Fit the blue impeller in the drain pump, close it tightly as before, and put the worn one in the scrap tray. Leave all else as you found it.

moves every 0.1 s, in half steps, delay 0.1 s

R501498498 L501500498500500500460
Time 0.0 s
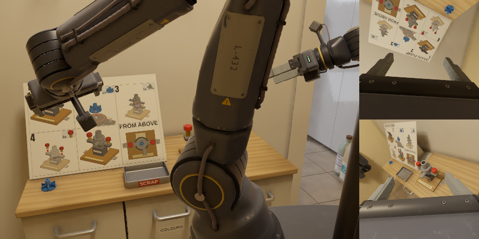C521 R563551463418545535550530581110e636484381 L440549409473552581413522456110e523481346

R508502503506498487500 L509504509489514519460
R522506511515496469500 L523510523473538549460
R530506516521494453500 L532516535461554573460
R536506518522492447500 L537518538459562579460
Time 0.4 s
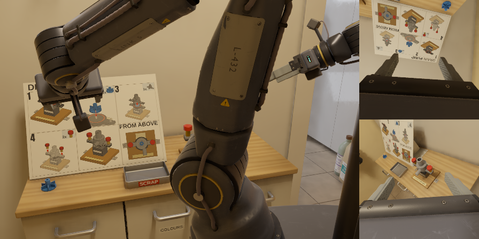C521 R566552464424554536552518584110e636483379 L443550413474556578404498471081e524481344

R536504518521490446500 L537518538459566576464
R538506519521490446500 L535516537458566573500
R537506521519488445500 L535518537459568572500
R538506519516486445500 L535518537461572570500
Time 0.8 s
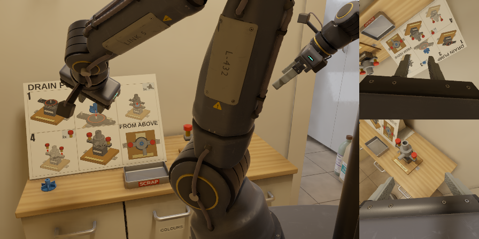C521 R573553468446573541546485587110e635483377 L451554421476566572419445523038e524482340

R539504518515486444500 L535518537463574567500
R539502518514486446500 L535516537462574564500
R538502519511486446500 L535516537464576562500
R536502518508486450500 L535516537464580562500
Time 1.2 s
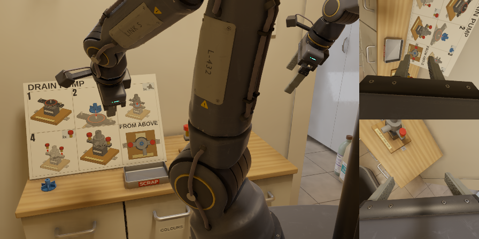C521 R581554472472585545527462589110e632482378 L458558429479574564476432570038e519482339

R526500511506490463500 L535518537463582560500
L536516535465582556500
L536516535468584553500e463494525
L536516535466586552500e458496529
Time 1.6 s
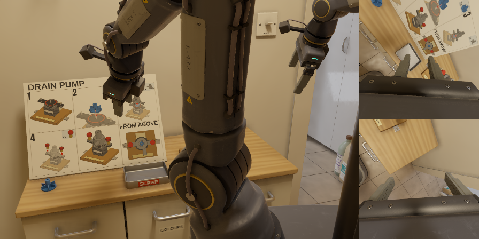C521 R585554474488587547513455588110e628482380 L464561436481580557539453579038e512481342

L534516536467586550500
L535516537468590549500
L536516535469590544500
L536516535470594543500
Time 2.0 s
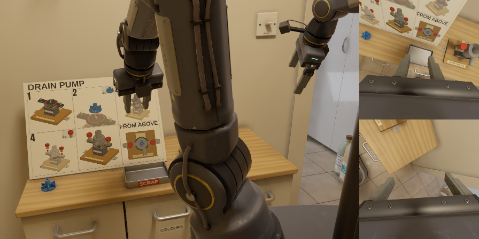C521 R585554474488588547513455588110e628482380 L472565445484587547594498535038e502481348

L536516535471594538500
L536516535471596538500
L535516537473596535500
L535516537474600533500
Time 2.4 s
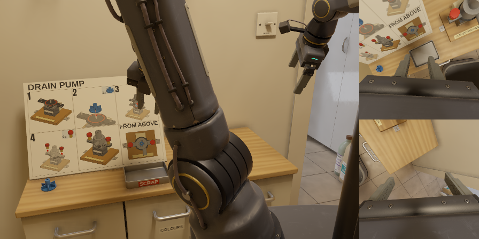C521 R585554474488588547513455588110e628482380 L480569452488592537591526466038e487483357

L536514535474600530500
L537514534475600529500e437538573
L538516536476602524500
L534516536478600521500
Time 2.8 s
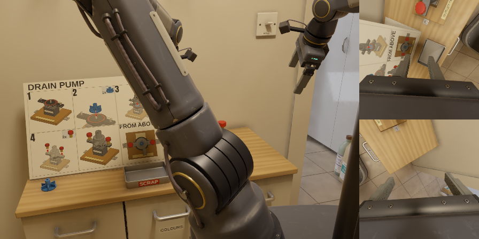C521 R585554474488588547513455588110e628482380 L487572460491596527539528412038e473489371

L538514536477604518500
L536514535479604517500
L538516536481606513500
L536516535483604510500e479558578
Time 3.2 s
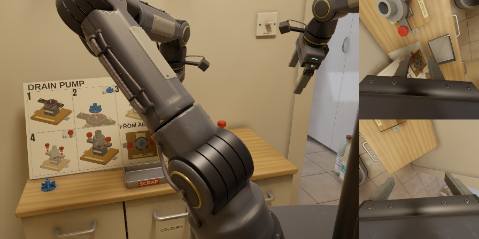C521 R585554474488588547513455588110e628482380 L494576468495599516464513407038e465500388

L537514534483604507500e486562578
L535514534482604505500e496560578
L535514534483604503500e504558574
L535514534486602500500e511556571
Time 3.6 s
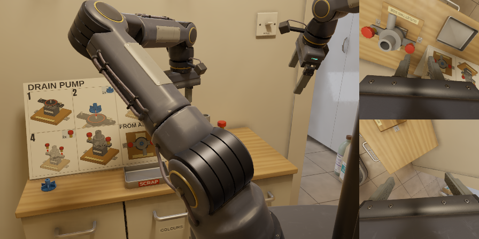C521 R585554474488588547513455588110e628482380 L502579475499600505411501455038e462511404

L527510524491576499500e512542550
L514504512496538499500
hold
hold
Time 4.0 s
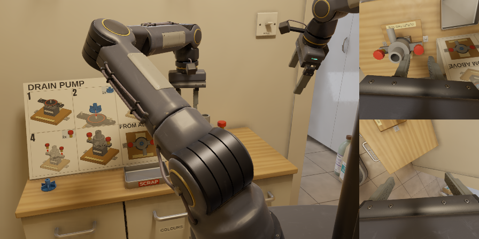C521 R585554474488588547513455588110e628482380 L506581480500600499400500498038e464520414

hold
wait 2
L501496496
hold
hold
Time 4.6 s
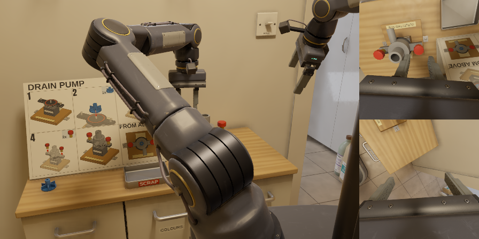C521 R585554474488588547513455588110e628482380 L506581480500600500400500497038e464520414

R502500497
hold
L501502498
R500498497 L501518498
L502536497
L502544497502500501500
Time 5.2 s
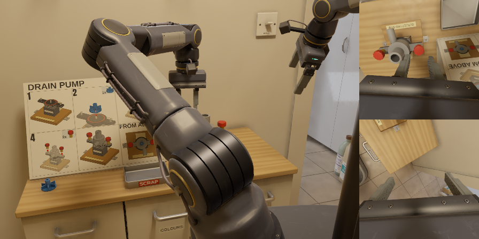C521 R585554474488588547513455588110e628482380 L506582480500600500400500497038e464520414

R501498498 L501542498
L500534500
L501528498
L501516498
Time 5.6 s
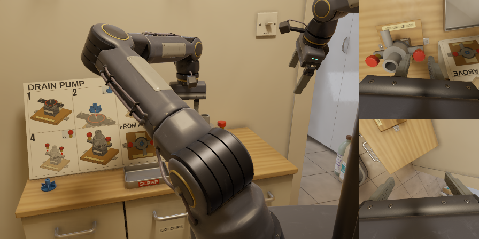C521 R585554474488588547513455588110e628482380 L506590480500600500400500497038e463523415

hold
hold
L500498497501500498481
hold
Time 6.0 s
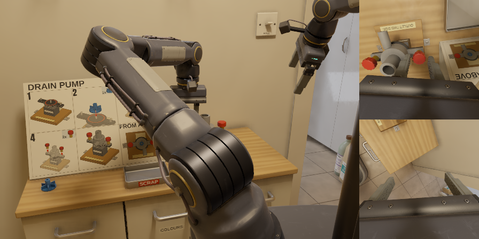C521 R585554474488588547513455588110e628482380 L506593480500600500400500497038e462524416

hold
hold
hold
hold
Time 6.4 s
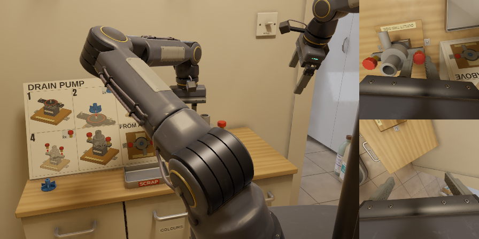C521 R585554474488588547513455588110e628482380 L506593480501600501400501497025e462524415

hold
L501498498499500502492
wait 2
L501498498502470501500
L501498498502436501500e506490499
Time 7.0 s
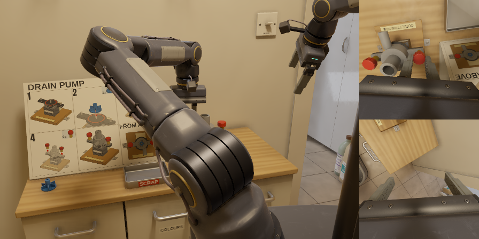C521 R585554474488588547513455588110e628482380 L506593480500600500400500496025e462524415

L501498498500408500500
L501498498500392500500
L501498498500384500500
L501498498500384500500e514482498
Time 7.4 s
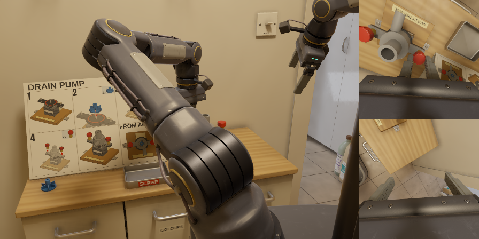C521 R585554474488588547513455588110e628482380 L506593479500600500425500434025e464520415

L503498500500382500500
L503498500500382500500
L503498500501384498500
L502498501501382498500
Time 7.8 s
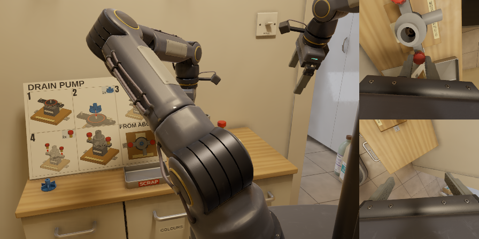C521 R585554474488588547513455588110e628482380 L506593479500600500499500400025e468516414

L502498501500384500500e518484498
L502498501500382500500
L502498501501382498500
L502498501503384500500
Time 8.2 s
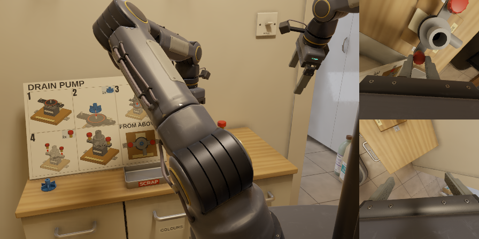C521 R585554474488588547513455588110e628482380 L506593479500600500566500425025e472511413

L500498503503380500500e520486499
L500498503500384500500
L500498503500384500500
L500498503503384500500
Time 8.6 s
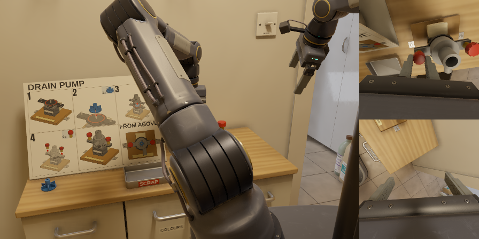C521 R585554474488588547513455588110e628482380 L506593479500600499600500507025e476508412

L500498503503380500500
L500498503502384501500e520486499
L499498502502382501500
L499498502502384501500
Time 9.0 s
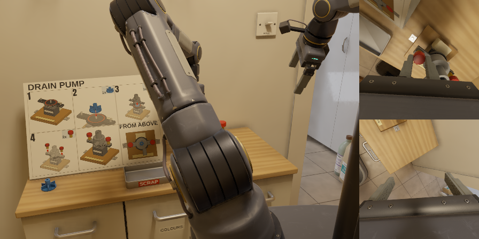C521 R585554474488588547513455588110e628482380 L506593479500600500560500580025e481504412

L499498502502384501500
L499498502502384501500
L499498502502382501500e522492501
L499498502500390500510
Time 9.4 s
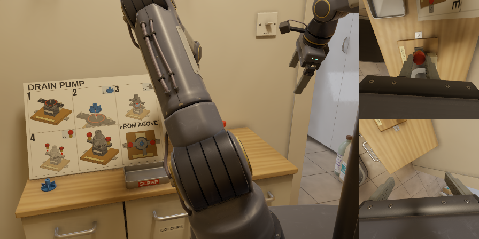C521 R585554474488588547513455588110e628482380 L506593479500600500482500598025e486501411

L497498500500422500500
L498498499502456501500
L501498498502484501500
hold
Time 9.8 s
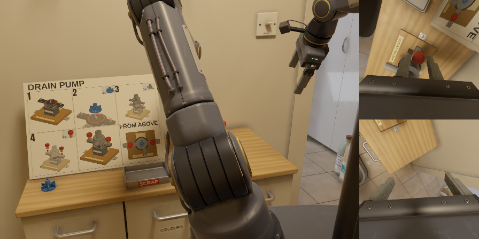C521 R585554474488588547513455588110e628482380 L506593480500600501438500579035e489500411

hold
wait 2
L500500497500532500500
L500500497500566500500
L500500497500594500500
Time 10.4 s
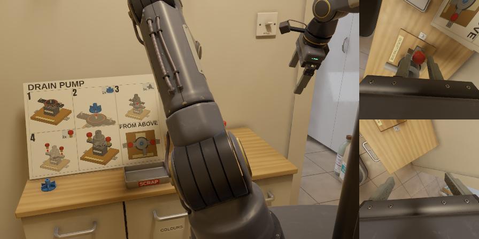C521 R585554474488588547513455588110e628482380 L506593480500600501439499579035e489500411

L501498498500608500500
L501498498500616500500
L498500499500618500500e471518506
L500500497499618502500
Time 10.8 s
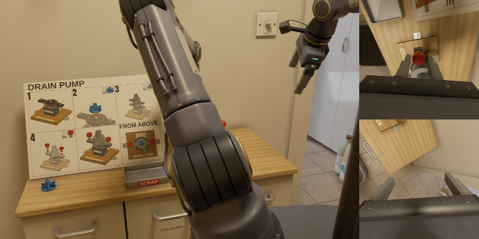C521 R585554474487588547513455588110e628482380 L506593480500600501512499599035e485502411

L501498498502616501500
L501498498502618501500
L500500497500616500500e472520505
L500500497499618502500
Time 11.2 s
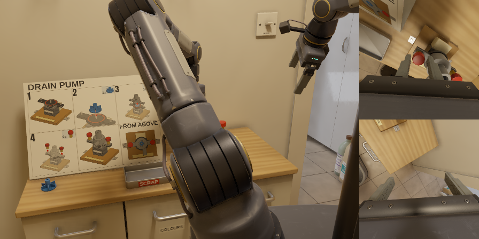C521 R585554474487588547513455588110e628482380 L506593480500600501576499566035e480504411

L501500498500618500500
L501498498500616500500
L501498498500616500500e477522506
L501498498500618503500
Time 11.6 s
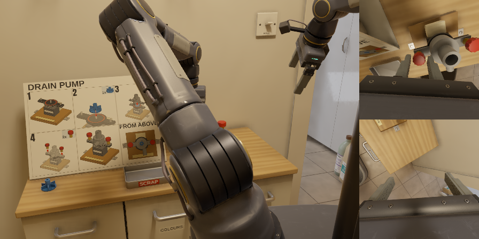C521 R585554474488588547513455588110e628482380 L506593479500600500598500478035e475508412

L500500497502618501500
L500500497500618500500
L501500498500618500500e478526507
L501500498500616500500
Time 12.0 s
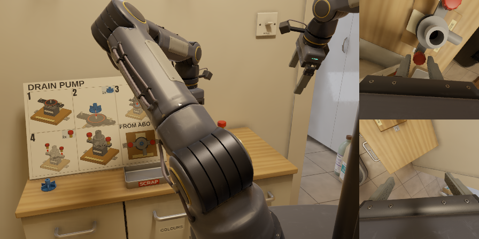C521 R585554474488588547513455588110e628482380 L506593479500600500549500413035e470512413

L500498497500616503500
L501498498502618501500e483524507
L501500498500618500500
L501500498500618500500
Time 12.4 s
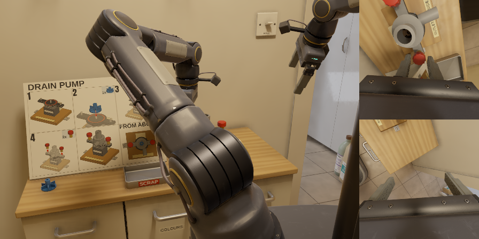C521 R585554474487588547513455588110e628482380 L506593479500600501468500405035e466517414

L501498498502618501500e483526507
L501498498502616501500
L500500497499608502484
L501500498499578502500
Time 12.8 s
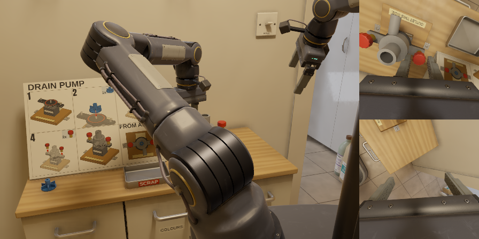C521 R585554474487588547513455588110e628481380 L506593479500600501408500460035e463522415

L501498498498542499500
L501498498
L500498497500504500500
hold
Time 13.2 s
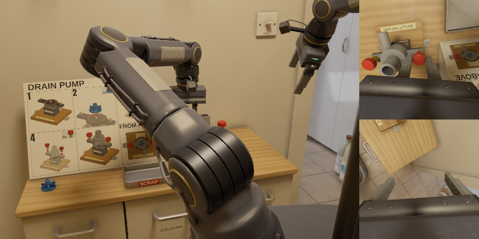C521 R585554474488588547513455588110e628481380 L506594479501600500400501497026e462524416

hold
L500500497500500500492
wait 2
L500500497500468500500
L500500497500436500500e507494500
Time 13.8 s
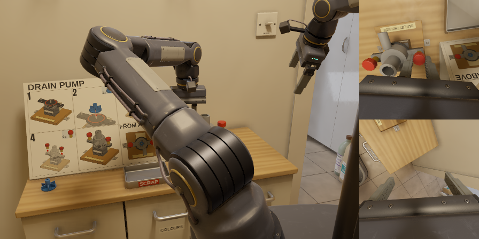C521 R585554474488588547513455588110e628481380 L506594479500600500400500496025e462524415

L500500497499408502500
L500498497499390502500
L500498497499384502500e514478498
L500498497499384502500
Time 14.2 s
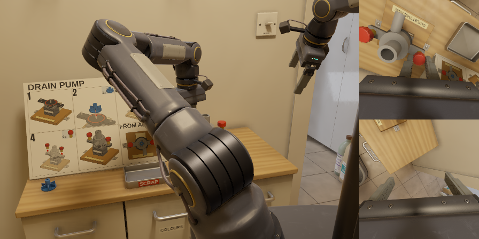C521 R585554474487588547513455588110e628482380 L506594479501600500425500434025e464520415

L500498497499384502500
L500498497499382502500
L500498497499382502500e518482498
L500498497499382502500
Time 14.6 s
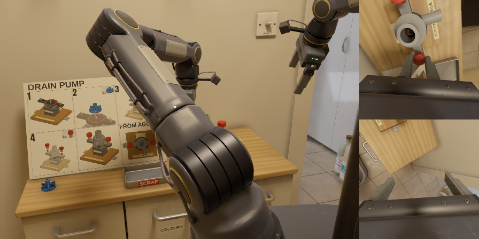C521 R585554474488588547513455588110e628481380 L506593479501600500487500401025e467515414

L500498497499380502500
L500498497498380499500
L500498497498384499500
L500498497500384500500e519488501
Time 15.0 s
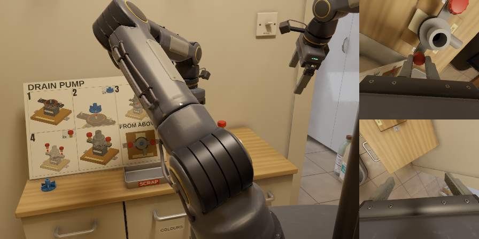C521 R585554474488588547513455588110e628482380 L506593479500600500566500425025e472511413

L500498497499384502500
L500498497499384502500
L500498497500384500500
L500498497500384500500
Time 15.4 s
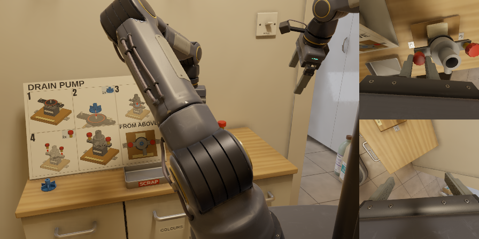C521 R585554474488588547513455588110e628482380 L506593479500600500600500508025e476508412

L498498499500382500500e522486501
L498498499500382500500
L498498499500384500500
L498498499499382502500
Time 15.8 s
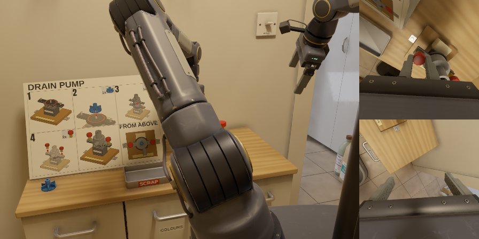C521 R585554474488588547513455588110e628482380 L506593479500600500561500579025e481504412

L500498497499382502500e522490501
L500498497499382502500
L500498497500382500500
L500498497499390502510
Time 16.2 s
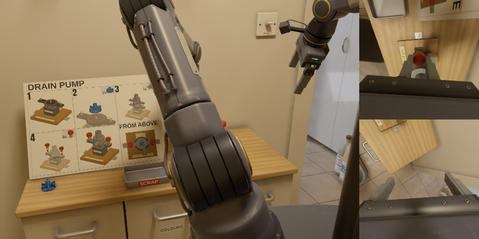C521 R585554474488588547513455588110e628482380 L506593479500600500482500598025e485501411

L500498497499422502500
L500498497500458500500
L500498497500484500500
hold
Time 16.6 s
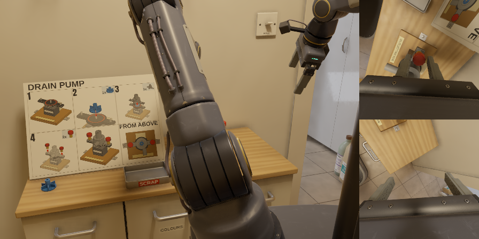C521 R585554474488588547513455588110e628482380 L506593479500600500438500579035e489499411

hold
hold
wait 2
L501500498500530500500
L501500498500564500500
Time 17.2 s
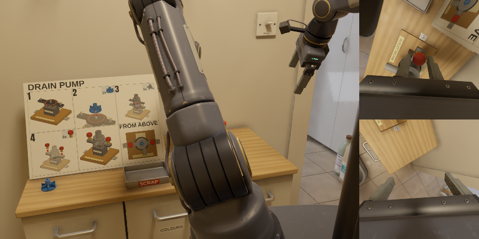C521 R585554474488588547513455588110e628482380 L506593479500600500438500578035e490499411

L498500499500594500500e473514503
L498498499500608500500
L500498497500614500500
L501498498501618498500
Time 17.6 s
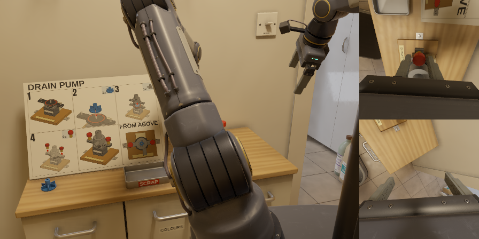C521 R585554474488588547513455588110e628482380 L506594479500600500491500600035e485502411

L501498498501616498500
L501498498500618500500e472518505
L501500498500616500500
L501500498500618500500
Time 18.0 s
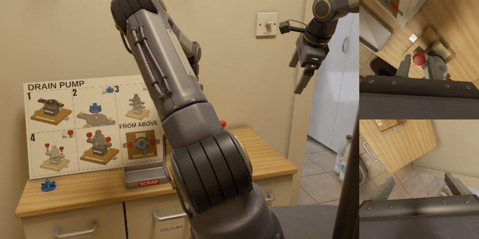C521 R585554474487588547513455588110e628482380 L506593479500600500568500573035e481504411

L501500498500616500500
L501498498500616500500
L500498500500616500500e477522506
L501498498500618500500
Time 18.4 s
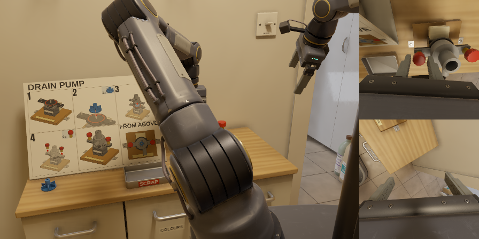C521 R585554474488588547513455588110e628482380 L506594479500600500600500499035e476507412

L500500497500618500500
L501498498500618500500
L501498498500618500500e477524506
L501500498500616500500
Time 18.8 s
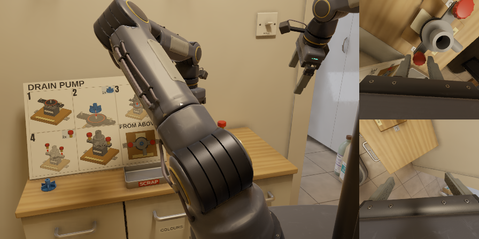C521 R585554474488588547513455588110e628482380 L506593479500600499565499424035e472511413

L500500497500616500500
L501500498501616498500
L501498498501618498500e479526505
L500498500500614500500
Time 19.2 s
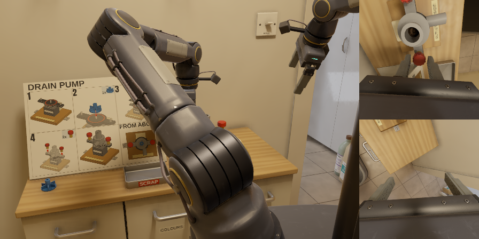C521 R585554474488588547513455588110e628482380 L506594479500600499498499400035e468516414

L501498498502616501500
L501500498502616501500e484526506
L501500498500618500500
L501500498500612500484
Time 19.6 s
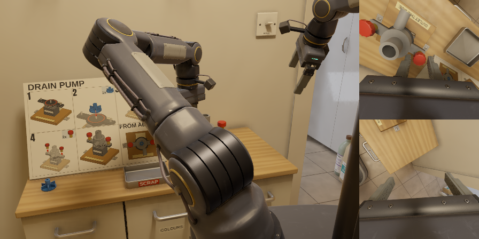C521 R585554474488588547513455588110e628482380 L506593479500600500419500442035e464521415

L501498498501578498500
L500498497501542498500
hold
L501498498
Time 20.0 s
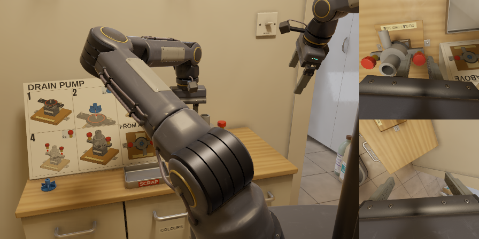C521 R585554474488588547513455588110e628482380 L506594479501600500400501496028e462524415

hold
hold
L501498498502500501492
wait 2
L501498498499470502500
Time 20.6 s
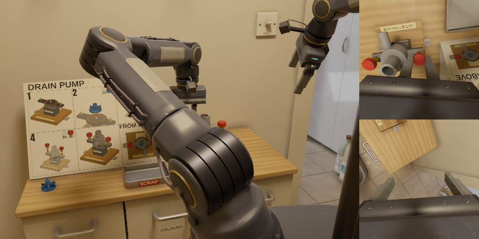C521 R585554474488588547513455588110e628482380 L506594479501600501400501497025e462524415

L501498498499436502500e508494503
L501498498500408500500
L501498498500392500500
L501498498500384500500
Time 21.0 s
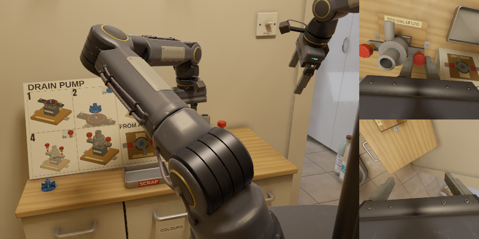C521 R585554474488588547513455588110e628482380 L506594479500600500408501460025e463522415

L501498498500384500500e516480499
L501498498500382500500
L501498498500382500500
L503498500500384500500
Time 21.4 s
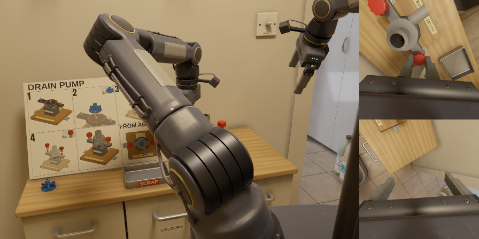C521 R585554474488588547513455588110e628482380 L506594479500600501458501409025e466517414

L503498500500384500500e518484498
L503498500500384500500
L503498500500382500500
L502498501501382498500
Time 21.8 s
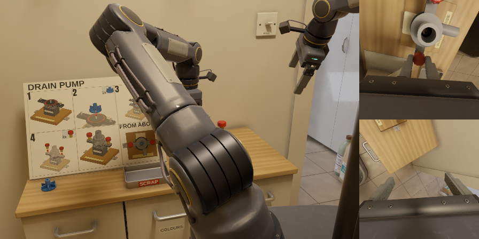C521 R585554474488588547513455588110e628482380 L506594479500600500548500412025e470513413

L502498501501384498500
L502498501501382498500e517486500
L502498501501384498500
L502498501501384498500
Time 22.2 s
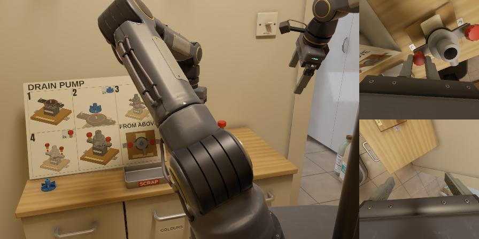C521 R585554474488588547513455588110e628482380 L506594479500600500597500478025e475509412

L502498501501384498500
L502498501501384498500
L500498500501384498500e518488498
L500498500503384500500
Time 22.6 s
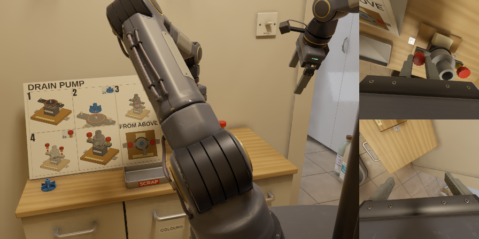C521 R585554474488588547513455588110e628482380 L506594479500600500588500548025e480505412

L500498500502384501500
L500498500500384500500
L500498500501384498500e520490499
L500498500502382501500
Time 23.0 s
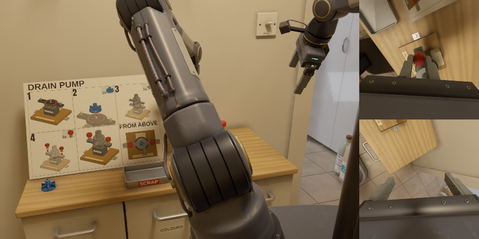C521 R585554474488588547513455588110e628482380 L506593479500600500514500599025e485502411

L500498500502390501510
L500498500502422501500
L500498500500458500500
L500498500500484500500
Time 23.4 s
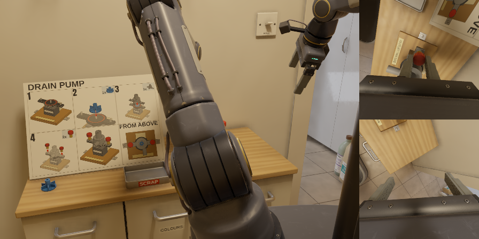C521 R585554474488588547513455588110e628482380 L506593479500600500443500582025e489500411

hold
hold
hold
hold
L500498497502532501500
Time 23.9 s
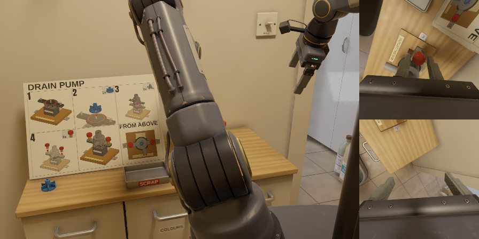C521 R585554474488588547513455588110e628482380 L506593480500600500438500578035e490500411

L500498497502566501500
L500498497500592500500e473512503
L501500498500608500500
L501500498500616500500
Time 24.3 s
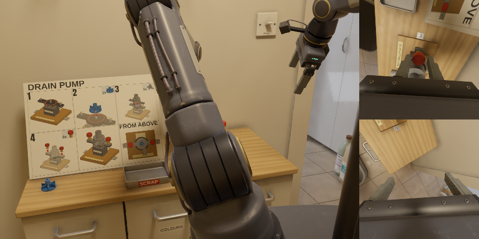C521 R585554474487588547513455588110e628482380 L506593479500600500472500596035e487501411

L502500497500618500500
L500498497500616500500
L500498497500618500500e472520505
L501498498500618500500
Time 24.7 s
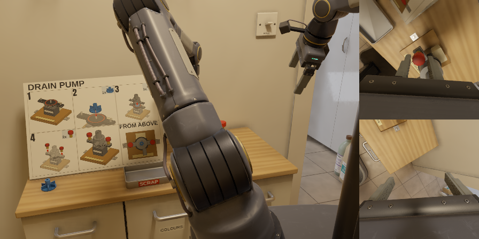C521 R585554474488588547513455588110e628482380 L506593479500600500542500591035e482503411

L501500498500618500500
L501498498500616500500
L500498497500616500500
L500498497502618501500e475520504
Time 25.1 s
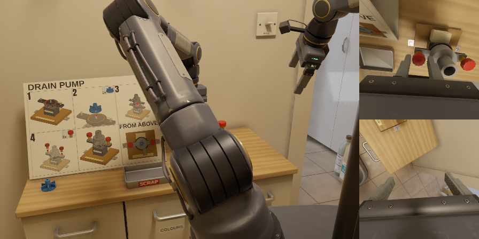C521 R585554474487588547513455588110e628482380 L506593479501600500598499519035e477507412

L501500498502616501500
L501500498500618500500
L501498498500616500500
L500498497500616500500e479522505
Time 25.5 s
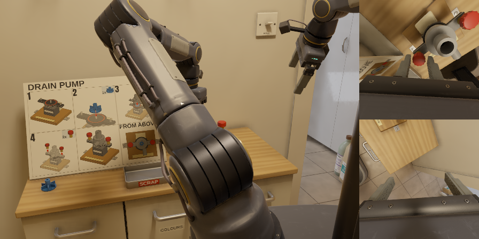C521 R585554474487588547513455588110e628482380 L506593479501600500580500439035e472511413

L501498498502616501500
L501500498502618501500
L501498498502618501500e481526506
L501498498500616500500
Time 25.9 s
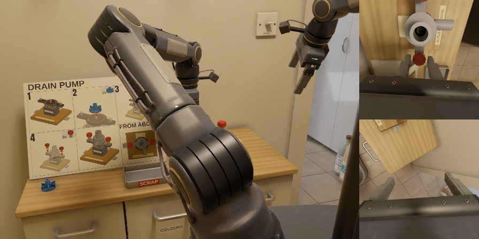C521 R585554474488588547513455588110e628482380 L506593479500600500509500400035e468514413

L500498497500614500500
L500498497500616500500
L501500498502618501500e483528507
L501500498502616501500
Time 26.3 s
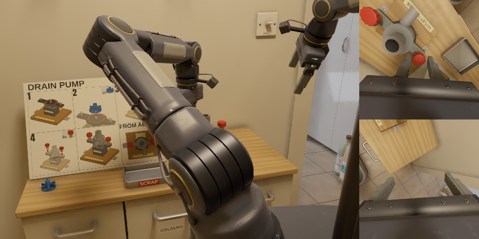C521 R585554474488588547513455588110e628482380 L506593479501600500432500426035e465519414

L501500498500612500484
L501498498500578500500
L501498498502540501500
L501498498502516501500
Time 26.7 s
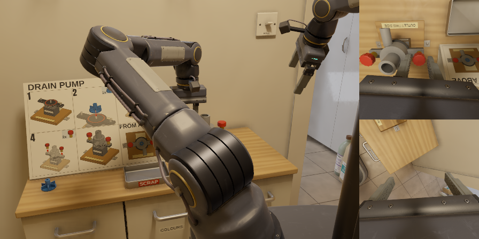C521 R585554474488588547513455588110e628482380 L506593479500600500400500490034e462524415

hold
hold
L501498498500500500492
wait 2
L501498498500468500500e502498501
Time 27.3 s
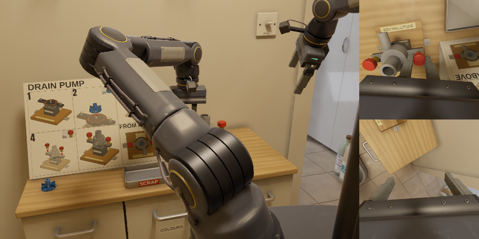C521 R585554474488588547513455588110e628482380 L506593479500600501400500498025e462524415

L501498498500436500500
L501498498500408500500
L501498498500394500500e512482496
L501498498500384500500
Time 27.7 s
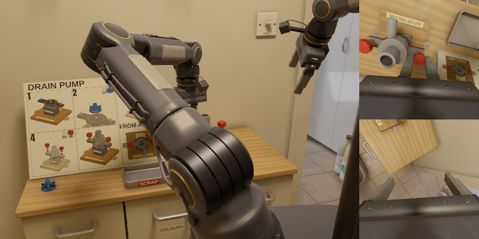C521 R585554474488588547513455588110e628482380 L506593479500600500408500460025e463522415

L501498498500384500500
L501498498500382500500
L501498498500384500500e515480496
L500498497500382500500
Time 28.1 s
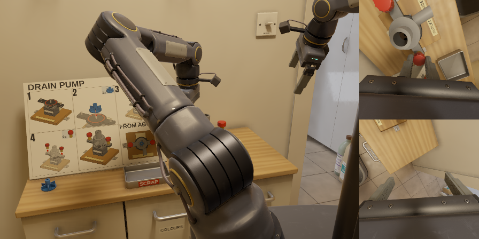C521 R585554474488588547513455588110e628482380 L506593479500600500478500403025e467517414

L500498497500384500500
L500498497500382500500e518480495
L501498498500384500500
L501498498500382500500
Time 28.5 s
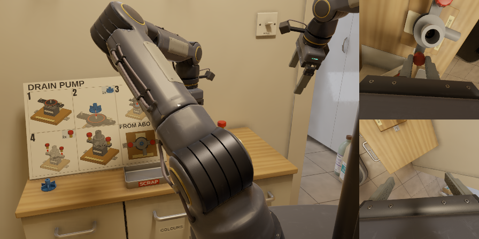C521 R585554474488588547513455588110e628482380 L506593479500600500557500418025e470512413

L501498498500382500500e520482497
L500498497500382500500
L500498497500384500500
L500498497500382500500
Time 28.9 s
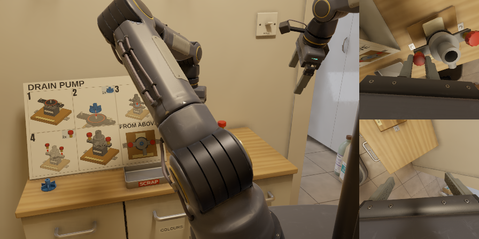C521 R585554474488588547513455588110e628482380 L506593479500600500597500477025e474508412

L501498498500380500500e520486497
L501498498500382500500
L501498498501384498500
L501498498501382498500
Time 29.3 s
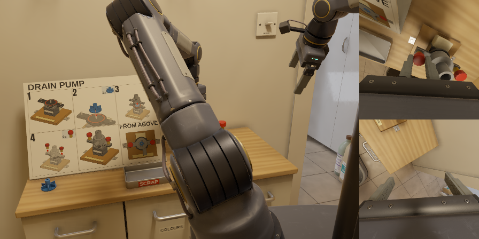C521 R585554474488588547513455588110e628482380 L506593479500600500582500557025e479505412

L501498498500382500500
L501498498500382500500e518488498
L501498498502384501500
L501498498502382501500
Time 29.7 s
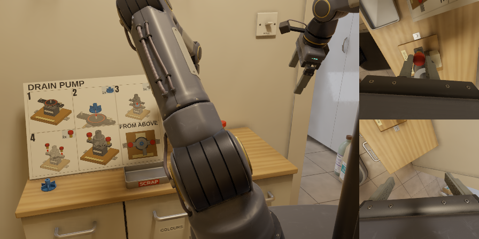C521 R585554474488588547513455588110e628482380 L506593479500600500513500599025e484502411

L501498498501388498510
L501498498501422498500
L501498498502458501500
L501498498502486501500
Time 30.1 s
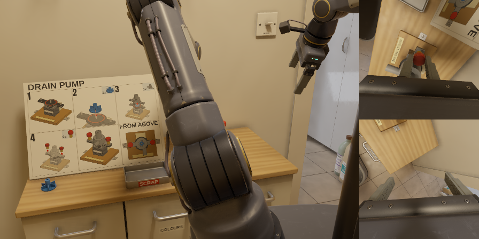C521 R585554474488588547513455588110e628481380 L506593479500600500443500582025e489500411

hold
L500498497500500500500
hold
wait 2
L500498497500530500500
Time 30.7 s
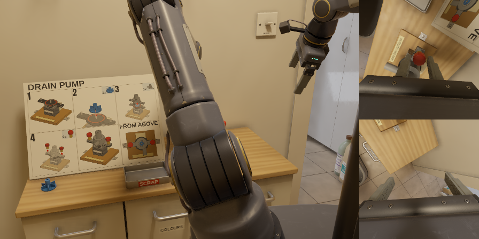C521 R585554474488588547513455588110e628481380 L506593479500600500438500578035e489499411

L500498497500564500500e482510502
L500500497500594500500
L500500500500608500500
L501498498500614500500
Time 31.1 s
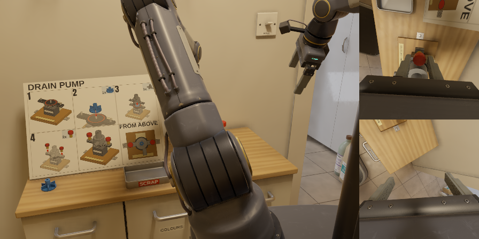C521 R585554474488588547513455588110e628482380 L506593479500600500482500598035e486501411

L501498498500616500500e473516503
L501500498500616500500
L500500500502618501500
L500498497502618501500
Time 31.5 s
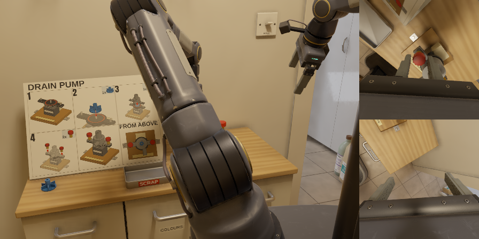C521 R585554474487588547513455588110e628482380 L506593479500600500561500579035e481504411

L500498497499616502500e474520506
L501498498499616502500
L500500500500616500500
L501498498500616500500
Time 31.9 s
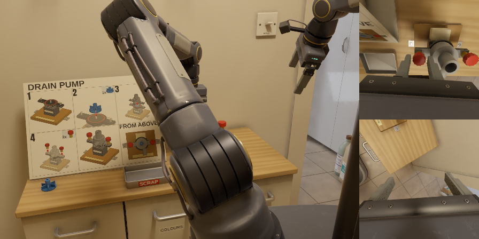C521 R585554474487588547513455588110e628482380 L506593479500600500598500518035e476507412

L500500497499616502500
L501500498500616503500e477522506
L501500498500618500500
L500498497500616500500
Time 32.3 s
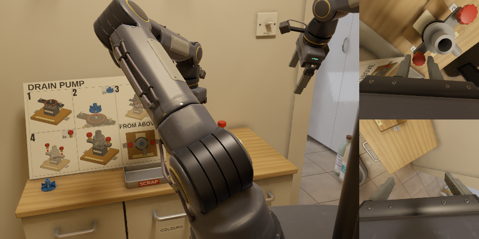C521 R585554474487588547513455588110e628482380 L506593479500600501573501432035e472510413

L500498500500618500500
L501498498500620500500e481526506
L500500500500616500500
L501500498502614501500
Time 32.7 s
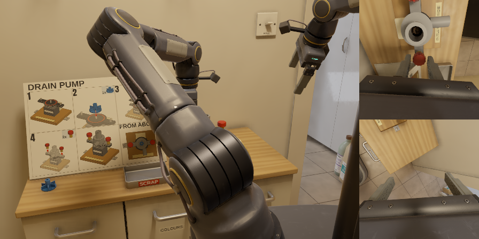C521 R585554474488588547513455588110e628482380 L506593479500600500499500400035e468515413

L501498498502618501500e483524507
L500498497499616502500
L500500497499616502500
L501500498500618500500e485526507
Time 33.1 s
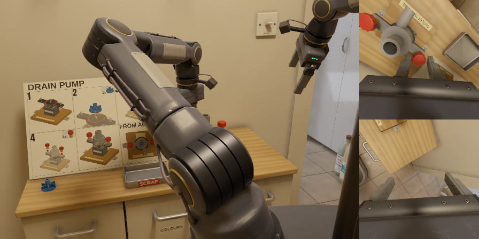C521 R585554474488588547513455588110e628482380 L506593479500600500425500434035e464520414

L501498498500610500465
L500498500500576500500
L501498498500542500500
hold
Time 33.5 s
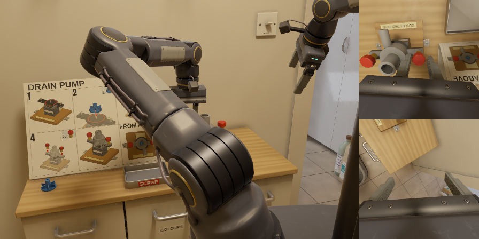C521 R585554474488588547513455588110e628482380 L506593479500600500400500494035e462524415

L501498498500504500500
hold
hold
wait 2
L500498497500470500500
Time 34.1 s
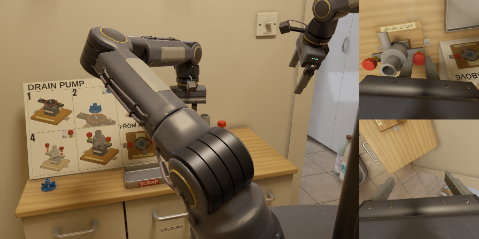C521 R585554474488588547513455588110e628482380 L506593479500600500400500498025e462524416

L500498497500436500500e506492499
L500498497500406500500
L500498497500390500500
L501498498500386500500e514480498
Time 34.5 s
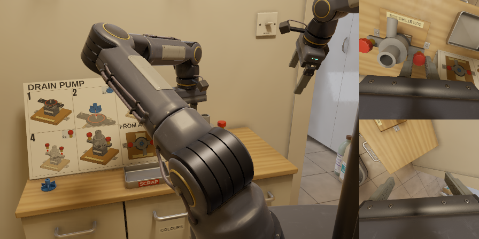C521 R585554474488588547513455588110e628482380 L506593479500600500409500459025e463522415

L501498498500384500500
L501498498500382500500
L501498498500384500500
L501498498500384500500e517482497
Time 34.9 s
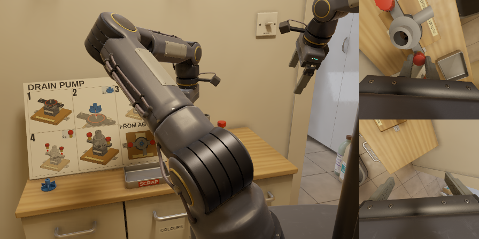C521 R585554474488588547513455588110e628482380 L506593479500600500468500405025e466517414

L501498498500382500500
L501498498500382500500
L501498498500384500500
L501498498500382500500e518484498
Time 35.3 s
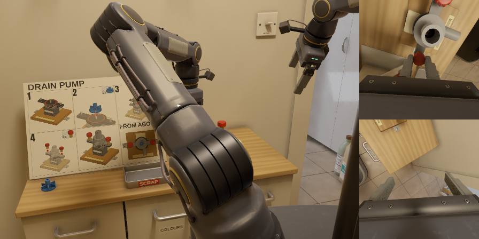C521 R585554474488588547513455588110e628482380 L506593479500600500557500418025e470513413

L501498498500382500500
L500498500500384500500
L500498500500382500500
L500498500500382500500e520486499
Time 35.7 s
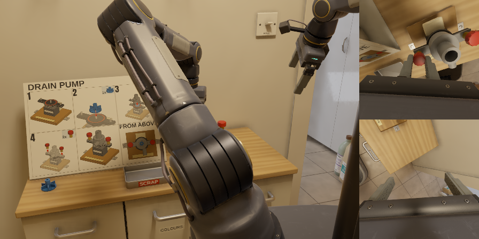C521 R585554474488588547513455588110e628482380 L506593479500600500599500487025e474509412

L500498500500382500500
L500498500500384500500
L500498500500382500500
L498498499500384500500
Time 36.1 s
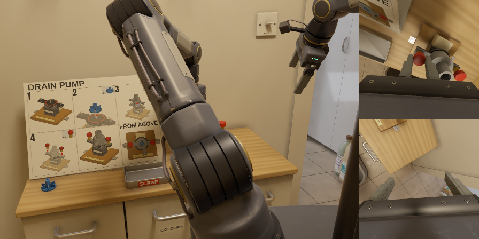C521 R585554474488588547513455588110e628482380 L506593479500600500576500565025e479505412

L498496499500382500500e520488499
L500496497502384501500
L501496498500384503500
L501496498499386502500
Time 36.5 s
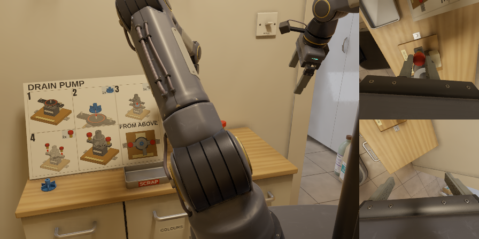C521 R585554474488588547513455588110e628482380 L506593479500600500503500600025e484502411

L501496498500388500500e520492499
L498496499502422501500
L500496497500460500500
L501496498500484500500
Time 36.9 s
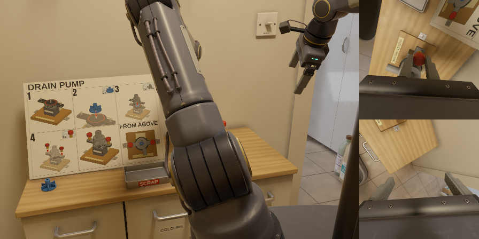C521 R585554474488588547513455588110e628482380 L506593479500600500441500580025e488500411

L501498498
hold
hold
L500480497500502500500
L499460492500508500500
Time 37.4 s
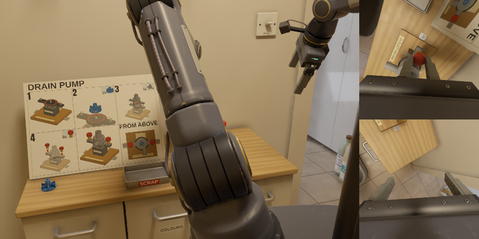C521 R585554474488588547513455588110e628482380 L506592479500600500438500578025e489500411

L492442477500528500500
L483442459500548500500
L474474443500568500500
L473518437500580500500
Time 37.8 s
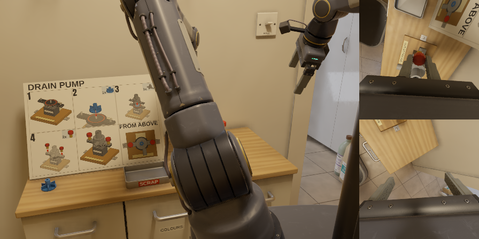C521 R585554474487588547513455588110e628482380 L504582474500600500458500591026e487496404

L477560449500582500500
L485584465500580500500
L492594477500576500500
L494592481500570500500e473532532
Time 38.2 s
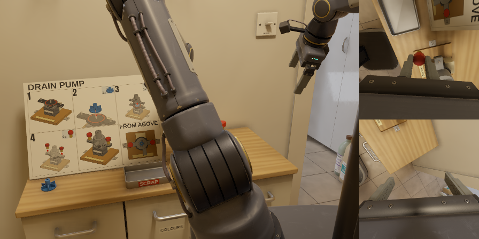C521 R585554474488588547513455588110e628482380 L500595465500600500514500599025e481495399

L494578484500558500500
L496560488500544500500
L499544492500526500500
L501534496500512500500
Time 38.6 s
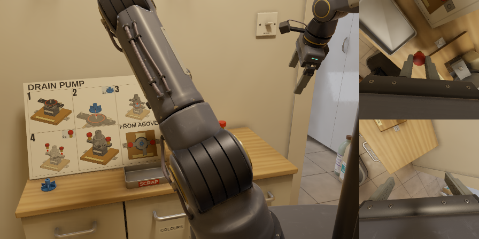C521 R585554474488588547513455588110e628482380 L498611462500600500551500586024e477501405

L501524498
L500520500
L500512500
L500504500500500500515
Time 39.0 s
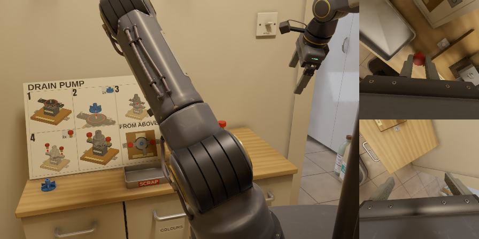C521 R585554474488588547513455588110e628482380 L498616462500600500553500585024e476504408

hold
L501502498
hold
hold
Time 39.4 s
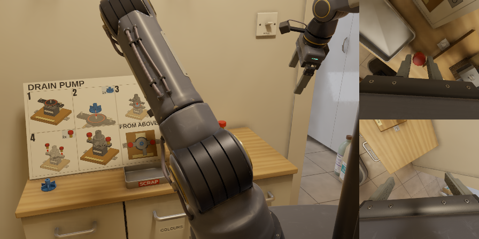C521 R585554474488588547513455588110e628482380 L498616462500600500553500585039e476504409

hold
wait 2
L500488497
L500476497
L501462498502504501500
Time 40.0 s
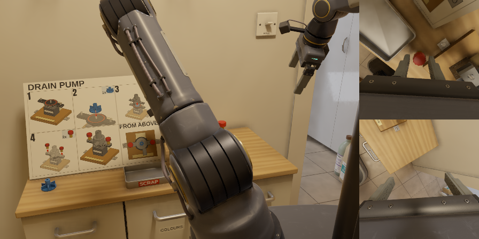C521 R585554474488588547513455588110e628482380 L498616462500600500553500585039e476504409

L500454500502512501500
L501440498500548500500
L501430498500586500500
L501424498500608500500e478492465
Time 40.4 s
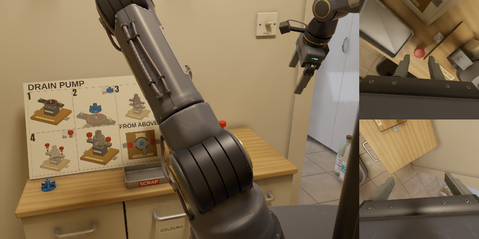C521 R585554474488588547513455588110e628482380 L498605462500600500571500571039e476500403

L501428498500612500500
L503434502500612500500
L511438505500614500500
L520448509499614502500
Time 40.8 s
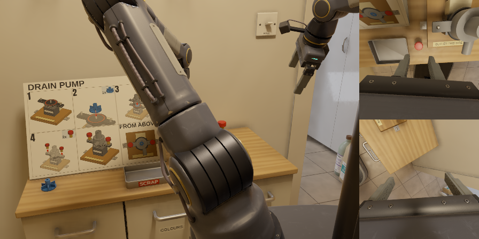C521 R585554474488588547513455588110e628482380 L499591462500600501600500499039e472499396

L525458513499612502500
L534466521500614500500e490520525
L539474525500612500500e490526535
L545484529500612500500e495532545
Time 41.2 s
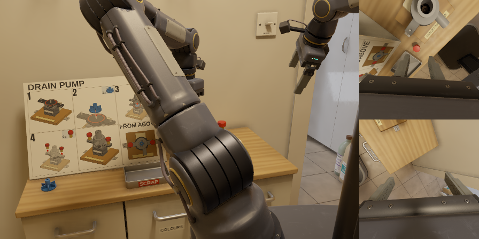C521 R585554474488588547513455588110e628482380 L505582466500600500569500427039e471500398

L552488534502614501500e503534551
L556494535502612501500e509538557
L560496537502614501500e515542562
L560500537500612500500e521544561
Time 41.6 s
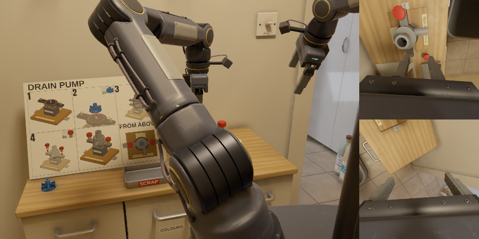C521 R585554474488588547513455588110e628482380 L514580472500600500505500400039e471507408

L558500539500612500500e526544560
L560502537502614501500e529544560
L554504535502612501500
L551512531500614500500
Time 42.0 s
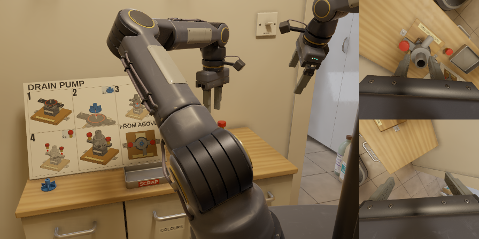C521 R585554474488588547513455588110e628482380 L526581480500600500432500427039e476516420

L542520527500610500500
L526530516500596500500
L509532504503574500500e497532518
L501522498503542500500
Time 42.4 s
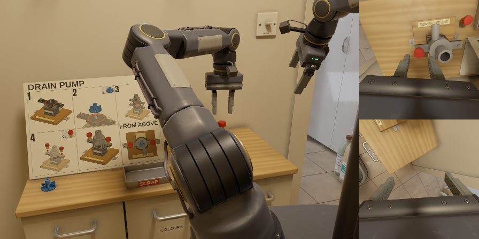C521 R585554474488588547513455588110e628482380 L534585486499600500400499495039e482524429

L500508497
L501500498500502500500
L498498499
hold
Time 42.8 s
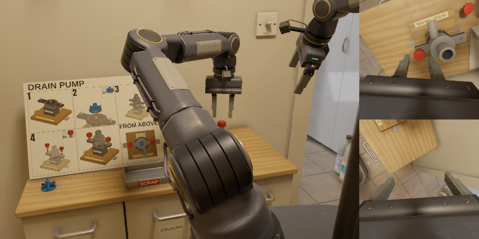C521 R585554474487588547513455588110e628482380 L534588486500600501401500514039e480526429

L500500497
L500510497
L498522499
L500526500
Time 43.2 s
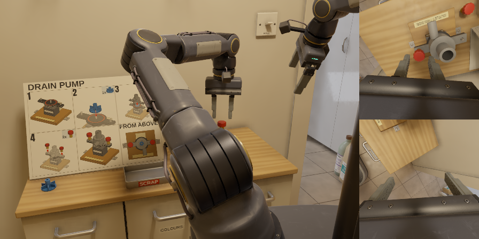C521 R585554474487588547513455588110e628482380 L534589486500600500401500513039e480527429

L500522500
L501512498
hold
hold
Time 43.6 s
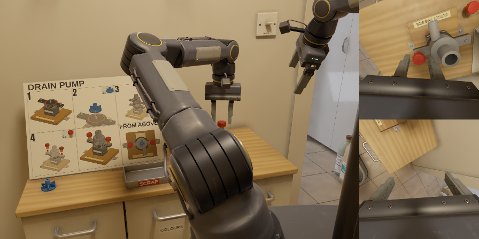C521 R585554474488588547513455588110e628482380 L534593486500600500401500513039e480528430

L500498497498500499480
hold
hold
hold
hold
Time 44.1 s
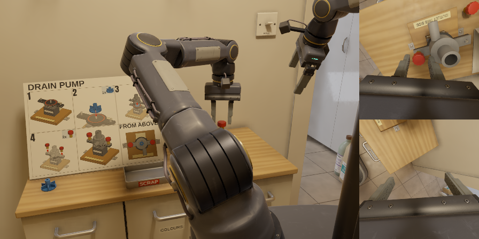C521 R585554474488588547513455588110e628482380 L534593486500600499401500513039e480529430

L500498500
hold
hold
L500498500502468501492
L500498500502436501500
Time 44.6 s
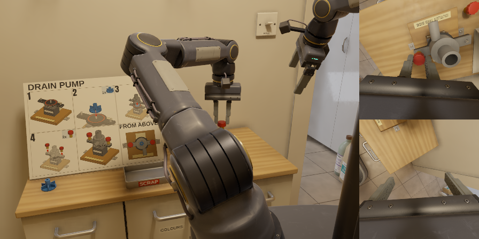C521 R585554474488588547513455588110e628482380 L534593486500600499401500513025e480529430

L500498500502408501500e505488496
L498498499502392501500
L498498499502384501500
L498498499500384500500
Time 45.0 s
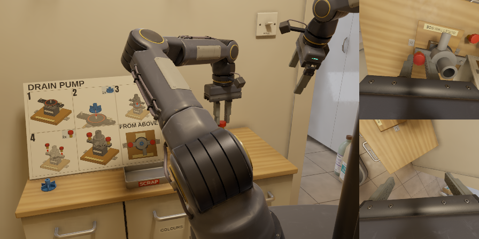C521 R585554474487588547513455588110e628482380 L534593486501600500406500465025e481526429

L498498499500382500500e513482495
L498498499499384502500
L498498499499384502500
L497498498499382502500e515482496
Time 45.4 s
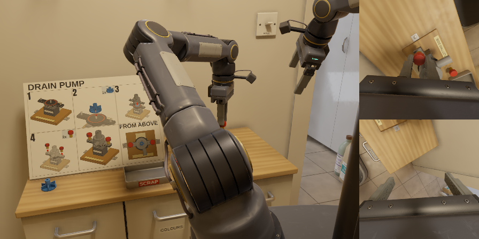C521 R585554474488588547513455588110e628482380 L535593486501600500472500404025e483521428

L497498498499382502500
L497498498499384502500
L497498498499382502500
L498498496499382502500e516484494
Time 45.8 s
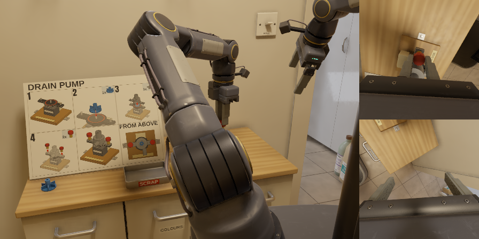C521 R585554474487588547513455588110e628482380 L534593486500600500552500415025e487517426

L498498496500382500500
L498498496500380500500
L498498496498384499500
L498498496498384499500
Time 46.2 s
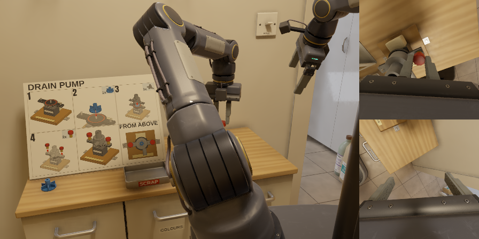C521 R585554474488588547513455588110e628482380 L534593487500600501599500483025e490513425

L498498496498382499500e521486495
L500498497500384500500
L500498497500384500500
L500498497500382500500e522488496
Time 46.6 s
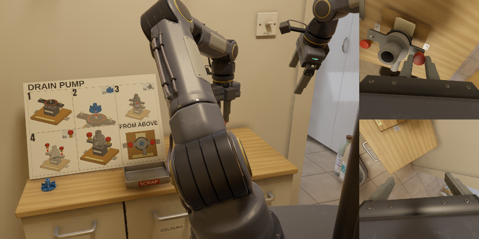C521 R585554474488588547513455588110e628482380 L534593487500600500585500552025e495509423

L500498497500384500500
L500498497500382500500
L500498497500382500500
L500498497500392500510
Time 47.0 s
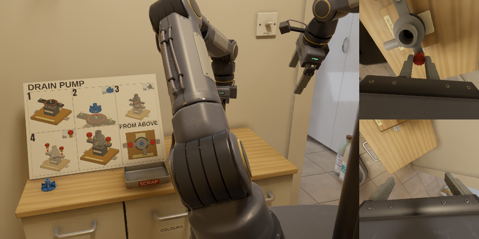C521 R585554474488588547513455588110e628482380 L534593486500600500507500600025e500506421

L501498498499422502500
L501498498499458502500
L501498498500484500500
hold
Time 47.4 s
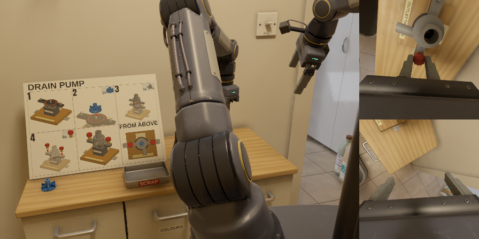C521 R585554474488588547513455588110e628482380 L534593486500600500454500589025e504504420

hold
hold
hold
L500500497500530500500e485508507
L500500497500564500500
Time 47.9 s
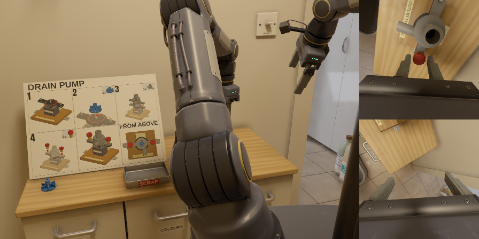C521 R585554474487588547513455588110e628482380 L534593486500600500452500588035e504504420

L498500499500592500500
L501498498500608500500
L498498499500614500500
L498498499500616500500
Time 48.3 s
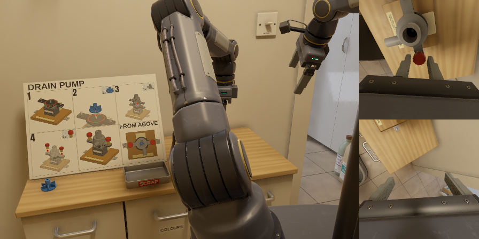C521 R585554474487588547513455588110e628482380 L534593486500600500519500598035e500506422

L500500497500616500500e473520510
L501500498500616500500
L500500497500616500500
L501498498500616500500
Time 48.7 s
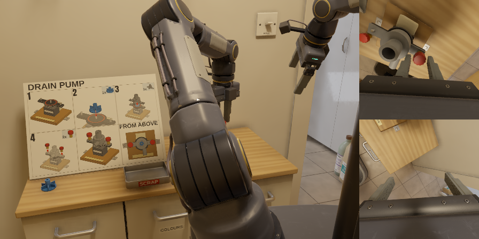C521 R585554474487588547513455588110e628482380 L534593486500600500585500553035e495509423

L501498498500616500500e478522511
L500498500500616500500
L498500499500618500500
L500500497500616500500
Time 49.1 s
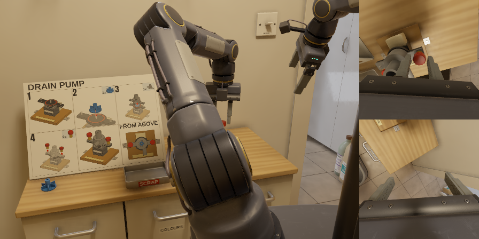C521 R585554474487588547513455588110e628482380 L534593486500600500596500473035e490513425

L500498497500618500500e480524511
L501498498500618500500
L501500498500618500500
L500500497500616500500
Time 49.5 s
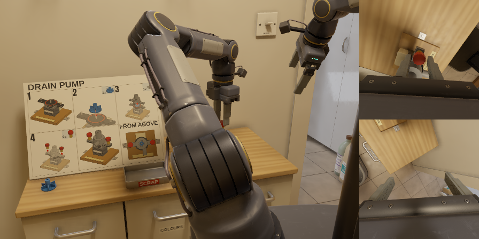C521 R585554474487588547513455588110e628482380 L534593486500600500545500411035e486517427

L501498498500620500500e484524508
L501498498500616500500
L500498500501618498500
L500500497501616498500
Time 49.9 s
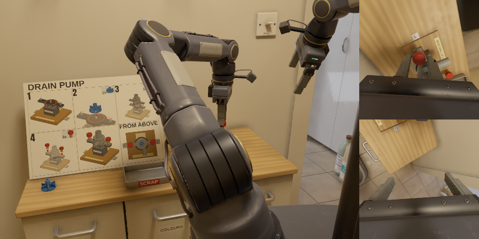C521 R585554474487588547513455588110e628482380 L534593486500600499463500407035e484522428

L500500497502616501500e487526508
L501498498502616501500
L500500497500618500500
L498498499500612500484
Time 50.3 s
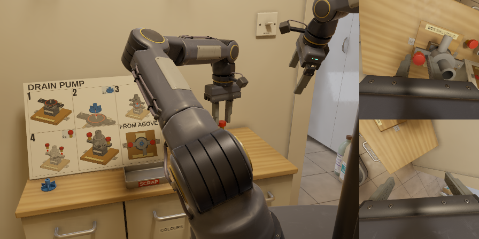C521 R585554474488588547513455588110e628482380 L534593486500600500411500455035e481526429

L500498497500578500500
L501500498500542500500
L501500498500514500500
hold
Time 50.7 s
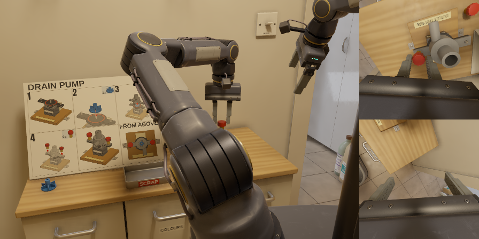C521 R585554474487588547513455588110e628482380 L534593486500600500401500512026e480528430

hold
L498498499500500500500
L498498499500500500492
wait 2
L498498499500470500500e499502502
L498498499500436500500
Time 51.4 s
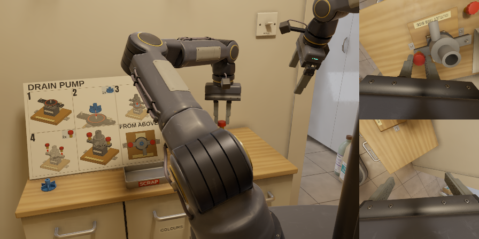C521 R585554474487588547513455588110e628482380 L534593486500600499401500512025e480528430

L498498499502406501500
L498498499502392501500e509482494
L498498499500384500500
L498498499500384500500
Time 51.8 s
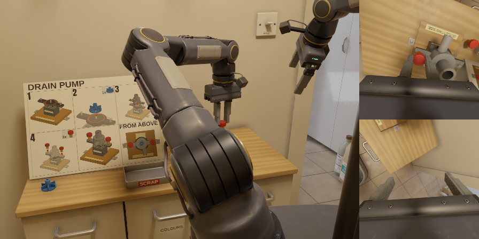C521 R585554474488588547513455588110e628482380 L534593486500600500415500448025e481526429

L498498499500380500500e513480495
L498498499500382503500
L498498499499382502500
L498498499499380502500e516482494
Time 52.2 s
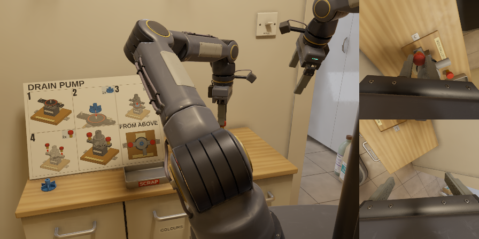C521 R585554474488588547513455588110e628482380 L534593486500600500482500402025e483522428

L497498498499382502500
L497498498499380502500
L498498496499382502500
L498498496499380502500e516484494
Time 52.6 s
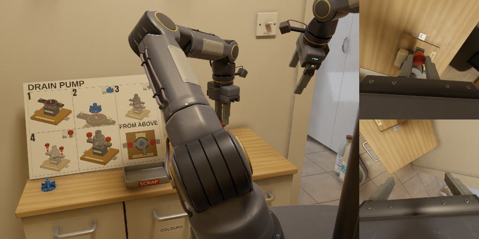C521 R585554474487588547513455588110e628482380 L534593486500600500561500421025e487517426

L498498496500382500500
L498498496500382500500
L498498496499382502500
L500498497497382500500
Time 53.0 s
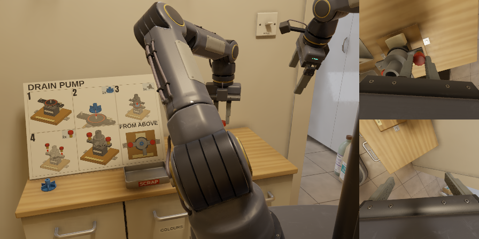C521 R585554474488588547513455588110e628482380 L534593487500600500600500492025e490513425

L500498497500382500500e518486495
L500498497500380500500
L500498497500384500500
L500498497500382500500
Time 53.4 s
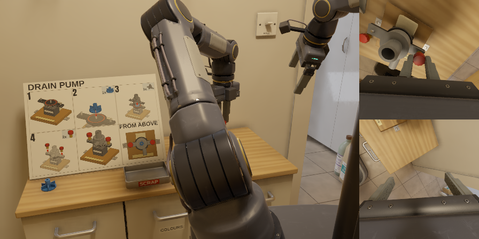C521 R585554474488588547513455588110e628482380 L534593486500600500572500569025e494510423

L500498497499384502500
L500498497499382502500e523488494
L500498497499384502500
L500498497500390500510
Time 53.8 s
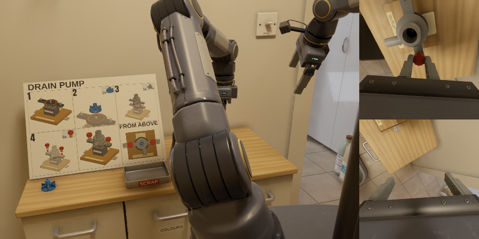C521 R585554474487588547513455588110e628482380 L534593486500600500498500600025e500506422

L500498497500420500500
L500498497500458500500
hold
L500498497500496500500
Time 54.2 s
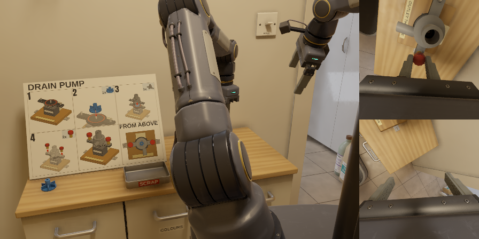C521 R585554474488588547513455588110e628481380 L534593486500600500451500587033e503504420

hold
hold
L500498500
hold
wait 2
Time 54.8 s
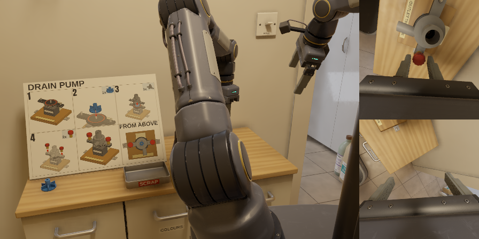C521 R585554474487588547513455588110e628481380 L534593486500600500451500587035e504504420

L500498497500532500500
L500498497500564500500
L500500497500592500500e476516510
L501500498500608500500
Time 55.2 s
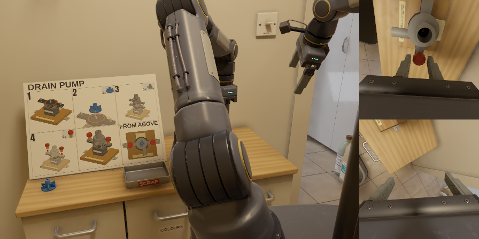C521 R585554474487588547513455588110e628481380 L534593486500600500478500597035e502505421

L500500500500616500500
L501498498500616500500
L500498497500618500500
L500498497500618500500e473520510
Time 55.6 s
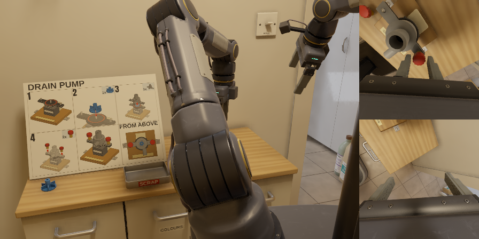C521 R585554474487588547513455588110e628482380 L534593486500600500547500588035e498508422

L501500498500618500500
L501500498500618500500
L501498498500618500500
L500498497500618500500
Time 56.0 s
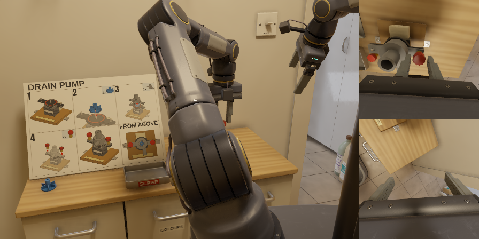C521 R585554474487588547513455588110e628482380 L534593486500600500599500514035e493511424

L500500497500618500500e476524510
L500500497500616500500
L500500500500616500500
L501498498500618500500
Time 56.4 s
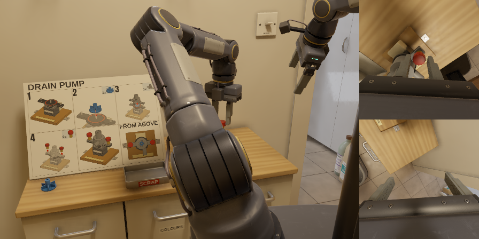C521 R585554474487588547513455588110e628482380 L534593486500600500577500436035e488515426

L501498498500616500500e483524510
L500498497500618500500
L498500499500618500500
L500500497500618500500
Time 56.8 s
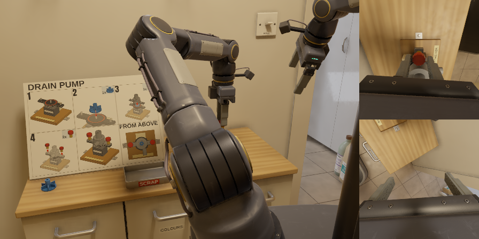C521 R585554474487588547513455588110e628482380 L534593486500600500515500401035e485520427

L501500498500616500500e486526510
L501500498500618500500
L501500498500618500500
L501498498500618500500
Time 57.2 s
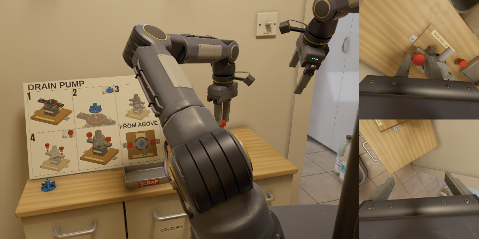C521 R585554474487588547513455588110e628482380 L534594486500600500437500422035e482524429

L500498497500616500500e490524508
L500498500501610498485
L500500497500580500500
L500498497500544500500
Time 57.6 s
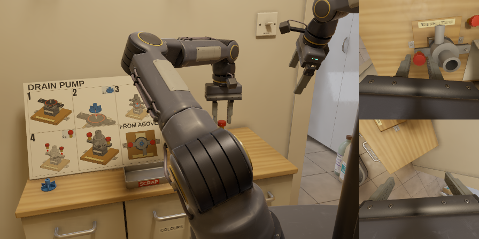C521 R585554474488588547513455588110e628482380 L534593486500600500400500502035e480528430

L501498498500516500500
hold
hold
L501498498500500500492
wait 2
L501498498502468501500
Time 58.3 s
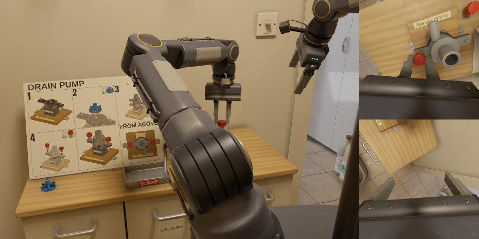C521 R585554474488588547513455588110e628482380 L534594486500600499401500513025e480529431

L501498498502434501500e504492498
L501498498502408501500
L501498498500394500500
L501498498500384500500e511482495
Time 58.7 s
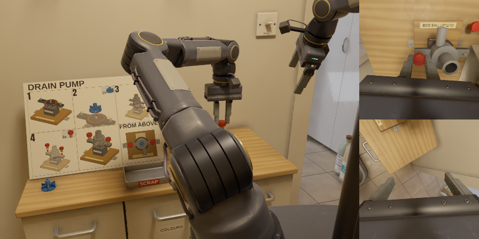C521 R585554474488588547513455588110e628482380 L534594486500600500403500475025e481527430

L501498498500382500500
L501498498502384501500
L501498498502382501500e512482494
L500498497500382500500
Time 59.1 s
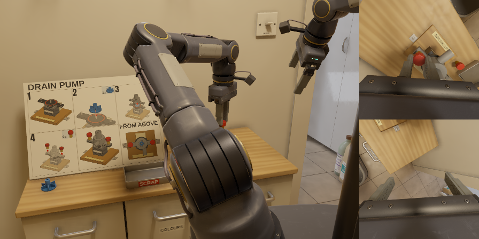C521 R585554474488588547513455588110e628481380 L534594486500600500444500417025e483523429

L500498497501382498500
L500498497500384500500
L500498497502384501500
L500498497502384501500e516484494
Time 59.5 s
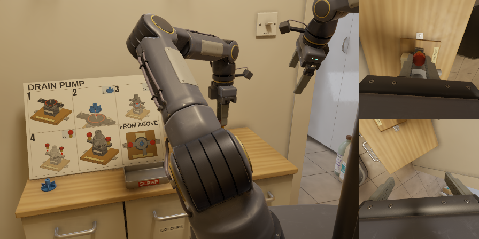C521 R585554474488588547513455588110e628482380 L534593486500600500524500403025e486518427

L500498497500382500500
L500498497500382500500
L500498497500382500500
L500498497500382500500e518484495
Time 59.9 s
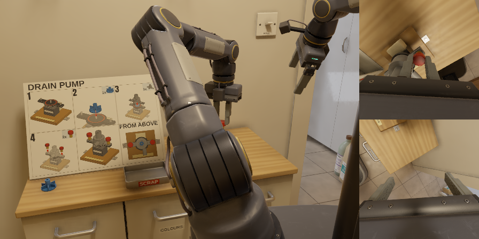C521 R585554474488588547513455588110e628482380 L534593486500600500592500462025e489514425

L501498496500382500500
L501498496500382500500
L501498496500382500500
L502498497500382500500e521488495
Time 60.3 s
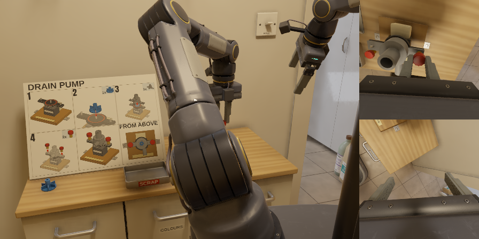C521 R585554474488588547513455588110e628481380 L534593486500600500590500543025e494510424

L502498497500384500500
L502498497500384500500
L502498497500382500500
L502498497501384498500
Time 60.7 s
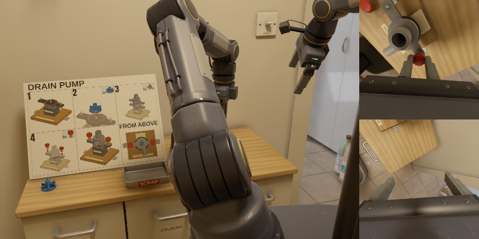C521 R585554474488588547513455588110e628482380 L534593486499600500528500596025e498507422

L501496498501390498510e521490495
L501496498500422500500
L501498498500458500500
L501498498502484501500
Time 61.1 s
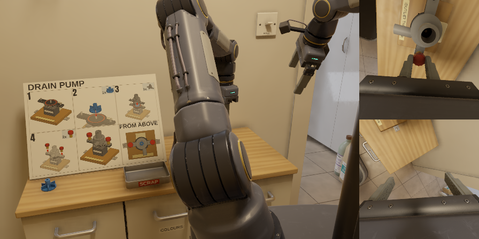C521 R585554474488588547513455588110e628482380 L534593486500600500457500590025e503505421

hold
hold
hold
hold
hold
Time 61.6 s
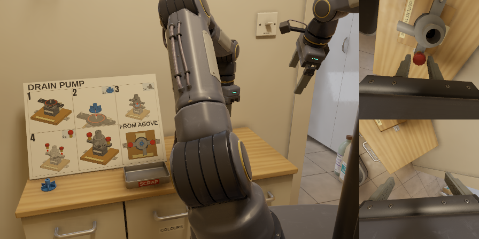C521 R585554474487588547513455588110e628482380 L534593486499600500451500587035e504504421

L500498497500532500500
L500498497498564499500
L500498497498592499500
L501498498500606500500e474516509
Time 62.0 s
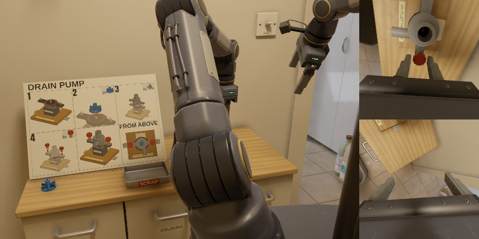C521 R585554474487588547513455588110e628482380 L534593486499600500471500596035e502505421

L501500498500616500500
L498500499500616500500
L498500499500618500500
L500498497500616500500
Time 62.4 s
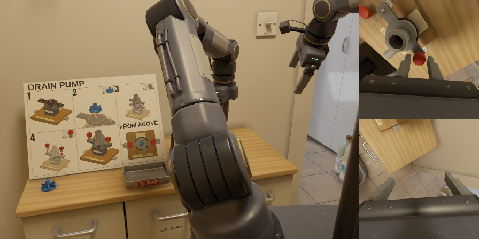C521 R585554474487588547513455588110e628482380 L534593486499600500557500582035e497508423

L501498498500616500500e475522512
L501498498500618500500
L498500499500616500500
L501500498500618500500
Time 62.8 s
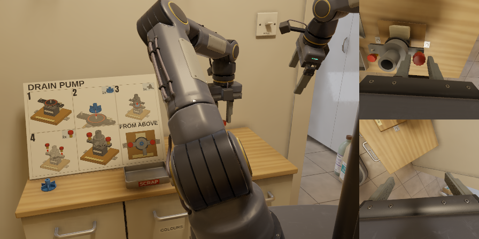C521 R585554474487588547513455588110e628482380 L534593486500600500599500514035e492512424

L500500497499618502500
L501498498499618502500e482524512
L501498498500616500500
L500500497500616500500
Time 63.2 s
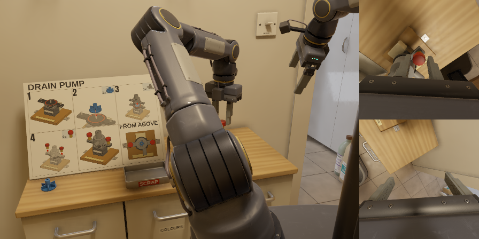C521 R585554474487588547513455588110e628482380 L534593486499600500583501444035e488515426

L500500497500616500500
L498498499500616500500e483526510
L500498500500616500500
L500500497500616500500
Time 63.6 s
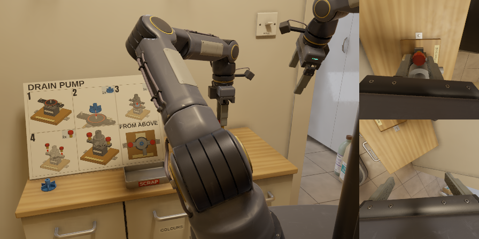C521 R585554474488588547513455588110e628482380 L534593486500600500504500400035e485520427

L501498498500616500500
L500500497500618500500e488526511
L501500498500616500500
L501500498500618500500
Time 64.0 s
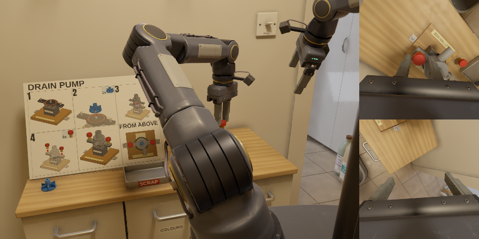C521 R585554474487588547513455588110e628482380 L534593486500600500429500430035e482524429

L501498498500618500500e491524509
L498498499500612500484
L498498499500580500500
L501498498501544498500
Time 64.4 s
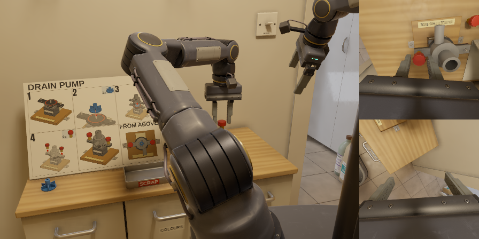C521 R585554474488588547513455588110e628482380 L534593486500600500400500501035e480528430

L501498498501516498500
hold
hold
L500498497500500500492
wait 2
L500498497500468500500
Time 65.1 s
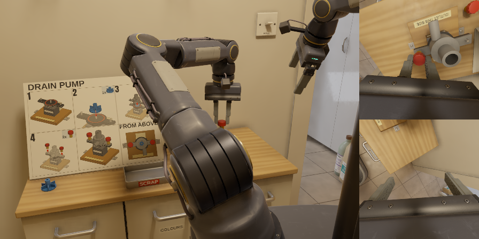C521 R585554474488588547513455588110e628482380 L534593486500600500401500513025e479529430

L500498497500436500500e503494500
L500498497500408500500
L500498497498392499500
L500498497498384499500
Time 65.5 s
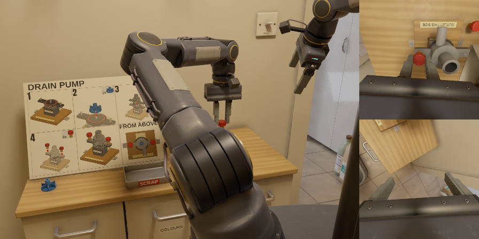C521 R585554474487588547513455588110e628481380 L534593486500600500403500475025e480527430

L501498498500382500500e511484495
L501498498500380500500
L501498498500382500500
L501498498500384500500
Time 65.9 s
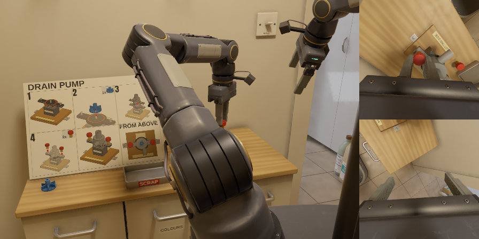C521 R585554474488588547513455588110e628482380 L534593486501600500454500411025e482523429

L501498498500384500500e513484495
L501498498498384499500
L501498498498384499500
L501498498498380499500
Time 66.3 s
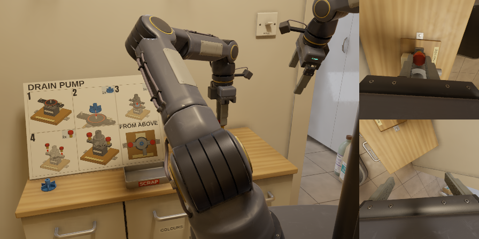C521 R585554474488588547513455588110e628482380 L534593486501600500533500406025e485519427

L501498498498382499500
L501498498498382499500e517486497
L501498498498384499500
L501498498500380500500
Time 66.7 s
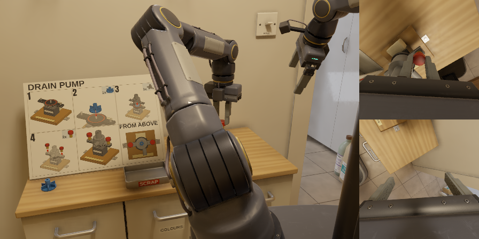C521 R585554474488588547513455588110e628482380 L534593486501600500588500452025e489514425

L501498498500382500500
L501498498500384500500e518486495
L501498498500384500500
L498498499500384500500
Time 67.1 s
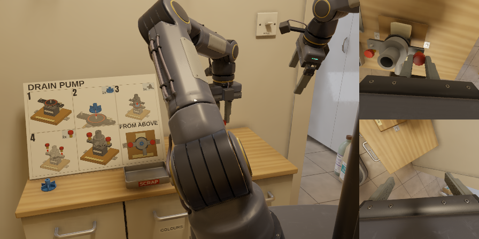C521 R585554474488588547513455588110e628482380 L534593486500600500594500534025e493511424

L498498499500380500500
L498498499500384500500
L500498497500384500500e522490493
L500498497500382500500
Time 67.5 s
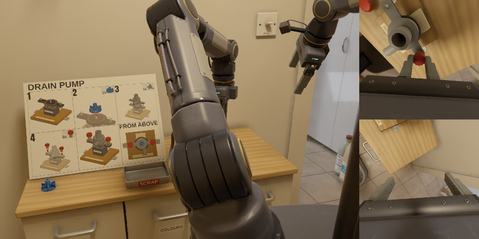C521 R585554474488588547513455588110e628481380 L534593486501600500529500596025e498507422

L500498497500388500510
L500498497500420500500
L500498497499458502500
hold
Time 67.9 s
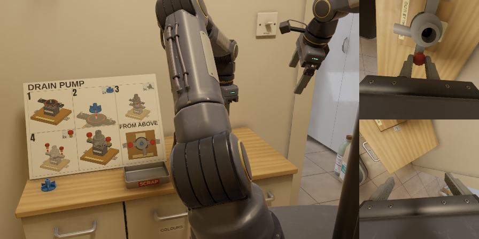C521 R585554474487588547513455588110e628482380 L534593486501600501461500592025e503505420

L500498500500496500500
hold
hold
hold
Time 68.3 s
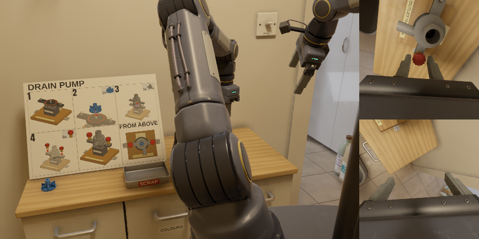C521 R585554474487588547513455588110e628482380 L534593486500600500451500587035e503505420

hold
L500500497500532500500
L500500497500564500500
L500500497500592500500e474514509
L501498498500608500500
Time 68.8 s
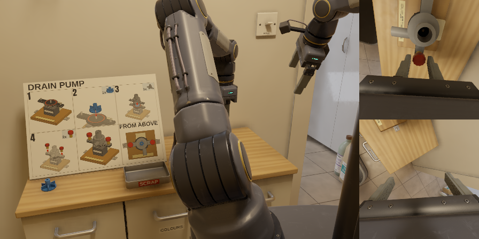C521 R585554474487588547513455588110e628482380 L534593486500600500478500598035e502505421

L500498497500614500500
L501498498500618500500
L500500497500616500500
L498500499501618498500e473520510
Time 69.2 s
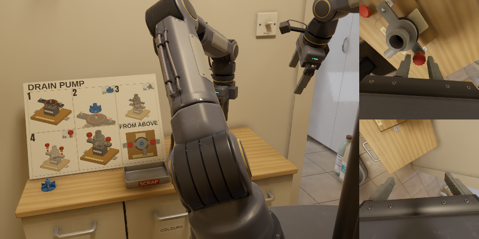C521 R585554474487588547513455588110e628482380 L534593486500600500557500582035e497508422

L498500499501616498500
L500498497500616500500
L501498498502616501500e480520511
L501498498502616501500
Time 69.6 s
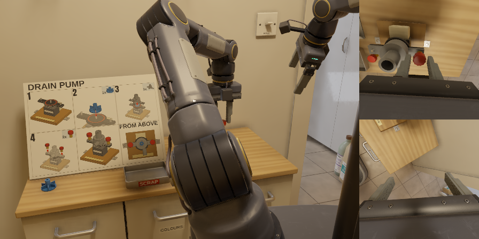C521 R585554474487588547513455588110e628482380 L534593486501600500597499523035e492512424

L500500497500618500500
L501500498500616500500
L500500500500616500500e480526511
L498500499500616500500
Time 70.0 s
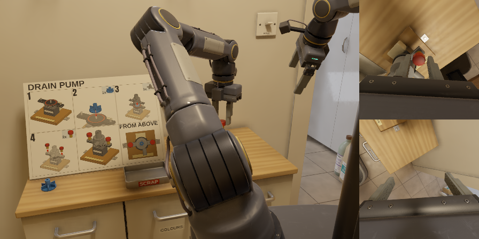C521 R585554474487588547513455588110e628482380 L534593486501600500583499444035e488515426

L500498497501616498500
L501498498503616500500
L501500498502618501500e484524508
L501500498500614500500
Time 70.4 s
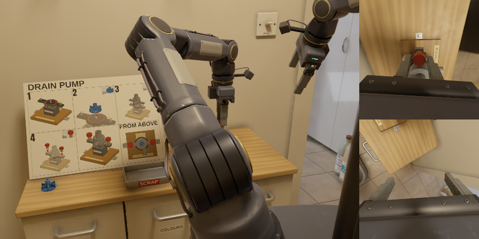C521 R585554474487588547513455588110e628482380 L534593486501600500513500401035e485520427

L501498498500616500500
L500498497500618500500e487524508
L500498497503616500500
L500500497501616498500
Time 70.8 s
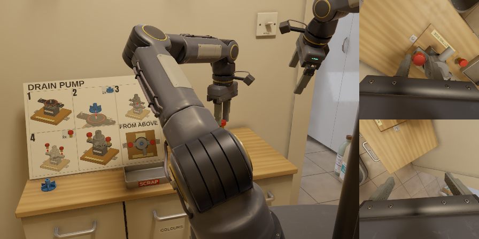C521 R585554474487588547513455588110e628482380 L534593486501600500428500430035e482524429

L501500498500616500500
L500498500502612501465e493526510
L501498498502576501500
L500500497500542500500
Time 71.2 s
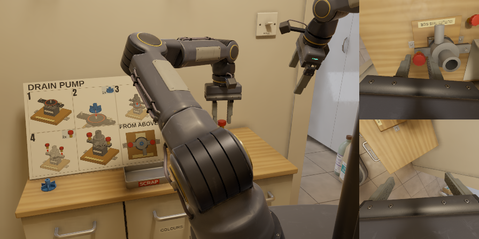C521 R585554474488588547513455588110e628482380 L534593486500600500400500494035e480528430

L501498498500516500500
hold
L500498497500500500500
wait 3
L500498497500470500500
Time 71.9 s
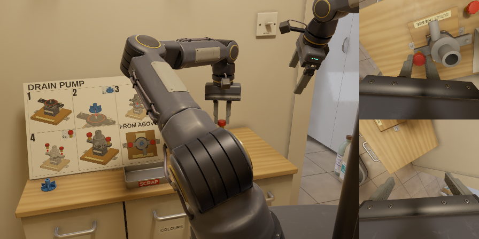C521 R585554474488588547513455588110e628482380 L534593486500600500401500513025e479530431

L500498497500436500500
L500498497500408500500
L500498497500390500500e510484497
L500498497500384500500
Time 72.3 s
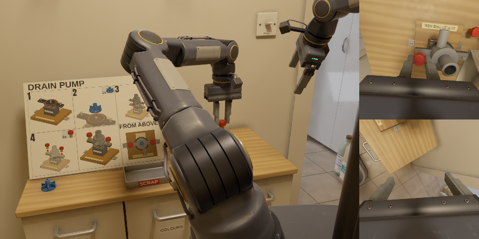C521 R585554474488588547513455588110e628482380 L534593486500600500406500466025e480527430

L500498497500382500500
L501498498500382500500
L501498498498384499500e512486496
L501498498498384499500
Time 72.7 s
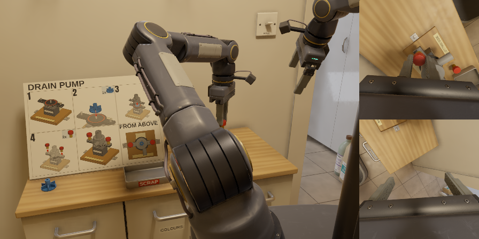C521 R585554474488588547513455588110e628482380 L534593486500600500453500411025e483523428

L500498497500384500500
L500498497499382502500
L501498498499384502500e515486496
L501498498500382500500
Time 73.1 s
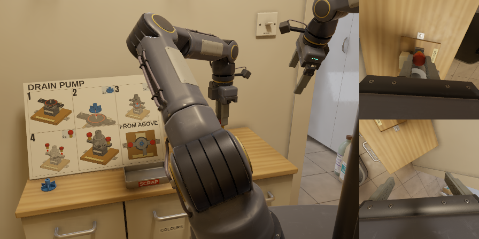C521 R585554474488588547513455588110e628482380 L534593486500600500543500410025e485518427

L501498498498382499500
L501498498500384500500
L501498498500384500500
L501498498500384500500e516486494
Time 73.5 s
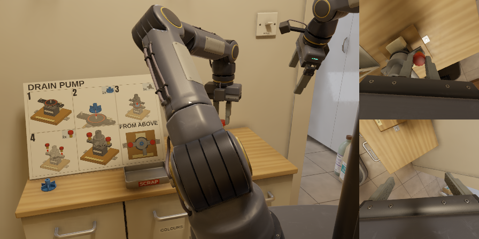C521 R585554474488588547513455588110e628482380 L534593486500600500593500462025e489515425

L500498497500384500500
L500498497500382500500
L500498497500384500500
L500498497500382500500
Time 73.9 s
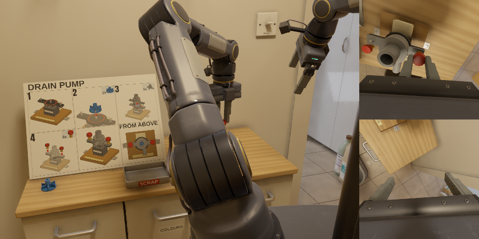C521 R585554474488588547513455588110e628482380 L534593486500600500585500552025e493511424

L500496497500382500500e521488495
L500496500500382500500
L498496499500382500500
L501496498500384500500
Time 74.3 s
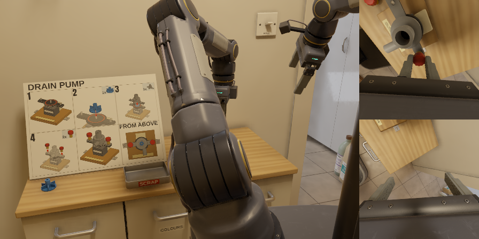C521 R585554474488588547513455588110e628482380 L534593486500600500518500598025e498508422

L501496498500392500500
L498496499500424500500e511494498
L498496499500458500500
L500496497500484500500
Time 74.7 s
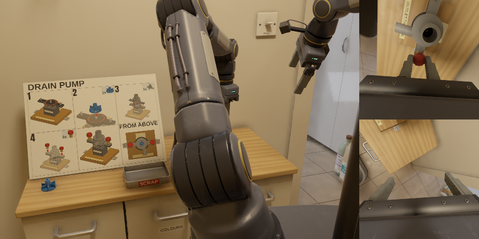C521 R585554474487588547513455588110e628482380 L534593486500600500457501590025e502505421

hold
hold
hold
L501480498500502500500
L506460499500512500500
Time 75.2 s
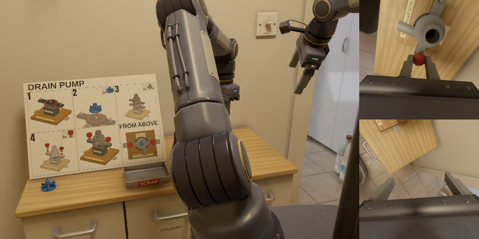C521 R585554474488588547513455588110e628482380 L534592486500600500451501587025e502505421

L524446504502548501500
L543446508502584501500
L560462513500606500500
L565486516500614500500
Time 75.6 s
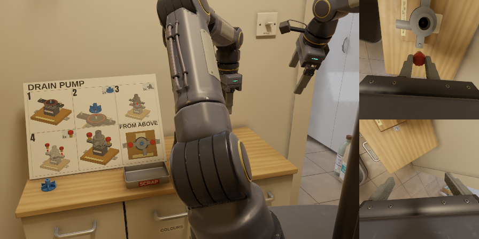C521 R585554474488588547513455588110e628482380 L539583487500600500480500598025e504504420

L554520514500614500500e515540538
L542546510500614500500e504544537
L528566505500614500500e497546535
L524574504500614500500
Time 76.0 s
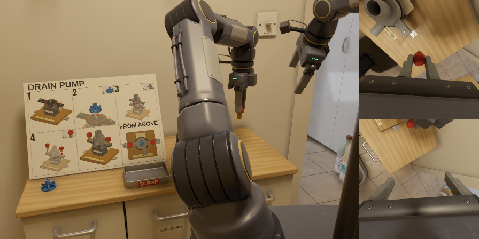C521 R585554474487588547513455588110e628482380 L549584490500600500550500587025e507511427

L519578504500616500500
L518578503501614498500
L516574502501604498500
L513568502502588501500e496550527
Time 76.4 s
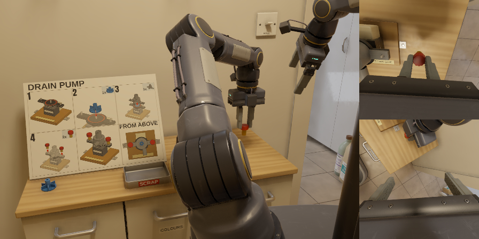C521 R585554474487588547513455588110e628482380 L554600492500600500597501523025e507521434

L509554501502558501500e498540520
L503536500500528500500
L500524497
L500518497
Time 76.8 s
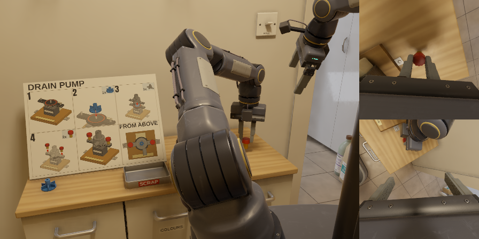C521 R585554474487588547513455588110e628481380 L557613492500600500595500469025e507529438

L498510499
L500504500500500500515
hold
L500500497
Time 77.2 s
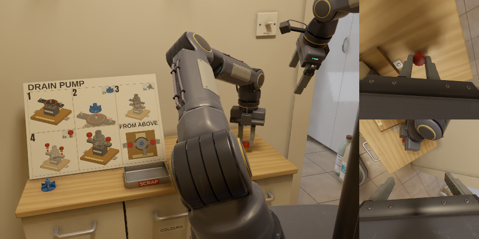C521 R585554474487588547513455588110e628481380 L557616492500600500595500468025e507530438

L500500497
hold
hold
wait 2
L500488497
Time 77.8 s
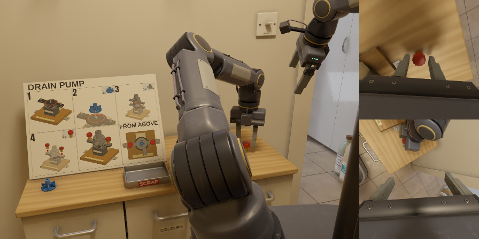C521 R585554474487588547513455588110e628481380 L557616492500600500595500468040e507530438

L500478497
L500466497
L500460490503500500490
L503456461509500494500
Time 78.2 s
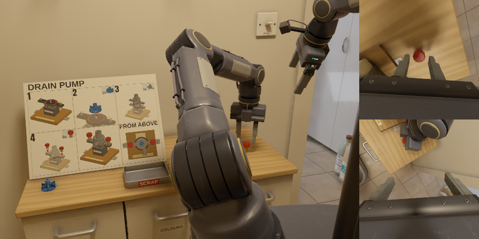C521 R585554474487588547513455588110e628481380 L556612492500600500595500468040e507528437

L506460429514500490500
L506464411515500489500
L508466405515500489500e455434442
L508464405516500487500
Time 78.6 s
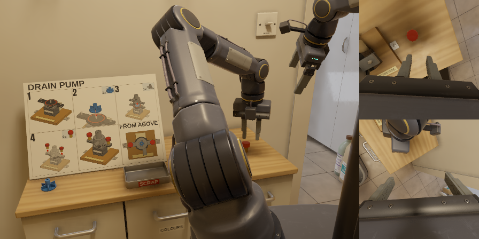C521 R585554474487588547513455588110e628481380 L558605480505599509595498468030e500515429

R497500498500500500460 L508464405516500487500
R478508499498502503460 L508466405516500487500
R456518503494504508460 L507466403516500487500
R427530507491508516500 L506464404515500489500
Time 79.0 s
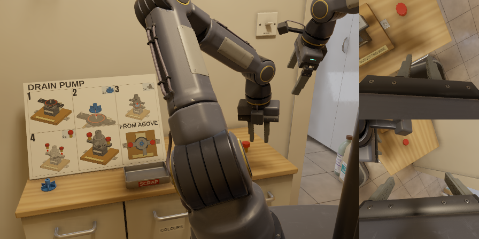C521 R583556474487588546514456589110e627482381 L559597458515596523594493467030e493501414

R407538510489512522500 L507466407515500489500
R394544511487514525460 L509468411515500489500
R392544512486514527469 L508472420514500490500
R392544512486512527500 L505478440510500492500
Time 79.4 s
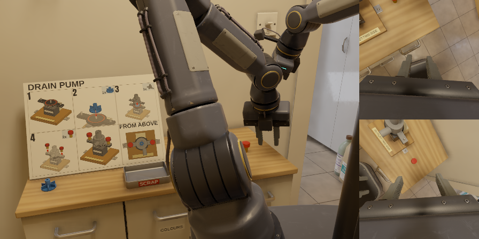C521 R563564477477589539528467590064e617483390 L561590440522591534594489467030e491490396

R393544513486512524500 L503484458506500495500
R392544512486512524500 L502492477
R393542510484512526500 L501496491
R397540511484512523500
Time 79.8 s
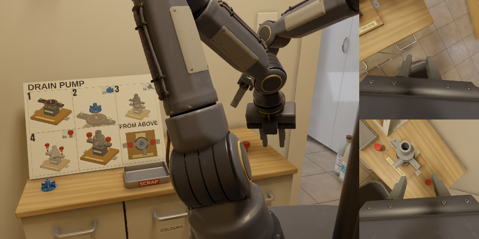C521 R541574480465588532540483590055e604488402 L561588432525589537593488466030e490486387

R407536510485512521500
R425528506488510516500
R451520504492506511500
R473508500495502507500
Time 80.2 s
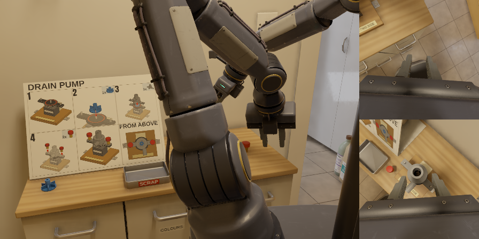C521 R525580482457586527548497588055e594495411 L561588432525589537593488466030e490486387

hold
hold
hold
hold
R499512502
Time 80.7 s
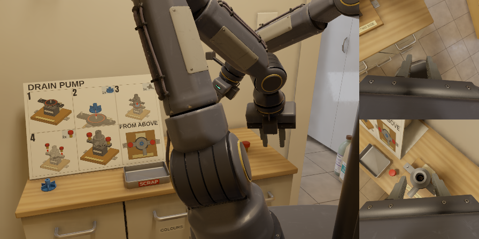C521 R521582482455585525549500587055e593497413 L561587432525589537593488466030e490486387

R495524504
R492534504
R490536503
R493534503
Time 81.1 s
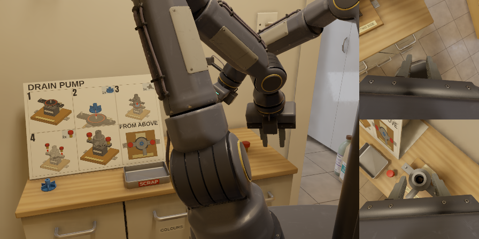C521 R520587483455585525549500587055e591499415 L561587432525589537593488466030e490486387

R495524504
R497512500
hold
hold
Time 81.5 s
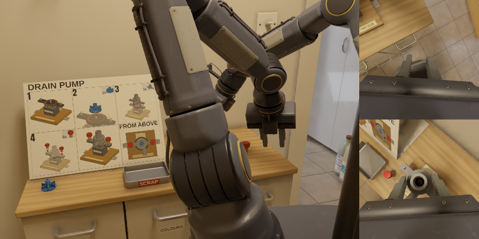C521 R519591484455585525549500587055e589501417 L561588432525589537593488466030e490486387

R501498498502500501460
R503498500502500501460
R503500500500500500460
hold
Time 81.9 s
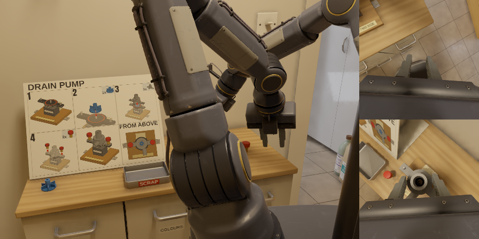C521 R519591484454585526549500587054e589501417 L561587432525589537593488466030e490486387

R501498498500500500460
R501498498500500500467
hold
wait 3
R501478498 L488500514502498501500e491504506
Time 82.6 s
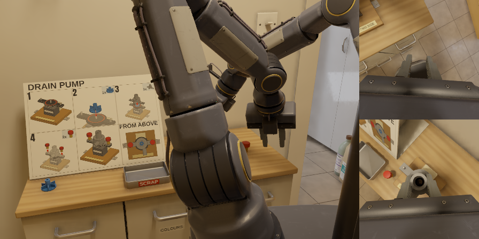C521 R519592484454585526549500587030e589501417 L561587432525589537593488466030e490486387

R501458498 L471500534503494502500
R500442500 L455502554502490504500
R504440505 L443502570504488505500
R516444526 L436504577504486505500
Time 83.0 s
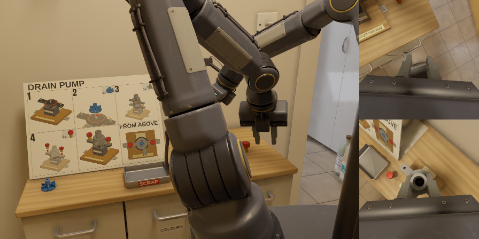C521 R519585484454585526549500587030e590499415 L556588439523589539595489469030e488487387

R529448550 L430502583505486506500
R539448569 L429502584505486506500
R541446578 L431502584505486506500
R542446579 L431502584505486506500
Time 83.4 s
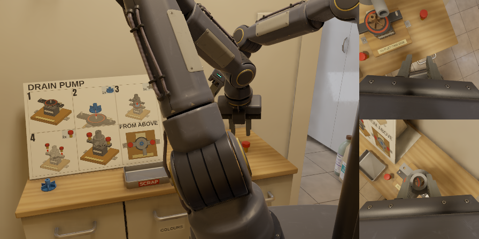C521 R524574493454585525549500587030e593500417 L542589456515589543597494478030e485489390

R540452572 L431502584505486506500
R533460555 L432502579507486505500
R522472535 L442500569507486505500e488520528
R510484517 L455500554505490503500
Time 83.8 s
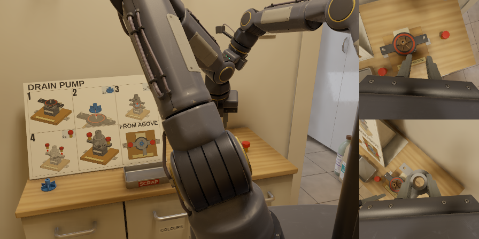C521 R531564508454585525549500587030e595505424 L528590473508588547599498488030e483493396

L470500535503494502500
L485498518
L497496505502498501500
hold
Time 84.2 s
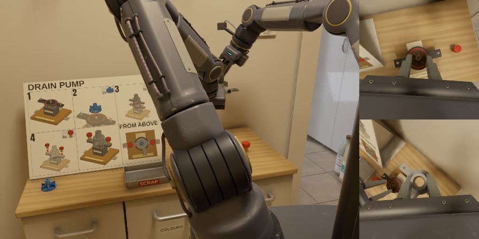C521 R533563510454585526549500587030e595507425 L520590482504587550600500493030e481495399

hold
hold
hold
L502514501
L502530504
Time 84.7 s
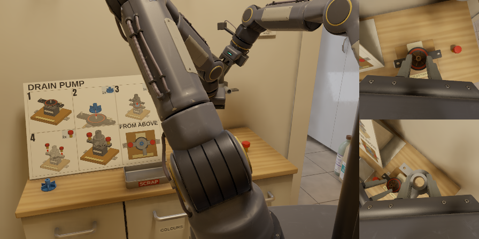C521 R533563510454585526549500587030e595507425 L520590482503587550600500494030e481495399

L503536507
L503530507
L500516503
L501506498
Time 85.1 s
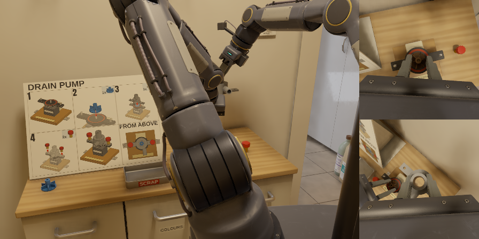C521 R533563510454585526549500587030e595507425 L521596484503587550600500494030e483497404

hold
L501498498500500500470
hold
hold
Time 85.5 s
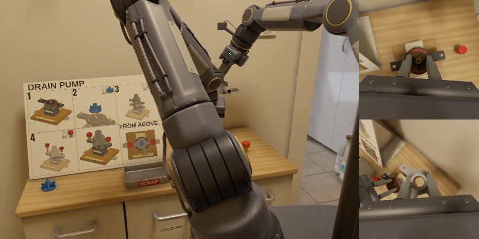C521 R533563510454585526549500587030e595507425 L521597484503587550600500494030e483498404

hold
hold
hold
hold
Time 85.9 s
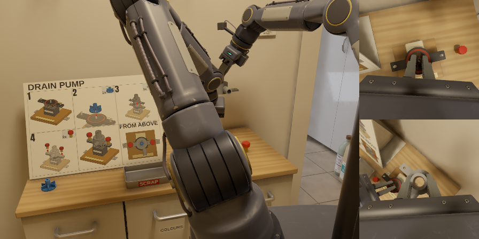C521 R533563510454585526549500587030e595507425 L520597484503587550600500494012e483498404

hold
L501482498
L501464498
L500452497
L495452494
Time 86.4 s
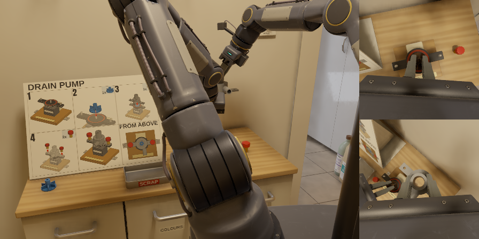C521 R533563510454585526549500587030e595507425 L520593484503587550600500494012e482497403

L475466480
L454484465500498500500
L432496450500496500500
L424498442500496500500
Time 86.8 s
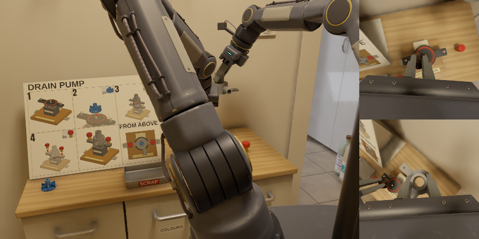C521 R533563510454585526549500587030e595507425 L514587479503587550600500494012e480494394

L419500438500496500500
L420504439500496500500
L419512441500496500500
L421522442500496500500
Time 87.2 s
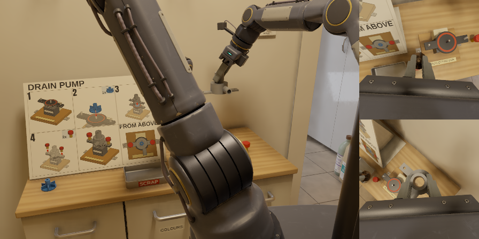C521 R533563510454585526549500587030e594507425 L499588468502587550600500497012e477490380

L424538444499496502500
L431550449499496502500
L441556456500494500500
L452556461
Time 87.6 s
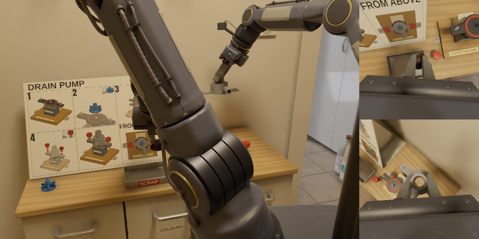C521 R533563510454585526549500587030e594507425 L483595457500587550600500500012e475489373

L466544471
L478530479499498502500
L488514489
hold
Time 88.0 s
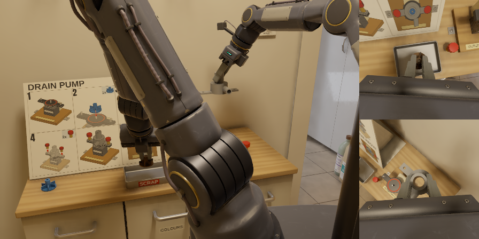C521 R532563510454585526549500587030e594507425 L474605451499587550600500502012e473491376

hold
hold
L503510500
L503524500
L506532499e535500561
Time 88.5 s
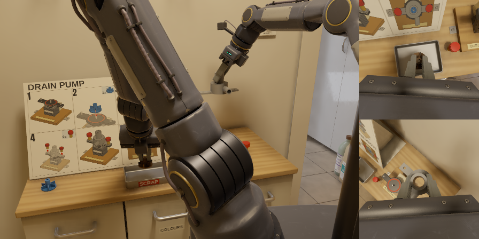C521 R532563510454585526549500587030e594507425 L474606451499587550600500502012e473491377

L503530500e544498565
L501526498e540504562
L497524498
L498522496
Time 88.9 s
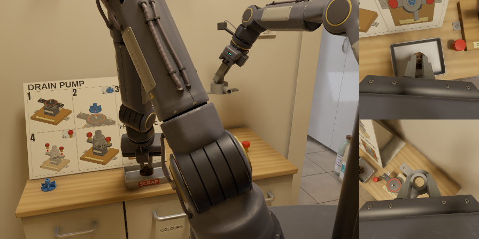C521 R533563510454585526549500587030e594507425 L475612451499587550600500502012e481491390

L500514497
L501504498502500501518
L501500498
hold
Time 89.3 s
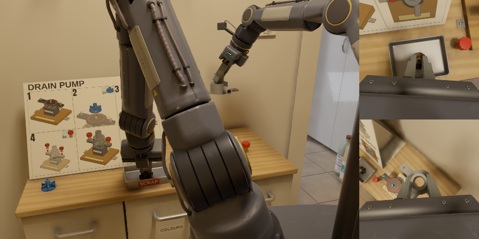C521 R532563510454585526549500587030e594507425 L474616451499587550600500502012e483492395

hold
hold
hold
hold
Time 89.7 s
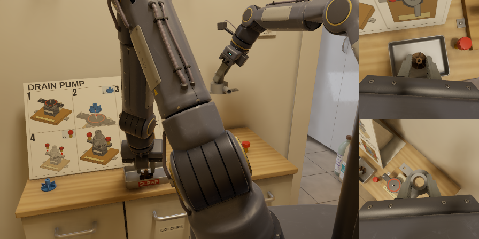C521 R533563510454585526549500587030e595507425 L474617451499586550600500502030e484492396

hold
L502488497
L503476492
L502470490
L500472490498498499500
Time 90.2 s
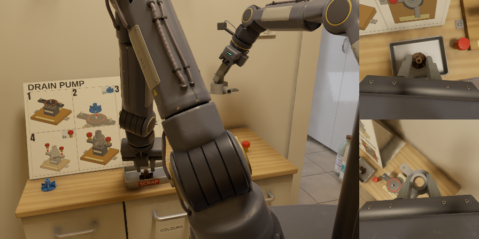C521 R533563510454585526549500587030e595507425 L474615451499586550600500502030e483491392

L500474490e455500439
L482474490498492499500e448506434
L452484488494476498500e454510451
L422494489491460496500e465512473
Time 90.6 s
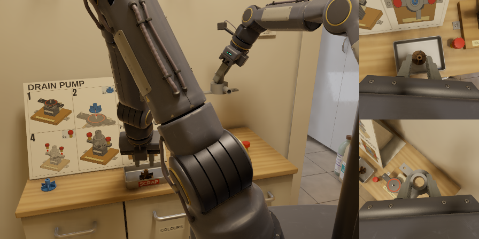C521 R532563510454585526549500587030e594507425 L473609449498587549600499505030e475490380

L407502486489448495500e477510494
L398504485491442496500e487510508
L394504484493442500500
L393502486494442501500
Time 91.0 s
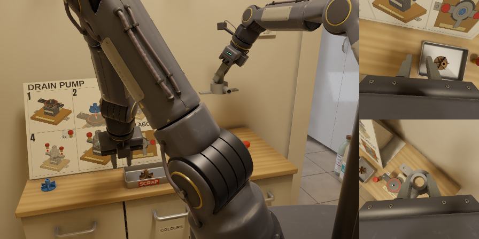C521 R532563510454585526549500587030e594507425 L457609447487590541594498533030e470492377

L395500485496442502500
L394502484499440504500
L392502483501440508500
L395500485503442510500
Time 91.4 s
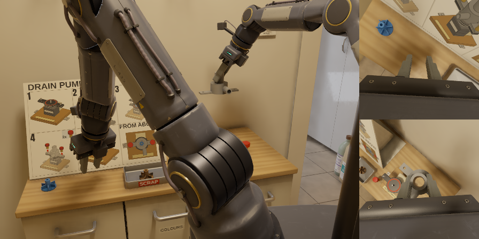C521 R532563510454585526549500587030e595507425 L435610444472591529572500569030e468495382

L403500485505446511500e487522535
L412500487508452510500
L432500489506464509500
L456498493504476508500
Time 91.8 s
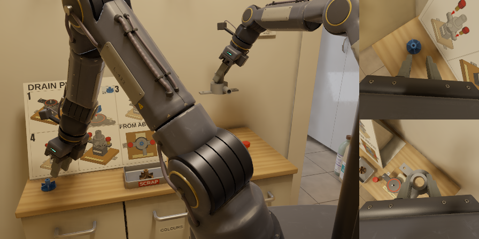C521 R532563510454585526549500587030e595507425 L414611441457589517539501592030e466499389

L476496496502486504500
hold
hold
hold
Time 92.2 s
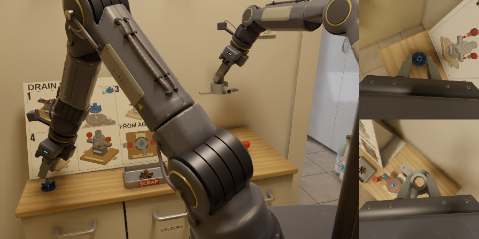C521 R532563510454585526549500587030e595507425 L405611440452587512524500597030e465501392

hold
hold
L503498500
hold
L504498498
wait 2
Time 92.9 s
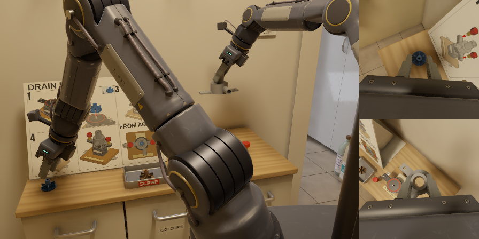C521 R532563510454585526549500587030e595507425 L405611440452587512524500597030e466501392

L499512502
L495526504
L493530503
L494524501
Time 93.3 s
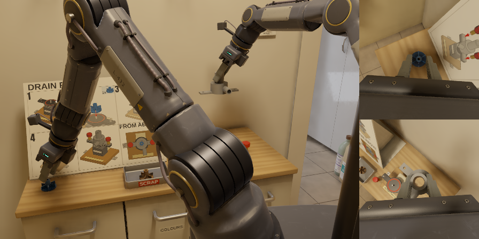C521 R532563510454585526549500587030e595507425 L404615441452587512524500597030e465503394

L497514500
L500504500
hold
L502498497500500500470
hold
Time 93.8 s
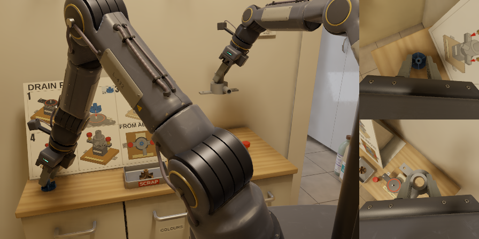C521 R532563510454585526549500587030e595507425 L404618441452587512524500597030e464505397

hold
hold
hold
hold
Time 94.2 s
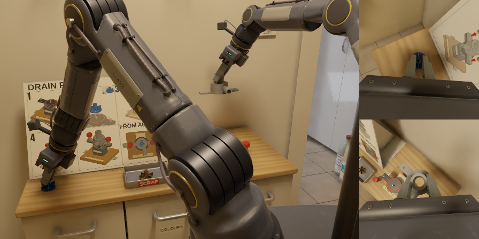C521 R533563510454585526549500587030e595507425 L404618441452587512524500597013e464505397

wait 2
L501490498
L503480500
L504470501
L510462502500504500500
L535448510497514498500
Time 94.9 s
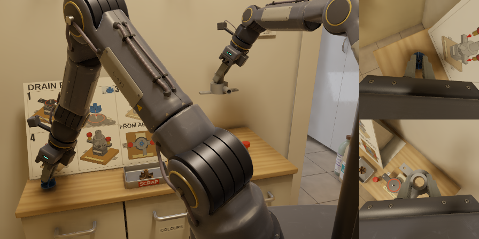C521 R532563510454585526549500587030e595507425 L404615441452587512524500597012e464503395

L562436519495524494500
L583430529495530494500
L587430529495532494500
L589432530495534494500
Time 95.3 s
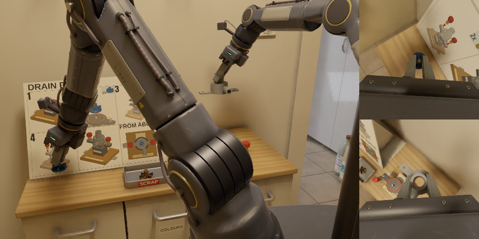C521 R532563510454585526549500587030e595507425 L412604444456588515535501594012e469496386

L589434530496536492500
L592440533497536493500
L598448535497536493500
L604460536498536496500
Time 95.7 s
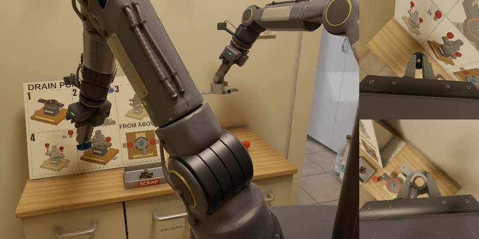C521 R533563510454585526549500587030e595507425 L430591451464591523557502582012e474490377

L608472537498536496500
L608486537501534496500
L607494539502534497500
L607498539501534498500
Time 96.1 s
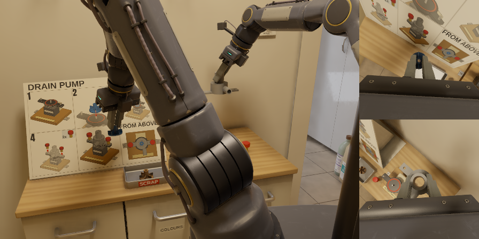C521 R533563510454585526549500587030e594507425 L452584458474592529576501564012e477488375

L610498538503536500500
L610502538504536498500e496508527
L610504538506534499500e496510534
L607510536504534501500
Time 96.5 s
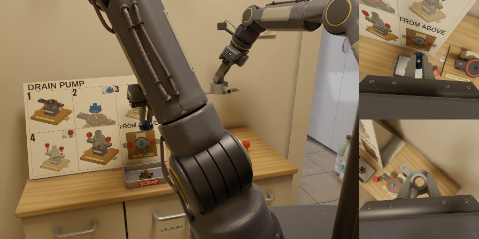C521 R533563510454585526549500587030e594507425 L477584468484592537591499540012e478489379

L610510538506534502500
L610514538507536500500
L608516537509534501500
L601518534509532501500
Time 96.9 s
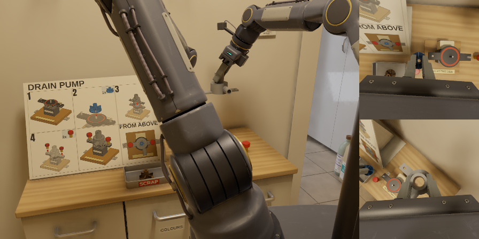C521 R533563510454585526549500587030e594507425 L499586476494590543599499517012e479491389

L593518531508530503500
L575514526508524503500
L550508516506514502500
L526502508
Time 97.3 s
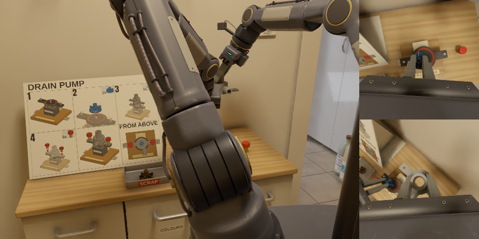C521 R533563510454585526549500587030e595507425 L518590482501588548600501496012e483494399

hold
L501498498500502500500
hold
hold
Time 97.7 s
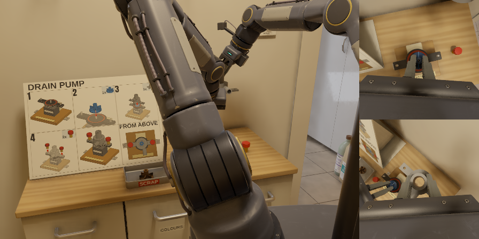C521 R533563510454585526549500587030e595507425 L521591484503587549600501493012e484495401

hold
hold
L500498497
hold
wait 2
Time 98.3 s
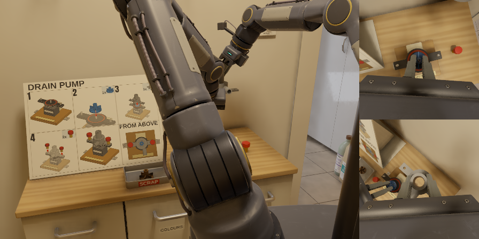C521 R533563510454585526549500587030e595507425 L521591483503587549600501493012e484495400

L501500498
L498506499
L498510499
L500510497
L501510498
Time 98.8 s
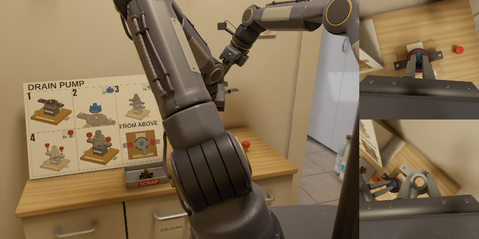C521 R533563510454585526549500587030e595507425 L520592484503587549600501493012e484495401

L501510498
L500512497
L500512497
L501512498
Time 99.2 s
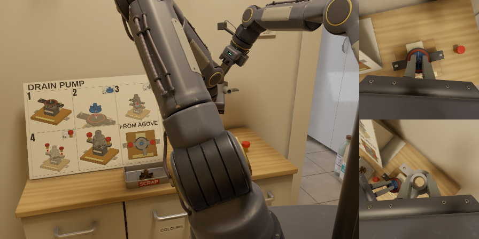C521 R533563510454585526549500587030e595507425 L520595484503587549600500493012e485496402

L501510498
L501510498
L500508497
hold
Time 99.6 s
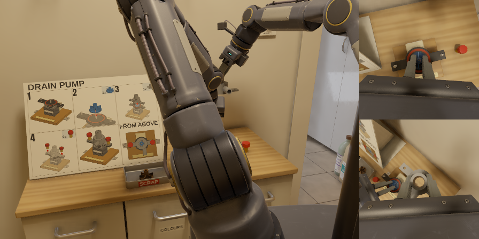C521 R533563510454585526549500587030e595507425 L520597484503587549600501493012e485496404

hold
L501500498500500500518
L501498498
hold
hold
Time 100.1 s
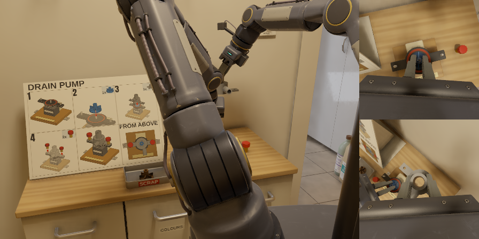C521 R533563510454585526549500587030e595507425 L520597484503587549600500493019e485496404

hold
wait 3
L501490496
L501478491
L499466487
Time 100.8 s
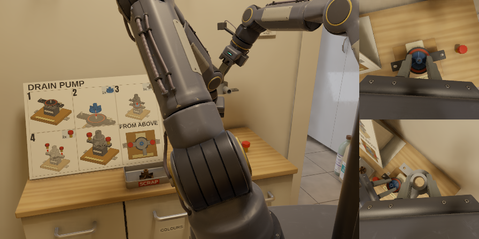C521 R533563510454585526549500587030e595507425 L520597484503587549600500493030e485496403

R501500496 L493458485499498502510
R494508484 L470444474499498504500
R486518468 L446430459499498509500
R475530446 L428422449498498510500
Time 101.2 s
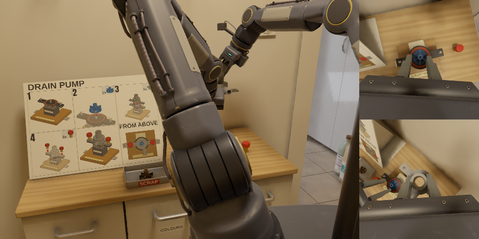C521 R532563510454585525549500587030e595506425 L518588481502587549600502494030e483493396

R467538433 L426424448496498509500
R464548423 L427424451496498509500
R462550422e492478473 L432430454496498509500
R464548426e492484477 L448446466497498508500
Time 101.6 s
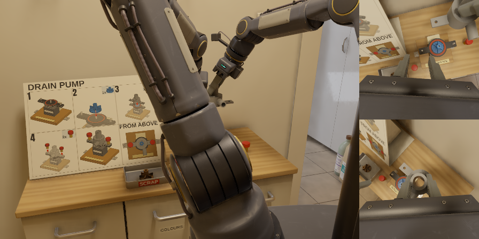C521 R526571497454585526549500587030e593501418 L503573470495588548600508495040e481487376

R468546434 L463462476
R481544457 L482480487500498503500
R492540480
R499524494
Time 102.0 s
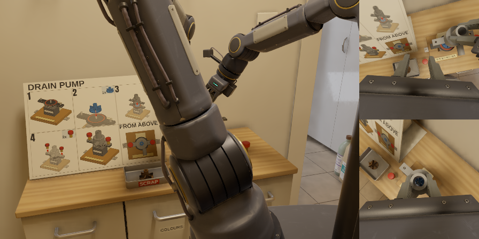C521 R519581484455585526549500587030e591498414 L494564465492588547599512496040e482485367

hold
hold
hold
hold
hold
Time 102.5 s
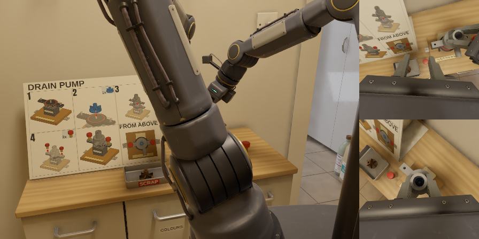C521 R519585484454585526549500587030e591499415 L494564465491588547599512496040e482485366

hold
R504496498
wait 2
R501498498
hold
R501502498
R501508498
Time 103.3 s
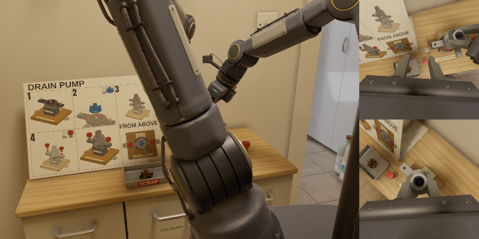C521 R519584484454585526549500587030e591499415 L494564465491588547599512496040e482485367

R501512498
R501510498
R501510498
R501510498
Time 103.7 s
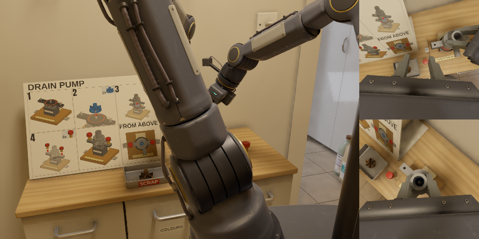C521 R519587484454585526549500587030e590500416 L494564465491588547599512496040e482485367

R501510498502502501500
R501510498
R502510497
R503514500
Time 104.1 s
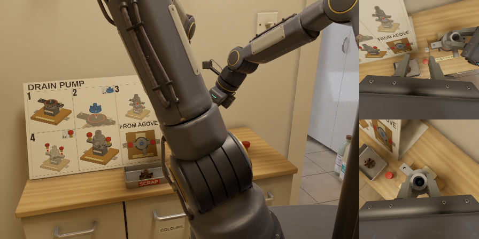C521 R519589484454585526549500587030e590500416 L494564465491588547599512496040e482485367

R501510498
R503508500500500500500
R503506500
hold
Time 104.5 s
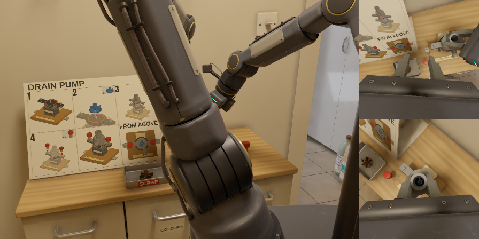C521 R519592484454585526549500587030e589501417 L494564465491588547599512496040e482485367

hold
R501500498500500500520
R501498498
hold
hold
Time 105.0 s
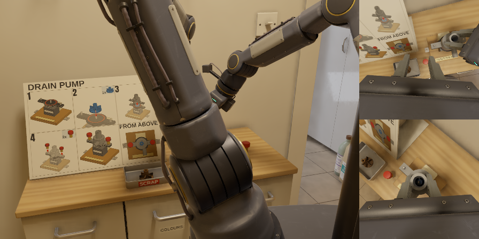C521 R519592484454585526549500587037e589501418 L494565465491588547599512496040e482485367

hold
hold
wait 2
R507480497 L502518497495488494500
R512460494 L503540495489472485500
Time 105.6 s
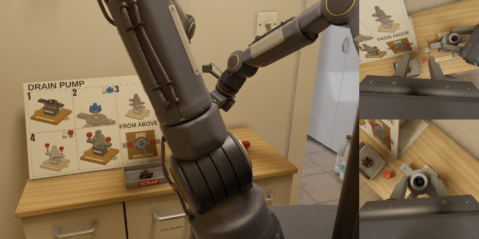C521 R519591484454585526549500587050e589501417 L494565465491588547599512497040e482485367

R519440491 L507562493484454477500
R528432488501500498500 L510576492481442472500
R555438495506498492500 L513586492479434471500e483524576
R582456501510496485500 L510588492477430474500
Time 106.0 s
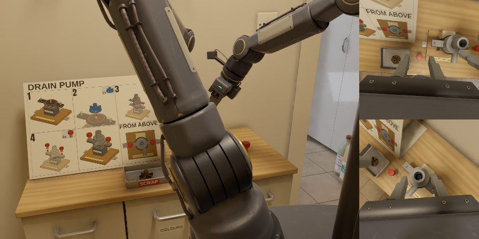C521 R522581482455585526549499587050e593496412 L495576464493594535597498525040e480487376

R601466505513496482500 L511592491476428476500
R607468504513496482500 L511590491475428480500
R607470504514494480500 L511584491476430486500
R606470506512494479500 L509578491478434489500
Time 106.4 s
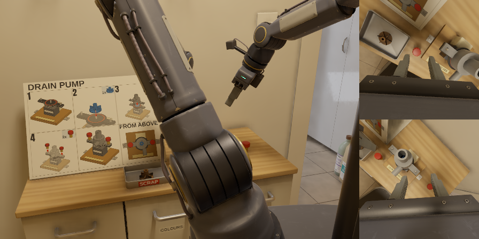C521 R543573483465588533545485588050e602490405 L497597463497599513567492574040e478493392

R606470506512496479500 L507560493483450493500
R606468506512496479500 L503540495488464496500
R607468504512496479500e548488470 L503520495494482498500
R604468505509494480500e546490473 L504504498498494499500
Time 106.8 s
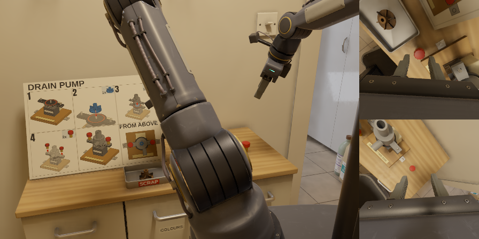C521 R563567485475589539540473588050e611485397 L498609462499600501540500592040e479499404

R607468504509496480500e542492471 L501498498
R604468505509496480500
R597472505511496481500
R589474506510496482500
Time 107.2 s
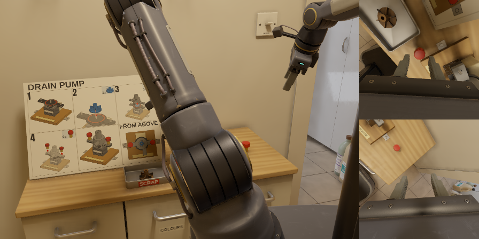C521 R587560486487588545531460586050e620483391 L498609462500600500538500593040e479500405

R571478503508498486500
R550484501505498489500
R524492500
hold
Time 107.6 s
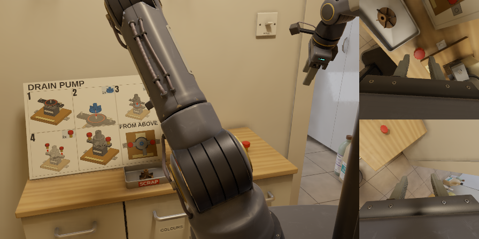C521 R599557487494587549526454585050e625483386 L499609462500600500538500593040e479500405

R501498498
hold
L501502498
L500514500
L500526500
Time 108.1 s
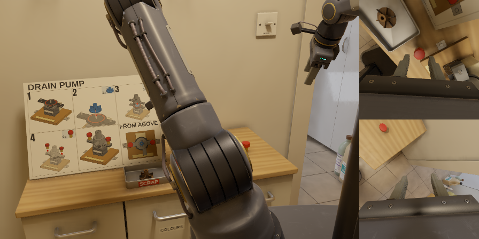C521 R600556487494587550525453585050e626483386 L499610462500600500538500593040e479500405

L500530500
L498526499
L500516497
L500506497
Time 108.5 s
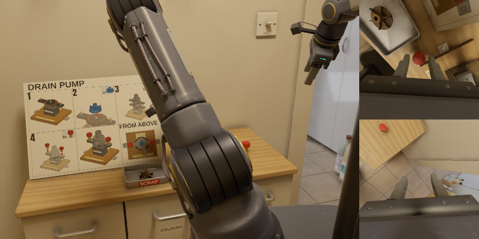C521 R600556487494587550525453585050e626483386 L498615462500600500538500593040e479502409

L501500498
hold
L500500500500500500460
hold
hold
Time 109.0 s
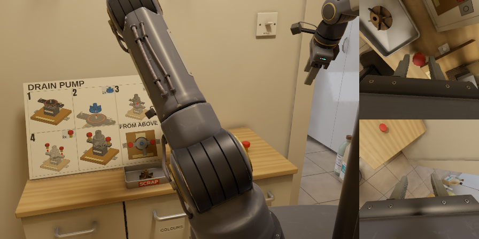C521 R600556487494587550525453585050e626483386 L498616462500600500538500593040e480503409

L501498498
hold
hold
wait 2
L501478498500498500500
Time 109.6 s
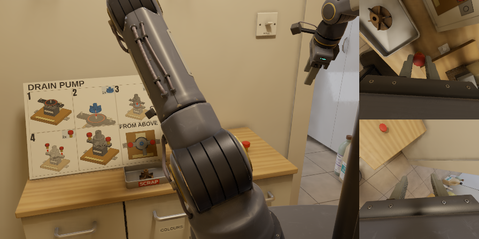C521 R600556487494587550525453585050e626483386 L498616462500600500538500593025e479503409

L502458501500492500500
L504432505502470501500
L506420512500444500500e512472469
L509410519500426500500e517474473
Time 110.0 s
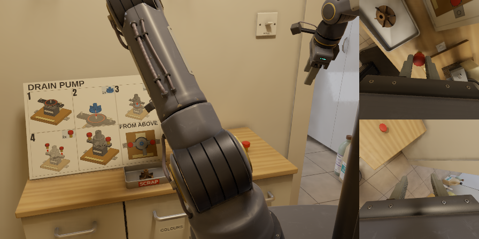C521 R600556487494587550525453585050e626483386 L498611463500600500534500594025e481500406

L512410525500418500500
L520420538500414500500
L524436549500412500500
L527466556500422500500
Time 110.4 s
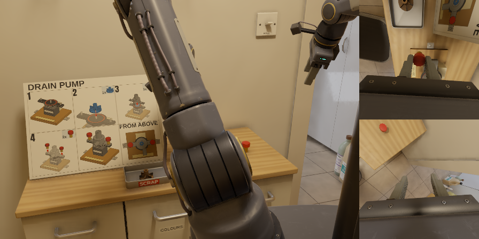C521 R600556487494587550525453585050e626483386 L501591468500600500474500597025e485495401

L526490553502440501500
L517512534502464501500
L508520516502484501500
hold
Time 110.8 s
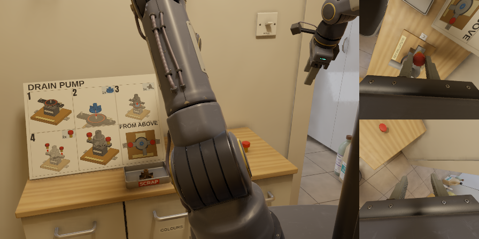C521 R600556487494587550525453585050e626483386 L506587478500600500437500577025e491497408

L500504500
L500498497501500498500
hold
hold
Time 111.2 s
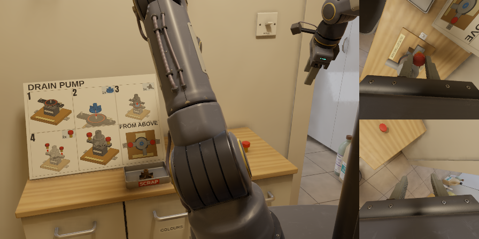C521 R600556487494587550525453585050e626483386 L506590479500600500434499575025e492498409

L501504498
L498510499499500502500
L498514499
L501512498500500500500
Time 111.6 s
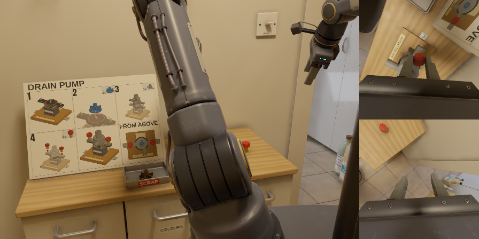C521 R600556487494587550525453585050e626483386 L506591479500600500433500575025e492498410

L501510498
L500508497
hold
hold
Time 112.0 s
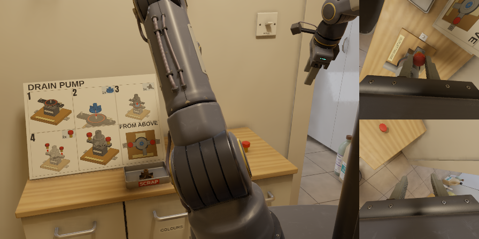C521 R600556487494587550525453585050e626483386 L506593479500600500433500575025e492499411

L501502498500532500500
L501502498500564500500e479510505
L501502498500592500500
L501502498500608500500
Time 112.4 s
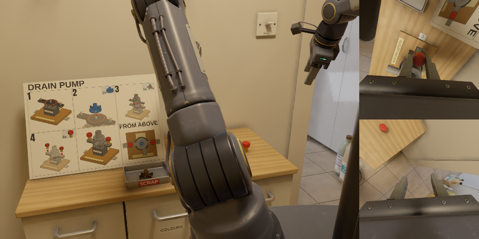C521 R600556487494587550525453585050e626483386 L506593479500600500450500587025e490499411

L501502498500618500500
L500502497500620500500
L500502497498622499500e471518504
L500502497498620499500
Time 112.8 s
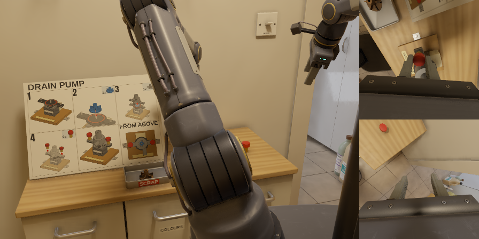C521 R600556487494587550525453585050e626482386 L506593479500600500526500597025e485501411

L501502496500620500500
L501502496500620500500
L501502496500620500500e471522507
L501502496498620499500
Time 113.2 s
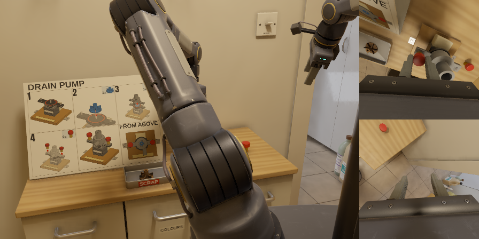C521 R600556487494587550525453585050e626483386 L506593479500600500589500545025e480504412

L500502497498620499500
L500502497500620500500
L500502497500618500500
L500502497500618500500
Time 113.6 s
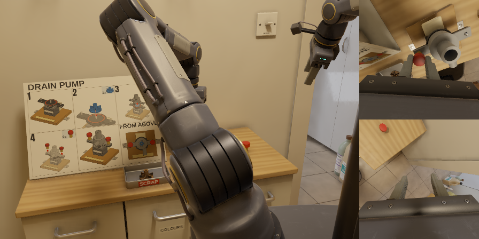C521 R600556487494587550525453585050e626483386 L506593479500600500593500463025e475508412

L500502497500618500500e475526507
L500502497500618500500
L500502497500620500500
L500502497500618500500
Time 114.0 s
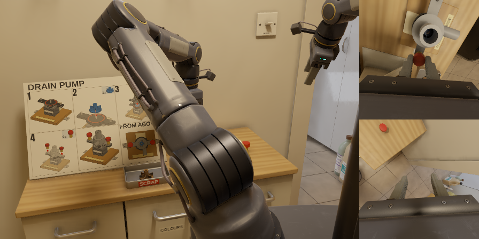C521 R600556487494587550525453585050e626483386 L506594479500600500535500406025e471512413

L500500497500618500500e480526508
L500500497500616500500
L500500497500618500500
L500498497500618500500e483526507
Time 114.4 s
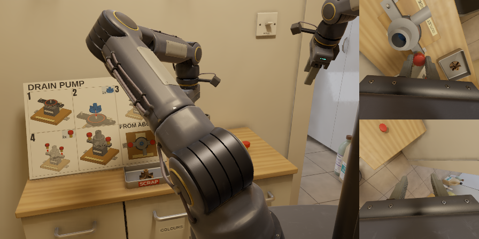C521 R600556487494587550525453585050e626483386 L506594479500600500464500407025e467517414

L500498497500618500500
L500496497500614500500
L500496497500578500500
L500494497500542500500
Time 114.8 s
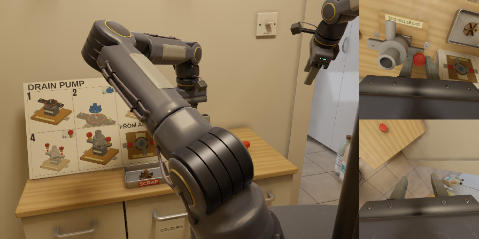C521 R600556487494587550525453585050e626483386 L506594479500600500404500473025e463521415

hold
hold
L501494498500500500500
hold
L501494498500500500510
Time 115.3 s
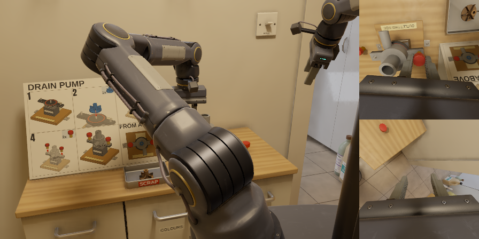C521 R600556487494587550525453585050e626483386 L506594479500600500400500492025e463522415

L500496497
L500498497
hold
hold
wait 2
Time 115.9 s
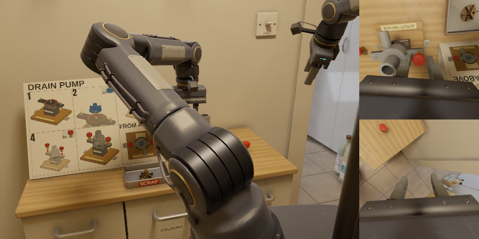C521 R600556487494587550525453585050e626482386 L506593479500600500400500492035e463522415

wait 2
L501500498500468500500e500502503
L501498498500436500500
L501498498500408500500
L501498498502392501500
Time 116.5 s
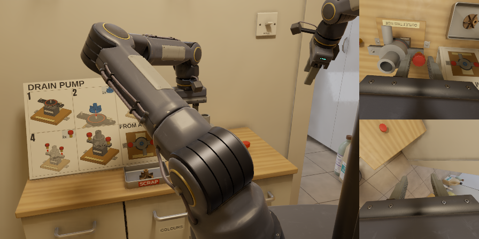C521 R600556487494587550525453585050e626482386 L506594479500600500403500478035e463522415

L501498498502384501500e517480497
L501498498500382500500
L501498498500386500500
L501498498500384500500
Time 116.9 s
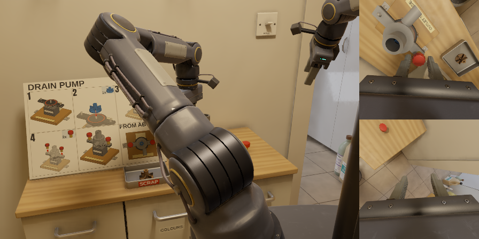C521 R600556487494587550525453585050e626483386 L506594479500600500454500411035e466517414

L501498498500384500500e517482500
L501498498500384500500
L501498498500384500500
L501498498500382500500
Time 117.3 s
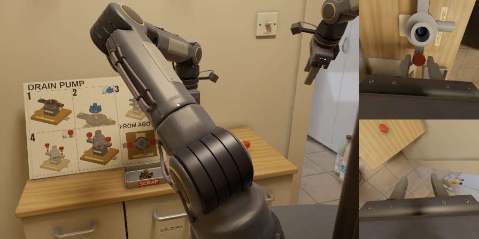C521 R600556487494587550525453585050e626482386 L506594479500600500534500406035e470512413

L501498498500384500500e520486499
L501498498500384500500
L501498498500384500500
L501498498500384500500
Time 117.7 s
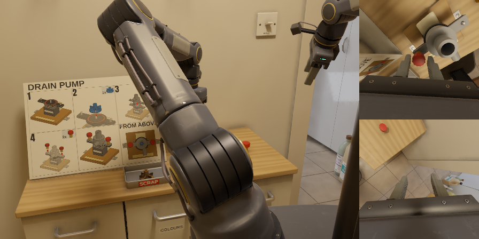C521 R600556487494587550525453585050e626483386 L506594479500600500593500463035e475508412

L501498498500386500500
L501498498500382500500e520488499
L500498497500384500500
L500498497500382500500
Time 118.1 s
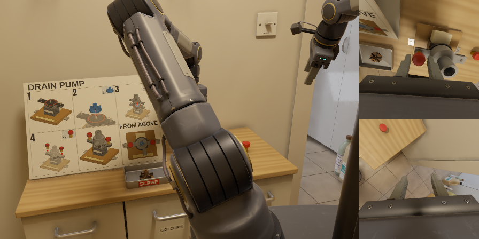C521 R600556487494587550525453585050e626483386 L506594479500600500590500543035e480505412

L501498498500384500500
L501498498500384500500
L500498500502384501500e522492501
L500498500502384501500
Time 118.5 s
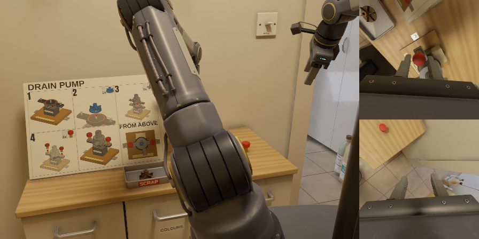C521 R600556487494587550525453585050e626483386 L506594479500600500528500596035e485502411

L501500498500382500500
L501498498500392500484
L500498497500422500500
L500498497502458501500
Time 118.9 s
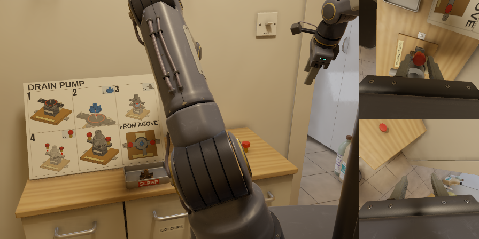C521 R600556487494587550525453585050e626483386 L506594479500600500449500586035e490500411

L500500497502484501500
hold
L501498498
hold
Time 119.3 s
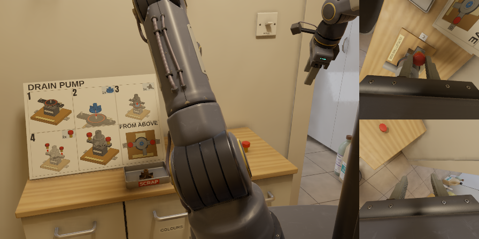C521 R600556487494587550525453585050e626483386 L506594479500600500433500575026e492499411

L501498498500500500491
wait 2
L501498498500532500500
L501498498500564500500
L501498498500592500500e472512505
L501498498500608500500
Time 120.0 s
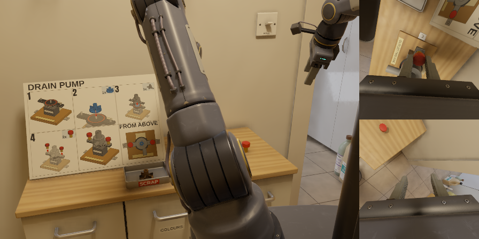C521 R600556487494587550525453585050e626483386 L506594479500600500451500587025e490499411

L501498498500616500500
L501498498500616500500
L501498498500616500500
L501498498500618500500
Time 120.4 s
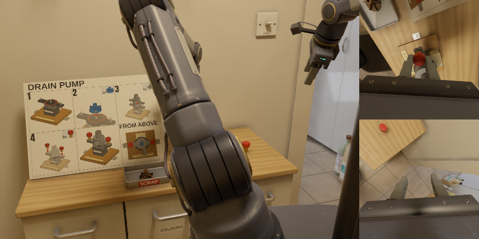C521 R600556487494587550525453585050e626483386 L506594479500600500527500596025e485502411

L501498498499618502500e474520506
L501498498499616502500
L501498498500618500500
L503498500500618500500
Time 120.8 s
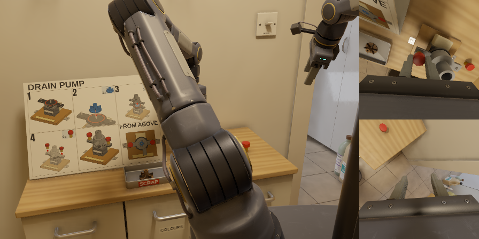C521 R600556487494587550525453585050e626483386 L506594479500600501589500545025e480505411

L503498500499618502500
L503498500499620502500e474522509
L503498500500618500500
L503498500500618500500
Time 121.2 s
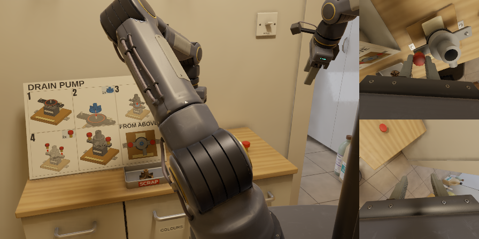C521 R600556487494587550525453585050e626483386 L506594479500600500593500463025e475508412

L503498500500616500500
L503498500500614500500
L503498500500616500500e479526505
L503498500500618500500
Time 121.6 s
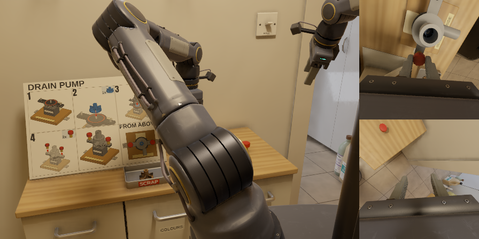C521 R600556487494587550525453585050e626482386 L506594479499600500535500406025e471512413

L503498500498616499500
L503498500498616499500
L504498498498616499500e480526508
L504498498500616500500
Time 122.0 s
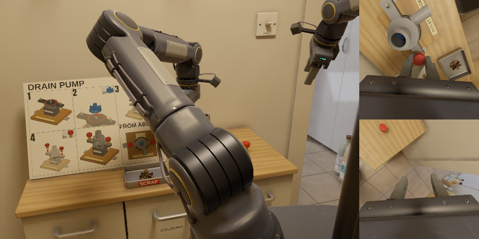C521 R600556487494587550525453585050e626483386 L506594479499600500453500411025e467517414

L504498498500620500500
L504498498500612500510
L502498497500580500500e488522506
L502498497500544500500
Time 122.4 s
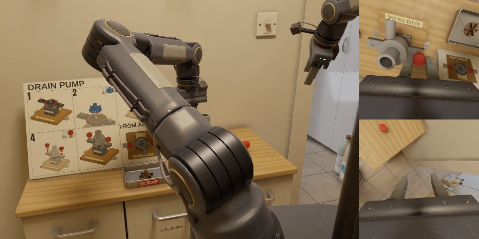C521 R600556487494587550525453585050e626482386 L506594479500600500404500472025e464521415

L501498498500516500500
L501498498
hold
L501498498500500500500
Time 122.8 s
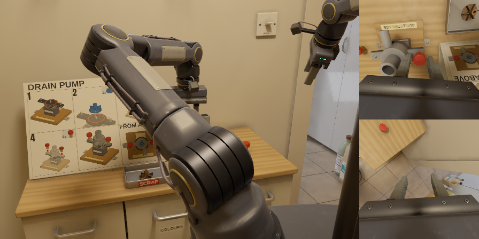C521 R600556487494587550525453585050e626482386 L506594479500600500400500492035e462523415

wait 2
L500498497500470500500
L500500497500436500500
L501498498500406500500
L501498498500394500500
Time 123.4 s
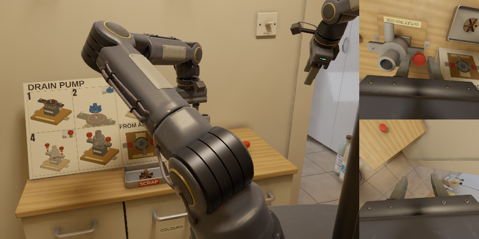C521 R600556487494587550525453585050e626482386 L506594479500600500407500463035e463521415

L501498498500386500500e514484498
L501498498500382500500
L501498498500382500500
L500498497500382500500
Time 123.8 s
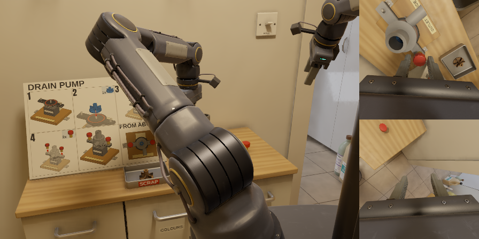C521 R600556487494587550525453585050e626483386 L506594479500600500453500412035e467517414

L500498497502384501500
L501498498502382501500e517482497
L501498498500384500500
L500498497501384498500
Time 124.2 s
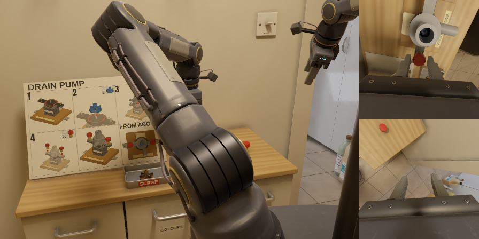C521 R600556487494587550525453585050e626482386 L506594479499600500544500410035e471512413

L500498497501382498500
L501498498500384500500
L501498498500382500500e522488501
L501498498500382500500
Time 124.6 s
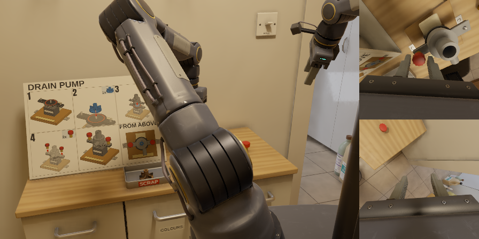C521 R600556487494587550525453585050e626482386 L506594479500600500596500473035e475508412

L500498497500384500500
L501498498500386500500
L501498498500384500500
L500498497500384500500e519488501
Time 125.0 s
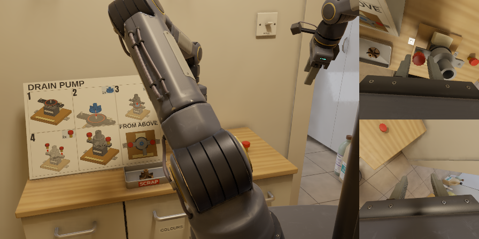C521 R600556487494587550525453585050e626483386 L506594479500600500585500553035e480505412

L498498499502384501500
L500500497502382501500
L501498498500382500500
L501498498501380498500
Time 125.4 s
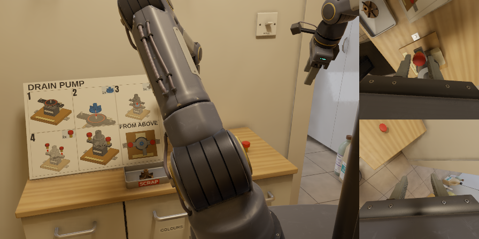C521 R600556487494587550525453585050e626482386 L506594479499600500518500598035e485502411

L501498498503384500500e520492499
L501498498502390501484
L500498497500422500500
L500498497498458499500
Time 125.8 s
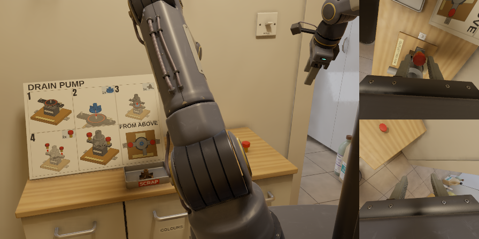C521 R600556487494587550525453585050e626483386 L506594479500600500442500581035e490499411

L500500497498486499500
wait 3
L501500498500500500492
hold
hold
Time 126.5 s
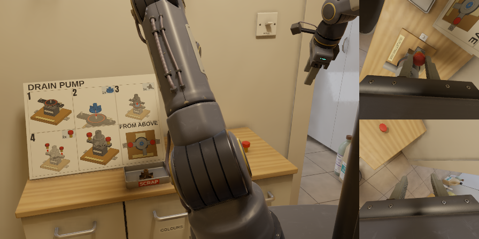C521 R600556487494587550525453585050e626483386 L506593479500600500433500575025e491499411

L501500498500532500500
L501500498500564500500
L501500498500592500500
L501500498500610500500
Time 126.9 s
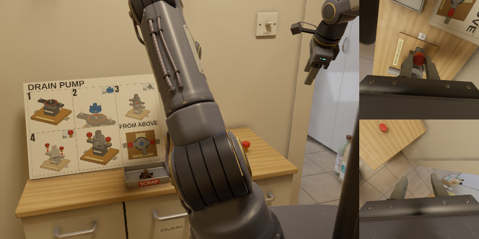C521 R600556487494587550525453585050e626483386 L506593479500600500450500587025e490500411

L501500498500618500500e471516504
L502500497498618499500
L502500497498618499500
L502500497498618499500
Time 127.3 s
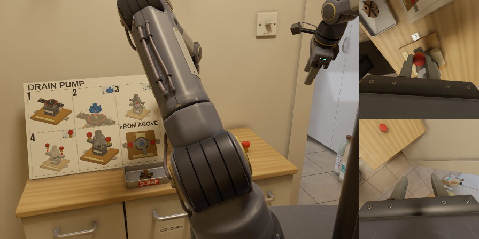C521 R600556487494587550525453585050e626483386 L506593479500600500527500596025e484502411

L502500497498618499500
L502498497498616499500e472520505
L502498497498616499500
L502498497498616499500
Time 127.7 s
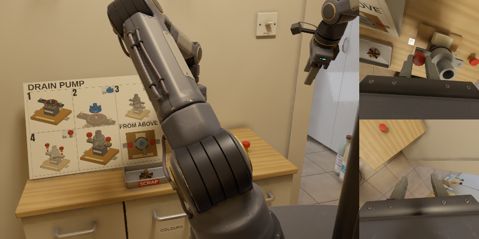C521 R600556487494587550525453585050e626483386 L506594479500600500590500544025e480505412

L502498497498618499500
L502498497500618500500
L501498496500618500500e474522506
L501498496498616499500
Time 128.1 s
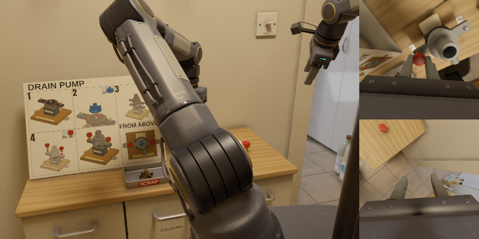C521 R600556487494587550525453585050e626483386 L506594479500600500593500462025e475508412

L501498496498618499500
L500498497498616499500
L500498497498618499500
L500498497498616499500e478528507
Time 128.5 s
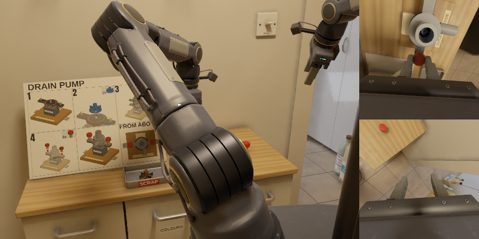C521 R600556487494587550525453585050e626482386 L506594479500600500525500403025e471512413

L500498497498616499500
L500498497498618499500
L501498498500618500500
L501498498500618500500e481528509
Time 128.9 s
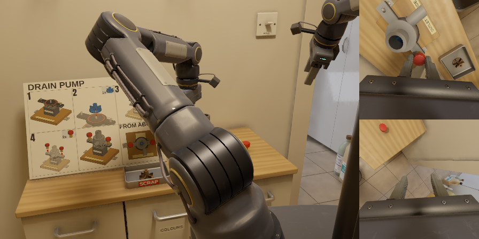C521 R600556487494587550525453585050e626483386 L506594479500600500446500416025e467517414

L501498498500618500500
L501498498500612500510
L501498498500578500500
L501498498500542500500
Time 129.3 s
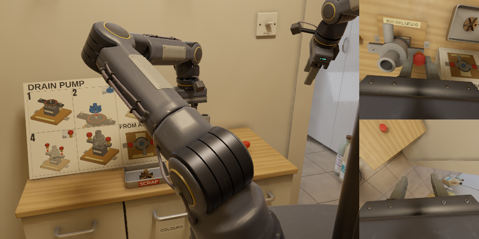C521 R600556487494587550525453585050e626482386 L506594479500600500402500481025e463522415

L501498498500516500500
hold
hold
hold
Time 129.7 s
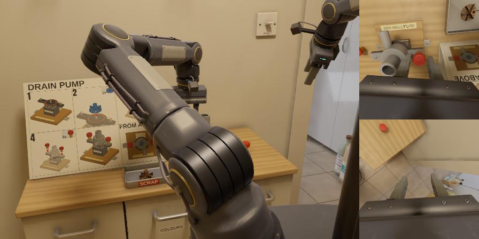C521 R600556487494587550525453585050e626482386 L506594479500600500400500492035e463522415

hold
L500498497500468500500e502500501
L500498497500434500500
L501498498500406500500
L501498498500392500500
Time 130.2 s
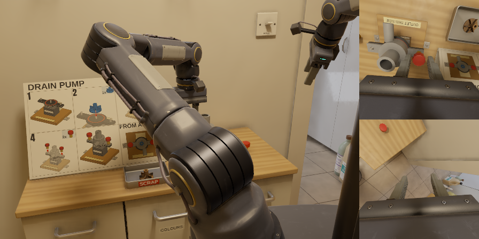C521 R600556487494587550525453585050e626482386 L506594479500600499407500464035e463522415

L501498498500384500500e517480497
L501498498500384500500
L501498498502384501500
L501498498500382503500e517480497
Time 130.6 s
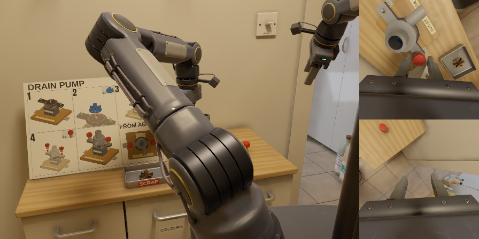C521 R600556487494587550525453585050e626483386 L506594479500600499453500412035e466517414

L501498498500382500500
L501498498500384500500
L500498497500384500500
L500498497500384500500
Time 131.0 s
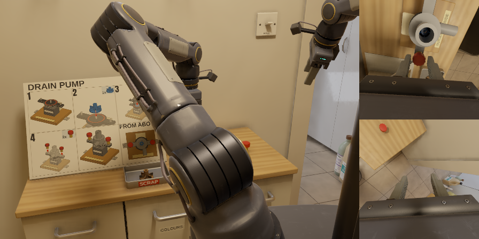C521 R600556487494587550525453585050e626483386 L506594479500600500544500410035e470513413

L501498498500382500500e517486500
L501498498500386500500
L501498498500382500500
L501498498500384500500
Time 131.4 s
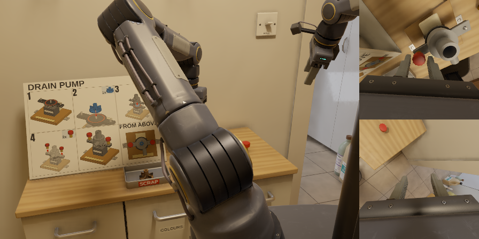C521 R600556487494587550525453585050e626482386 L506594479500600500593500463035e474509412

L501498498500384500500
L500498500500382500500e520488499
L500498497499382502500
L500498497499382502500
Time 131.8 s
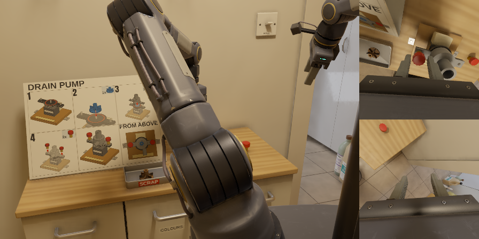C521 R600556487494587550525453585050e626482386 L506594479500600500585500553035e479505412

L501498498500384500500
L501498498502382501500
L501498498502382501500e523490499
L501498498502382501500
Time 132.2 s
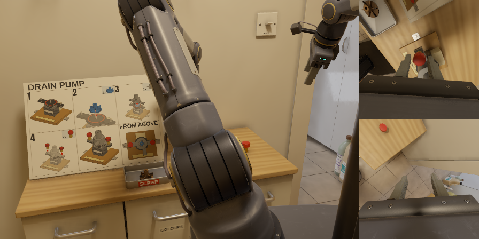C521 R600556487494587550525453585050e626482386 L506594479500600499528501596035e485502412

L500498497500382500500
L500498497500390500484
L501498498500422500500
L501500498502458501500
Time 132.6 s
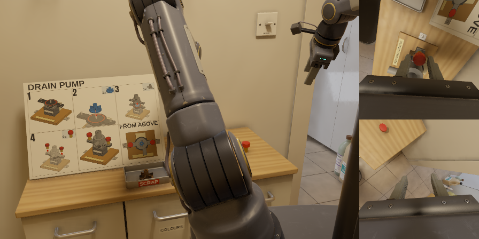C521 R600556487494587550525453585050e626483386 L506593479500600499442501582035e490500411

hold
L500500497500496500500
hold
L500500497500500500492
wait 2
L500500497500532500500
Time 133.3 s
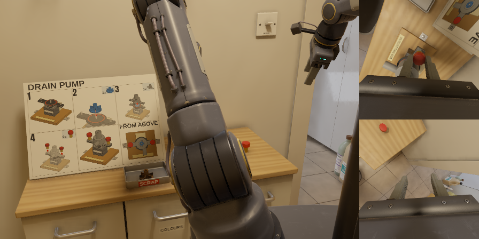C521 R600556487494587550525453585050e626483386 L506593479500600500433500574025e491499411

L500500497500566500500e479510502
L500500497500592500500
L500500497500606500500
L500500497500616500500
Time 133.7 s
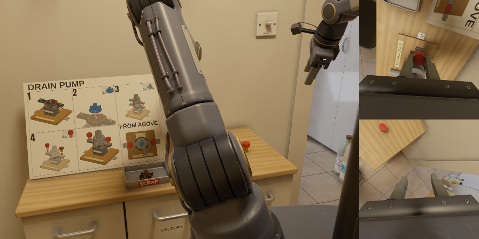C521 R600556487494587550525453585050e626483386 L506593479500600500458500591025e488500411

L500498497500618500500
L500498497500620500500e469516505
L500498497500618500500
L500498497500618500500
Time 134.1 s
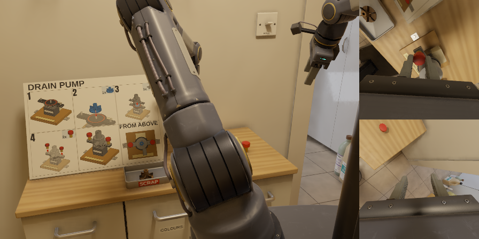C521 R600556487494587550525453585050e626483386 L506594479500600500537500593025e483503411

L501498498500618500500
L501498498500616500500
L501498498500618500500e474522506
L501498498500616500500
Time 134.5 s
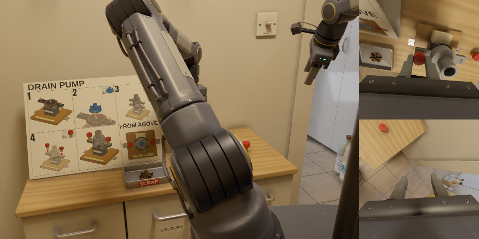C521 R600556487494587550525453585050e626482386 L506594479500600500597500524025e478505412

L501498498500618500500
L501498498500616500500
L501498498500616500500
L501498498500616500500e478524507
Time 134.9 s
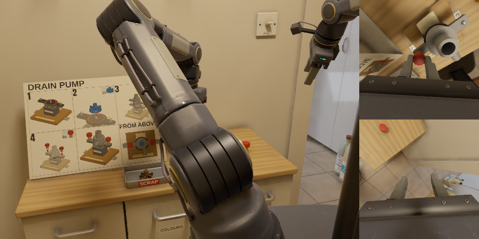C521 R600556487494587550525453585050e626482386 L506594479500600500583500444025e473509412

L501498498500618500500
L501498498500616500500
L501498498500618500500
L502498497500616500500e478526507
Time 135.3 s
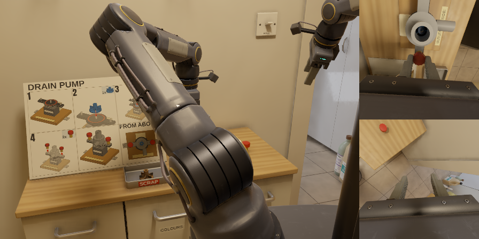C521 R600556487494587550525453585050e626483386 L506594479500600500514500401025e469514413

L502498497500618500500
L502498497500616500500
L502498497500618500500
L502498497498616499500e482528505
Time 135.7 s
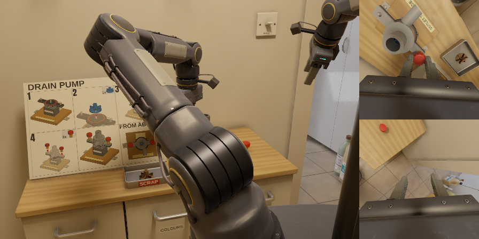C521 R600556487494587550525453585050e626482386 L506594479500600500445500417025e465518414

L502498497498610499510
L502498497500580500500
L502498497500544500500
L502498497500516500500
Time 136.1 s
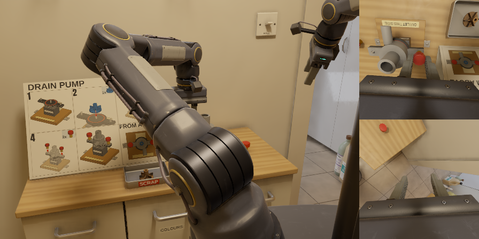C521 R600556487494587550525453585050e626483386 L506594479500600500401500485025e463522415

hold
hold
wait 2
L500498497
hold
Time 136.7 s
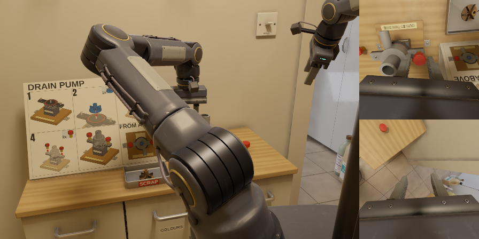C521 R600556487494587550525453585050e626483386 L506594479500600500400500492035e463523415

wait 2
L501498498500470500500
L501498498500436500500e504494501
L501498498500406500500
L500498500500392500500
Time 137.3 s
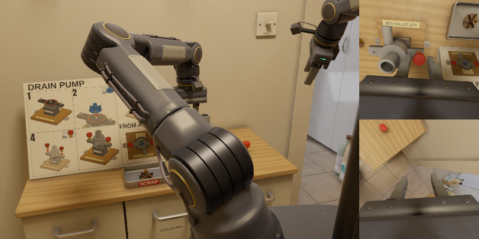C521 R600556487494587550525453585050e626482386 L506594479500600500402500478035e463522415

L500498500500386500500
L501498498500384500500
L501498498500384500500e515482496
L501498498500382500500
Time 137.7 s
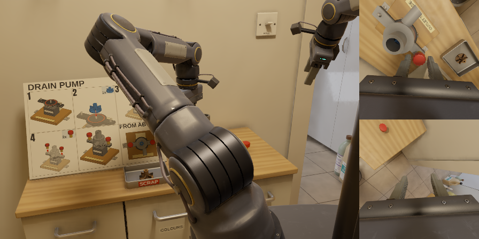C521 R600556487494587550525453585050e626482386 L506594479500600500453500412035e467517414

L501498498500382500500
L500498497500382500500
L501498498500386500500e517484497
L501498498500384500500
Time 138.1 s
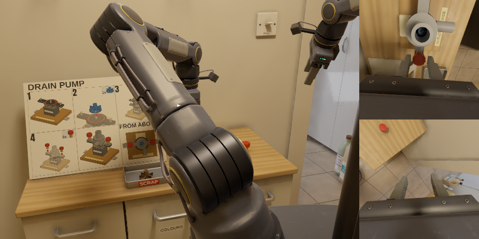C521 R600556487494587550525453585050e626483386 L506594479500600500525500403035e470512413

L501498498500380500500
L500498497500384500500
L500498497500384500500e520486499
L501498498500382500500
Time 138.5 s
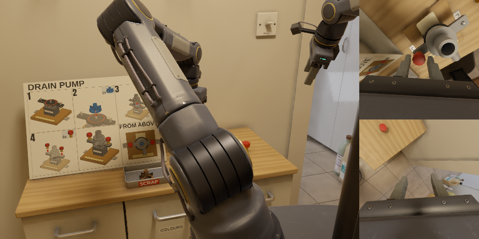C521 R600556487494587550525453585050e626483386 L506594479500600500588500453035e475508412

L501498498500382500500
L500498500500384500500
L498498499500382500500
L501498498500384500500e519490501
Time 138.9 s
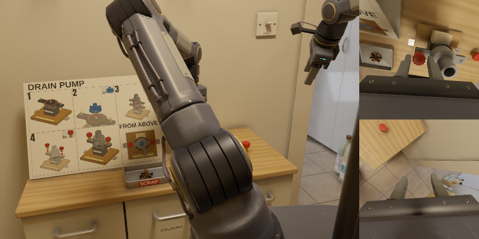C521 R600556487494587550525453585050e626483386 L506594479500600500590500544035e480505412

L501498498500384500500
L500500497500382500500
L500498497500384500500
L501498498500384500500
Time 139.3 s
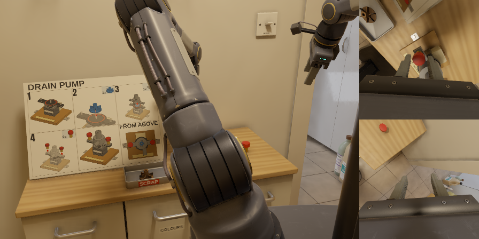C521 R600556487494587550525453585050e626483386 L506594479500600500528500596035e484502411

L500498500500382500500
L500498500500388500465e520492502
L500498497500424500500
L500498497500458500500
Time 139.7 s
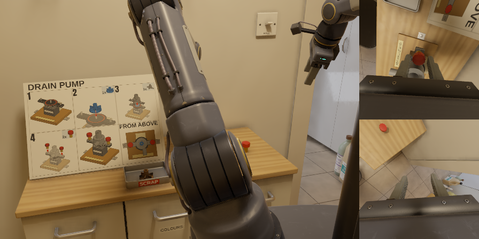C521 R600556487494587550525453585050e626483386 L506594479500600500457500590035e490500411

L501500498500484500500
hold
hold
hold
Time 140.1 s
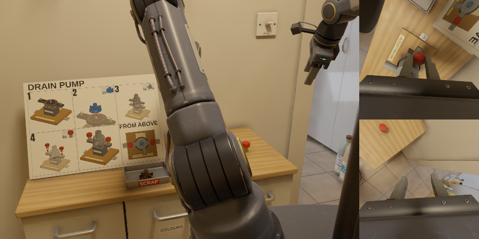C521 R600556487494587550525453585050e626482386 L506593479500600500433501575025e490499411

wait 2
L501500498500542500500
L501500498500586500500
L501500498500608500500
L501500498501608498500
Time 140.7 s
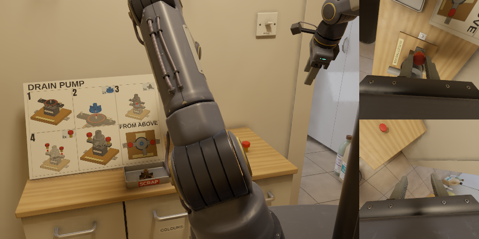C521 R600556487494587550525453585050e626482386 L506594479500600499449501586025e489500411

L501498498501608498500e470516501
L501498498501610498500
L501498498501608498500
L501498498501610498500
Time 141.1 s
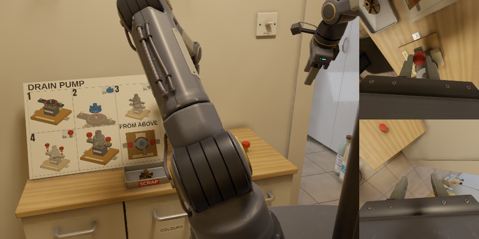C521 R600556487494587550525453585050e626483386 L506594479500600499532501595025e484503411

L500498500501610498500
L500498500501608498500
L500498500501606498500e473518503
L500498500501608498500
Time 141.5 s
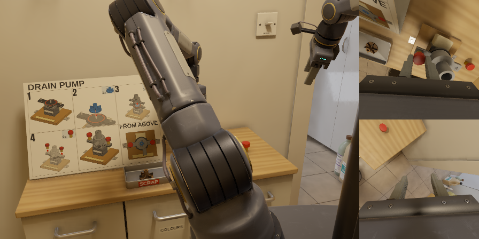C521 R600556487494587550525453585050e626483386 L506594479500600499584500554025e480505412

L501498498501606498500
L501498498501610498500
L501498498501608498500
L501498498501610498500e475522504
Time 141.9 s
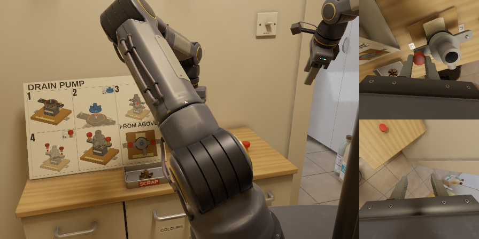C521 R600556487494587550525453585050e626483386 L506594479500600499596500471025e475508412

L501498498500608497500
L501498498500608497500
L501498498501608498500
L501498498501604498500e481522506
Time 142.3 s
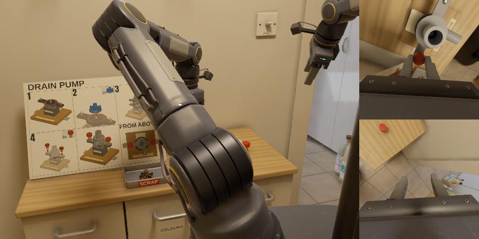C521 R600556487494587550525453585050e626483386 L506594479500600500556500417025e471512413

L501498498500586500500
L501498498500564500500
L501498498500552500500
L501498498500550500500
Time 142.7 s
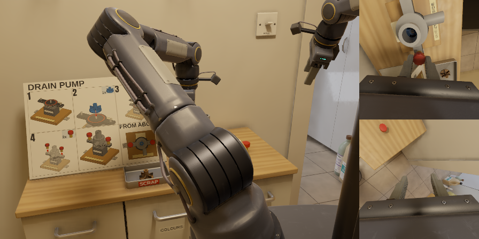C521 R600556487494587550525453585050e626483386 L506594479500600500493500400025e468515414

L501498498500548500500
L501498498500548500500e489516505
L501498498500548500500
L501498498500550500500
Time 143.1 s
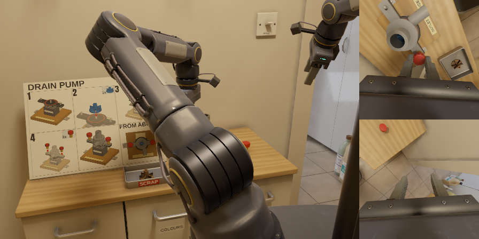C521 R600556487494587550525453585050e626483386 L506594479500600500455500411025e466517414

L501498498500548500500
L501498498500548500500
L501498498500496500500
hold
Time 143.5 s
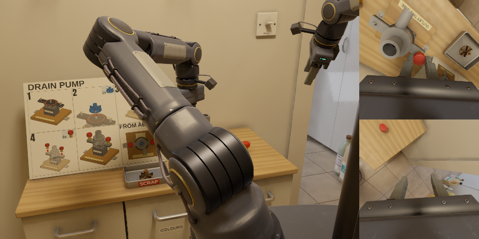C521 R600556487494587550525453585050e626483386 L506594479500600500428500431025e465519415

hold
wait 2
L501498498500498500513
hold
hold
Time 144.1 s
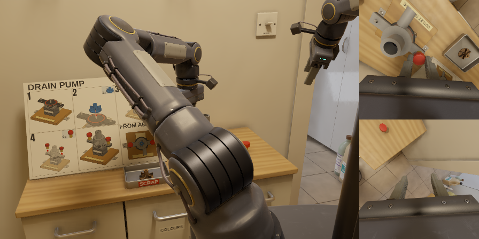C521 R600556487494587550525453585050e626483386 L506594479500600500435500424025e465519414

hold
hold
hold
hold
hold
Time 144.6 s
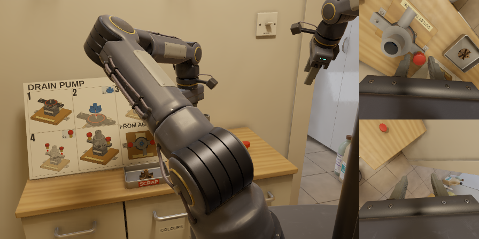C521 R600556487494587550525453585050e626483386 L506594479500600500435500424038e465518414

L500488497
L501478498
L501464498
L506456499500490500503
L528444505500456500500
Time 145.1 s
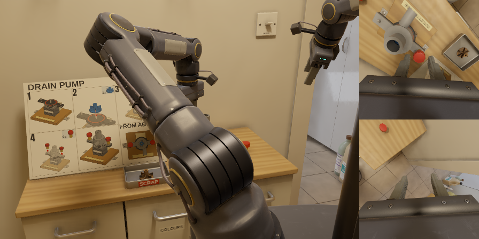C521 R600556487494587550525453585050e626483386 L506590479500600500435500424038e466517414

L554442511500420500500e545478517
L582458519500400500500e560486533
L599480523500392500500e572494543
L609500525500390500500e580502549
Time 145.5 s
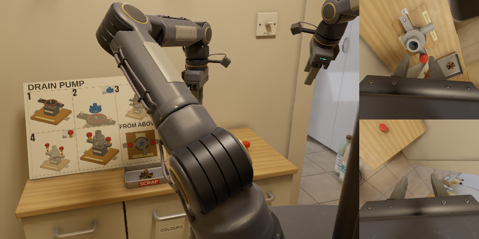C521 R600556487494587550525453585050e626483386 L516579482500600500478500402041e474512416

L605512525500390500500e580508546
L594532522500388500500e578514542
L587548519502386501500e573518539
L576570517502386501500
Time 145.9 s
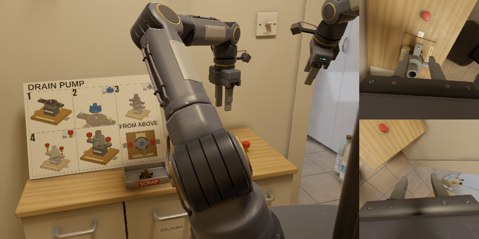C521 R600556487494587550525453585050e626483386 L535581487500600500545500410041e490514425

L566584514500388500500
L552592512501392498500
L545586509503404500500
L534566507503426500500
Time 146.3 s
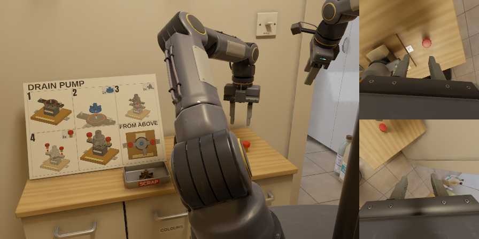C521 R600556487494587550525453585050e626482386 L550596490500600499595500470041e504519432

L524546504501448498500
L510522502501472498500
hold
hold
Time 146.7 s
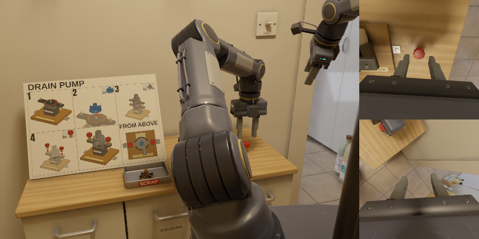C521 R600556487494587550525453585050e626482386 L557609492500600500598500519041e510523435

hold
L498498499500500500500
L500502497
L500514497e497514508
L498526499
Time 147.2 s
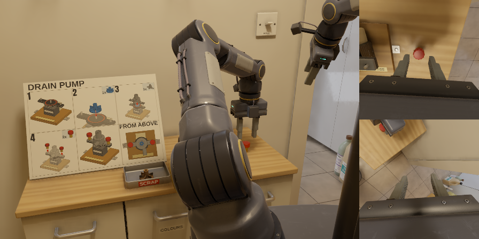C521 R600556487494587550525453585050e626482386 L557609492500600500598500520041e510523435

L497530500
L498526499
L500516497
L500508497
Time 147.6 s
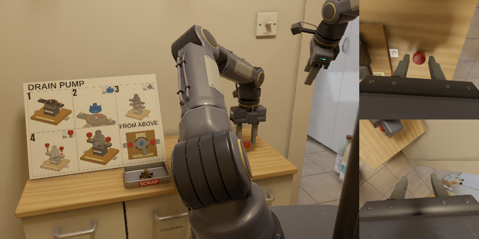C521 R600556487494587550525453585050e626483386 L557615492500600500598500520041e510526437

hold
hold
L498498499500500500460
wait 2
L501500498
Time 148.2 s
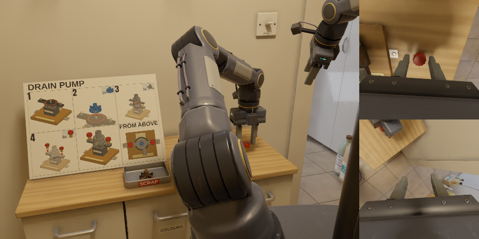C521 R600556487494587550525453585050e626483386 L556616492500600500598500520041e510527437

hold
hold
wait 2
L500480497500498500500
L497458498500488500500
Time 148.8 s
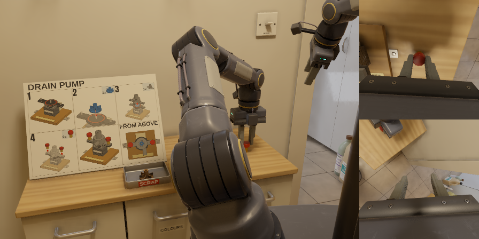C521 R600556487494587550525453585050e626483386 L557616492500600500598500520024e510527437

L490436498500456500500
L482424495500420500500
L479420492500400500500
L477422491500394500500e496456471
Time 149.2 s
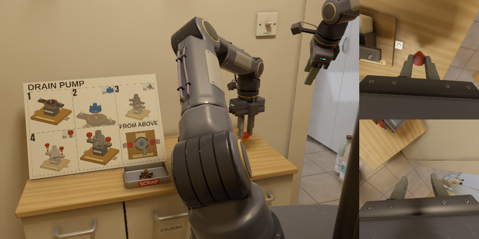C521 R600556487494587550525453585050e626483386 L555607492500600500592500539024e510520433

L471430492500394500500
L464438489500394500500
L453452487500392500500
L445470484500396500500
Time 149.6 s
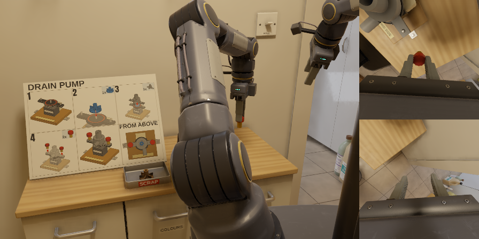C521 R600556487494587550525453585050e626483386 L549591490500600500531500595024e509510426

L437484482500398500500
L438498481500410500500e477478477
L456512486500440500500
L476520493500470500500
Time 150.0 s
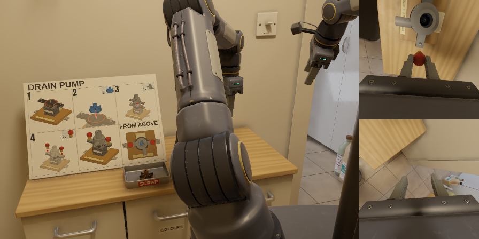C521 R600556487494587550525453585050e626483386 L537587487500600500462500593024e505504420

L494514498
hold
L501500498500500500500
hold
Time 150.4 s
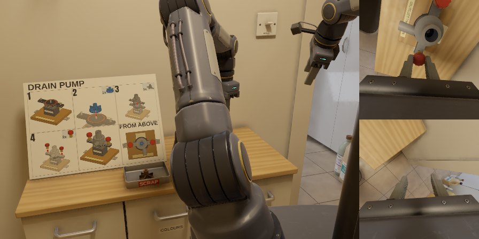C521 R600556487494587550525453585050e626483386 L534590487500600500450500587024e504503419

hold
L501502496
L501508496
L501512496
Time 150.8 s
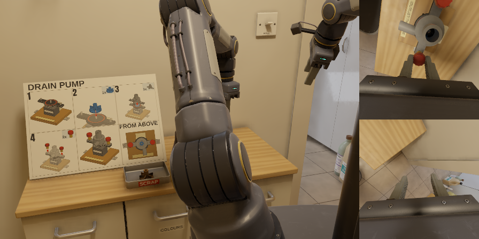C521 R600556487494587550525453585050e626483386 L534591486500600500450501587024e504504420

L500512497
L500510497
L498506499
hold
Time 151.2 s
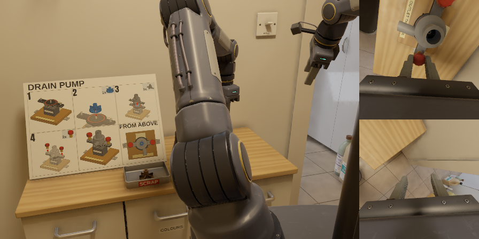C521 R600556487494587550525453585050e626483386 L534593486500600500450500587025e504504420

L501502496
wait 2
L501502496499532502500
L501504496499564502500
L501504496500592500500
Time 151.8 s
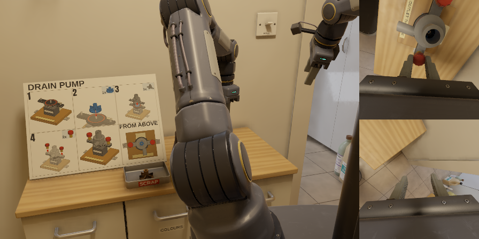C521 R600556487494587550525453585050e626483386 L534593486500600500457500590025e504504420

L501504496500608500500
L501504496500618500500e469518513
L501504496498618499500
L501504496498618499500
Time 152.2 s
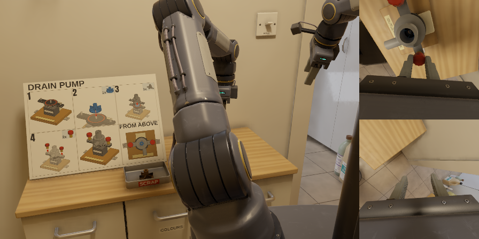C521 R600556487494587550525453585050e626483386 L534593486499600500527500596025e500506422

L501504496498618499500
L501504496498620499500
L501504496498620499500e475524512
L501504496498618499500
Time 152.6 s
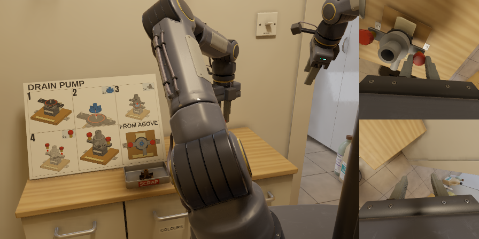C521 R600556487494587550525453585050e626482386 L534593486500600500589500545025e495509423

L501504496498620499500
L501504496499620502500
L501504496499618502500e478526514
L501504496498618499500
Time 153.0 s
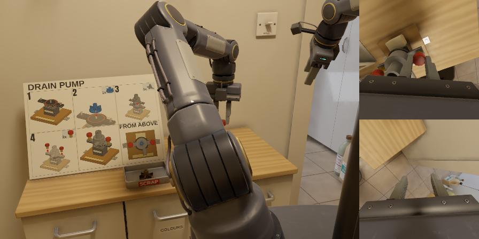C521 R600556487494587550525453585050e626483386 L534593486500600500593500463025e490513425

L501504496498620499500
L501504496499618502500
L501504496499620502500
L501504496498620499500e482530512
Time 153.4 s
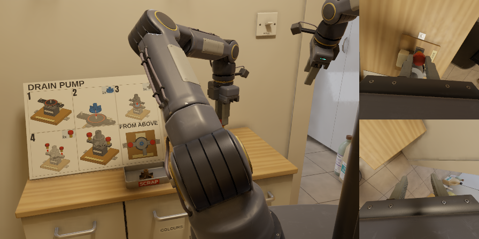C521 R600556487494587550525453585050e626482386 L534593486500600500536500407025e486517427

L501504496498618499500
L501502496498620499500
L501502496500616500500
L501500496499618502500e488528511
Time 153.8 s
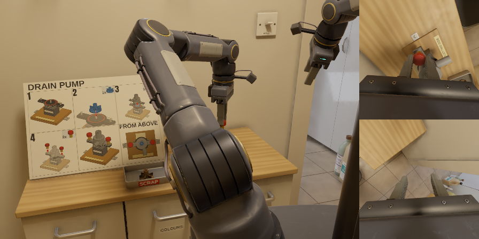C521 R600556487494587550525453585050e626483386 L534593486500600500455500411025e483522428

L501500496497620500500
L501498496497620500500
L501498496498614499500
L501498496500580500500
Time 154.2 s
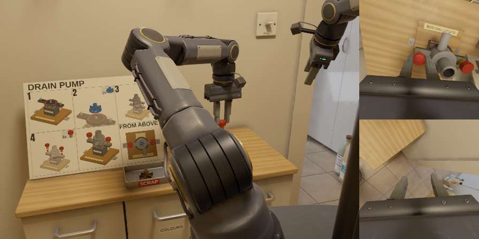C521 R600556487494587550525453585050e626483386 L534593486500600500404500474025e481526430

L501496496500542500500
L501496496500518500500
hold
hold
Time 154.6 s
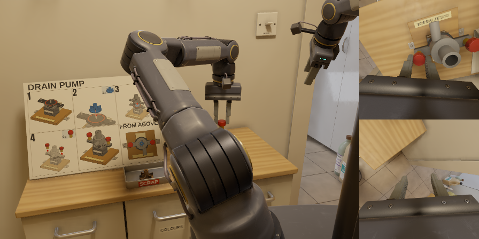C521 R600556487494587550525453585050e626483386 L534593486500600500401500511025e480527430

L501498496500500500510
L501500496
hold
hold
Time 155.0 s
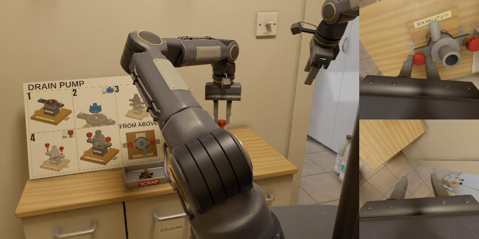C521 R600556487494587550525453585050e626483386 L534593486500600500401500513033e480527430

hold
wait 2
L500498500500470500500e502504504
L500498500500436500500
L501500498500408500500
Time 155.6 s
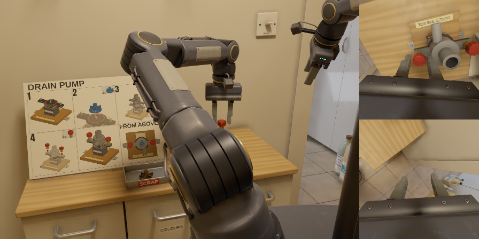C521 R600556487494587550525453585050e626483386 L534593486500600500400500505035e480528430

L500498497500392500500
L500498497500384500500e511484495
L500498500500384500500
L500498500500384500500
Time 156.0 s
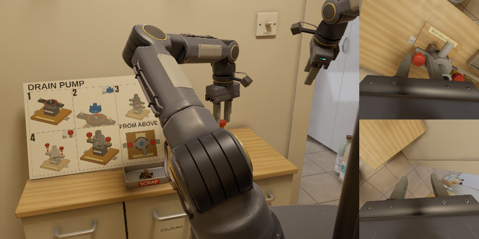C521 R600556487494587550525453585050e626483386 L534594486500600500429500430035e482524429

L501496498500382500500
L500498497500382500500e513482495
L500500497500382500500
L498498499500384500500
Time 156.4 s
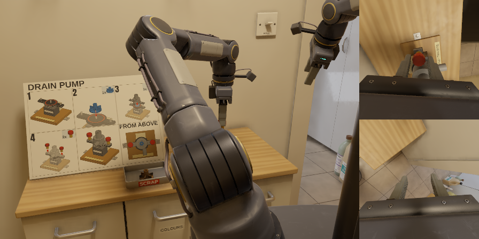C521 R600556487494587550525453585050e626483386 L534593486500600500494500400035e485520427

L501498498500382500500e518482495
L501498498500384500500
L500498497500384500500
L500498500500382500500e518484495
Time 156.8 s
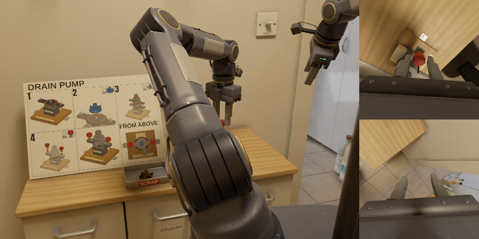C521 R600556487494587550525453585050e626483386 L534593486500600500577500436035e488516426

L500498500500384500500
L500498500500384500500
L500498497500382500500
L500498497500384500500e521488495
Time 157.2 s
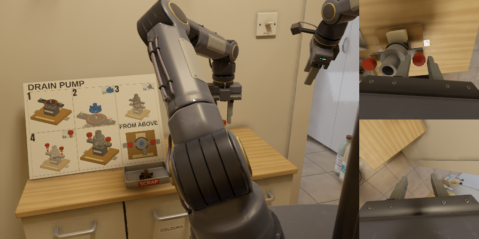C521 R600556487494587550525453585050e626482386 L534593486500600500599500515035e492512424

L500498497500384500500
L501498498500382500500
L501498498500382500500
L501500498500384500500e522490496
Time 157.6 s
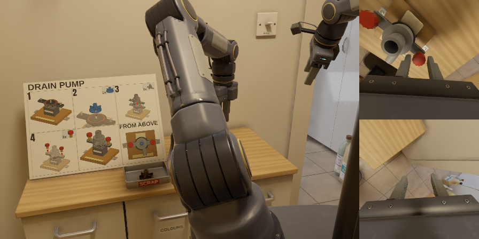C521 R600556487494587550525453585050e626483386 L534593486500600500556500583035e497508423

L498498499500384500500
L498498499502384501500
L498498499502390501484
L501498498500420500500
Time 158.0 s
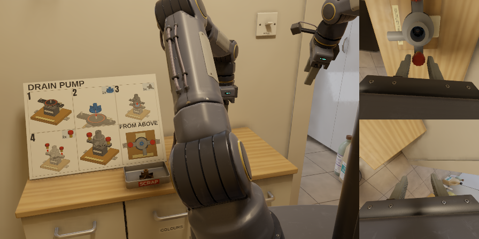C521 R600556487494587550525453585050e626483386 L534593487500600500477500597035e502506421

L501498498500456500500
hold
L500500497500496500500
hold
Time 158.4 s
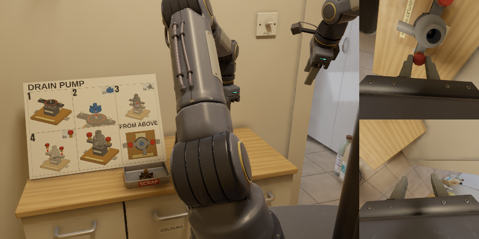C521 R600556487494587550525453585050e626483386 L534593486500600500450500587026e505504420

hold
L498498499500502500492
hold
L498498499500500500500
hold
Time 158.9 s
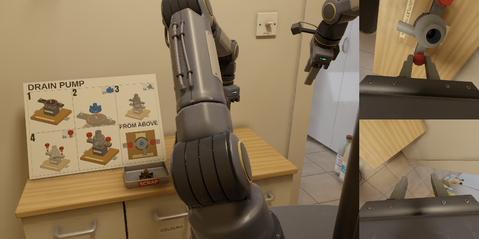C521 R600556487494587550525453585050e626483386 L534593486500600500450500587025e505504420

hold
L498498499500530500500e487508508
L498498499500564500500
L498498499500594500500
L498498499500608500500
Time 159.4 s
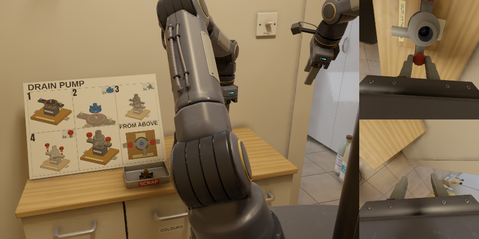C521 R600556487494587550525453585050e626483386 L534593486500600500477500597025e503505421

L498498499498616499500
L498498499498618499500e472520512
L498498499500616500500
L498498499500618500500
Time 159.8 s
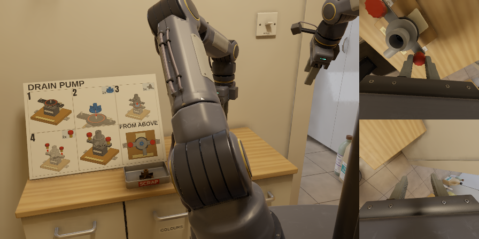C521 R600556487494587550525453585050e626483386 L534593486500600499555500584025e498508422

L500498500500620500500
L500498500500618500500e478522511
L500498500500616500500
L500498500500618500500
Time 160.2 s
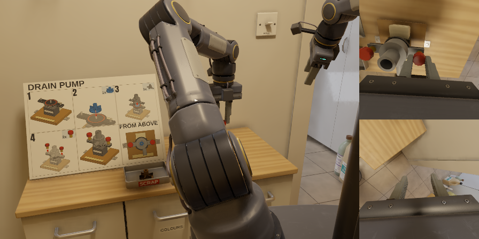C521 R600556487494587550525453585050e626483386 L534593486500600499599500516025e493511424

L500498500500620500500
L500498500501618498500e479524512
L500498500500616497500
L500498500498620499500
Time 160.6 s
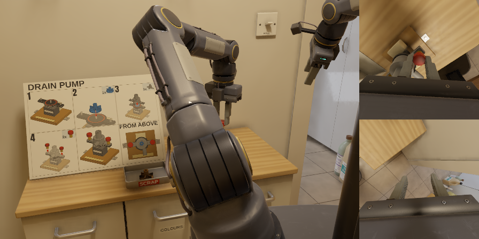C521 R600556487494587550525453585050e626483386 L534594486499600499578500437025e489515426

L502498501498618499500
L503498500500618497500e483526510
L503498500500618497500
L501498498500618497500
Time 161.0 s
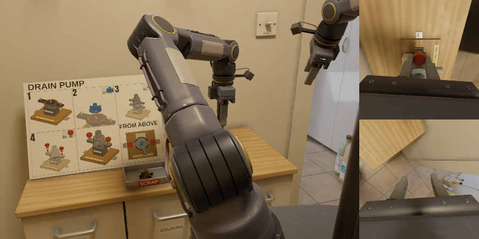C521 R600556487494587550525453585050e626483386 L534594486499600499505499400025e486519427

L501498498498618499500
L501498498500616500500e488526511
L501498498500618500500
L501498498498620499500
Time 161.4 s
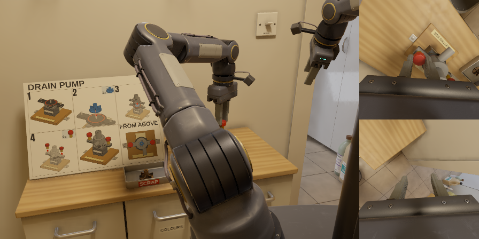C521 R600556487494587550525453585050e626483386 L534594486499600500430499429025e483523429

L501498498498620499500
L501498498500610497510e490524508
L501498498501578498500
L501498498500542500500
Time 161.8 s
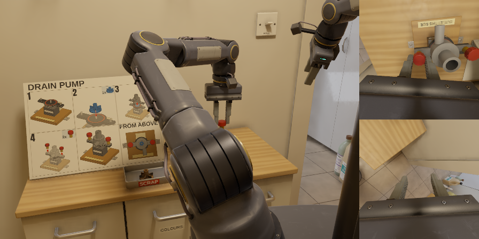C521 R600556487494587550525453585050e626483386 L534594487500600499400500501025e481528430

L500498497500516500500
hold
hold
hold
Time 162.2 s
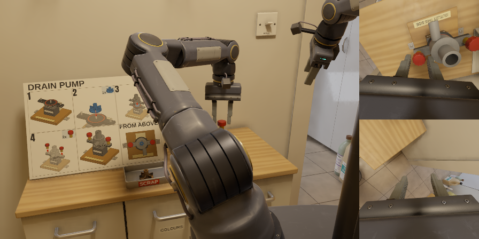C521 R600556487494587550525453585050e626483386 L534593486500600499401500513035e480529431

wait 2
L501498498500470500500
L501498498500436500500
L501498498500408500500e507488497
L501498498502392501500
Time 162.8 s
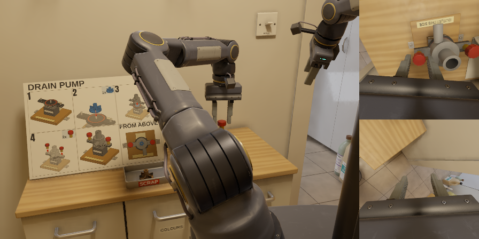C521 R600556487494587550525453585050e626483386 L534593486500600499400500491035e481527430

L501498498502384501500
L500498497502384501500e511484495
L500500497500384500500
L500498497500382500500
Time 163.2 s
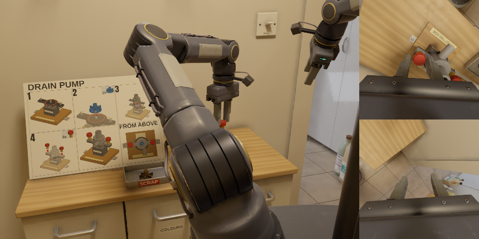C521 R600556487494587550525453585050e626483386 L534593487500600500428500430035e483523429

L500496500500382500500
L498498499500382500500e515482496
L501498498500382500500
L500498497499384502500
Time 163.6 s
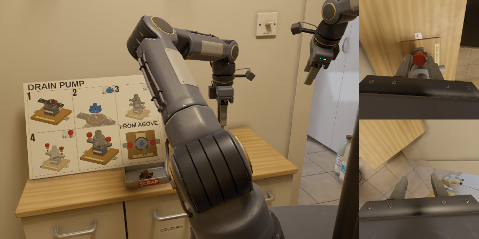C521 R600556487494587550525453585050e626483386 L534593487500600499515499401035e486519427

L501498498500382503500e518484495
L500498497502384501500
L500500497500384500500
L501498498500384500500
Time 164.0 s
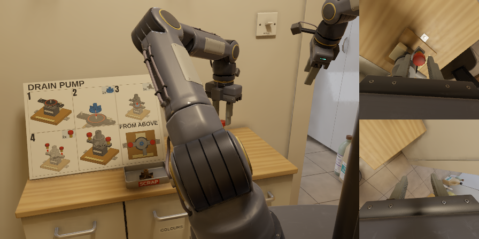C521 R600556487494587550525453585050e626483386 L534593486499600500583500445035e489515426

L501498498500384500500
L501498498502384501500e518486495
L500500497500382500500
L500500497500384500500
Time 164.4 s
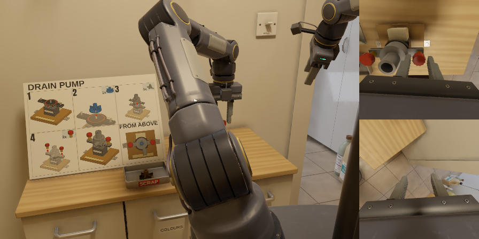C521 R600556487494587550525453585050e626483386 L534593486500600499599500514035e493511424

L500498497500382500500
L500496497502382501500
L500498500502382501500e523488494
L501498498500382500500
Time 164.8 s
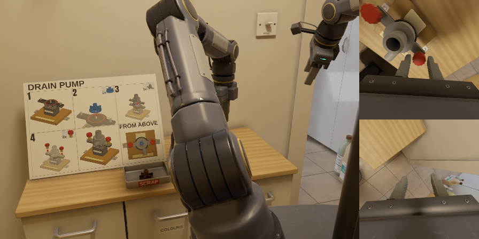C521 R600556487494587550525453585050e626482386 L534593486500600499548501588035e498508422

L498500499500382500500
L498498499502390501484
L500498497502420501500
L501498498500458500500
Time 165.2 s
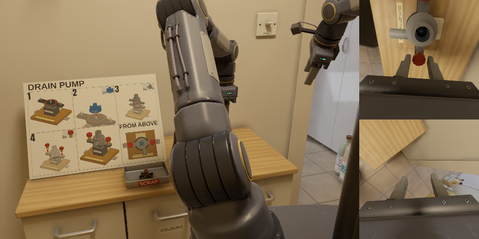C521 R600556487494587550525453585050e626483386 L534594486500600500467500595035e503505421

L501498498501484498500
hold
hold
L501498498500502500492
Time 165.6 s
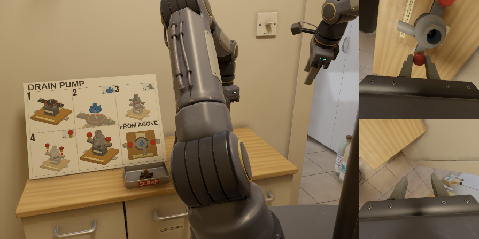C521 R600556487494587550525453585050e626483386 L534594486500600500450500586025e504504420

hold
L501498498500500500500
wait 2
L501498498500532500500e487508505
L501498498500564500500
L501498498500592500500
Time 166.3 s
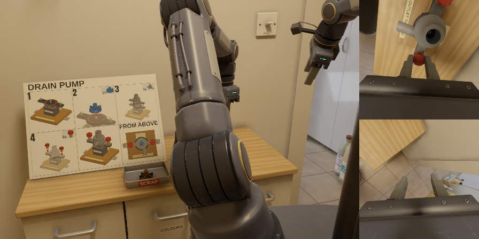C521 R600556487494587550525453585050e626483386 L534594486500600500456500590025e504505421

L501498498500608500500
L501498498501618498500
L501498498501618498500e470518511
L501498498500618500500
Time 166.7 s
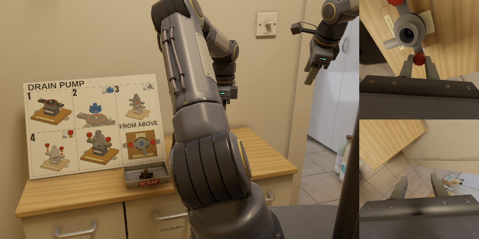C521 R600556487494587550525453585050e626483386 L534594486500600500527500596025e499507422

L501498498500616500500
L501498498500616500500
L501498498500616500500e475522512
L501498498500618500500
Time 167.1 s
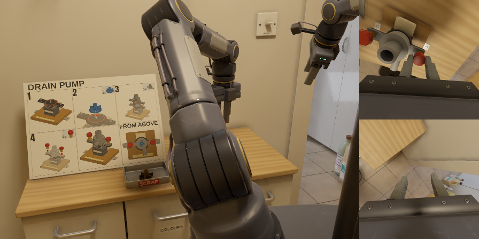C521 R600556487494587550525453585050e626482386 L534594486500600500584500554025e494510424

L501498498498618499500
L501498498500618500500
L501498498500618500500
L501498498501616498500e479524509
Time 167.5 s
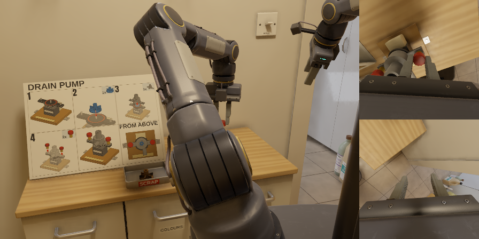C521 R600556487494587550525453585050e626482386 L534594486500600500593500463025e490514425

L501498498500618500500
L501498498500616500500
L501498498500616500500
L501498498501616498500e483526510
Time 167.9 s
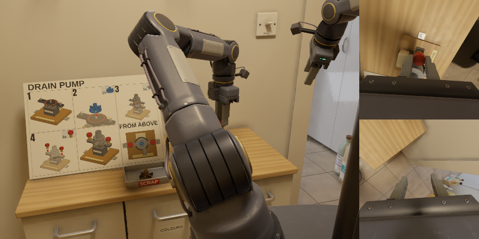C521 R600556487494587550525453585050e626482386 L534594486500600500535500406025e486518427

L501496498500618497500
L501496498498620499500
L501496498500620500500
L501496498500618500500e488526511
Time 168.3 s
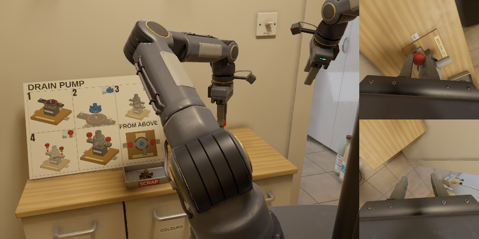C521 R600556487494587550525453585050e626483386 L534594486500600500455500411025e483522428

L501496498500616500500
L501496498500618500500
L501496498500610500510
L501496498500580500500e494518505
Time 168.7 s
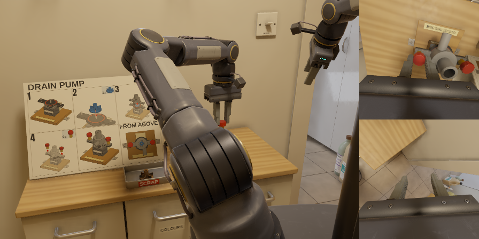C521 R600556487494587550525453585050e626482386 L534594486500600500403500474025e481527430

L501496498501540498500
L500498497500514500500
L500500497500504500500
hold
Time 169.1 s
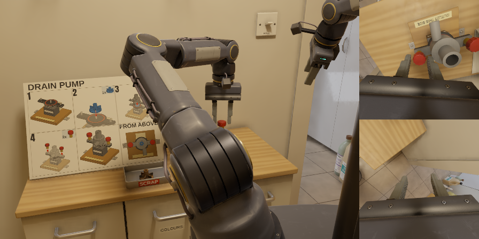C521 R600556487494587550525453585050e626482386 L534593486501600500401501512035e480529430

hold
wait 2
L498498499500470500500
L500498500500436500500
L501498498500406500500
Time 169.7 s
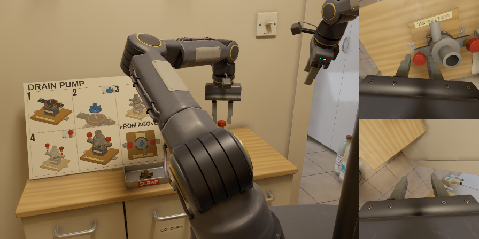C521 R600556487494587550525453585050e626482386 L534594486500600500400500506035e480529430

L501498498500392500500e510486497
L500498497500384500500
L500498497500382500500
L500498497500382500500
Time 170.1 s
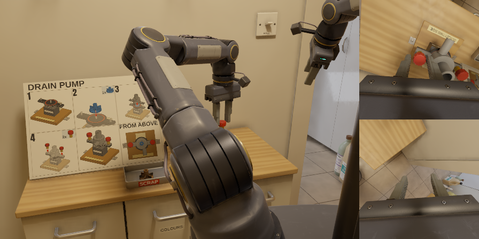C521 R600556487494587550525453585050e626482386 L534593486500600500416500446035e482525429

L501500498500384500500e512484496
L501498498500384500500
L500498497500384500500
L500498497500382500500
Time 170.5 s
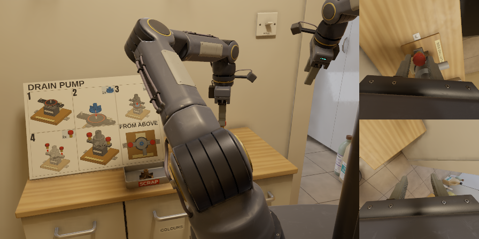C521 R600556487494587550525453585050e626482386 L535594486500600500493500400035e484520428

L500498497500384500500e515486496
L501498498498382499500
L500498500500384500500
L500498500500382500500
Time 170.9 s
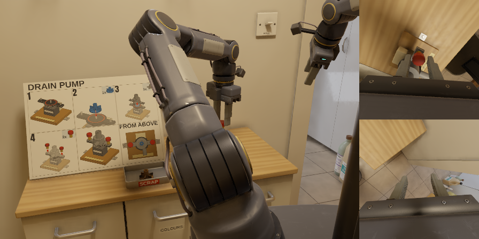C521 R600556487494587550525453585050e626483386 L534594486500600500569500428035e487516426

L500498497500382500500
L500498497500382500500e516486494
L500498497500384500500
L500500497500384500500
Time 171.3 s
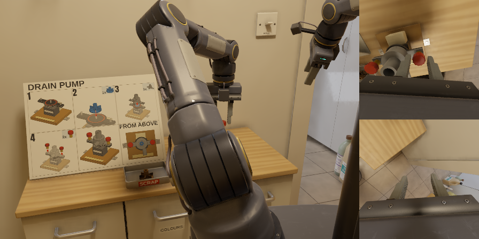C521 R600556487494587550525453585050e626483386 L534593486500600500600500494035e492512424

L501498498500382500500
L501498498500384500500
L500498500500384500500e519488494
L498498499500382500500
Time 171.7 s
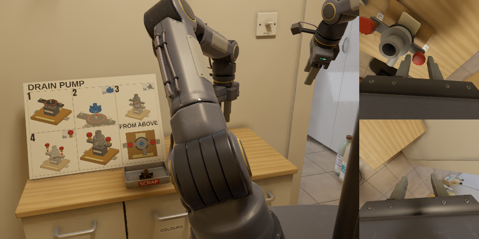C521 R600556487494587550525453585050e626483386 L535594486500600500564500576035e497508423

L500498497500382500500
L501498498500384500500
L501498498502392501484e521490495
L498498499502424501500
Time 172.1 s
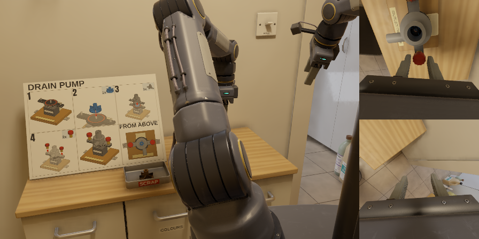C521 R600556487494587550525453585050e626482386 L535593486500600499486501599035e502506421

L498498499502458501500
L500498497500484500500
hold
hold
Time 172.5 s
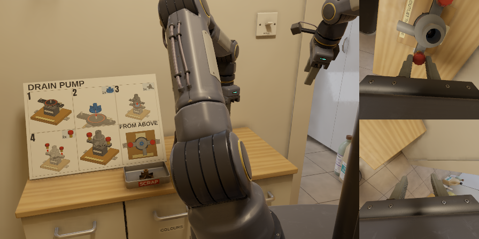C521 R600556487494587550525453585050e626482386 L535593486500600500450500587026e504505421

hold
L500500497500500500492
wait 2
L500500497500532500500
L500500497500564500500
L500500497500592500500
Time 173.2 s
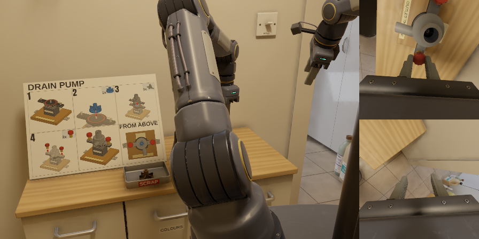C521 R600556487494587550525453585050e626482386 L535593486500600500457500590025e503505421

L500500497500608500500
L498500499500616500500
L498500499500620500500e472522512
L498498499500618500500
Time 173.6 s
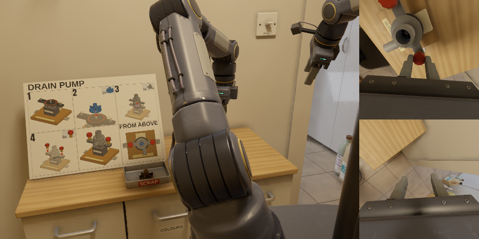C521 R600556487494587550525453585050e626482386 L535593486500600500527500596025e499507422

L498498499500616500500
L500498500500616500500
L500498500500618500500e478522514
L500498500500616500500
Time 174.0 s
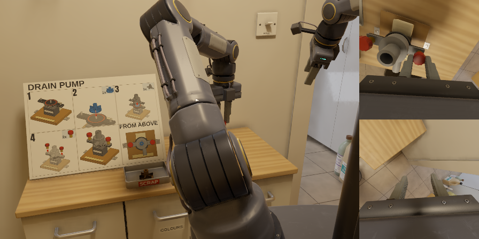C521 R600556487494587550525453585050e626483386 L534593486500600500594500535025e494510423

L500498500500620500500
L500498500500618500500
L500498500500616500500e482524512
L502498501500616500500
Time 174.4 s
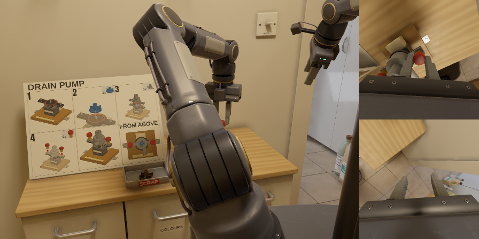C521 R600556487494587550525453585050e626482386 L534593486500600500588500453025e490514425

L502498501500616500500
L503498500501618498500
L503498500501616498500e481524509
L503498500501616498500
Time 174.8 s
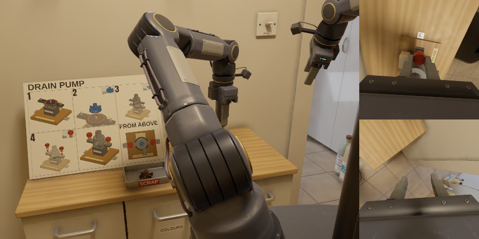C521 R600556487494587550525453585050e626482386 L534594486500600500525500403025e486518427

L503498500500616500500
L503498500500616500500
L501498498498616499500e486528510
L502498497498616499500
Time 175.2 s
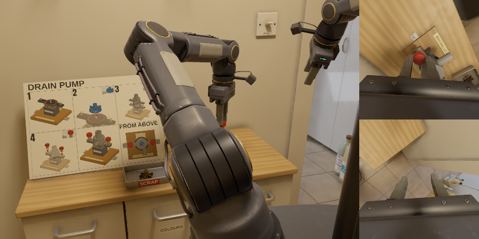C521 R600556487494587550525453585050e626482386 L534594486499600500445500417025e483522428

L502498497498616499500
L502498497500616500500
L502498497500610500510e491524509
L502498497500580500500
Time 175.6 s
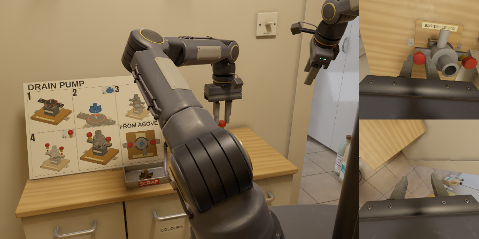C521 R600556487494587550525453585050e626482386 L534594487500600500404500474025e481526430

L502498497500542500500
L500498497500516500500
hold
hold
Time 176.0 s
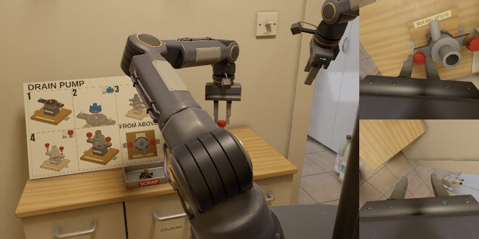C521 R600556487494587550525453585050e626482386 L534594487500600500401500513025e480529431

hold
hold
L501498498
hold
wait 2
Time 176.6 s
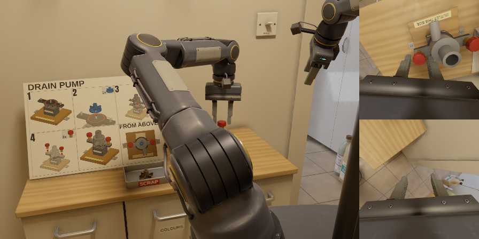C521 R600556487494587550525453585050e626482386 L534593486500600500401500512035e480529431

L500498497500470500500
L500498497500436500500
L501498498500406500500
L501500498500392500500e510488497
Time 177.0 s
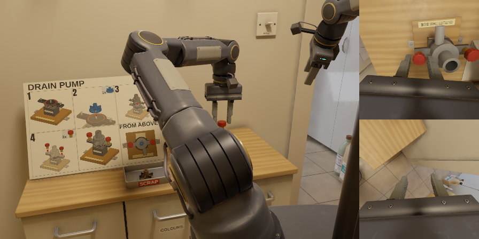C521 R600556487494587550525453585050e626482386 L534593486500600500401500484035e480527430

L501498498500384500500
L498498499500382500500
L498498499500382500500e511482495
L500500497500384500500
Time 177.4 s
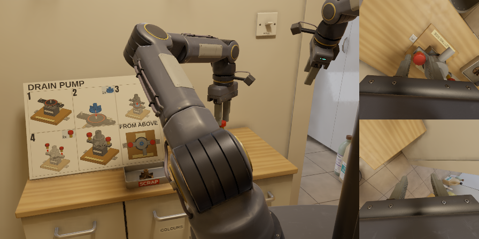C521 R600556487494587550525453585050e626483386 L534593486500600500445499416035e483524429

L501498498502384501500
L501498498502384501500
L501498498500384500500e513484495
L500498497500384500500
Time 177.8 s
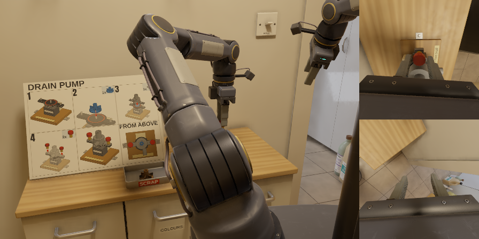C521 R600556487494587550525453585050e626482386 L534594486499600500525500403035e486519427

L500498497500382500500
L501498498500384500500e516484494
L501498498501382498500
L498498499500382500500
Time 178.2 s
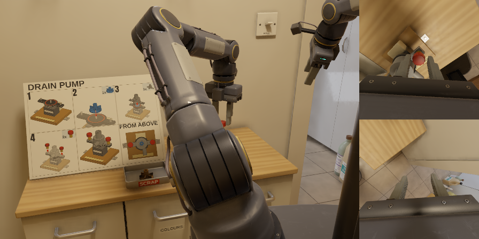C521 R600556487494587550525453585050e626482386 L535593486500600500588500453035e489515426

L500498497500382500500
L501498498502382501500e519486494
L500498497502382501500
L500498497500384500500
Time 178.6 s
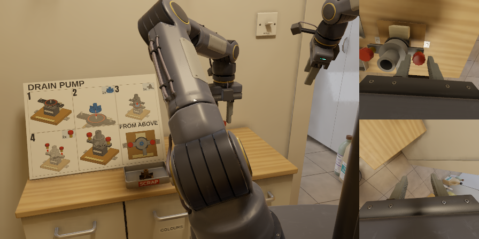C521 R600556487494587550525453585050e626482386 L535594486500600500594500534035e493511424

L498498499500384500500
L501498498500382500500
L501498498501382498500e521488495
L501498498501384498500
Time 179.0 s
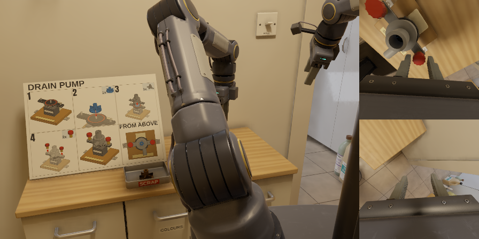C521 R600556487494587550525453585050e626483386 L534593486500600500547501588035e498508423

L498500499500382500500
L501498498500390500465
L500498497500420500500
L500498497500458500500
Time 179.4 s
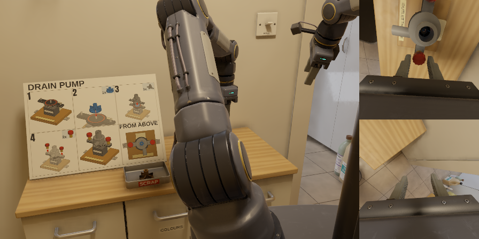C521 R600556487494587550525453585050e626483386 L534593486500600500460500592035e503505421

L498498499500486500500
L500498497500496500500
hold
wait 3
L500498497500542500500e485510507
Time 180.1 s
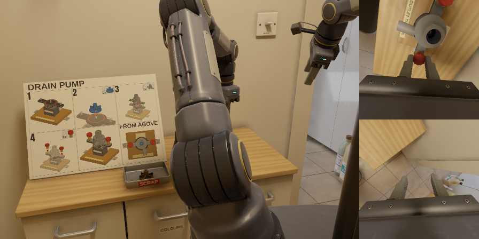C521 R600556487494587550525453585050e626483386 L534593486500600500450500587025e504504421

L500498497500584500500
L500498497500604500500
L501498498500606500500
L501498498500608500500
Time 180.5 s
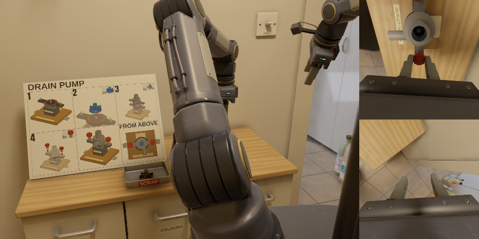C521 R600556487494587550525453585050e626483386 L534593486500600500485500599025e501506422

L501498498501608498500e473518510
L501498498501608498500
L500498500501608498500
L500498500501606498500
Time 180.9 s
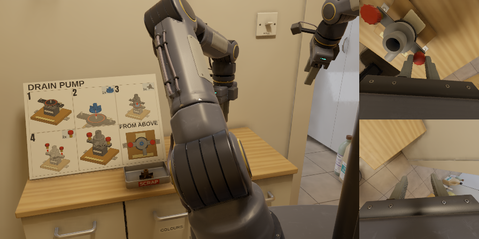C521 R600556487494587550525453585050e626483386 L534594486500600500565500576025e496509423

L500498500501608498500
L500498500501608498500e476520510
L501498498501606498500
L501498498501606498500
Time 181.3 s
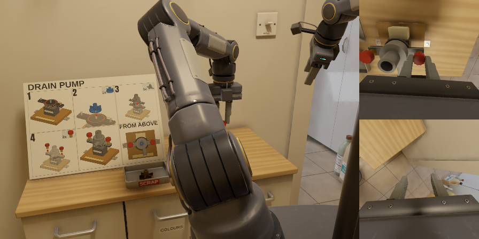C521 R600556487494587550525453585050e626483386 L534594486500600500600500510025e492512425

L501498498501604498500
L501498498498608499500e480524511
L501498498498608499500
L501498498500606497500
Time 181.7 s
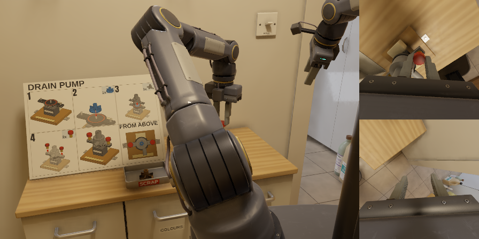C521 R600556487494587550525453585050e626482386 L534594486500600500585500447025e488516426

L501498498501604498500
L501498498501584498500
L501498498500564500500
L501498498500552500500e493518507
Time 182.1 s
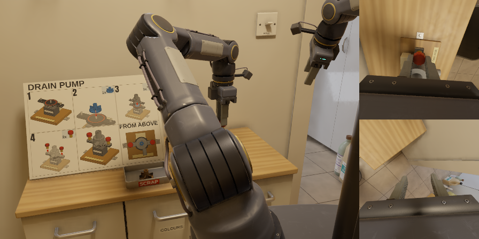C521 R600556487494587550525453585050e626482386 L534594486500600500521500402025e485519427

L501498498500550500500
L501498498500548500500
L501498498500548500500
L501498498500536500500
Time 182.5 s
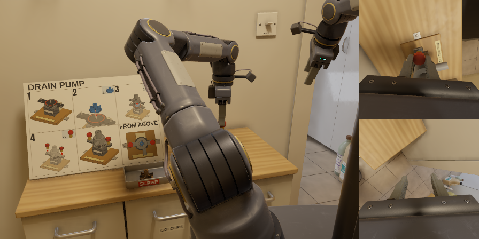C521 R600556487494587550525453585050e626483386 L534594486500600500485500401025e484521428

L501498498500524500500
L501498498500518500500
L501498498500498500500
hold
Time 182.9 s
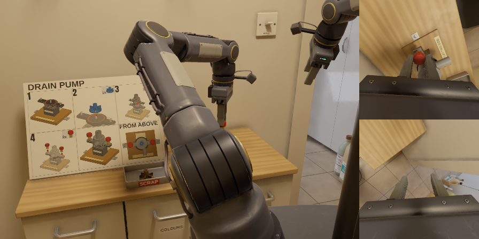C521 R600556487494587550525453585050e626483386 L534594486500600500466500406025e483522428

hold
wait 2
L501498498500498500513
hold
hold
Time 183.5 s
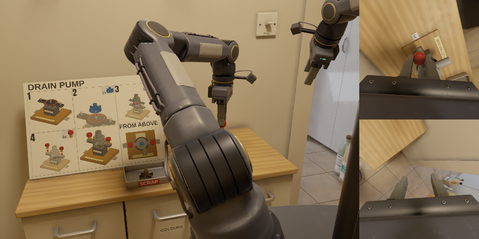C521 R600556487494587550525453585050e626483386 L534594486500600500469500405025e483522428

hold
hold
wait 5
L498500499
L497500498
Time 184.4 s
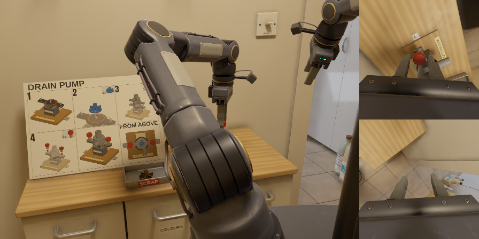C521 R600556487494587550525453585050e626483386 L534594486500600500470500405038e484522428

hold
L500498497
hold
L501496498
L501488498
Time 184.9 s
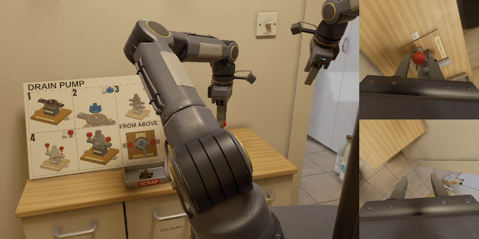C521 R600556487494587550525453585050e626483386 L534594486500600500470500405038e483522428

L501474498
L500458497
L502444494503498500522
L507440473514480498500
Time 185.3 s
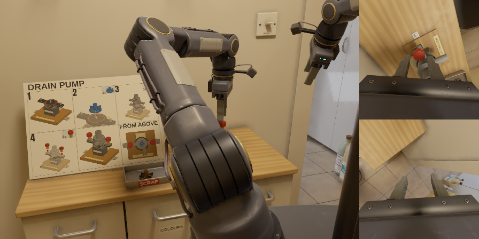C521 R600556487494587550525453585050e626483386 L534588486500600500470500405038e484520427

L514438446528458495500
L515440427539442490500e470414400
L515444423539440486500e478416392
L515446423537442482500e491422388
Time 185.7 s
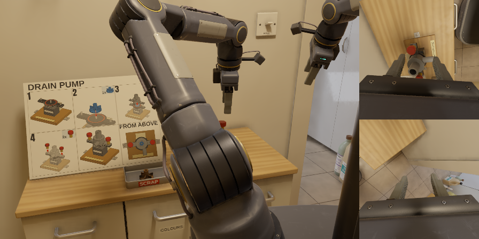C521 R600556487494587550525453585050e626483386 L537576475501598521500521402060e480506413

L517446424535446478500
L513458440529458479500
L510470458520470485500
L506482477510482490500
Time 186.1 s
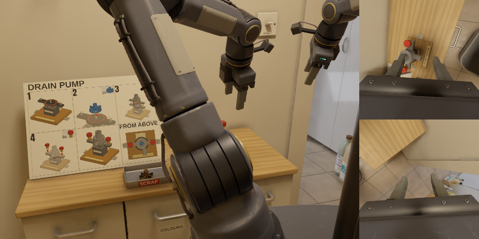C521 R600556487494587550525453585050e626483386 L539566462503589545536541416060e479492390

hold
L500498497
hold
hold
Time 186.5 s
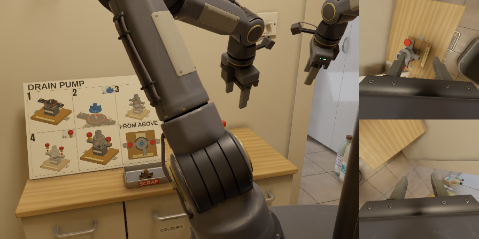C521 R600556487494587550525453585050e626483386 L540565460503588547542541419060e480490385

hold
hold
hold
hold
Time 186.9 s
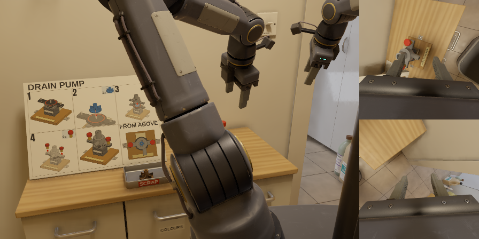C521 R600556487494587550525453585050e626483386 L540565460503588547542541419060e480490385

hold
hold
hold
hold
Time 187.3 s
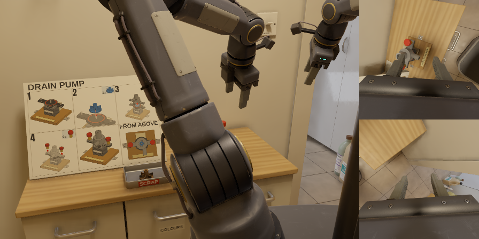C521 R600556487494587550525453585050e626483386 L540565460503588547542541419060e480490385

done
